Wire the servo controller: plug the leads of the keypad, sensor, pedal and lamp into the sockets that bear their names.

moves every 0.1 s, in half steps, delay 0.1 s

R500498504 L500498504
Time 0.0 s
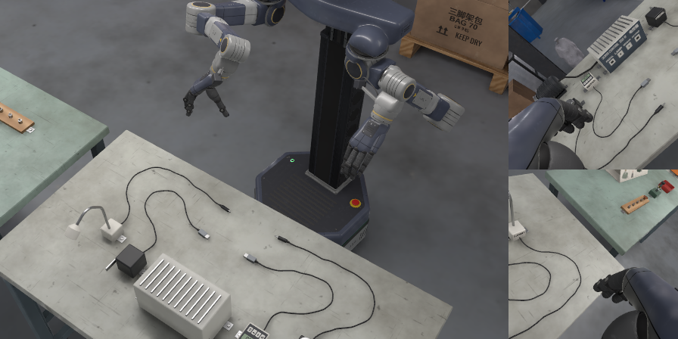C549 R463836595511597480404516524096t515488623i521606624m504606625r487607622l472604602e457804669 L570831543500600500569500573096t515512623i521394624m504394625r487393622l472396602e638831590

R500496504 L500496504
R500488504e501490498 L501488503e498488499
R499478502e501478498 L499476502e498478499
R499468502e501468498 L499466504e498468499
R500458504e501462498 L500458504e499460497
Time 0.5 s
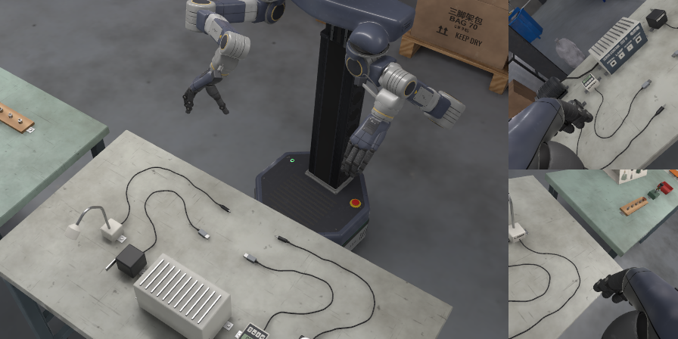C549 R463831595511597481404516524096t515488623i521606624m504606625r487607622l472604602e457799669 L570826543500600500569500573096t515512623i521394624m504394625r487393622l472396602e638827590

R500448504e503454499 L500448504e497452497
R500446504e505452498 L501444503e497450497
R500452504e503458497 L499450502e497454497
R501458503e501460498 L499458504e499460497
R499456502e501458498 L499456504e498458499
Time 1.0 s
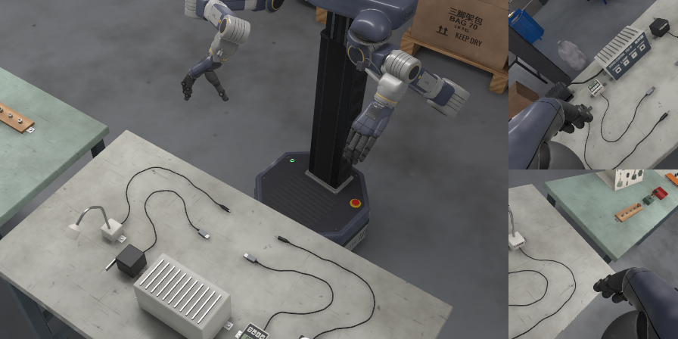C549 R463818595511597481404516524096t515488623i521606624m504606625r487607622l472604602e458787669 L570813543500600500569500573096t515512623i521394624m504394625r487393622l472396602e638814590

R499456504e501458498 L500454504e498456499
R500456504e501458498 L500454504e498458499
R500456504e501458498 L500456504e498458499
R500456504e501458498 L500456504e498458499
R500456504e503456499 L501454503e498456499
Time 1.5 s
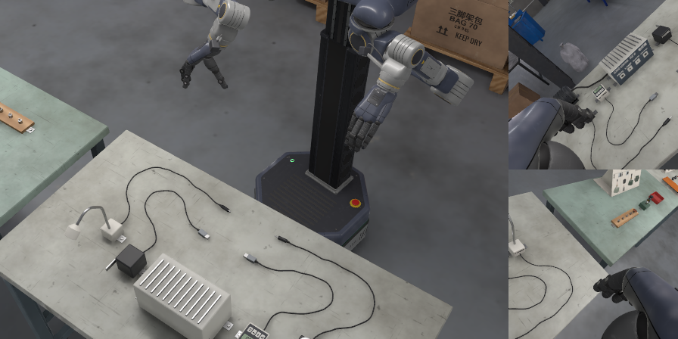C549 R463805595511597481404516524096t515488623i521606624m504606625r487607622l472604602e457774669 L570801544500600500569500573096t515512623i521394624m504394625r487393622l472396602e638802590

R499460502e503460499 L499458502e498460499
R499462502e501464498 L499462504e498462499
R500460504e501462498 L500460504e498462499
R500458504e501460498 L500458504e498460499
R500458504e501460498 L500456504e498458499
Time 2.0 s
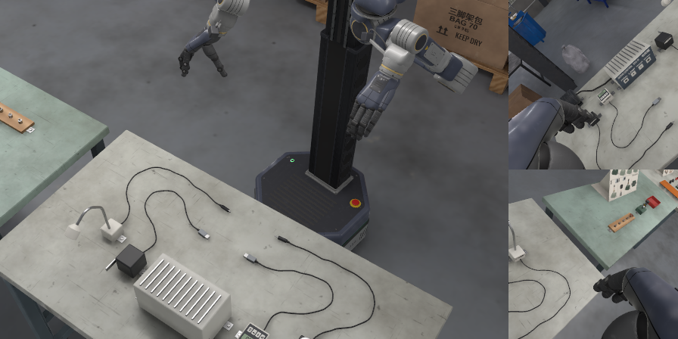C549 R463794595511597481404516524096t515488623i521606624m504606625r487607622l472604602e457763669 L570789543500600500569500573096t515512623i521394624m504394625r487393622l472396602e638790590

R500458504e501460498 L500458504e498458499
R500462504e500462500 L500462504e500462500
R499472504e498468499 L499472504e500470500
R499484504e498480499 L499482502e500482500
hold
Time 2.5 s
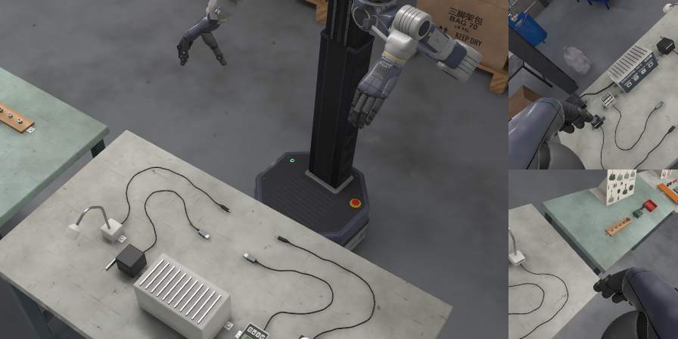C549 R463786595511597481404516524096t515488623i521606624m504606625r487607622l472604602e457754669 L570781543500600500569500573096t515512623i521394624m504394625r487393622l472396602e638781590

L500498504
hold
hold
hold
B501500500
B505499499
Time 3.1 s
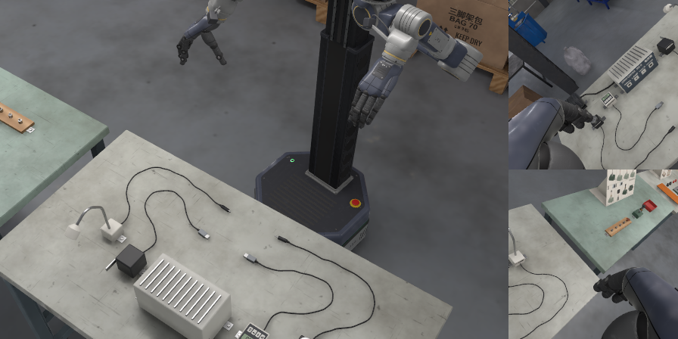C549 R463786595511597481404516524096t515488623i521606624m504606625r487607622l472604602e457754669 L570781543500600500569500573096t515512623i521394624m504394625r487393622l472396602e638781590

B511497498
B519494498
B526492497
B533490496
B538489495
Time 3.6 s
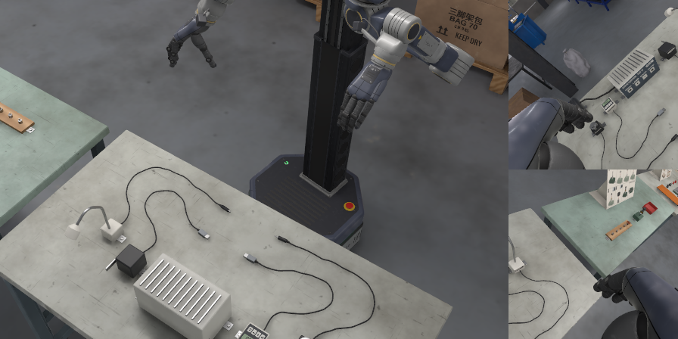C549 R452786590511597480404516525096t515488623i521606624m504606625r487607622l472604602e446754664 L558781537500600500569500572096t515512623i521394624m504394625r487393622l472396602e627781583

B543488495
B547487494
B550485494
B552484494
B553484493
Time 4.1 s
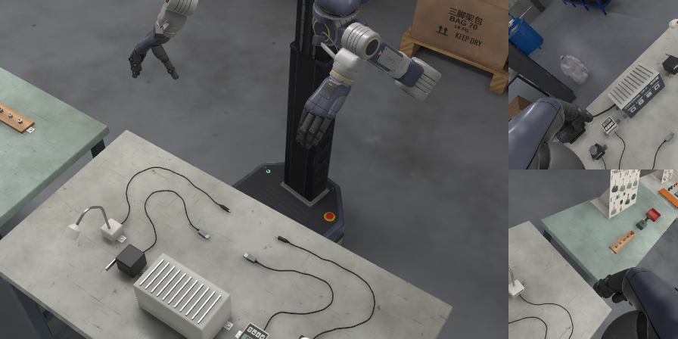C549 R426786579511597480405516527096t515488623i521606624m504606625r487607622l472604602e422754653 L531781523500600500571500571096t515512623i521394624m504394625r487393622l472396602e601781568

B553485493
B552485493
B550485494
B547486494
B544488495
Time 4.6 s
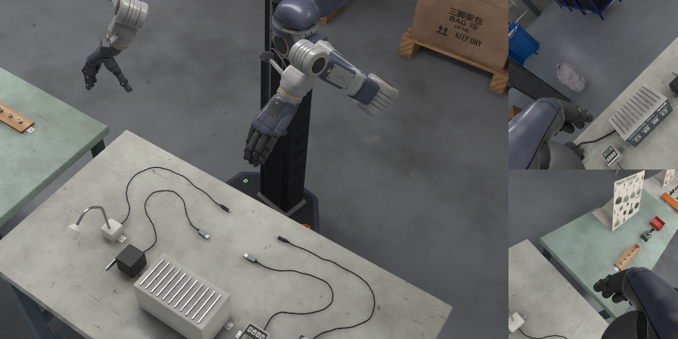C549 R397786567510597480406516529096t515488623i521606624m504606625r487607622l472604602e395754641 L500781509500600500573500569096t515512623i521394624m504394625r487393622l472396602e572781553

B539489495
B533490496
B527492496
B521494497
B514496498
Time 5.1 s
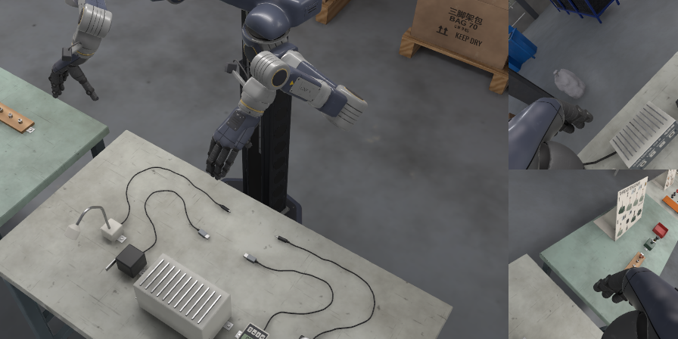C549 R379786561510597480406516531096t515488623i521606624m504606625r487607622l472604602e379754635 L482781501500600500574500568096t515512623i521394624m504394625r487393622l472396602e554781543

B507498499
hold
hold
hold
hold
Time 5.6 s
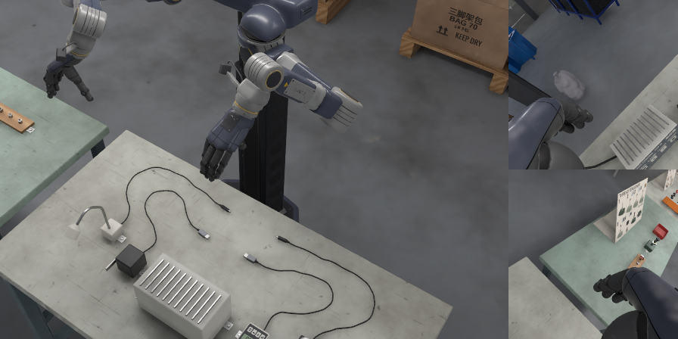C549 R379785561510597480406516531096t515488623i521606624m504606625r487607622l472604602e377754634 L481781501500600500574500567096t515512623i521394624m504394625r487393622l472396602e552781542

hold
hold
Lr500504501
Li501500500m501500500r500524499l501512505
R504496506 Li502500500m502500500r501558481l504543504
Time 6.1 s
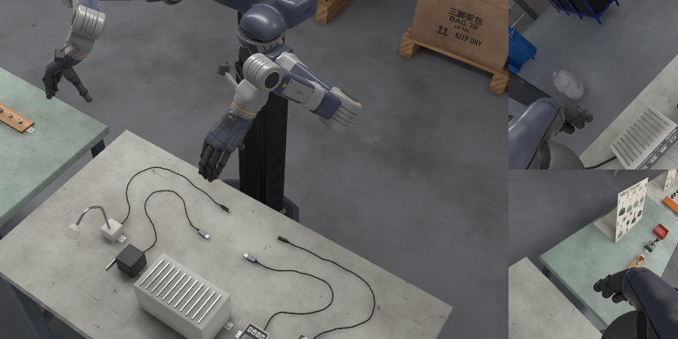C549 R378786560510597480406516531096t515488623i521606624m504606625r487607622l472604602e377754634 L480781500500600500574500567096t515512623i521394624m504394625r488400622l472398604e552781542

L502498505r502560455l507563481
Li502500500r503539449l506551456
Ll503523456
Lr501501488
Ll500499494
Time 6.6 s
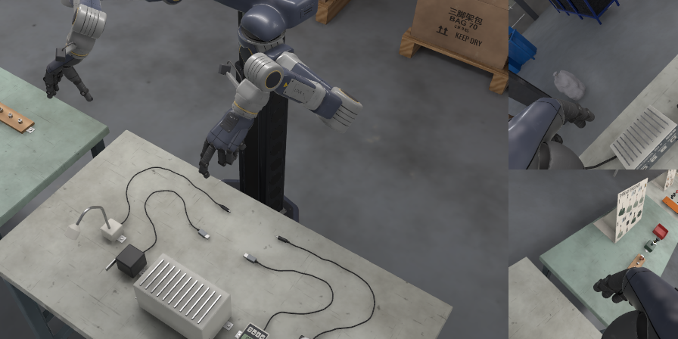C549 R378786560510597480406516531096t515488623i521606624m504606625r487607622l472604602e377754634 L480781501500600500574500567096t515512623i524395624m506394625r490460570l479462563e552781542

Lt500495501i500509501m500506500r500499496l500499497
L502502505t500488501i500515501m500512500
L502504505i500514500m500512500
Lt500487500i500511500m500512500
L501500503t500487500i500512500m500512500
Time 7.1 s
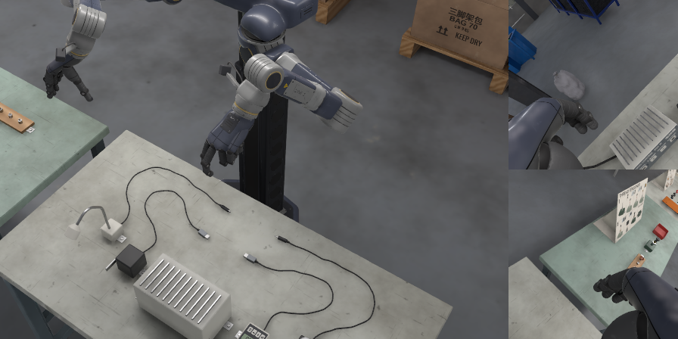C549 R378786560510597480406516531096t515488623i521606624m504606625r487607622l472604602e377754634 L481782501500600500574500567076t515499624i524411625m506407625r490459566l478461560e553782542

Lt500486500i500513500m500512500
Lt500487500i500512500m500512500
Lt500489500i500512500m500512500
Lt500490500i500510500m500512500
L500496506t500491500i500505500m500511500
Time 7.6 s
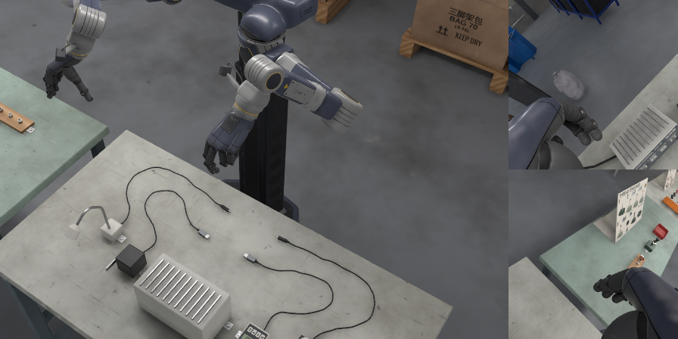C549 R378786560510597480406516531096t515488623i521606624m504606625r487607622l472604602e377754634 L481782501500600500574500567038t515481624i524430625m506426625r490459566l478461560e553782543

L499496508t500493500i500503500m500505500
Lt500497500m500504500
Lt500501500i500501500m500501500
L500498504t500495499i499504499m500504499r500500499l501500499
Lt500498500i500501500m501500500r500501500
Lt500495499i500503499m500502499l500500499
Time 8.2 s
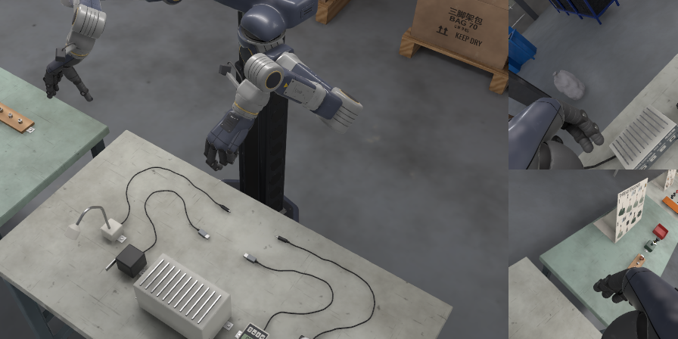C549 R378786560510597480406516531096t515488623i521606624m504606625r487607622l472604602e377754634 L481782501500600500574500567024t515473624i523435625m506434625r490459565l479461560e553782543

L497496503499502502500t500501500i500498500m500499500r500500501l500500501
L488492502498506506500e487514490
L478490500497512512500t500502501e471530480
L468488498498516516500e464544477
L464488494498518521500l500500499e452554475
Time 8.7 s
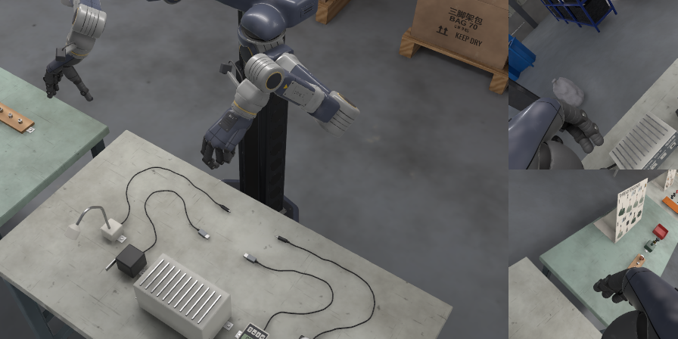C549 R378786561510597480406516531096t515488623i521606624m504606625r487607622l472604602e377754634 L477780501493600499578505562025t515473624i523433625m506434625r490460566l479461560e548788539

L460490493497520525500e439560474
L457498494499522530500e429572479
L456508491503524531500e418578485
L454522491505524532500e408582494
L452540492508522533500e401586506
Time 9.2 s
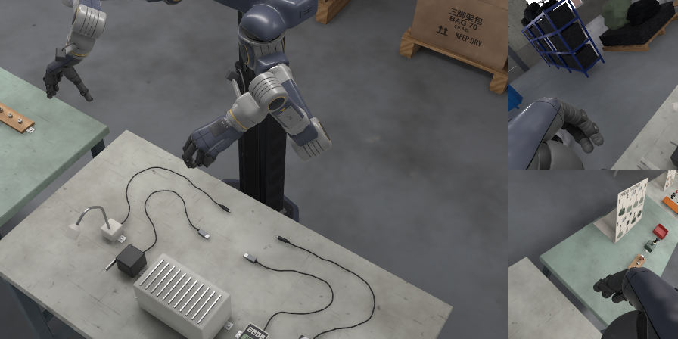C549 R378785560510597480406516531096t515488623i521606624m504606625r487607622l472604602e377754634 L464780498468595504585527545025t515474625i523433625m506434625r490460566l479461559e527807535

L451560494514520531500e398586520
L451582498517520528500e399582533
L450604506520518525500e403580550
L450622517524516522500e413576563
L463640524524510516500e428570573
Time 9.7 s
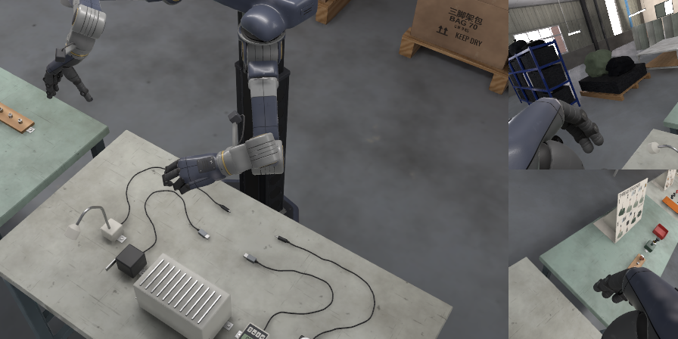C549 R378786560510597480406516531096t515488623i521606624m504606625r487607622l472604602e377754634 L450802498446580527582544536025t515474625i523433625m506434625r490460566l479461559e501830546

L505658504519490505500e455562577
L569676473513464490500e487552572
L619684465510452476500e506544567
L642680483511452468500e511536560
L643668509512458464500e510530558
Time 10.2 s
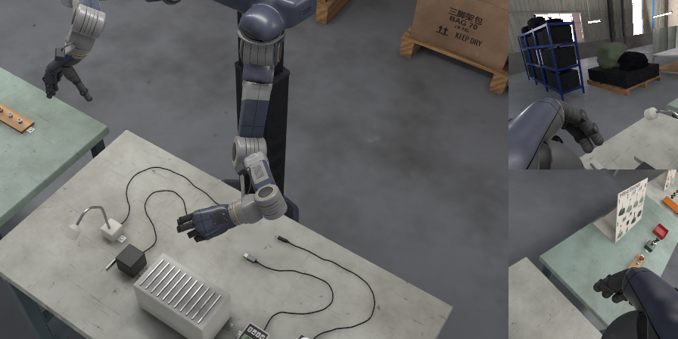C549 R378786560510597480406516531096t515488623i521606624m504606625r487607622l472604602e377754634 L464850494443578526573533561025t515473625i523433625m506434625r490460566l479461559e497845566

L630650530512466464500e507524552
L614626543512474468500e507518543
L595600548511482472500e505514536
L573572544509488478500e502510527
L550544532508492486500e502506518
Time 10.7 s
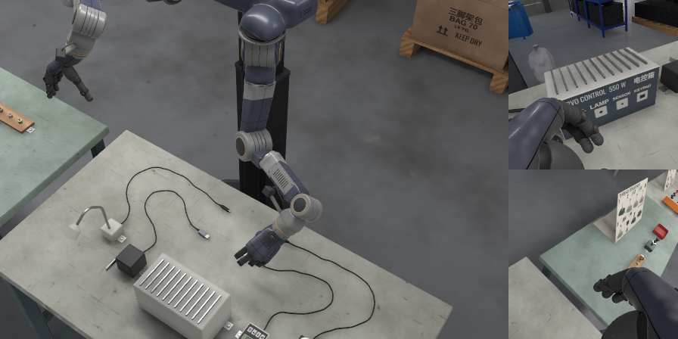C549 R378786561510597480406516531096t515488623i521606624m504606625r487607622l472604602e377754634 L496887503462589523560505580025t515473625i523433625m506434625r490460566l479461559e498850578

L526520517503496493500e501502509
L508506507501498496500
hold
hold
hold
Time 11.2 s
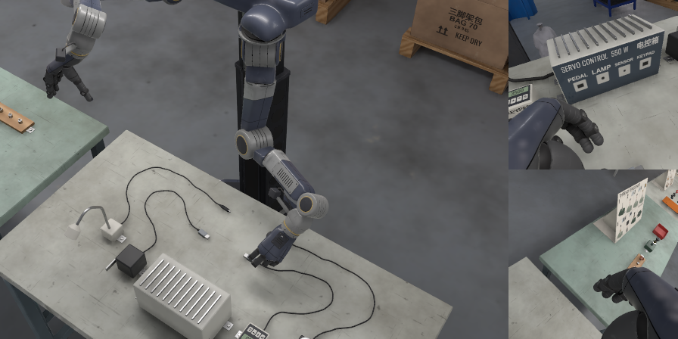C549 R378786560510597480406516531096t515488623i521606624m504606625r487607622l472604602e377754634 L501891507465591525557499582025t515473625i523433625m506434625r490460566l479461559e499850579

hold
L500496500
hold
L500498500
hold
L499498502
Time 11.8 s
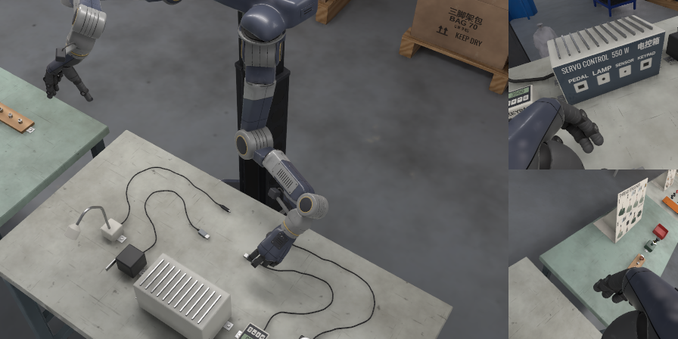C549 R378786560510597480406516531096t515488623i521606624m504606625r487607622l472604602e377754634 L501891506465591525557500582025t515473625i523433625m506434625r490460566l479461559e499850579

hold
L497502507497500497500
L493516519492500488500
L486530529486498482500
L485540533482498476500
L486546529482498476500
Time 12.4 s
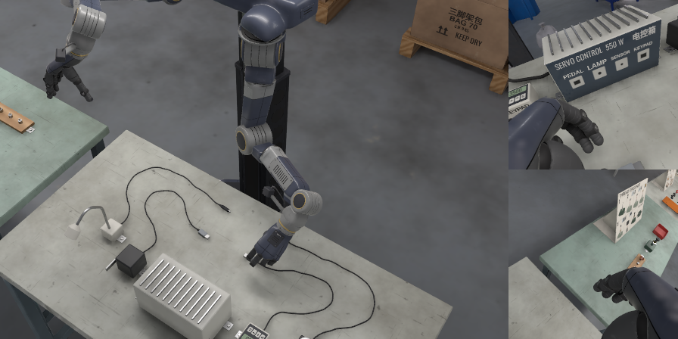C549 R378786560510597480406516531096t515488623i521606624m504606625r487607622l472604602e377754634 L499896510475595517556500583025t515473625i523433625m506434625r490460566l479461559e499853593

L491546518485498479500
L494540510491498486500
L498530506496498494500
L499520502
L499508502
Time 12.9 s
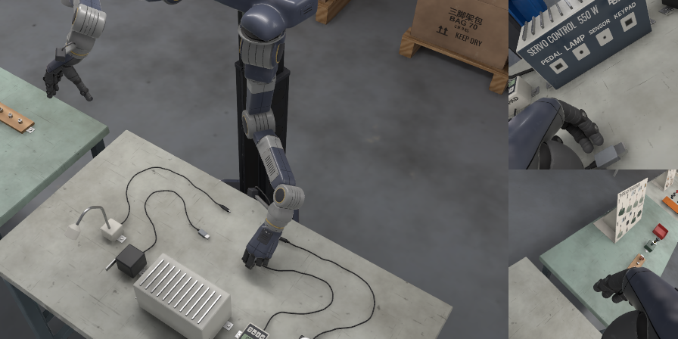C549 R378786560510597480406516531096t515488623i521606624m504606625r487607622l472604602e377754634 L498907513488599508555500583025t515473625i523433625m506434625r490460566l479461559e502853603

hold
hold
Lm501499501
hold
L501502503
Lm500498501
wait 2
Lt500494500i500503501m500504501
hold
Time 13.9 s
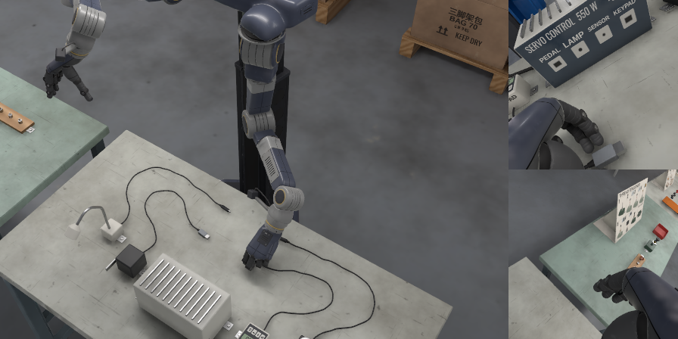C549 R378786561510597480406516531096t515488623i521606624m504606625r487607622l472604602e377754634 L498908512488599507555500583025t515473625i523433625m507434625r490460566l479461559e502853603

Lt500494499i500504500m500504500
Lt500495500i500507500m500506500
Lt500495500
L502502505t500501500i500506500m500505500
Lt500494498i500503499m499502499r500500499
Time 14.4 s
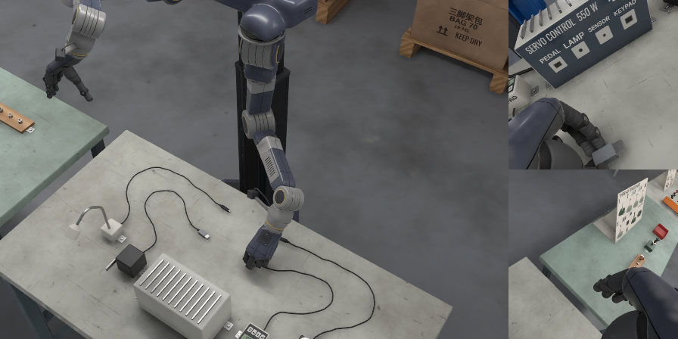C549 R378786561510597480406516531096t515488623i521606624m504606625r487607622l472604602e377754634 L498907512488599507555501583013t515467625i524439626m507439626r490460566l479461559e502853603

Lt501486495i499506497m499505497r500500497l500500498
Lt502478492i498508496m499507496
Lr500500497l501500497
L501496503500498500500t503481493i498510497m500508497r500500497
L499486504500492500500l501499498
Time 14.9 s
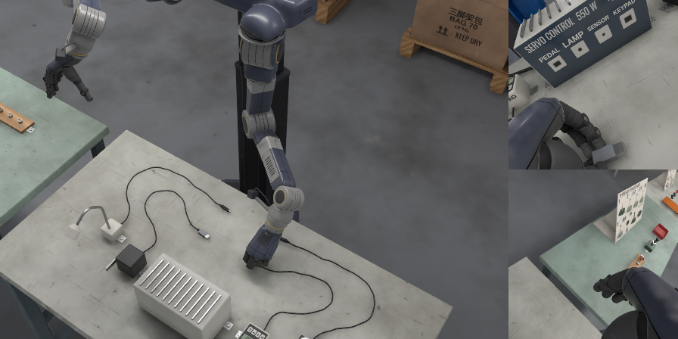C549 R378786561510597480406516531096t515488623i521606624m504606625r487607622l472604602e377754634 L498908513488599508555500584010t514465624i523440625m506440624r490460563l479461557e502853603

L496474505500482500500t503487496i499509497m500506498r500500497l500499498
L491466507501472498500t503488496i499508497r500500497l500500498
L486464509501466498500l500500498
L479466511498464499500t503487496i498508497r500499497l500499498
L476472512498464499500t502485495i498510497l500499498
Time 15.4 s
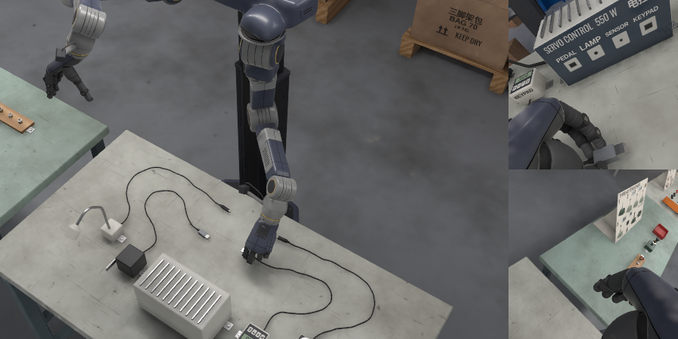C549 R378786560510597480406516531096t515488623i521606624m504606625r487607622l472604602e377754634 L495900514488599505534499594009t515465624i524440625m506441625r491460559l479460554e508852613

L471474512500464500500t503483494m500507497l500499498
L469476514499462502500t503482493i498511496r499499499
L466480515499462502500r499499499l500499499
L466484515500464500500t503482494
L466486515500464500500
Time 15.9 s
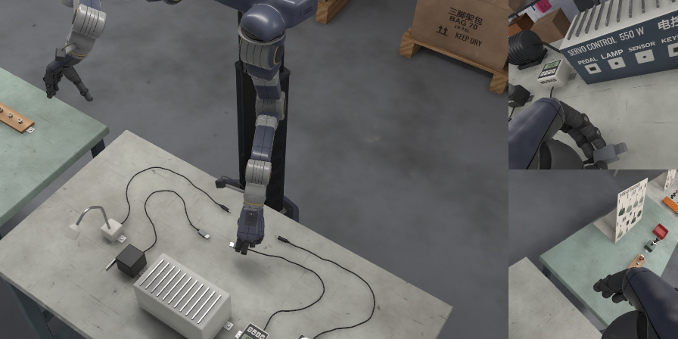C549 R378786560510597480406516531096t515488623i521606624m504606625r487607622l472604602e377754634 L487894517487599500500500600009t515464623i524440625m507441625r490458557l478458551e513850619

L467488513500462500500t502482493m499508496r500499499
L465490512502462501500
L463490511500464500500
L463494511500464500500
L464496509500462500500
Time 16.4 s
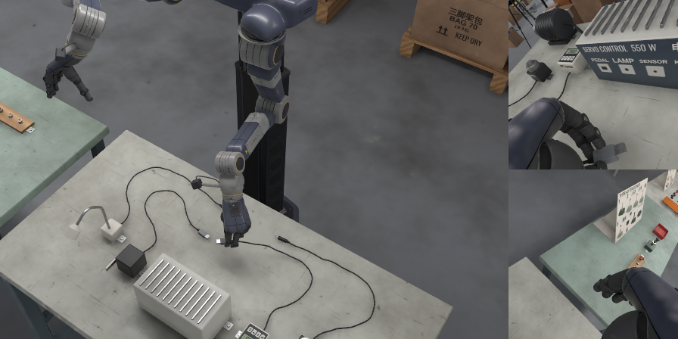C549 R378786561510597480406516531096t515488623i521606624m504606625r487607622l472604602e377754634 L477892520488599496466500594009t514464624i523440625m506441624r490457556l478458551e513851615

L462498509500462500500
L460500508500464500500
L463502507500464500500
L464506503500464500500
L463510501500464500500
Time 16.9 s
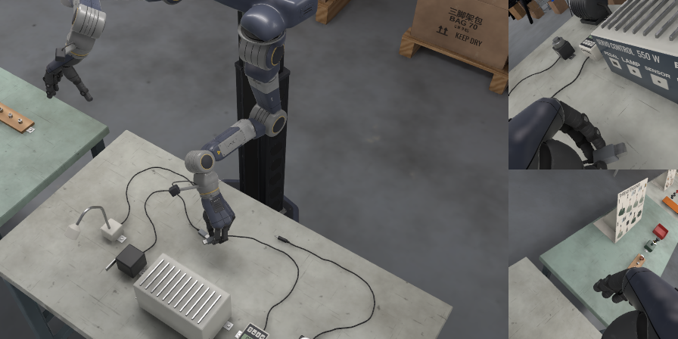C549 R378786561510597480406516531096t515488623i521606624m504606625r487607622l472604602e377754634 L466892522491599491436501577009t514464624i523440625m506441624r490457556l478458551e507853603

L465512497500464500500
L468514494502466501500
L475516492502468501500
L482514491500472500500
L490512492500480500500
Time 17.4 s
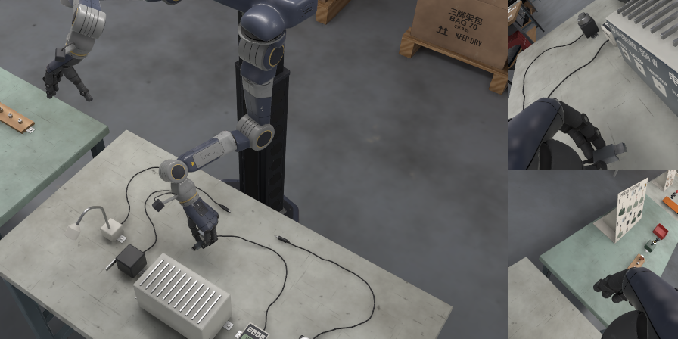C549 R378786560510597480406516531096t515488623i521606624m504606625r487607622l472604602e377754634 L458896520494599489415501552009t514464624i523440625m506441624r490457556l478458551e497852590

hold
hold
L501498503
hold
L494498493498498499500
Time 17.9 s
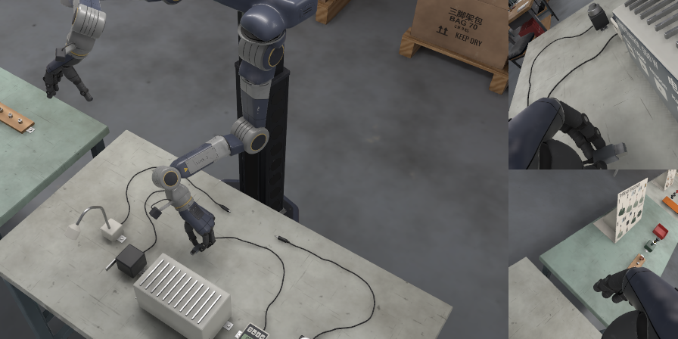C549 R378786561510597480406516531096t515488623i521606624m504606625r487607622l472604602e377754634 L457897519495599489412501547009t514464624i523440625m506441624r490457556l478458551e496852588

L478498470497496497500
L465498452497494492500
L460498448495492491500
L464498454496494494500
L478496470
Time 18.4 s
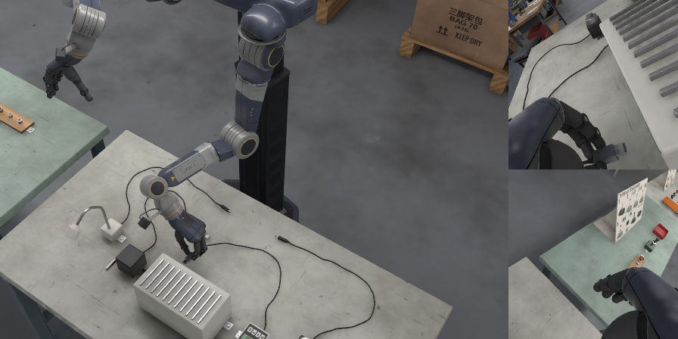C549 R378786560510597480406516531096t515488623i521606624m504606625r487607622l472604602e377754634 L449898508501599486409507542009t514464624i523440625m506441624r490457556l478458551e484846576

L489496485498498499500
L493498491
L493498491
L491498490
L492496493t503484494i499510497m500507497
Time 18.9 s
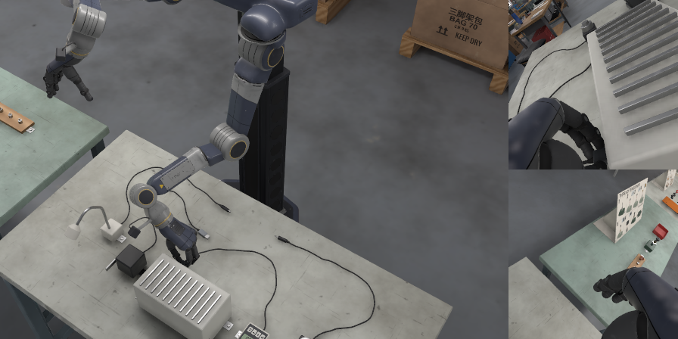C549 R378785561510597480406516531096t515488623i521606624m504606625r487607622l472604602e377754634 L446897504502599485409508541009t514464623i523440625m506441624r490457556l478458551e480844573

L493496495t503482494i499511497m500508497
L493496495499502502500
Li498511496
Lt503482493i498512496m499509496
L494496498
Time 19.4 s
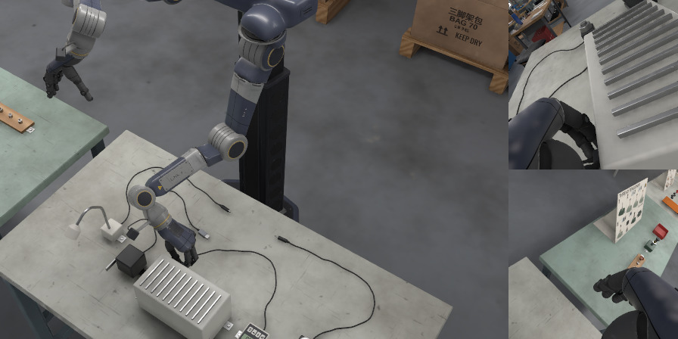C549 R378786561510597480406516531096t515488623i521606624m504606625r487607622l472604602e377754634 L446897503502599486409508541009t514463624i524440626m506441625r490457556l478458551e479843572

L490494494
L483494489
L479494487
L474492483
L469490479
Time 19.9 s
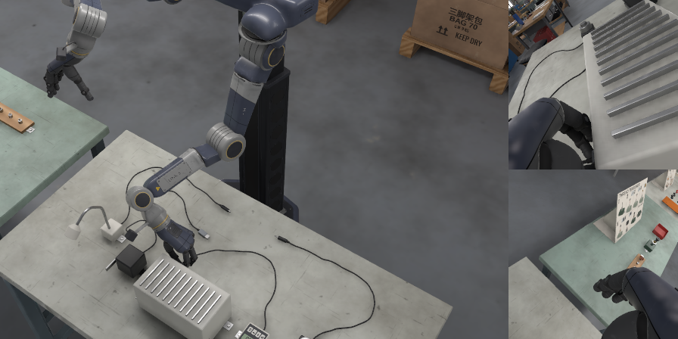C549 R378785561510597480406516531096t515488623i521606624m504606625r487607622l472604602e377754634 L445897502503599487409509540008t513463623i525439626m505440625r490457556l478458551e477841570

L469492479
L471490482
L471490482
L471490482
hold
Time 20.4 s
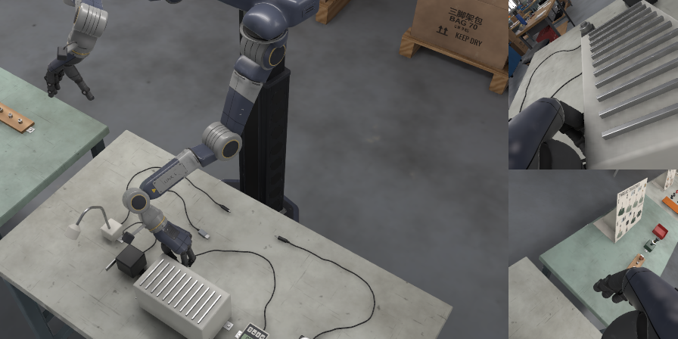C549 R379785561510597480406516531096t515488623i521606624m504606625r487607622l472604602e377754634 L444897501505599488408509539008t512460623i525437627m504438625r490457556l478458551e474839569

hold
L484492492
L494496500
L500498504
L503498510
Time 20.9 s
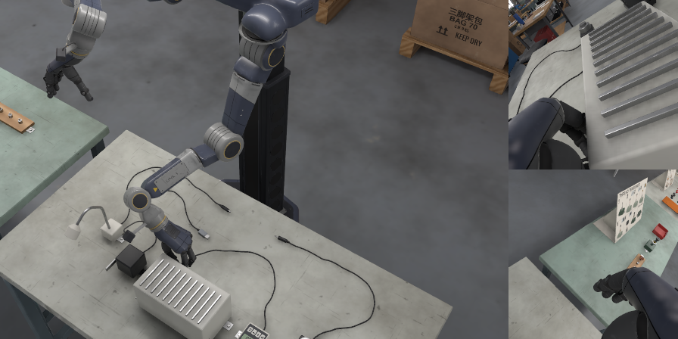C549 R378786560510597480406516531096t515488623i521606624m504606625r487607622l472604602e377754634 L444897502503599486409508540008t513460623i525437627m505438625r490457556l478458551e477842571

L503498510
hold
hold
hold
L496498500
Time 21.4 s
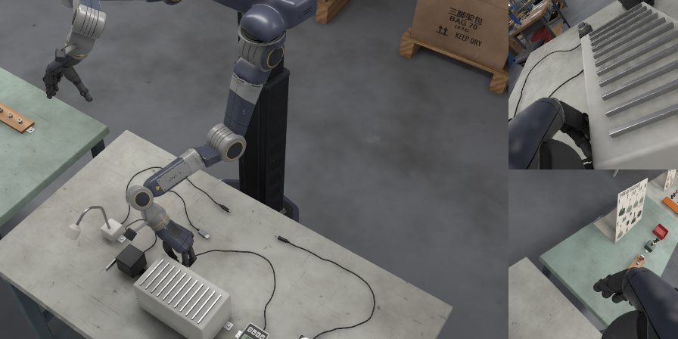C549 R378786560510597480406516531096t515488623i521606624m504606625r487607622l472604602e377754634 L444897502502599485409508541008t515461623i526437627m505439625r490457556l478458551e478843572

L493498495t502484494m500511496
Lt502490496i497510496m500507497r500501502l500501501
Lt502502500i498502498m501500499r500502506l501501503
L494498498t501510501i499497499m501495500l501503506
Lt501511501i499496499m501494500l501502507
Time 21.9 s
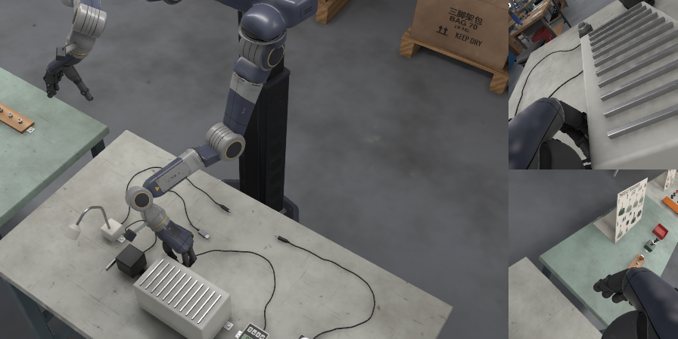C549 R378785561510597480406516531096t515488623i521606624m504606625r487607622l472604602e377754634 L444897502502599486409508541012t515464623i524436626m505438625r490459561l479460554e477842571

L494496498t501510502m501494501r500500502
Lt500504501i499498500m502495501r500500502l500500503
Li499499500r500500502
Li499500500r500500502
L501496503i500501500r500500502
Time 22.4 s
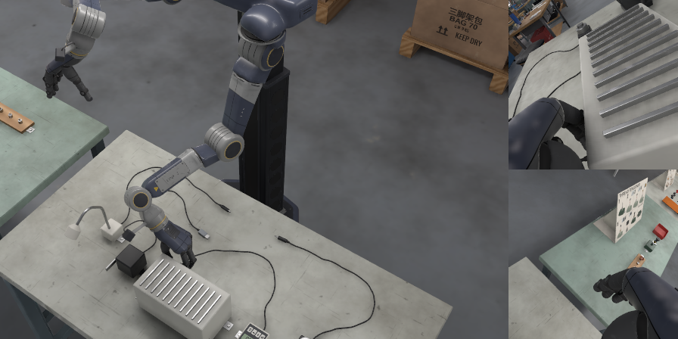C549 R378786560510597480406516531096t515488623i521606624m504606625r487607622l472604602e377754634 L443897501502599485409508541027t515473625i523432625m507431626r490459564l479461559e477842571

L504494506m500502500r500500502
L506490511
L511482517m499503500
L518468526m499503499
L525458536
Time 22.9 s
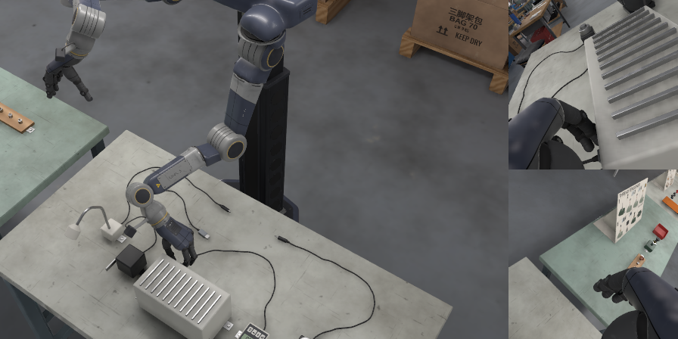C549 R378786561510597480406516531096t515488623i521606624m504606625r487607622l472604602e377754634 L445893504501599485409507541025t515473625i523433625m507433626r490460566l479461559e480844574

L533458547m500500499
L535466553
L525480536
Lm500500501
hold
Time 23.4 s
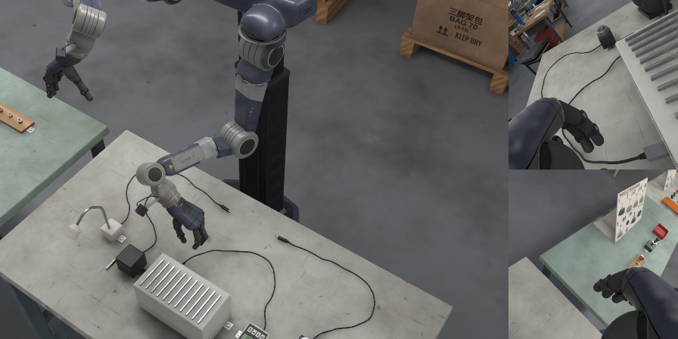C549 R378785561510597480406516531096t515488623i521606624m504606625r487607622l472604602e377754634 L452886513501599485409507541025t515473625i523433625m507433625r490460566l479461559e487849581

hold
hold
hold
Lt500501500i500498501m500501499
Lt500509501i499489502m499508494
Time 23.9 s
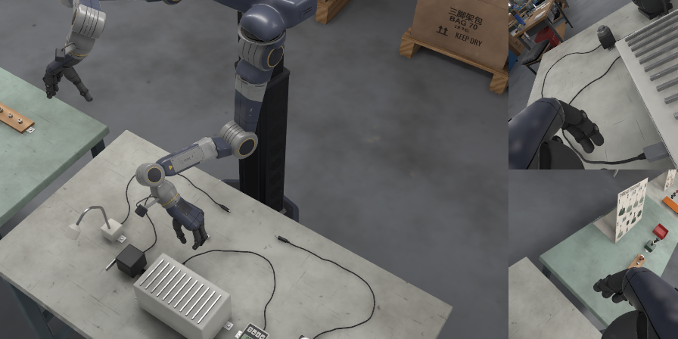C549 R378786561510597480406516531096t515488623i521606624m504606625r487607622l472604602e377754634 L452886513502599485409508541025t515473625i523433626m507434626r490460566l479461559e487849581

Lt500523502i497475502m499521476
Lt500533499i495467498m499522459
Lt500530497i495473496m501512459
Li494485496m501503477
L501498503m500501491
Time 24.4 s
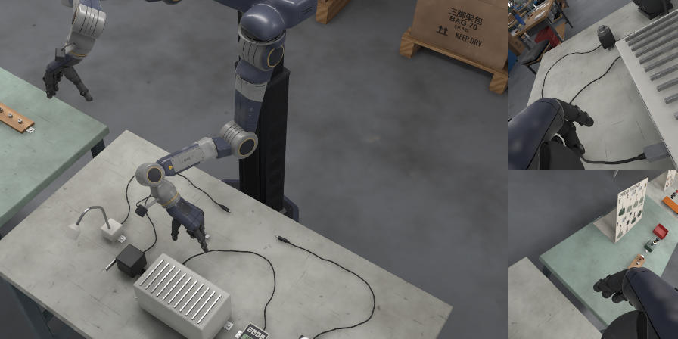C549 R378786560510597480406516531096t515488623i521606624m504606625r487607622l472604602e377754634 L452886513502599485409508541068t515510624i517396624m506457579r490460566l479461559e487849580

Lm500500495
hold
L509498504500506500500t500489501i500508502
L528496507499516502500i500511501
L543496511500526506500t500487500i500512501
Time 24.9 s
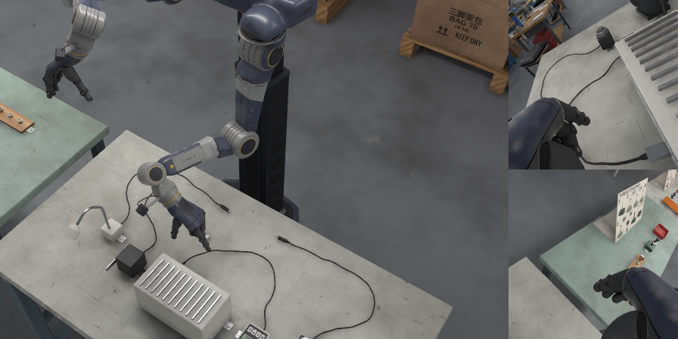C549 R378786560510597480406516531096t515488623i521606624m504606625r487607622l472604602e377754634 L454886514500599485412507546059t515503624i515402625m506457574r490460566l479461559e490850583

L555496513499532508500t500490496i500512494
L559494513499534508500t500489490i500513488
L560494511499534508500t501488483i501513483
L560496511500536506500t501491486i501510487
L559498513500536506500t501489491i501510494
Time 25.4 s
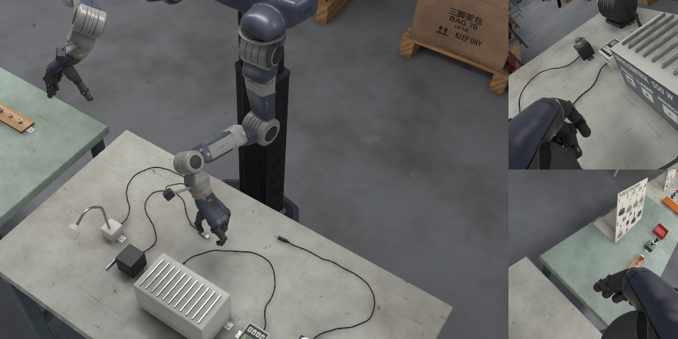C549 R378786561510597480406516531096t515488623i521606624m504606625r487607622l472604602e377754634 L470885516488598487431501572031t516486609i516423609m506457574r490460566l479461559e506853602

L559498513499534508500t500489497i501510499
L559498513499534508500t501489499i501505500
L559498513497536507500t501492500i501505500
L560500511497536507500t500504500i500502499
L560500511500536506500t500502499i501505498m500500498r500500498l500500498
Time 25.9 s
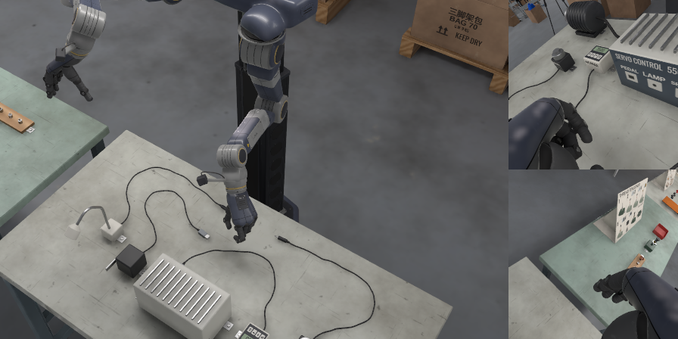C549 R378786561510597480406516531096t515488623i521606624m504606625r487607622l472604602e377754634 L486884519477597492459497591014t517473607i517433608m506457574r490460566l479461559e513850621

L558502510500536506500t500501500i500502500m500500501r500501500l501500500
L558502510499536508500t500497500m500500501r500500501l500500501
L558502512499536508500t500496500r500500501l500500501
L558502512500536506500t500497499i500504499m500500499
L558502510500536506500t500498500i500501500m500499500
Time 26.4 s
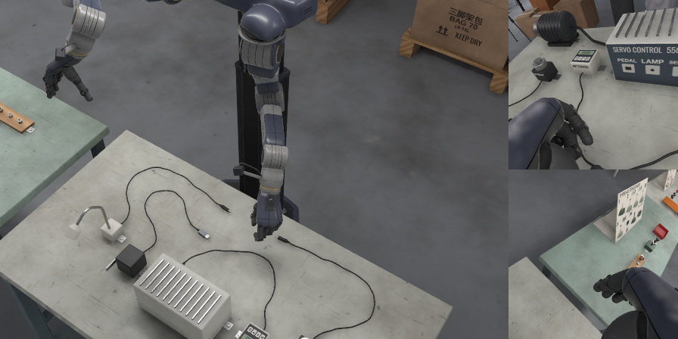C549 R378786561510597480406516531096t515488623i521606624m504606625r487607622l472604602e377754634 L502885522469595501492496600012t517472606i517435608m506457574r490460566l479461560e510849624

L558504510499538508500t500498499i500503499
L557504509499538508500t501500501i500498501m500500501
L557504509499536508500
L558506512500536506500
L556508511500536506500
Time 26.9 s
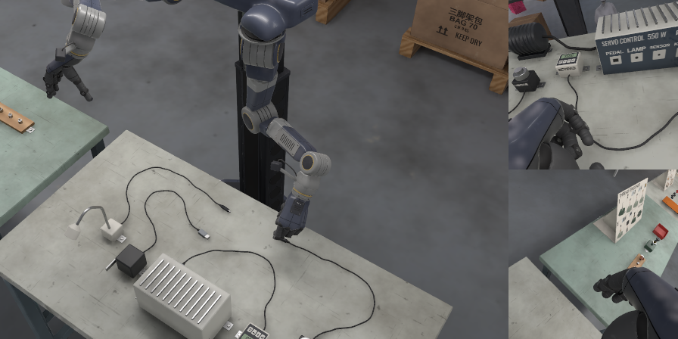C549 R378786560510597480406516531096t515488623i521606624m504606625r487607622l472604602e377754634 L518887524464593512526497597011t518472607i518434608m506457574r490460566l479461560e501853603

L552506510500534506500
L548504510500532506500
L541504510500528504500
L528502507499518502500
L513500505500508500500
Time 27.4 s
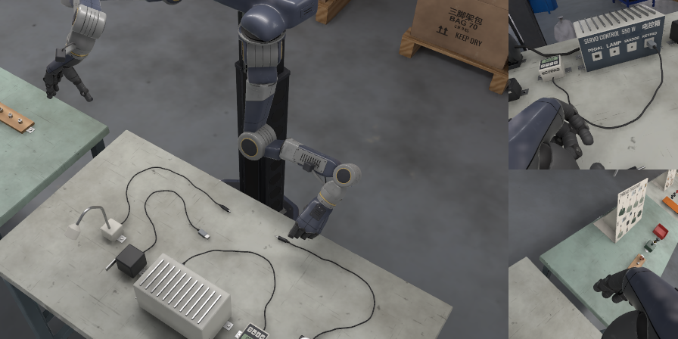C549 R378786560510597480406516531096t515488623i521606624m504606625r487607622l472604602e377754634 L529888526463591521550501587011t518472607i518434608m506457574r490460566l479461560e502850579

hold
hold
hold
L491516505
L483534511
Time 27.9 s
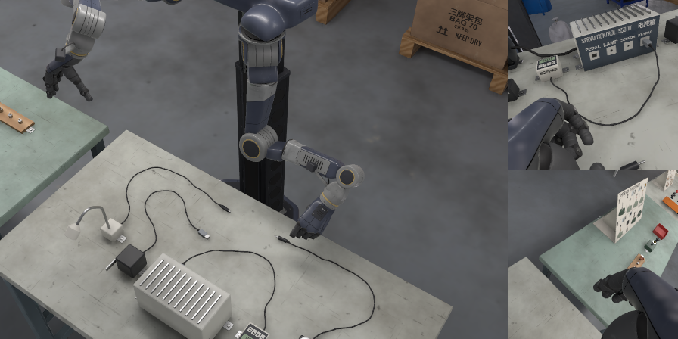C549 R378786560510597480406516531096t515488623i521606624m504606625r487607622l472604602e377754634 L529890527464591521551500586011t518472607i518434608m506457574r490460566l479461560e502850579

L479546515500498500500
L477552515
L477556515
L480556513
L485552511501498498500
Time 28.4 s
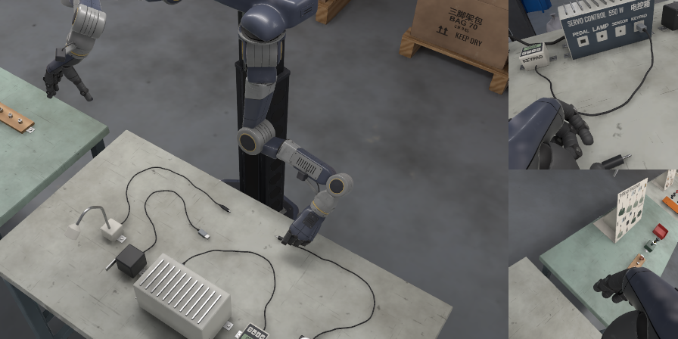C549 R378786561510597480406516531096t515488623i521606624m504606625r487607622l472604602e377754634 L523904530464591521550500587011t518472607i518434608m506457574r490460566l479461560e500852588

L488544508
L493532508
L496518505
hold
L499500502
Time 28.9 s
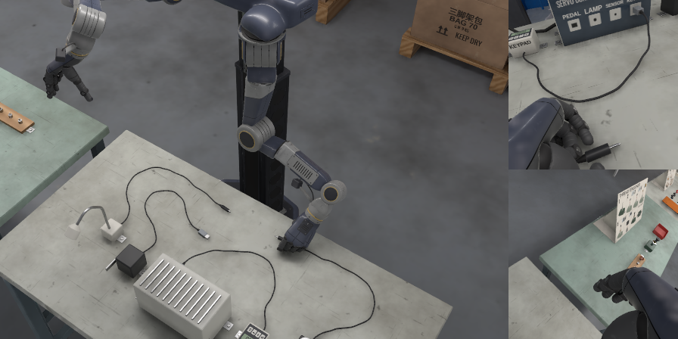C549 R378786560510597480406516531096t515488623i521606624m504606625r487607622l472604602e377754634 L521912531464591521549499587011t518472607i518434608m506457574r490460566l479461560e500852591

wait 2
Lt499495500i500505500
hold
Li501506500
Li501506500
Li501506500
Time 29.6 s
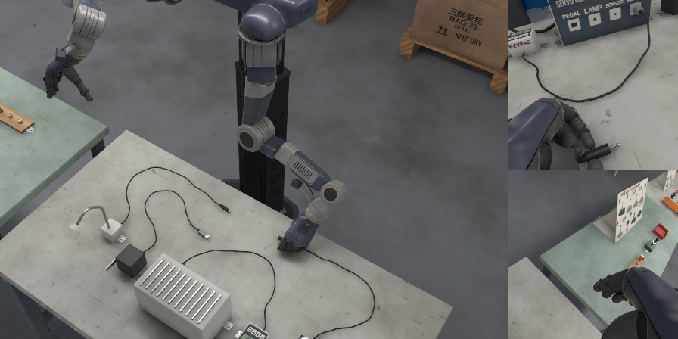C549 R378786560510597480406516531096t515488623i521606624m504606625r487607622l472604602e377754634 L521912531464591521549499587003t517467607i518440608m506457574r490460566l479461560e500852591

Lt500499499i500506499
Lt501501499i500501499
Lt501499498i500502498m500500499r500500499
Lt501496497i501504497m500500497r500500497l501500497
Lt500495498
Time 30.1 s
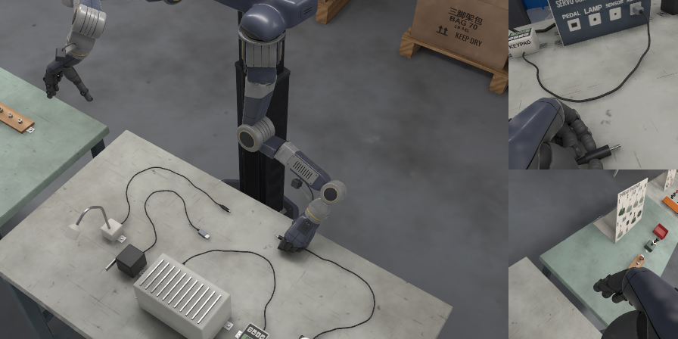C549 R378786560510597480406516531096t515488623i521606624m504606625r487607622l472604602e377754634 L521912531464591521549499587002t518467606i519444608m506457573r490460565l479461559e500852591

L499490502500496500500t500495499i501505498m500500497r500500497
L496476500500490500500t500496499i501506498m500500497r500500497l501500497
L486464499500482500500m500500497
L472458493500472500500t501495498m500500497r500500497
L463460490501464498500m500500497r500500497l500500498
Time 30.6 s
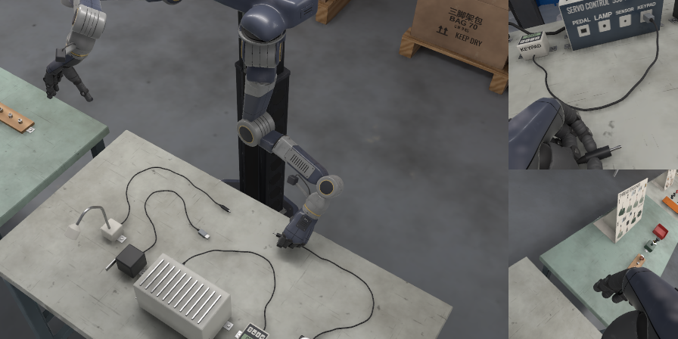C549 R378786560510597480406516531096t515488623i521606624m504606625r487607622l472604602e377754634 L517906530462591517537498593000t517466606i519444608m506457568r490460560l479461555e501853602

L456466487500462500500
L451472483500462500500m500500497r500499498l500499498
L449478482500462500500
L447482481500462500500
L447484481500462500500t500495498i501506497m500499498r499499499l500499499
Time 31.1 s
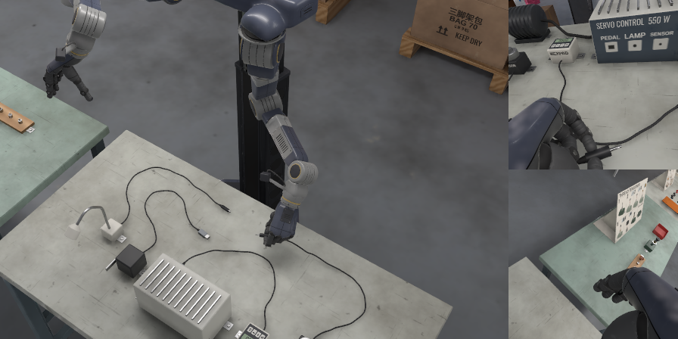C549 R378786561510597480406516531096t515488623i521606624m504606625r487607622l472604602e377754634 L504899524460591504502497600000t518466606i519444608m506457565r491459558l479460552e509849624

L447488481500462500500
L447490481502462501500
L448492480502462501500m500499499r500499499l500499499
L446492479500462500500
L446496479500462500500
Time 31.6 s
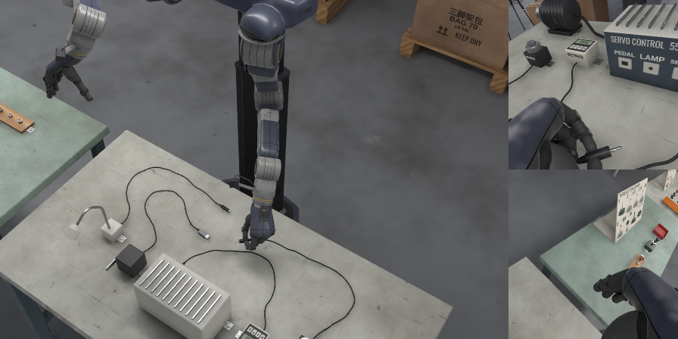C549 R378786561510597480406516531096t515488623i521606624m504606625r487607622l472604602e377754634 L489896518461592490467496594001t517466606i519445608m506455563r490458556l478458551e510848626

L447498477500462500500
L447500475501462498500
L449502476503462499500
L449504476502462501500
L450506474500462500500
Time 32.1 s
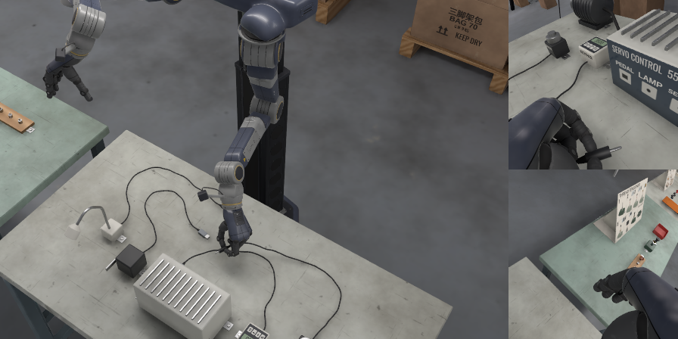C549 R378786561510597480406516531096t515488623i521606624m504606625r487607622l472604602e377754634 L474897511467592479436495577001t517466606i519445608m506455562r490458556l478458551e509852614

L453510473501464498500
L456516474503466499500
L464518477500468500500
L473518481500474500500
L484512487500482500500
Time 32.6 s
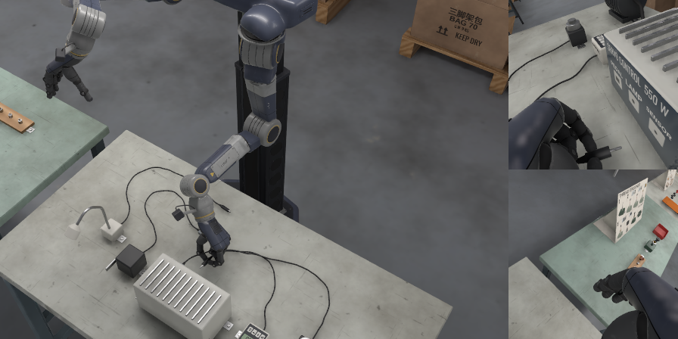C549 R378786560510597480406516531096t515488623i521606624m504606625r487607622l472604602e377754634 L463902503476592470416496554001t517466606i519445608m506455562r490458556l478458551e504853593

L493504495
hold
hold
hold
L490498481499496504500
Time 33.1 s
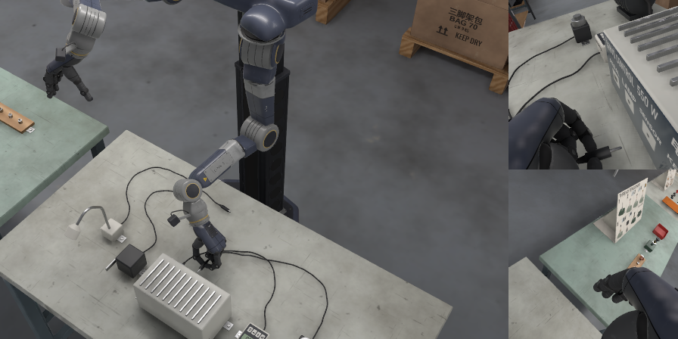C549 R378786561510597480406516531096t515488623i521606624m504606625r487607622l472604602e377754634 L462902502477592469414496551001t517466606i519445608m506455562r490458556l478458551e503853591

L480496464498494506500
L481496471
L489498485
L493498491
L496496494
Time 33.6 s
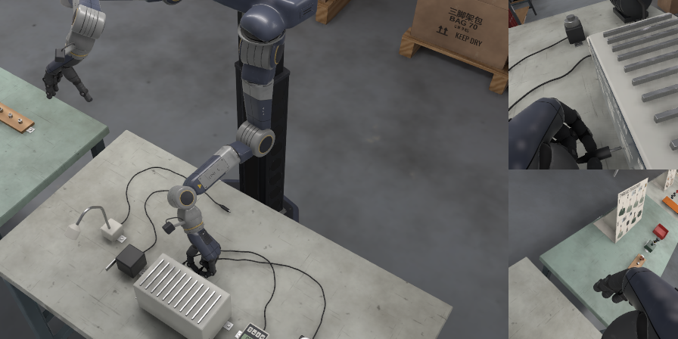C549 R378786560510597480406516531096t515488623i521606624m504606625r487607622l472604602e377754634 L458902495476592468413494549001t517466606i519445608m506455562r490458556l478458551e500851584

L497498497
L497498497
hold
hold
hold
L498498499t502493496i501508495m500500501r500499500
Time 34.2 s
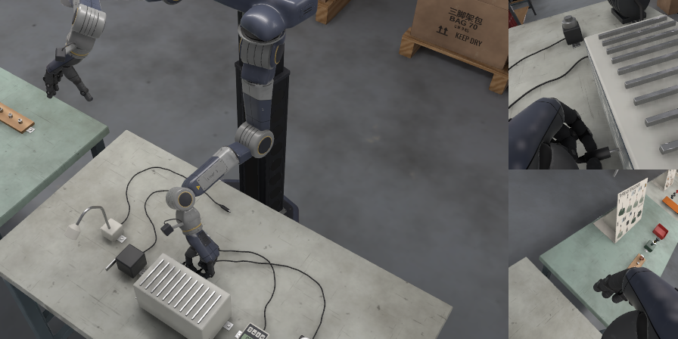C549 R378786561510597480406516531096t515488623i521606624m504606625r487607622l472604602e377754634 L457902495476592468413494549001t516466606i519445608m506455562r490458556l478458551e499851583

L495498496t503485491i503514490m500501502r500500501l500501501
L491496490t504477486i505521484
L486494486t504477485i505522483
L485494483t505476484i506523482m500499499r500499499l500499500
L484490481
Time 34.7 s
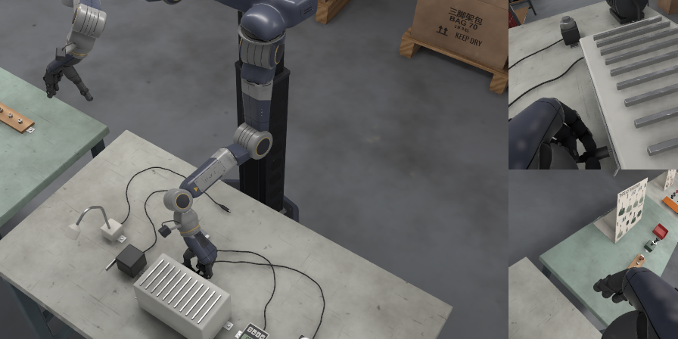C549 R378785561510597480406516531096t515488623i521606624m504606625r487607622l472604602e377754634 L456902493477592468413494549000t515465606i519445608m506456564r490458557l478459552e497850580

L486490482t506477485e493492474
L487490484l501500499
hold
hold
hold
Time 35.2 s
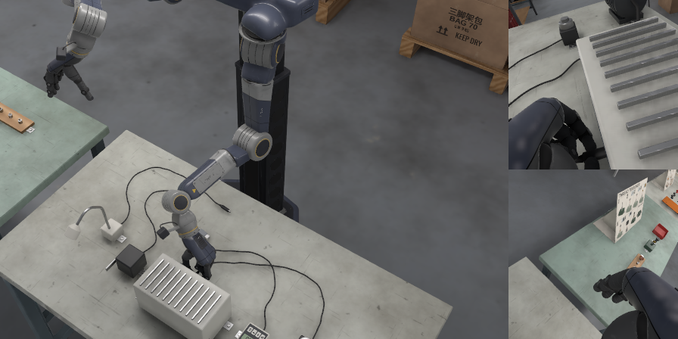C549 R378785561510597480406516531096t515488623i521606624m504606625r487607622l472604602e377754634 L455902492477592469413494548000t514464606i519444608m506455563r490457556l478458551e497849578

L494494493
L500496500
L505498504
L506498507
L505498509
Lt504476483
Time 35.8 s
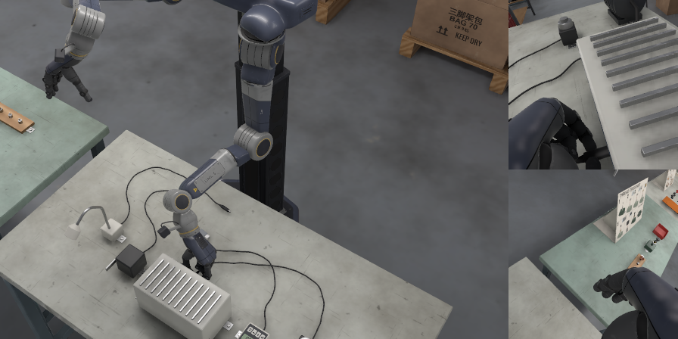C549 R377786560510597480406516531096t515488623i521606624m504606625r487607622l472604602e377754634 L455902493476592468413494549000t516465606i519445608m506455563r490457556l478458551e498850580

hold
hold
L500498500
L499498497t503481488i504518487
L499496497t501493497i501507497
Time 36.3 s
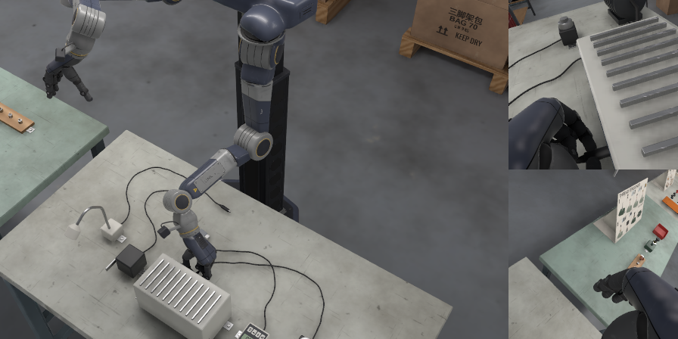C549 R378786561510597480406516531096t515488623i521606624m504606625r487607622l472604602e377754634 L455902492476592468413494549000t516465606i519445608m506455563r490457556l478458551e498850580

Lt500501500i500499500
Lt501502500i500498500
Lt501504500i500497499
Lt501504500i500496500
Lt501507500i499492499m500501505r500501502l500502504
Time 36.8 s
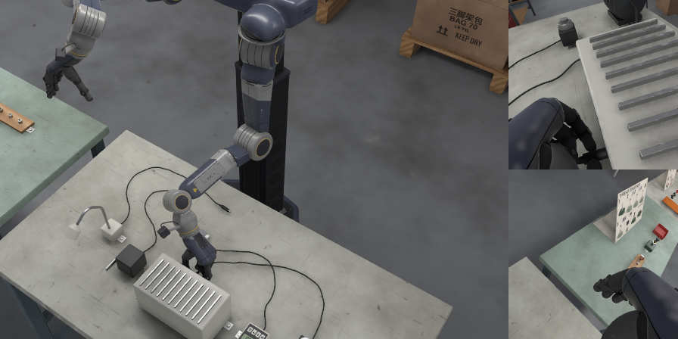C549 R378786560510597480406516531096t515488623i521606624m504606625r487607622l472604602e377754634 L455902492476592468413494549006t516469607i518441608m506455563r490457556l478458551e498850579

Lt501503500i499494500m500500506r500502506l500501503
Lm500500506r500501504l501502506
Lt501500500m500500506r500501503l500501504
Lm500501505r500502503l500500503
L499498504m500501504r500502504l500500502
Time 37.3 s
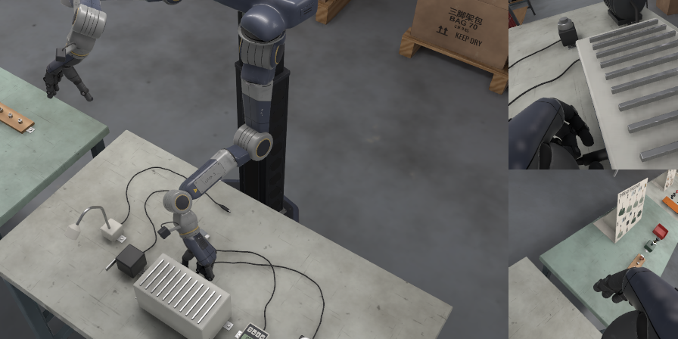C549 R378786560510597480406516531096t515488623i521606624m504606625r487607622l472604602e377754634 L455902492476592468413494549009t518470606i518435608m506456572r490459562l478460557e498850579

L502494505
L505490509t500502501l501501502
L509484514t500501501r500499501
L512468524r500499501
L513454533500502500500
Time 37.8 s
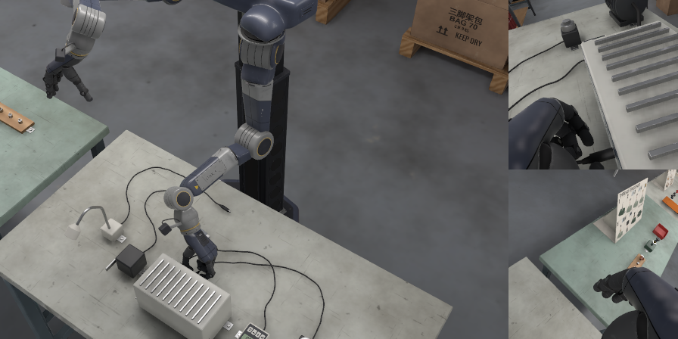C549 R378786560510597480406516531096t515488623i521606624m504606625r487607622l472604602e377754634 L457898495476592468413494549010t518471607i518435608m506457574r490460565l479461559e499851582

L511450539501516498500t500499500
L505454541500530496500t499504500i499496500
L503458542500536496500t498511500i498488499
L499458540500538496500t498513502i498486501
L497460542500538496500t499511502
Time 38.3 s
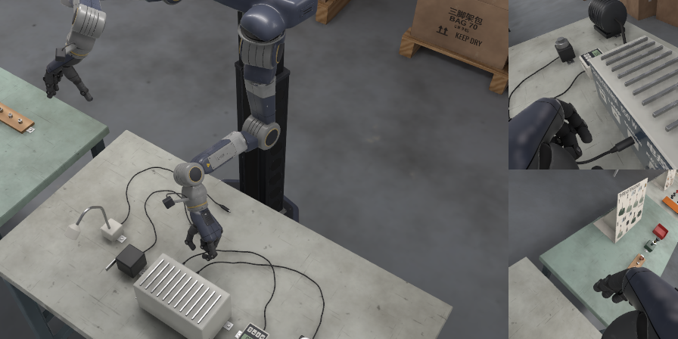C549 R378786561510597480406516531096t515488623i521606624m504606625r487607622l472604602e377754634 L458885506471593475429497570024t516480607i516425608m506456574r490460566l479461559e505853596

L496462543500538494500t499506501
L496464543500538494500
L493464545500538496500
L491466546500538496500
L489466545500538496500
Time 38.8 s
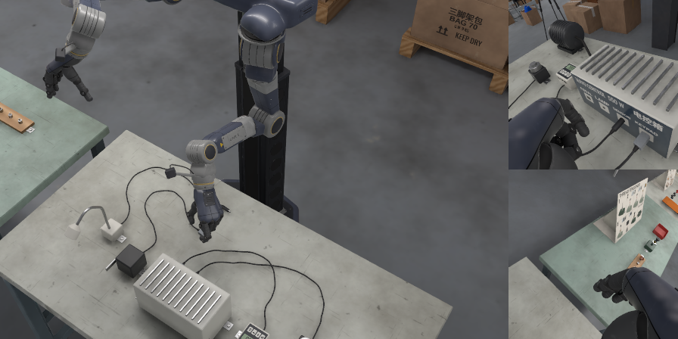C549 R378786561510597480406516531096t515488623i521606624m504606625r487607622l472604602e377754634 L456875518469594486458500591032t515485608i515421609m506456574r490460566l479461559e509853608

L489466545501538496500
L489466545502538494500
L488468547500538494500
L488470547500538496500
L486470546501536496500
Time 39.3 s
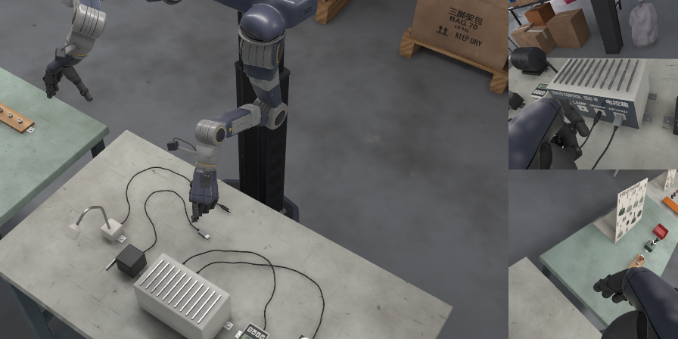C549 R378786561510597480406516531096t515488623i521606624m504606625r487607622l472604602e377754634 L453867531471596498494501600032t515486608i515421609m506456574r490460566l479461559e511851615

L488472542501534496500
L490478537501530496500
L491482529501524498500
L495488517501514498500
L500496506
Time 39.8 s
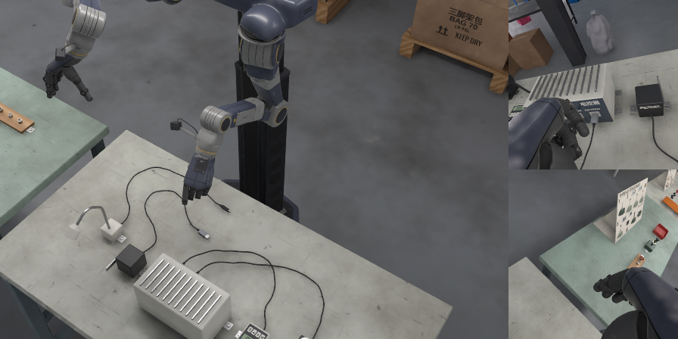C549 R378786561510597480406516531096t515488623i521606624m504606625r487607622l472604602e377754634 L450861540474596505518500598032t515486608i515421609m506456574r490460566l479461559e512851615

hold
hold
hold
B500503501
B499509504
B499516507
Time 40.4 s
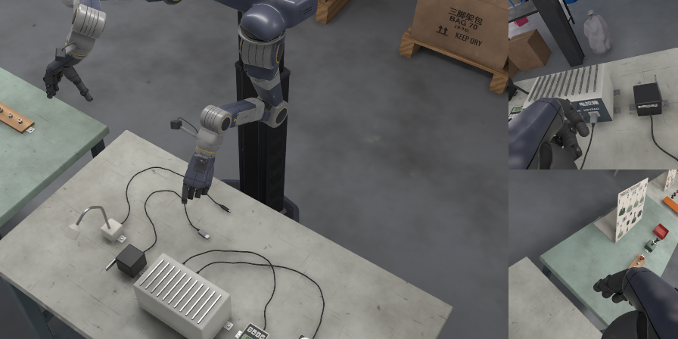C549 R379786560510597480406516531096t515488623i521606624m504606625r487607622l472604602e379754632 L451861539475597505518499598032t515486608i515421609m506456574r490460566l479461559e513851614

B499523510
B499529512
B498534515
B498539517
B498544519
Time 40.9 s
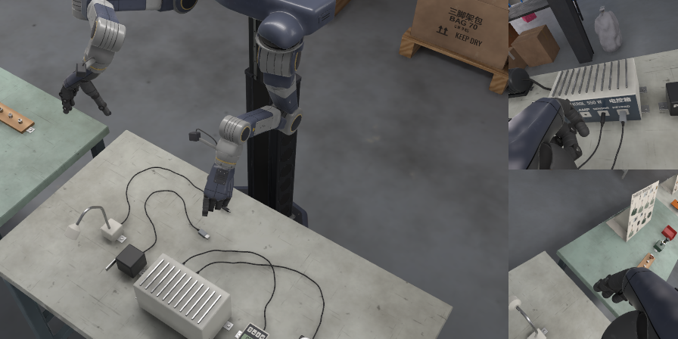C549 R396786542511597480405516526096t515488623i521606624m504606625r487607622l472604602e392754615 L470861525474597504513499599032t515486608i515421609m506456574r490460566l479461559e527851604

B498549521
B497553523
B497556524
B497559525
B496562527
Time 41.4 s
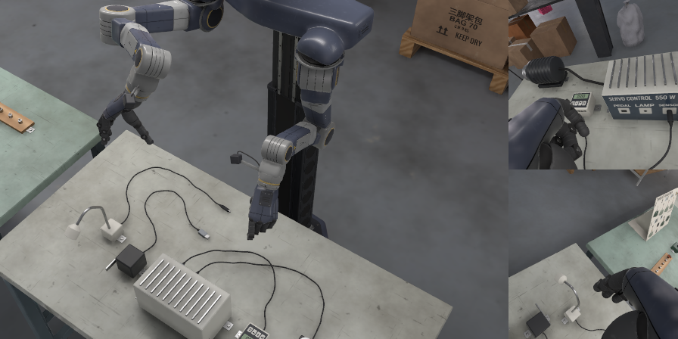C549 R428786514513597481403516517096t515488623i521606624m504606625r487607622l472604602e417754587 L503861504474596502504499600032t515486608i515421609m506456574r490460566l479461559e553851588

B496564528
B496564528
B496565528
B496565528
B496564528
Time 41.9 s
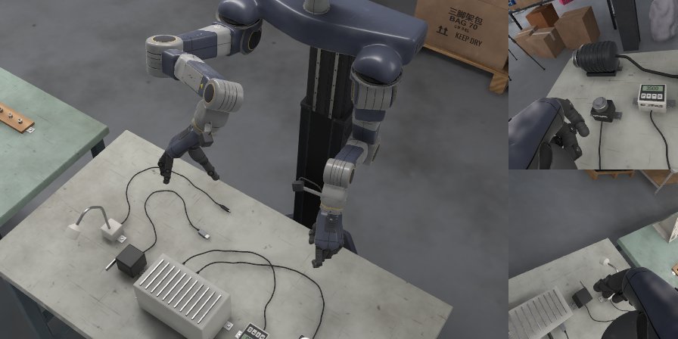C549 R470786485515597483402516507096t515488623i521606624m504606625r487607622l472604602e451754556 L545861482474596499493499600032t515486608i515421609m506456574r490460566l479461559e586851571

B496563527
B497561526
B497558525
B497554524
B497551522
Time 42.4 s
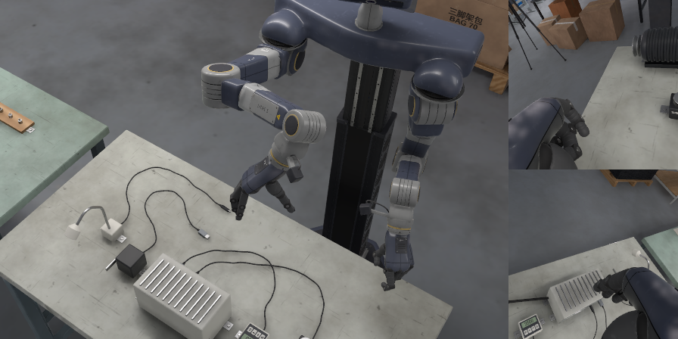C549 R512786461516597485401516497096t515488623i521606624m504606625r487607622l472604602e485754530 L587861467474596496483499599032t515486608i515421609m506456574r490460566l479461559e618851559

B498547520
B498542518
B498536516
B498531514
B499525511
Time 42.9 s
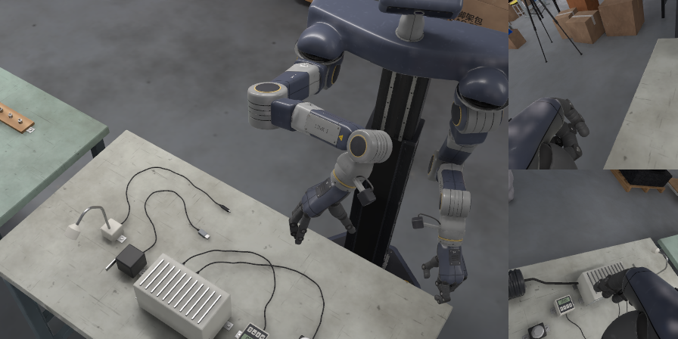C549 R541786448517597486402516490096t515488623i521606624m504606625r487607622l472604602e510754515 L615861459474596495476499597032t515486608i515421609m506456574r490460566l479461559e640851553

B499519508
B500513505
B500507503
hold
hold
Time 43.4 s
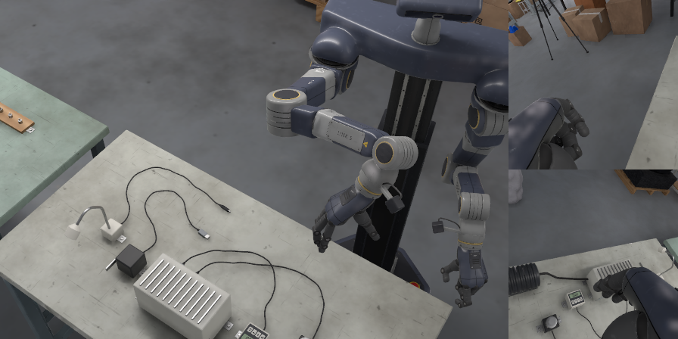C549 R549786445517597486402516488096t515488623i521606624m504606625r487607622l472604602e517754512 L623861457474596494475499597032t515486608i515421609m506456574r490460566l479461559e646851552

hold
hold
hold
hold
hold
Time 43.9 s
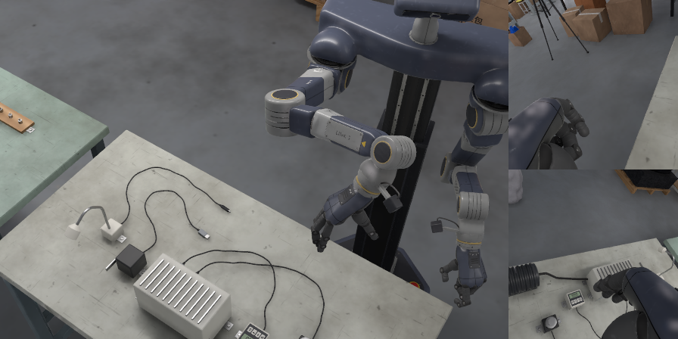C549 R548786445518597486402516488096t515488623i521606624m504606625r487607622l472604602e517754511 L623861457474596494475499597032t515486608i515421609m506456574r490460566l479461559e646851552

Ri501500500r500489501l500498501
Ri502500500m501500500r500458494l502476507
Rm502500500r502436467l506446496
Ri502500500m502500500r503448447l507438468
Rr502475456l504461454
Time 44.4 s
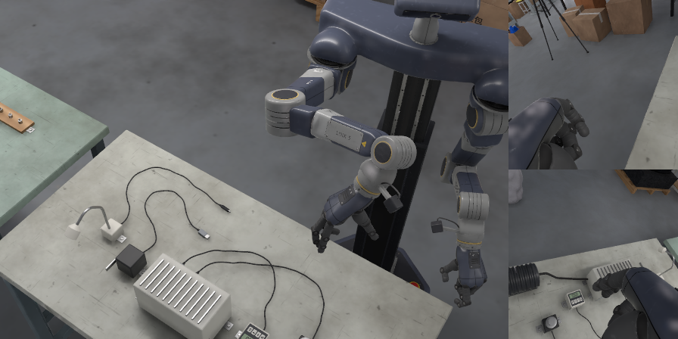C549 R548786445518597486402516488096t515488623i523605624m506606625r489543592l477551599e517754511 L623861457474596494475499597032t515486608i515421609m506456574r490460566l479461559e646851552

Rl502488462
hold
Rt500501500i500499500m500499500r500501495l501501494
R498500506t500509501i500488501m500491500
R495502507t500511501i500485501m500488500l500500499
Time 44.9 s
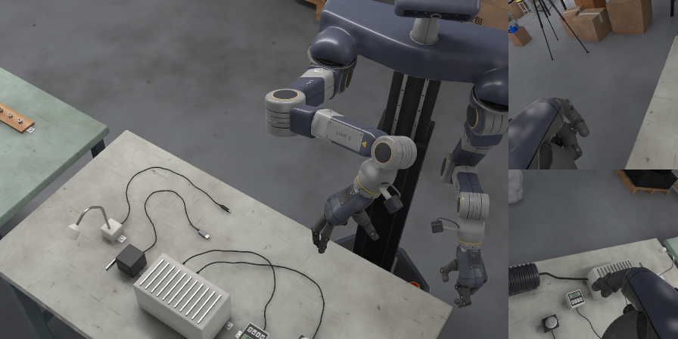C549 R548786445518597486402516488096t515490624i524602625m506604625r490540567l479539560e516754512 L623861457474596494475499597032t515486608i515421609m506456574r490460566l479461559e646851552

Rt500515501i500487500m500488500
R499502504t500513500i500489500m500488500
Rt500513500i500488500m500488500
Rt500514500i500487500m500488500
Rt500513500i500488500m500488500
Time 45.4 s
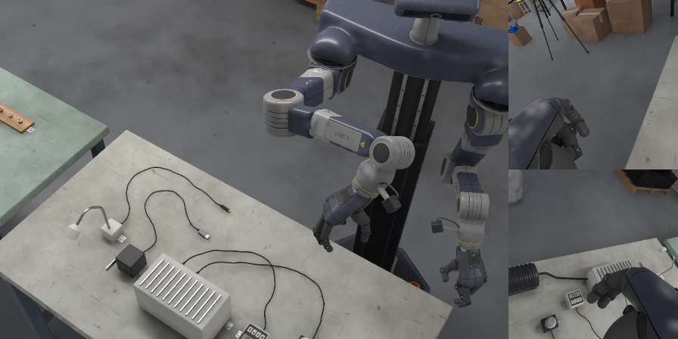C549 R548786446518597486402516488055t515511624i524580625m506584625r490540566l479539560e516754512 L623861457474596494475499597032t515486608i515421609m506456574r490460566l479461559e646851552

Rt500511500i500488500m500488500
R500498504t500509500i500495500m500488500
R500496506t500508500i500495500m500495500
Rt500502500i500497500m500495500
Rt500503500m500496500
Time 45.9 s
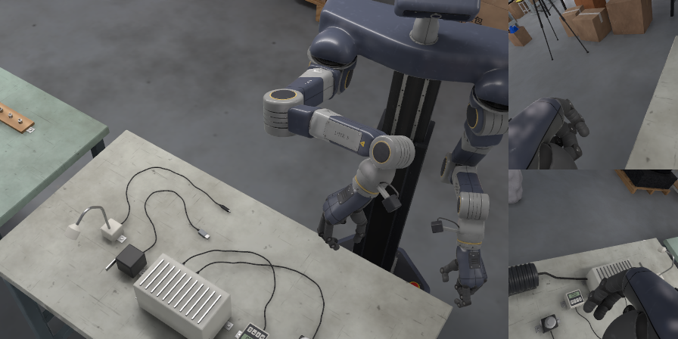C549 R548786446518597486402516488029t515525624i524568625m506570625r490540566l479539560e515754512 L623861457474596494475499597032t515486608i515421609m506456574r490460566l479461559e646851552

Rt501508498i499495499m500494498r500500498l500500499
Rt500502500i500499500m500498500r500500499l501500500
Rt501508498i499496499m500496499r500500499l500500499
R499502504501498498500t499497501i500502501m500501501r500500501l500500501
R497506503503494497500
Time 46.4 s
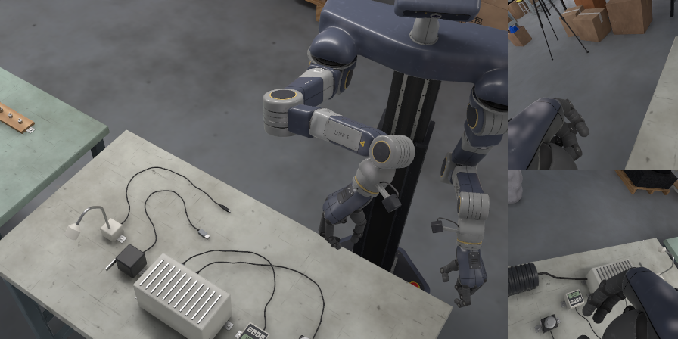C549 R548786446518597486402517488018t516531623i523564625m506564625r490540565l478539559e515754512 L623861457474596494475499597032t515486608i515421609m506456574r490460566l479461559e646851552

R495510502504490495500e490520498
R491516501506486491500e486528497
R486522499509482488500e480534501
R479526498510478487500e475542503
R475528499508472484500e469550507
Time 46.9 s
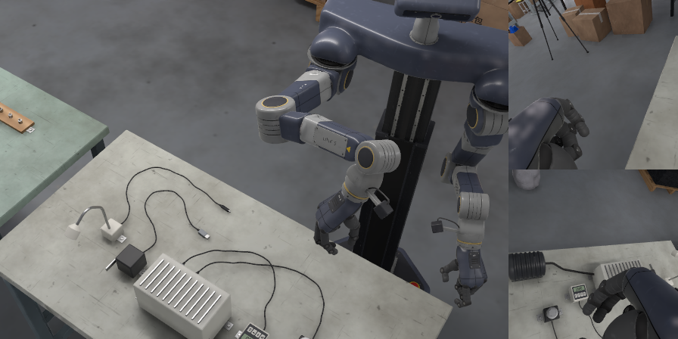C549 R545791446528596497407526475025t515527624i523567626m506566625r490540566l478539560e510762512 L623861457474596494475499597032t515486608i515421609m506456574r490460566l479461559e646851552

R470530501505470481500e466560510
R461532502504468478500e464568516
R450532502501466477500e465576518
R438534504497466475500e466582525
R428536508491466475500e468588533
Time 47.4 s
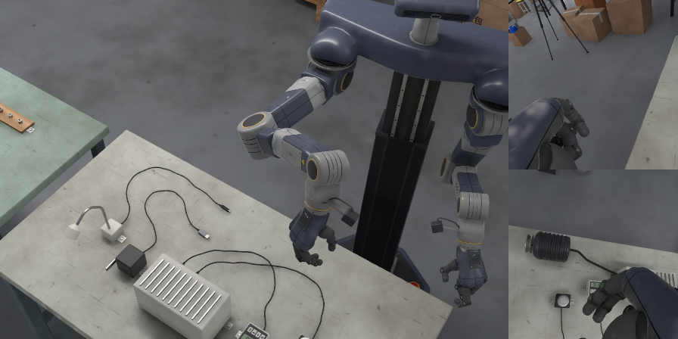C549 R533800446547588511427545449025t515527624i523567626m506566625r490540566l478539560e501781517 L623861457474596494475499597032t515486608i515421609m506456574r490460566l479461559e646851551

R415538514485468477500e468588543
R402540520480470479500e475588548
R392544528477474482500e484590552
R381552539473480487500e490592558
R373560551469486490500e497590563
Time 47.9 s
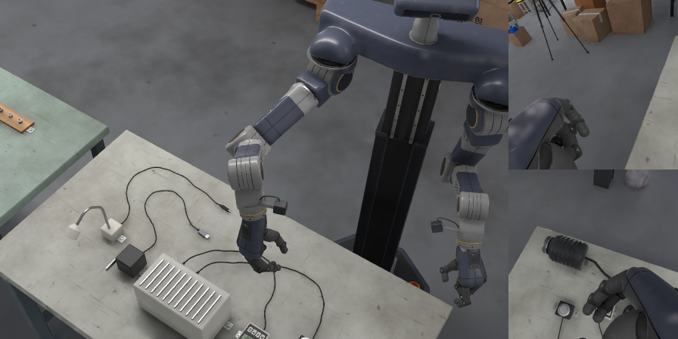C549 R505812452560580508452544424025t515527624i523567626m506566625r490540566l478539560e495806531 L623861457474596494475499597032t515486608i515421609m506456574r490460566l479461559e646851552

R367568564468490494500e507586565
R368578579468496500500e516582564
R372586596470500505500e525578563
R380594610474504511500e530570561
R392600621479510515500e536564557
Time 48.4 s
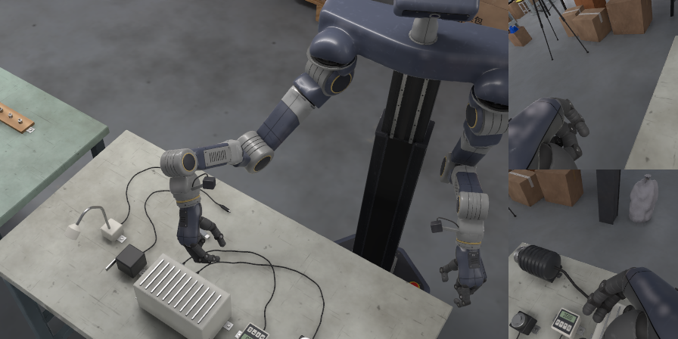C549 R469835475559579487454520413025t515527624i523567626m506566625r490540566l478539560e500829549 L622861457474596494475499597032t515486608i515421609m506456574r490460566l479461559e646851552

R408604631483512515500e542558553
R424604638487512516500e544550547
R443604639493514519500e546542542
R461600637498514516500e546536537
R477594630500514515500e544532530
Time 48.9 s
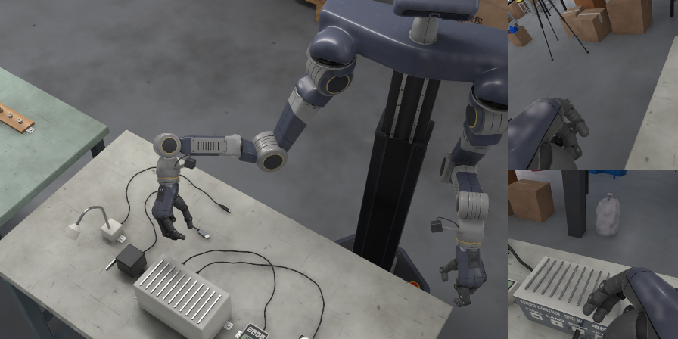C549 R449864512545585471441503419025t515527624i523567626m506566625r490540566l478539560e512842562 L622861457474596494475499597032t515486608i515421609m506456574r490460566l479461559e646851552

R491586621503512514500e542526525
R503574608506510513500e537520521
R508562594507508509500e531516514
R512550578506506507500e525512512
R512536556505504504500e520510508
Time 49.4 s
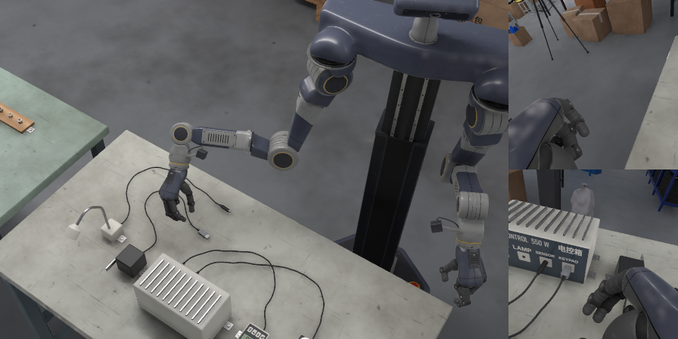C549 R448885540533590470434500425025t515527624i523567626m506566625r490540566l478539560e522848567 L623861457474596494475499597032t515486608i515421609m506456574r490460566l479461559e646851551

R509524538505504504500e513506505
R507512520
hold
hold
hold
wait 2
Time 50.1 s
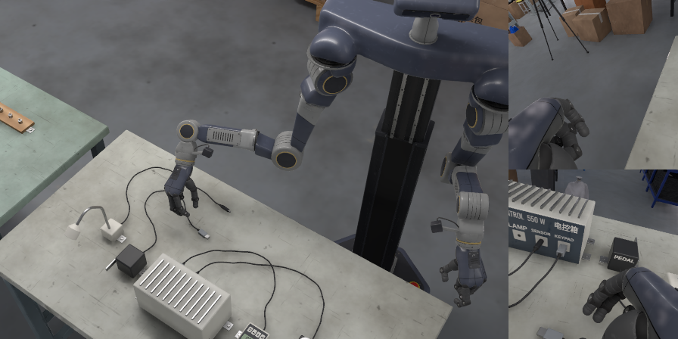C549 R450888545531591472432500426025t515527624i523567626m506566625r490540566l478539560e524849568 L622861457474596494475499597032t515486608i515421609m506456574r490460566l479461559e646851551

R503496499
hold
hold
hold
R515516489508500507500
R528534479515498517500
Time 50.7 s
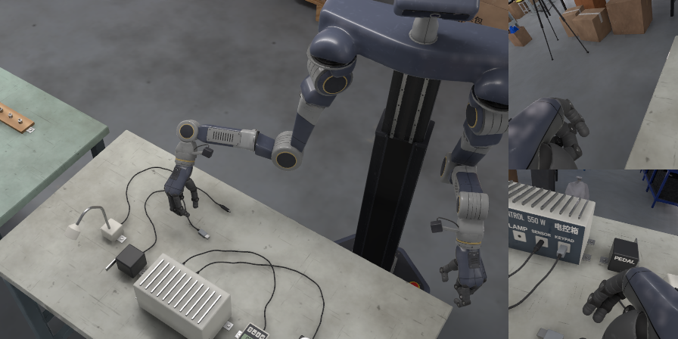C549 R450888545530591472432500427025t515527624i523567626m506566625r490540566l478539560e526849568 L622861457474597494475499597032t515486608i515421609m506456574r490460566l479461559e646851551

R534548473519498523500
R534556475520498525500
R524556482517498522500
R514550491511498515500
R508538497
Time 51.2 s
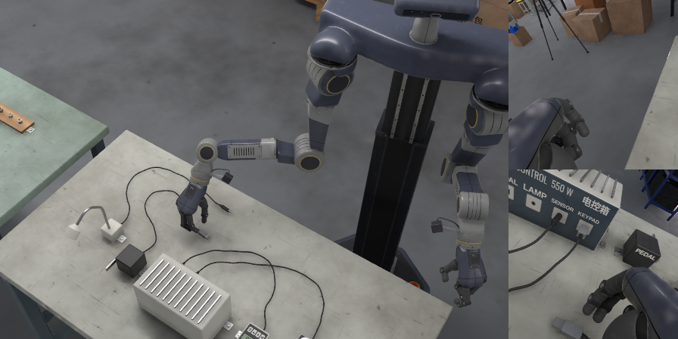C549 R456903539512599489434500425025t515527624i523567626m506566625r490540566l478539560e542853570 L623861457474596494475499597032t515486608i515421609m506456574r490460566l479461559e646851551

R504524500501500503500
R503510499
hold
hold
Rm501502501
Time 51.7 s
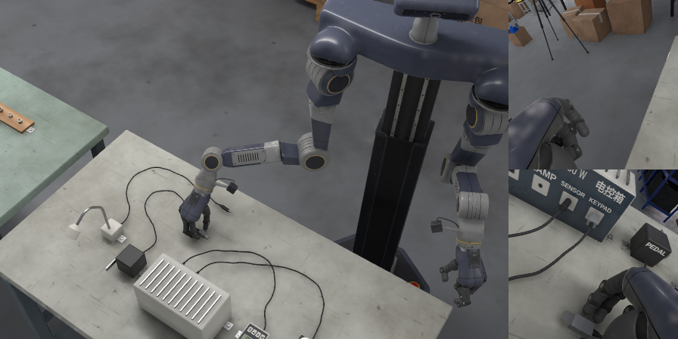C549 R457908538510599490434499425024t515527624i523567626m506566625r490540566l478539560e543853571 L623861457474596494475499597032t515486608i515421609m506456574r490460566l479461559e646851551

Rt500505500i500494500m501497501
Rt500506500i500493500m500496501
Ri500493499m500495500
Rt500505500i500493500m500494500
Rt501500500i500497500m500494500
Ri500499500m500497500
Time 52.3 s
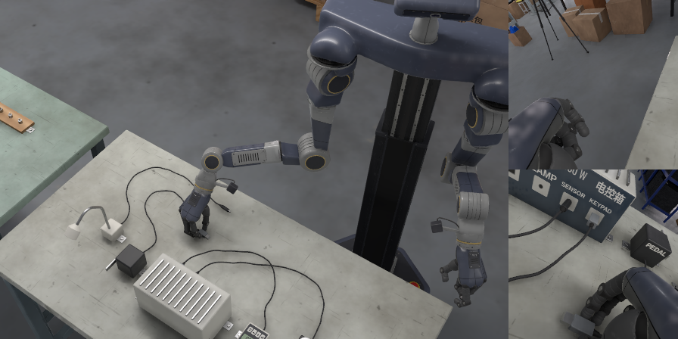C549 R457907538510599490434499425013t515532625i524560626m507561626r490540566l478539560e543853571 L623861457474596494475499597032t515486608i515421609m506456574r490460566l479461559e646851551

Rt501509497i499496498m499497498r500500499l501500499
Rt501518494i499493497m499495497r500500497l501500497
R501498503t502523492i498490496m499493496
R501482503t502521493m500492496r500500497l501500497
R502462501t502519493i498489496r500500497l501500497
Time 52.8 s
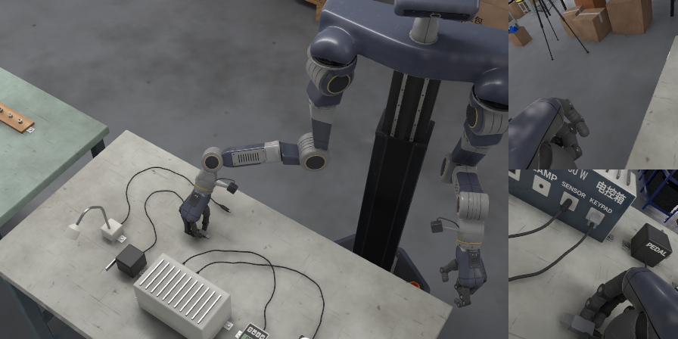C549 R457907538511599490434500425010t514534624i524559626m506560625r490540564l479539557e543853571 L623861457474596494475499597032t515486608i515421609m506456574r490460566l479461559e646851551

R507432498t502513496i499492497m500494497r500500497
R516412493500502500500r500500497l500500498
R526422484500510500500t502514496r500500497l500500498
R532444478500520500500t502516495i498491497m500493497l500500498
R536462475500530500500t503518494i498490497m500492497r500501498l500501498
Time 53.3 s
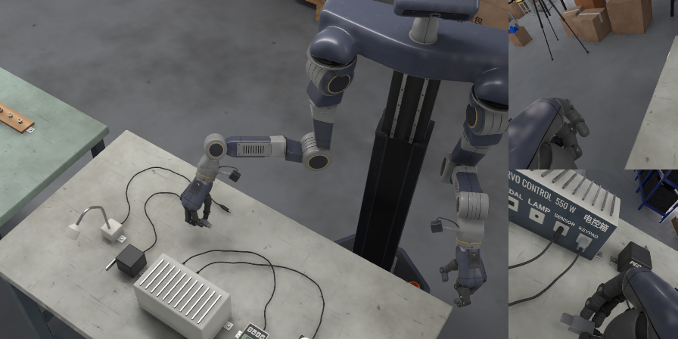C549 R461889536510599490430500429010t514534624i524559625m506560625r490539559l479539554e548853573 L623861457474596494475499597032t515486608i515421609m506456574r490460566l479461559e646851551

R534474473500534500500t503519493i498489496m500491496r500501498
R534484473500536500500l500501499
R533488470500538500500m499491496r500501499l500501499
R534492468500536500500
R534494468498536499500
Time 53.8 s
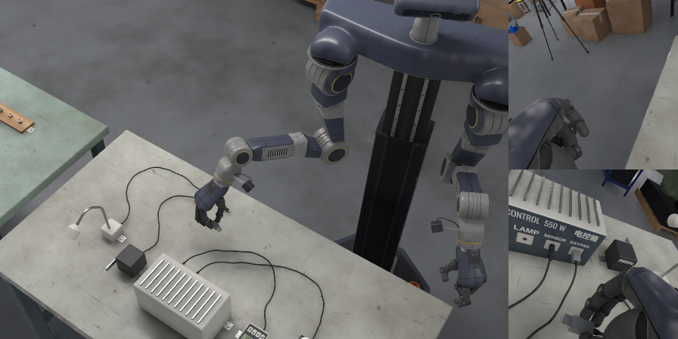C549 R470884528506599488410500456010t514534624i524558625m506560625r490541557l478541552e558853580 L623861457474596494475499597032t515486608i515421609m506456574r490460566l479461559e646851551

R534498468498536499500r499501499l500501499
R534500468500536500500
R534502468501538498500
R532502467501538498500t505518494r500502499
R530504467500536500500
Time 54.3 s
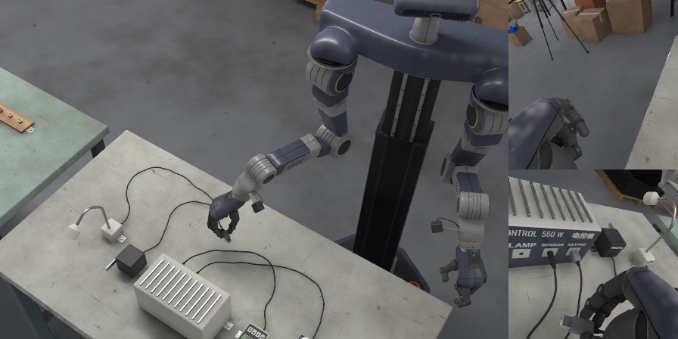C549 R479884518502599487401500489009t513535624i524558625m506559625r490542556l478542551e557852583 L623861457474596494475499597032t515486608i515421609m506456574r490460566l479461559e646851551

R530506467500536500500
R528508466500538500500
R528512466500538500500
R527514465500536500500
R523516464500536500500
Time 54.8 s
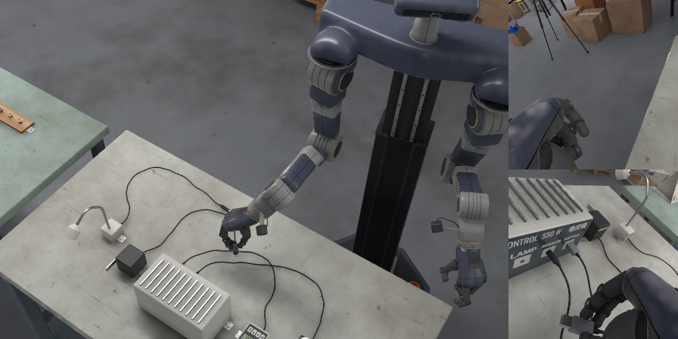C549 R487886509497599488403500524009t514535624i524558626m506559625r490543556l478542550e549853576 L623861457474596494475499597032t515486608i515421609m506456574r490460566l479461559e646851551

R520520465498538499500
R518524466498536499500
R510528469501534498500
R505528472501532498500t504515495i498490496m500493497
R502526479500528500500t504513496i498491497m500494498
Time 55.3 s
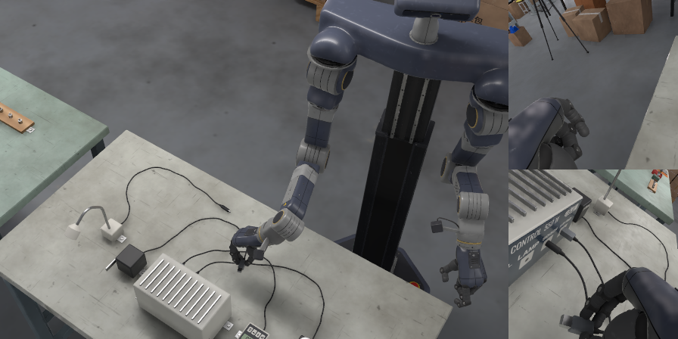C549 R490893499493599490417500555009t514535624i524558625m506559625r490543556l478542550e540852562 L623861457474596494475499597032t515486608i515421609m506456574r490460566l479461559e646851551

R499522487500522500500t504512496
R498512495498514499500
Rm500495497
hold
hold
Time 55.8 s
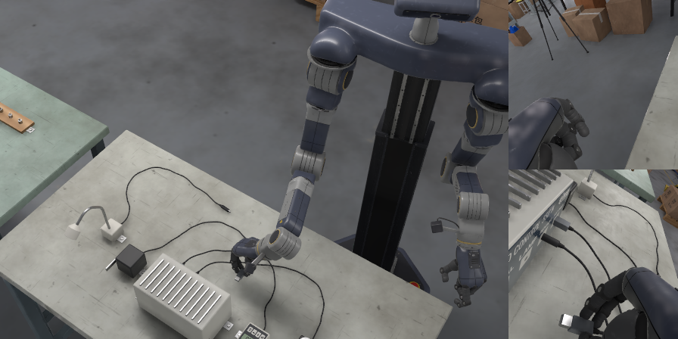C549 R490897496492599491425500567010t515534624i524559626m506559625r490543556l478542550e538850558 L623861457474596494475499597032t515486608i515421609m506456574r490460566l479461559e646851552

hold
hold
hold
R499500502
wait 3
R485498477502506501500
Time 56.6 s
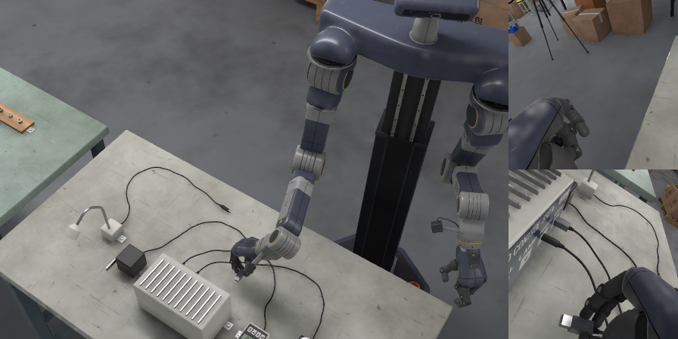C549 R490897496492599491425500566010t515534624i524559626m506559624r490543556l478542550e538850558 L623861457474596494475499597032t515486608i515421609m506456574r490460566l479461559e646851551

R469500453504510501500
R462500444504512500500t504514496i497490496
R465498447504512500500
R474496462t504516495i497489496m500494498
R485498479t505518494m500493498
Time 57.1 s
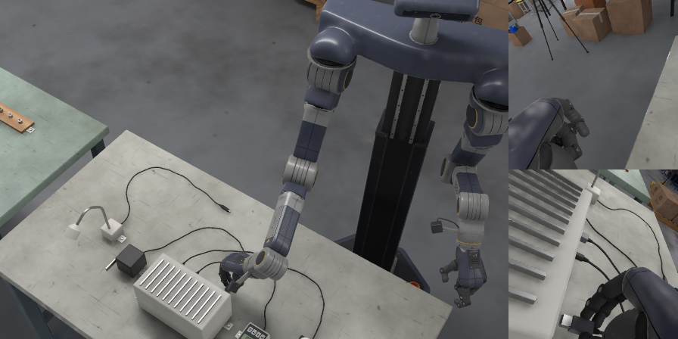C549 R481897483491599495432497573010t515534624i523558625m506559624r490543556l478542550e530842540 L622861457474597494475499597032t515486608i515421609m506456574r490460566l479461559e646851551

R491498490t504516495m500494498
R494498493t504513496i499491496m500495498
R495498490
R495498490
Rt504514496i498490497
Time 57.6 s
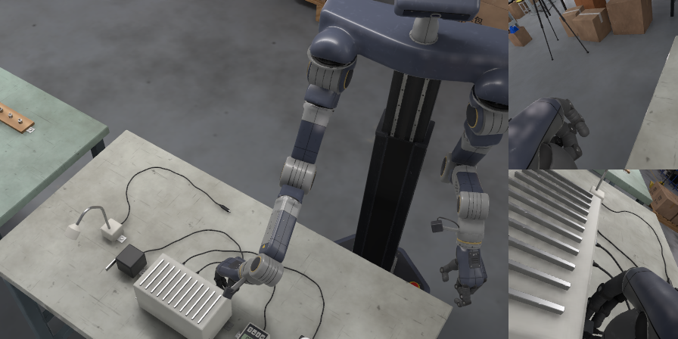C549 R479897481491599496432497573010t515534624i524559625m507559625r490543556l478542550e529839536 L623861457474596494475499597032t515486608i515421609m506456574r490460566l479461559e646851552

R498496493497500501500t504516495i497489496m499493497
Rt505518494i497488496
R498498495m499492496
R498498495
R496496488i498487495
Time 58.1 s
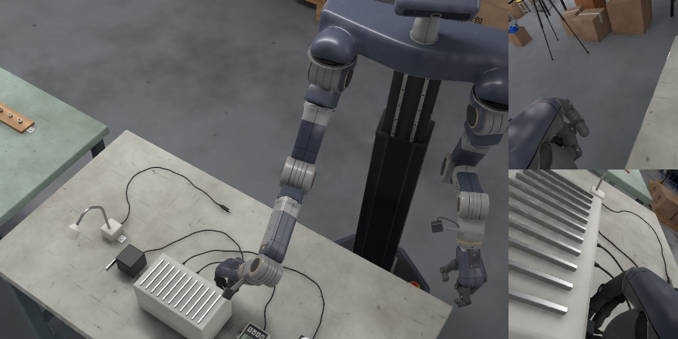C549 R479897480491599495432497573009t514535624i523559625m505559625r490543556l478542550e529839536 L623861457474596494475499597032t515486608i515421609m506456574r490460566l479461559e646851551

R495496481
R494496478
R493492474
R491492468t503518493i499489496
R489492463
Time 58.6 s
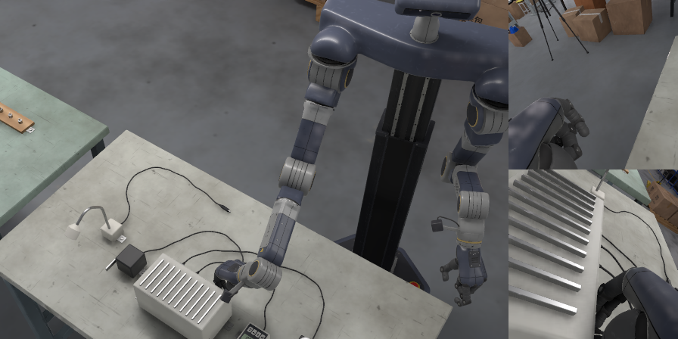C549 R478897478491600497433496574009t514536624i523561626m505561625r490543556l478542550e528836532 L623861458474596494475500597032t515486608i515421609m506456574r490460566l479461559e646851551

R492494465
R496492466
hold
hold
hold
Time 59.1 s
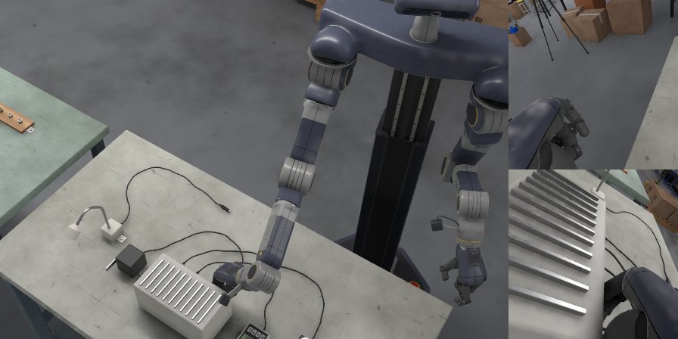C549 R478897477491600498434496575009t512540622i524563626m504564626r490543556l478542550e527834529 L623861458474596494475500597032t515486608i515421609m506456574r490460566l479461559e646851551

R498494484
R501496496
R503498503
R506498507
R507498505
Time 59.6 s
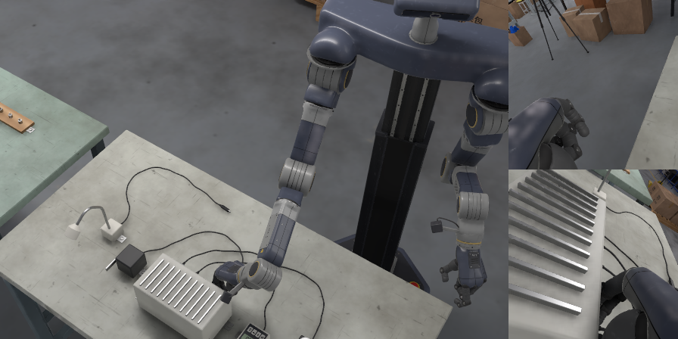C549 R478897478490599495432497573009t514539623i525562626m505563626r490543556l478542550e528838534 L623861457474597494475499597032t515486608i515421609m506456574r490460566l479461559e646851551

R507498505
hold
hold
R501498496
R499498491t501512496i498490497m500492497
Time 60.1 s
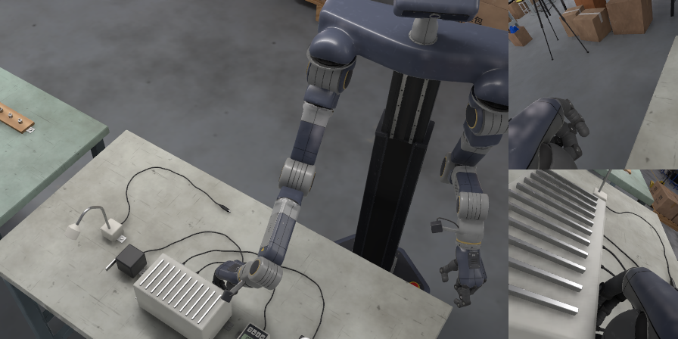C549 R478897478490599495432497573009t514538623i525562626m506562626r490543556l478542550e528838534 L623861457474596494475499597032t515486608i515421609m506456574r490460566l479461559e646851552

R499498491t501504499i499497499m500497499
R498498493t501499500i500501500m500501500
Rt501498500i500502500m500502500
Rt501497500i500503500m500503500
Rt501496500i500504500m500504500
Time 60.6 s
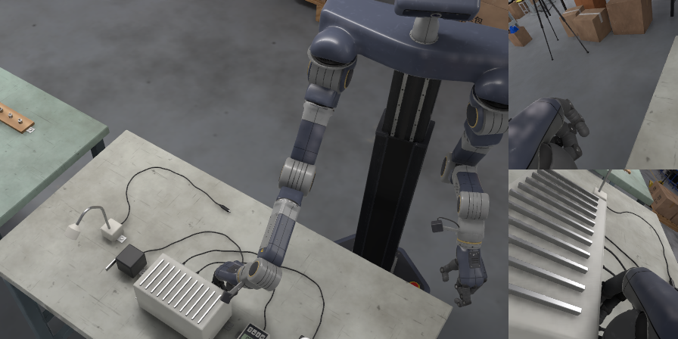C549 R478897478491599495432497573014t514536623i525565626m505565626r490543556l478542550e528837533 L623861457474596494475499597032t515486608i515421609m506456574r490460566l479461559e646851551

Rt500494501i499504499m501504500r500498504l500498504
Rt500494501i499501499l500499503
Rt500495501m502500499r500498507l501498506
R503496503i500499500r500500504l501499502
R504494506t501497501i500499500m501499499r500500503l501498503
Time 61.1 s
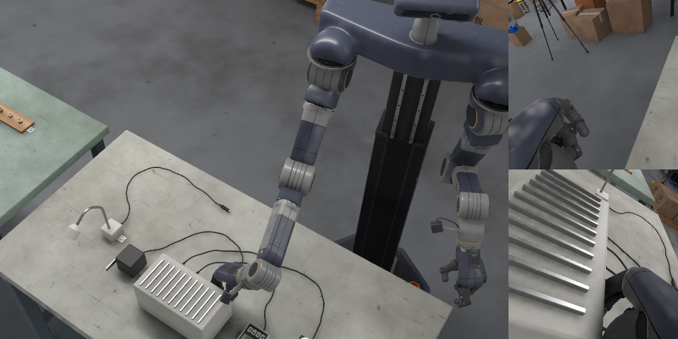C549 R478897477490599495432497573025t514529624i524567625m507570625r490541562l478540556e528837533 L623861457474596494475499597032t515486608i515421609m506456574r490460566l479461559e646851552

R506490511m500498499r500500502l501499503
R509484516t500499500r500500502
R516470526r500500502
R525456536m499498501r500500502l500500501
R532458549
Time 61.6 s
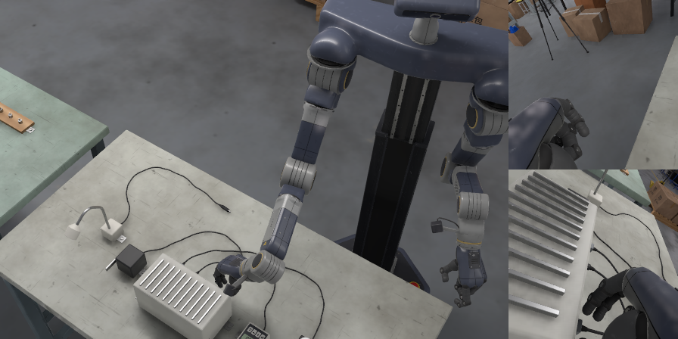C549 R481891482490599494432498573025t515527624i524567625m507568625r490541565l479539559e530842539 L623861457474596494475499597032t515486608i515421609m506456574r490460566l479461559e646851552

R535466553r500499501e511526547
R523480535
hold
hold
R500500500
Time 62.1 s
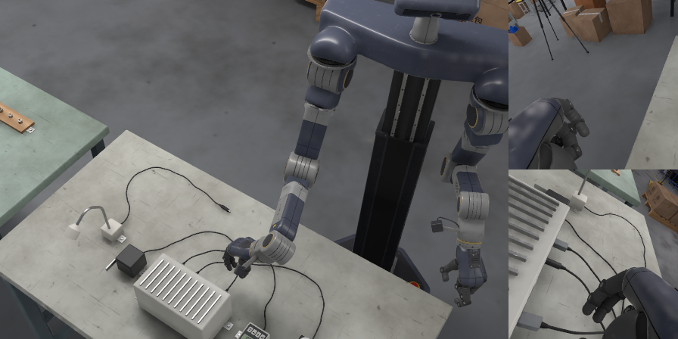C549 R486886489490599495432497573024t515527624i524567625m506566626r490540566l479538559e532845546 L623861457474596494475499597032t515486608i515421609m506456574r490460566l479461559e646851552

hold
Rt500496501i499506501m500497497
Rt500484502i498518502m499484486
Rt500471501i497530501m499477466
Rt500467498i494531498m500482456
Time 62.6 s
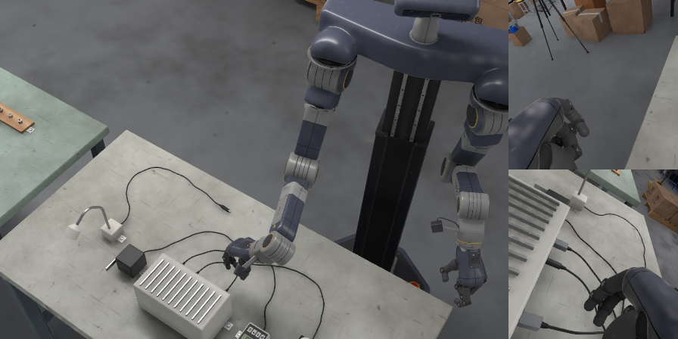C549 R486886489490599495432497573039t515513626i522584628m505550610r490540566l479538559e532846546 L623861457474596494475499597032t515486608i515421609m506456574r490460566l479461559e646851552

Rt500475497i494521496m501494466
Ri495510497m501500483
Rm501501494
hold
R500498504500498500500t500503501i499496501
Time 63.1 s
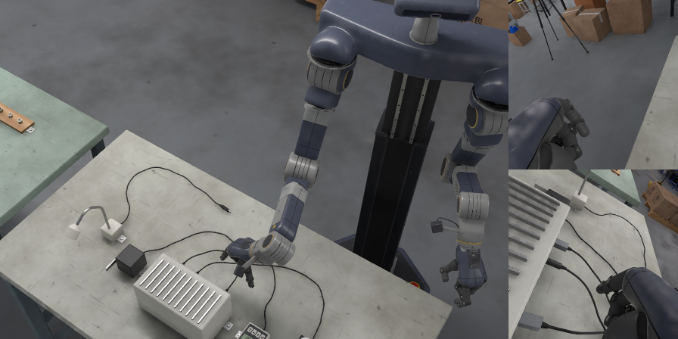C549 R486886489490599495432497573071t515488623i516605624m506544575r490540566l479538559e532845546 L623861457474596494475499597032t515486608i515421609m506456574r490460566l479461559e646851552

R495496519498490499500t500512501i499489501
R490496537496478500500t501516500i500488501
R488496553494470500500i500490499
R487496561492466499500t500509494i500490490
R486496563492464499500t500510488i500488484
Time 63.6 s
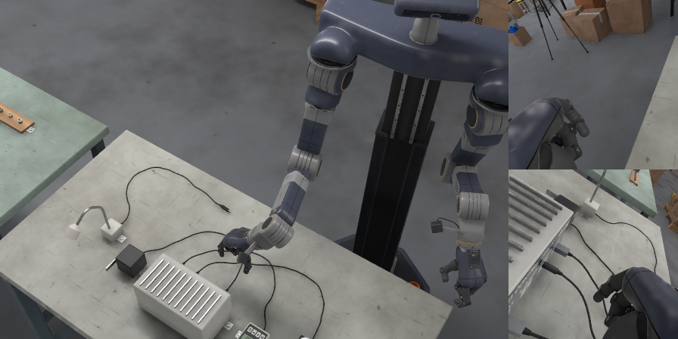C549 R483885499493599488418501557046t515505623i515588623m506544574r490540566l479538559e537851562 L623861457474596494475499597032t515486608i515421609m506456574r490460566l479461559e646851552

R487496561492464499500t500511484i501489484
R487496561492464499500t501510488i501490491
R485498561494464500500t501512493i501490497
R485498561493464502500i501490499
R486498563491464501500t501509499i501495500
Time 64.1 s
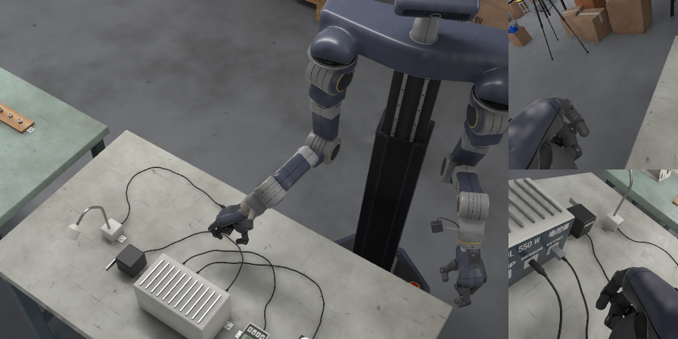C549 R480885515500598480403505525019t516523607i517570608m506544574r490540566l479538559e553853580 L623861457474596494475499597032t515486608i515421609m506456574r490460566l479461559e646851551

R486500563492464499500t500503500i500499500
R485500561494464500500t500498500i501498499m500500499r500500499l500501500
R485500561494464500500t500496500i500497500m499500500r500501500
R485502561492464499500t500502500r500500501
R484502562492464499500t501504500r500500501
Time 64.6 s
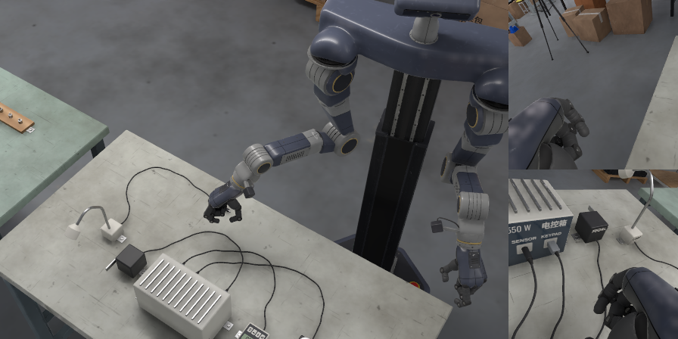C549 R476885532509596473401507490016t517524607i517566608m506544574r490541566l479539559e565851584 L623861457474596494475499597032t515486608i515421609m506456574r490460566l479461559e646851551

R485502561492464499500
R485504559492462499500t501502499i501496499m501500499r500500499
R485504561494462500500t500501500i500499500m501500500
R485504561494462500500t500502499i501497499
R485504559492462499500t500500501i500502500m500500501
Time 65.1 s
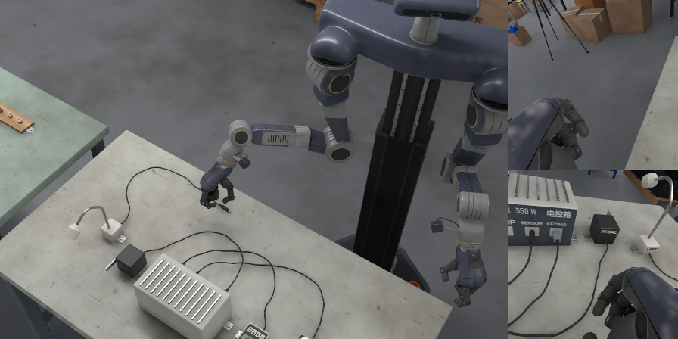C549 R472886549520594472410506457010t518528606i518564608m507544574r490540566l479539559e559852577 L623861457474596494475499597032t515486608i515421609m506456574r490460566l479461559e646851551

R484504558492462499500
R484506558492464499500t500499500
R486506557494466500500r500500501
R488506553494466500500
R489504545494470500500
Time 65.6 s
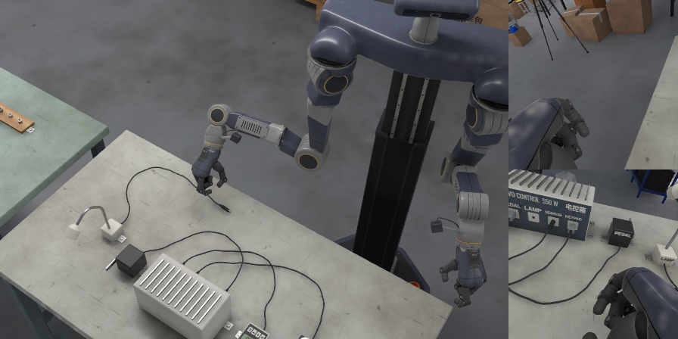C549 R468887564530591472430501429011t518528606i518566608m506544574r490540566l479539559e537852570 L622861457474596494475499597032t515486608i515421609m506456574r490460566l479461559e646851551

R492502536496478499500
R498502521500488500500
R502500507
hold
R502498501500500500500
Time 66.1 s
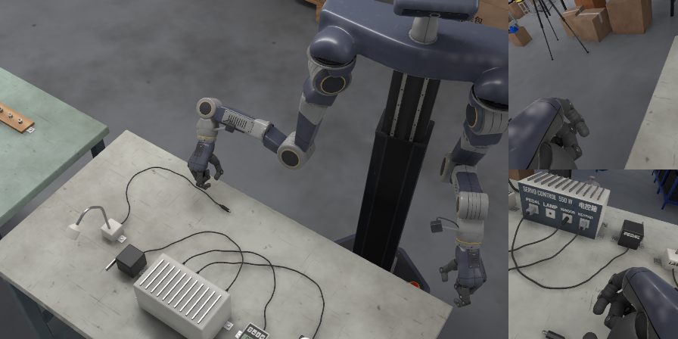C549 R466888569533591474438500422011t518528606i518566608m506544574r490540566l479539559e530851570 L622861457474596494475499597032t515486608i515421609m506456574r490460566l479461559e646851551

hold
hold
R508516497
R517534489
R524546484
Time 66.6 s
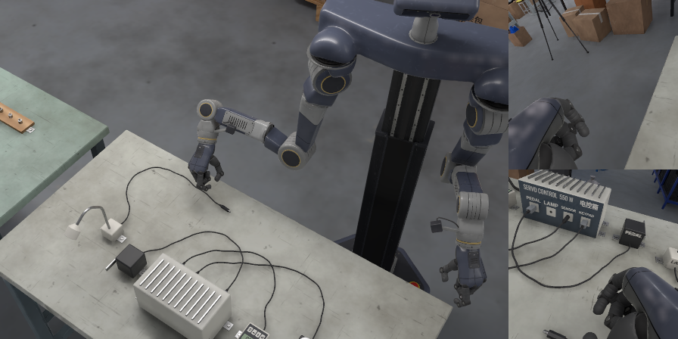C549 R468892568533591474438500422011t518528606i518566608m506544574r490540566l479539559e532851570 L622861457474597494475499597032t515486608i515421609m506456574r490460566l479461559e646851551

R524552484
R523558485
R521558485
R516552487
R512544492
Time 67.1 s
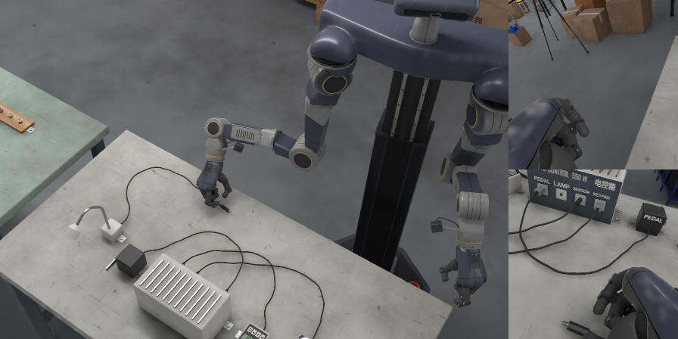C549 R473907563533591474438500422011t518528606i518566608m506544574r490540566l479539559e539852570 L623861457474596494475499597032t515486608i515421609m506456574r490460566l479461559e646851551

R510532497
R506518500
R504508501
hold
hold
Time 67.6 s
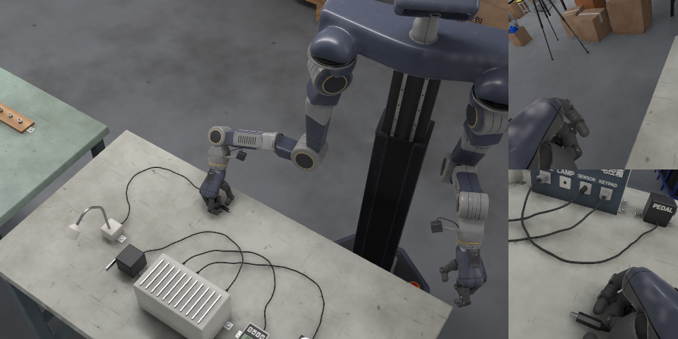C549 R474912562533591474438500422011t518528606i518566608m506544574r490540566l479539559e540852570 L623861457474596494475499597032t515486608i515421609m506456574r490460566l479461559e646851551

hold
Rt500505500i500495500
hold
Ri500495500
Ri501495500
Rt500501500i501495500
Rt500501500i501495500
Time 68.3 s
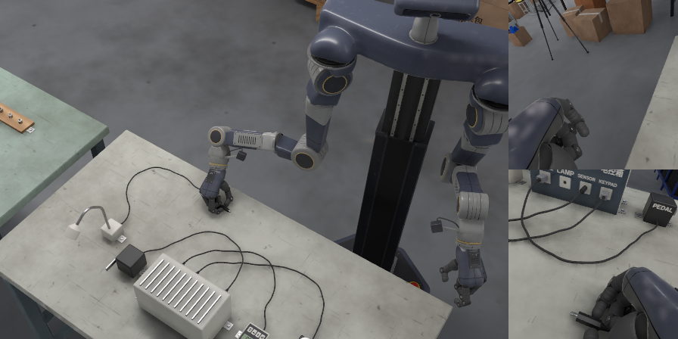C549 R474912562533591474438500422003t518533606i518559608m506544574r490540566l479539559e540852570 L623861457474596494475499597032t515486608i515421609m506456574r490460566l479461559e646851551

Rt500503500i499500500
Rt500500499i500499499m500500499r500500499
Rt500503498i500497498m500500497r500500497l500500498
Rt500503498i501494497l501500497
R501490498498504499500m500500497r500500497
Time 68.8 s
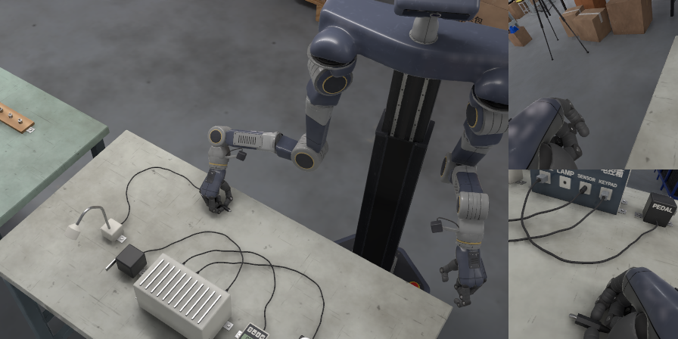C549 R474912562533591474438500422001t517534606i519557607m506544573r490540565l478539558e540852570 L623861457474596494475499597032t515486608i515421609m506456574r490460566l479461559e646851551

R502474494500510500500t501505498i501495498m500500497r500500497l501501498
R504462484500520500500m500500497r500500497l500500498
R505458470500530500500i501495498m500500497r500500497l500500498
R507460460501534498500m500500497r500500497l500500498
R506466451501536498500
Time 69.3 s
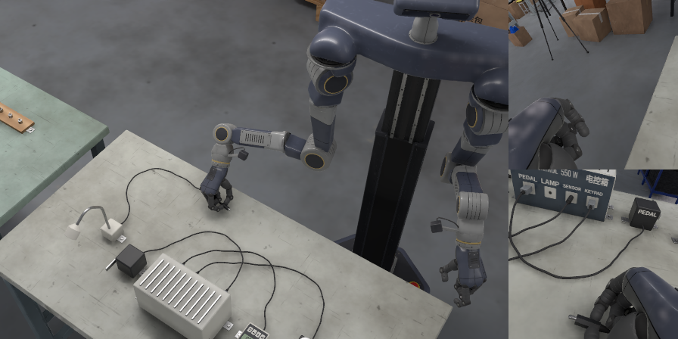C549 R474904557528591469424501434000t518535606i519556608m507544568r490540560l479540555e553853573 L622861457475597494475499597032t515486608i515421609m506456574r490460566l479461559e646851551

R506474446500538500500m500500497r500501497l500501498
R507478445500538500500
R507482445501536498500m500500497l500501498
R506484442501536498500
R504486441500538500500m500501498r499501499l500501499
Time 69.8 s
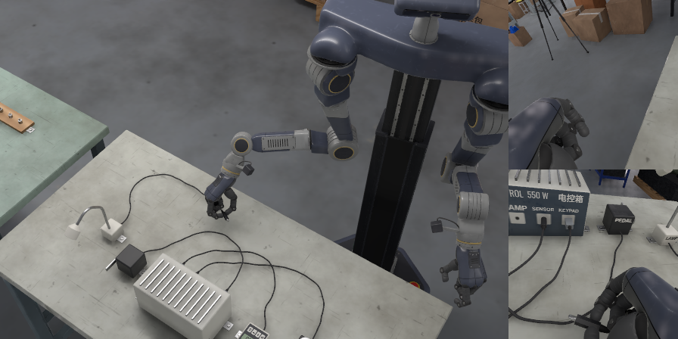C549 R475898542518591462407503464000t518535606i519556608m507544564r490541557l478541552e567850582 L623861457474596494475499597032t515486608i515421609m506456574r490460566l479461559e646851551

R504488441500538500500
R504492439501538498500
R504494439501538498500r500502499
R502494441500538500500
R501496442500538500500
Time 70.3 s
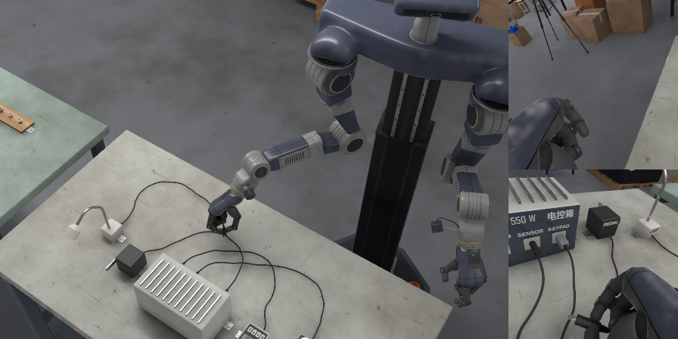C549 R476896524504591459400504499001t518535606i519556608m507545563r490543556l478542551e568850585 L623861457474596494475499597032t515486608i515421609m506456574r490460566l479461559e646851551

R501500442501536498500
R500502440501536498500
R497504441501538498500
R497506441500538500500
R496510445500538500500
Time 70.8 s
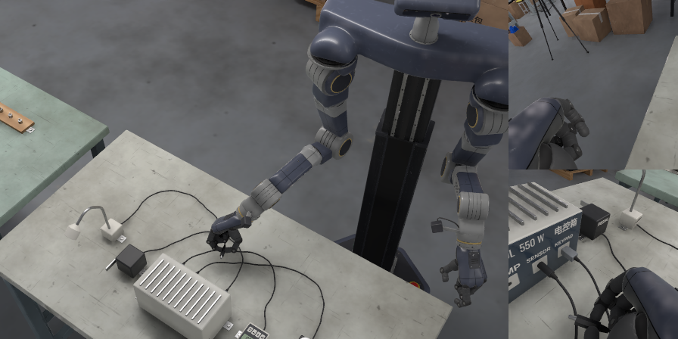C549 R475896507491592461406505533001t518535606i519556608m507545563r490543556l478542551e552853579 L623861457474596494475499597032t515486608i515421609m506456574r490460566l479461559e646851551

R493514448501536498500
R492518454501532498500
R492520465501526498500
R493514480498518499500
R497504492
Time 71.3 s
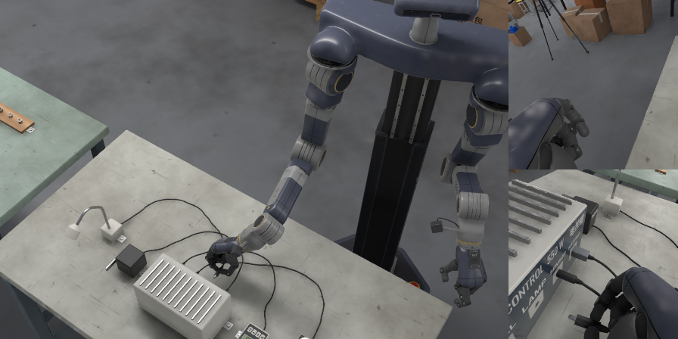C549 R472901495481592466419505559001t518535606i519556608m507545563r490543556l478542551e537852567 L623861457474596494475499597032t515486608i515421609m506456574r490460566l479461559e646851552

hold
hold
hold
R489500485497500501500e479496487
R478502470497500503500
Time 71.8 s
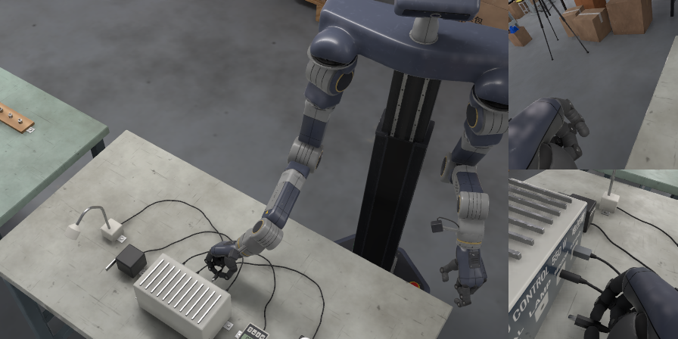C549 R472902494480592466420505560001t518535606i519556608m507545563r490543556l478542551e535851566 L623861457474596494475499597032t515486608i515421609m506456574r490460566l479461559e646851551

R479500472
R488500482
R493498491
R498498495
R498498495
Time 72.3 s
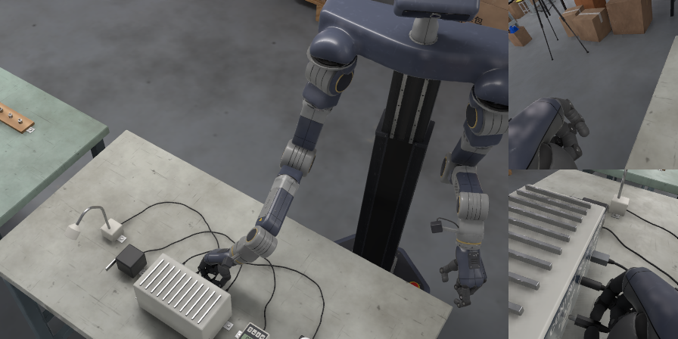C549 R467902488479591465420505560001t518535606i519556608m507545563r490543556l478542551e530850562 L623861457474596494475499597032t515486608i515421609m506456574r490460566l479461559e646851551

R498498495
hold
hold
hold
R499498497t502511495i502489494m500500502r500499501l501499501
R498498495t503519489i504482488r500499502
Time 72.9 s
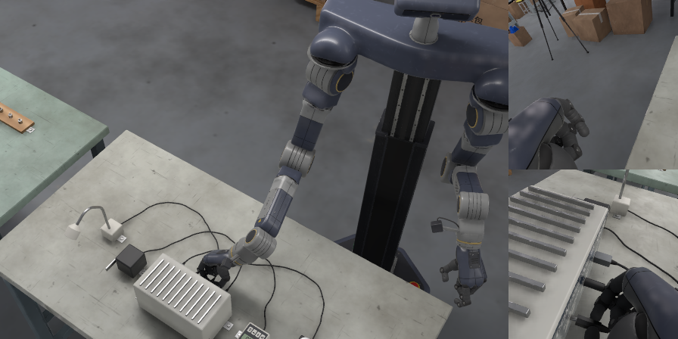C549 R467902487479591465420505560001t517535606i519556608m507545563r490543556l478542551e530849561 L623861457474596494475499597032t515486608i515421609m506456574r490460566l479461559e646851551

R494496489t504524485i505478483m500500501r500500501
R491494484
R488492480i505477482m500500499r500501499l500501499
R487492478497500501500
R490492481
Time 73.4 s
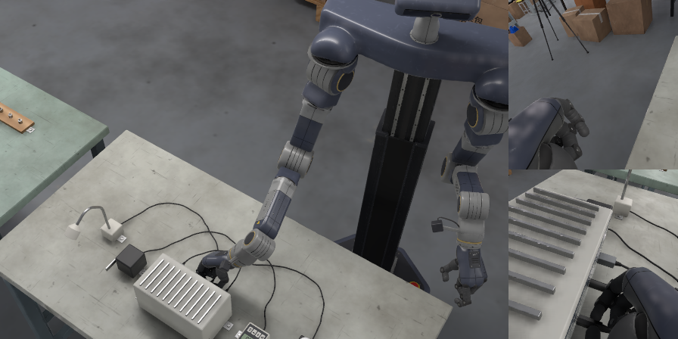C549 R466902485479592466421505561000t516536606i519556608m507545564r490543557l478541552e528848558 L623861457474596494475499597032t515486608i515421609m506456574r490460566l479461559e646851551

hold
R489492483
hold
R489492483
hold
R491494484
R495494491
R498496499
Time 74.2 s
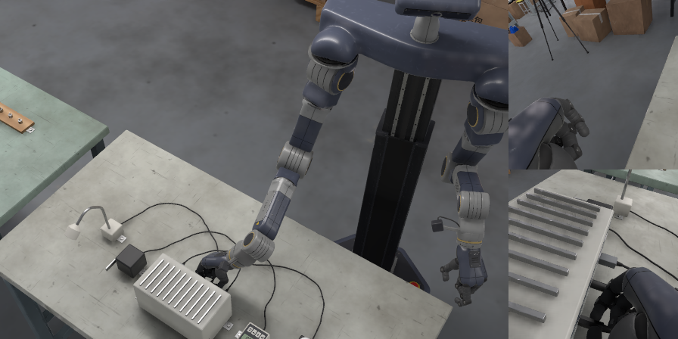C549 R466902485479591465421505561000t515536606i519556609m507545563r490543556l478542551e528848558 L623861457474596494475499597032t515486608i515421609m506456574r490460566l479461559e646851551

R503498503
R505498509
hold
R504498506t504524483m500500499
Rt504522485i505478483r499500499
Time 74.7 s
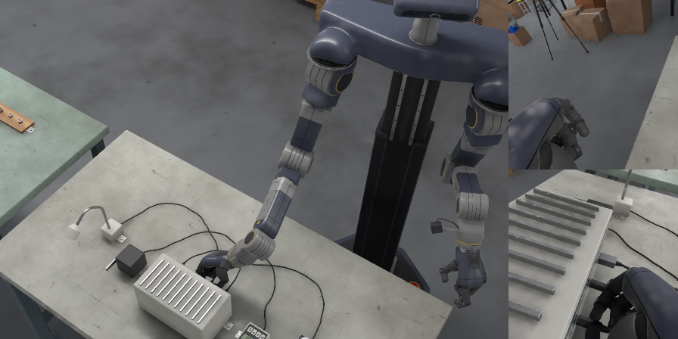C549 R466902485479591464420505560000t517536606i519556609m507545563r490543556l478542551e529849560 L622861457474597494475499597032t515486608i515421609m506456574r490460566l479461559e646851551

Rt504523484
Rt504524483i505477481
R502498501
R499498497t502519488i504482487
R497498497t501507496i501493496
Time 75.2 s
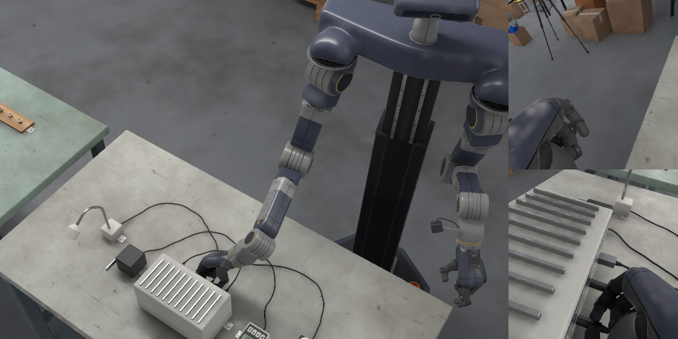C549 R466902485479591465420505560000t517536606i519556609m507545562r489543556l478542551e529849560 L623861457474596494475499597032t515486608i515421609m506456574r490460566l479461559e646851552

Rt500499500i500501500
Rt501498500i500502500
Rt501496501i500503500
Rt501495502i500504500
Rt500493501i499508499m500499505r500498504l500498504
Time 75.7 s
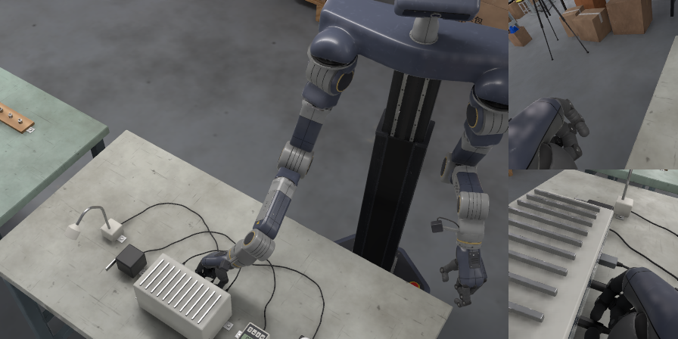C549 R466902485479591464420505560004t517533607i518559609m507545562r489543556l478542551e529849559 L623861457474596494475499597032t515486608i515421609m506456574r490460566l479461559e646851551

Rt500497499i499506499m500499506r500499504l500499503
Rt500497499i499503499m500501507r501498507l501498506
Rm500500506l501500503
Rm500500505r500500504l500500503
R504496501m500499504r500500502l500500502
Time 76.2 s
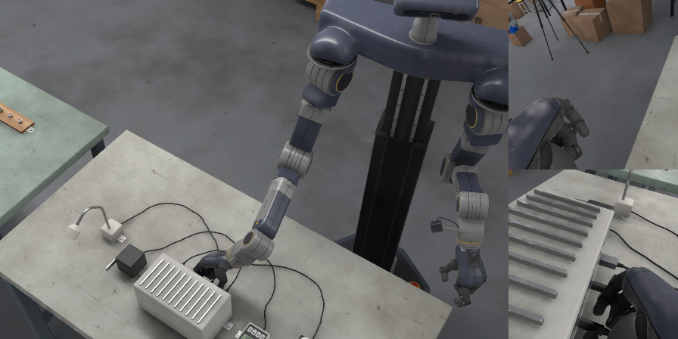C549 R465902485479591464421505561009t517530606i517565608m507544571r490540563l479540557e528849559 L622861457474596494475499597032t515486608i515421609m506456574r490460566l479461559e646851551

R506494502t500497501r500500502
R508490507
R510484513t500497501r500500502l501500501
R515472521
R521458530500498500500t500501500l500499501
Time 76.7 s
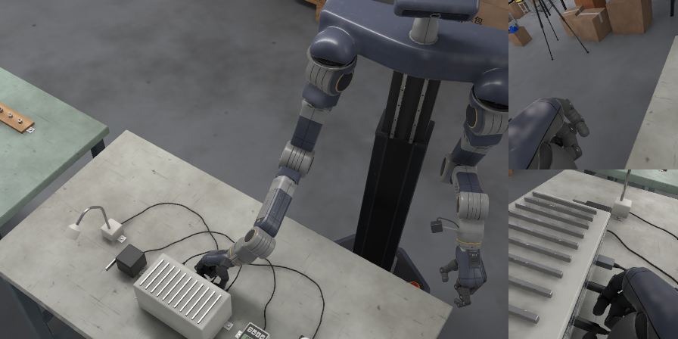C549 R467899487479591464420505560011t518528607i517565608m507543574r490541566l479540559e531850562 L623861457474596494475499597032t515486608i515421609m506456574r490460566l479461559e646851551

R526450543501484503500t500502500
R533446554501472503500t499497500i499505500
R537446560501468503500t499488502i499513500
R540450563500466504500t498487502i498514501
R542458564500464504500t499490501
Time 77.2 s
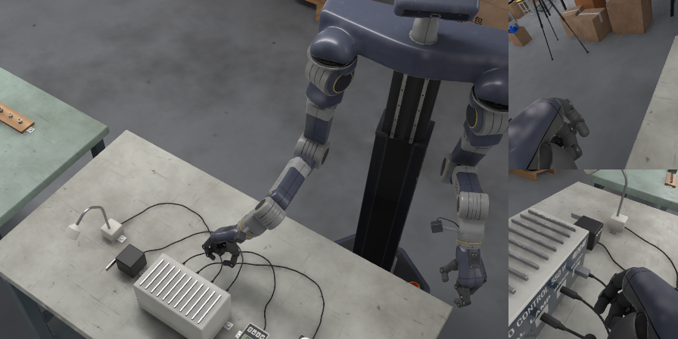C549 R476885500485591461410504543022t517522608i517573608m507543574r490541566l478539560e549853577 L623861457474596494475499597032t515486608i515421609m506456574r490460566l479461559e646851551

R542462564501466503500
R542466564501468503500
R540472561499470502500
R533476552499474502500
R526482543501478503500
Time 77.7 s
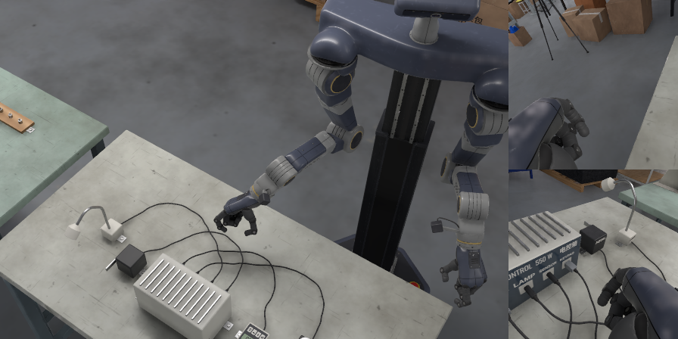C549 R487876516496591458401501513031t516515608i516579609m507543574r490541566l478539560e572848589 L623861457474596494475499597032t515486608i515421609m506456574r490460566l479461559e646851551

R516490526501486503500e533486509
hold
hold
hold
hold
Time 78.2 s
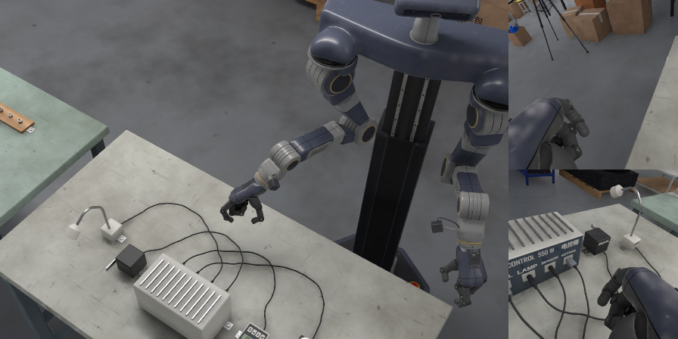C549 R490874520498591458400500505032t516515608i516579609m507543574r490541566l478539560e577846590 L623861457474596494475499597032t515486608i515421609m506456574r490460566l479461559e646852551

hold
hold
hold
hold
hold
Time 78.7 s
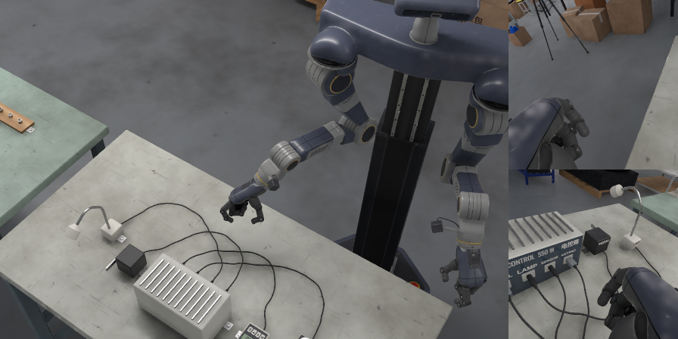C549 R490874521498591458400500505032t516515608i516579609m507543574r490541566l478539560e577846590 L623861457474596494475499597032t515486608i515421609m506456574r490460566l479461559e646852551

hold
hold
hold
hold
hold
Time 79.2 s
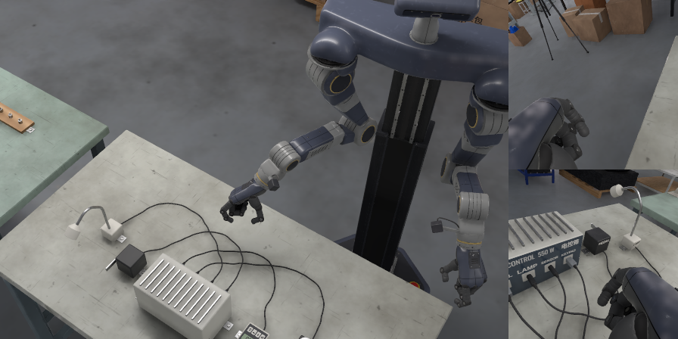C549 R490874520498591458400500505032t516515608i516579609m507543574r490541566l478539560e577846590 L623861457474596494475499597032t515486608i515421609m506456574r490460566l479461559e646852551

done
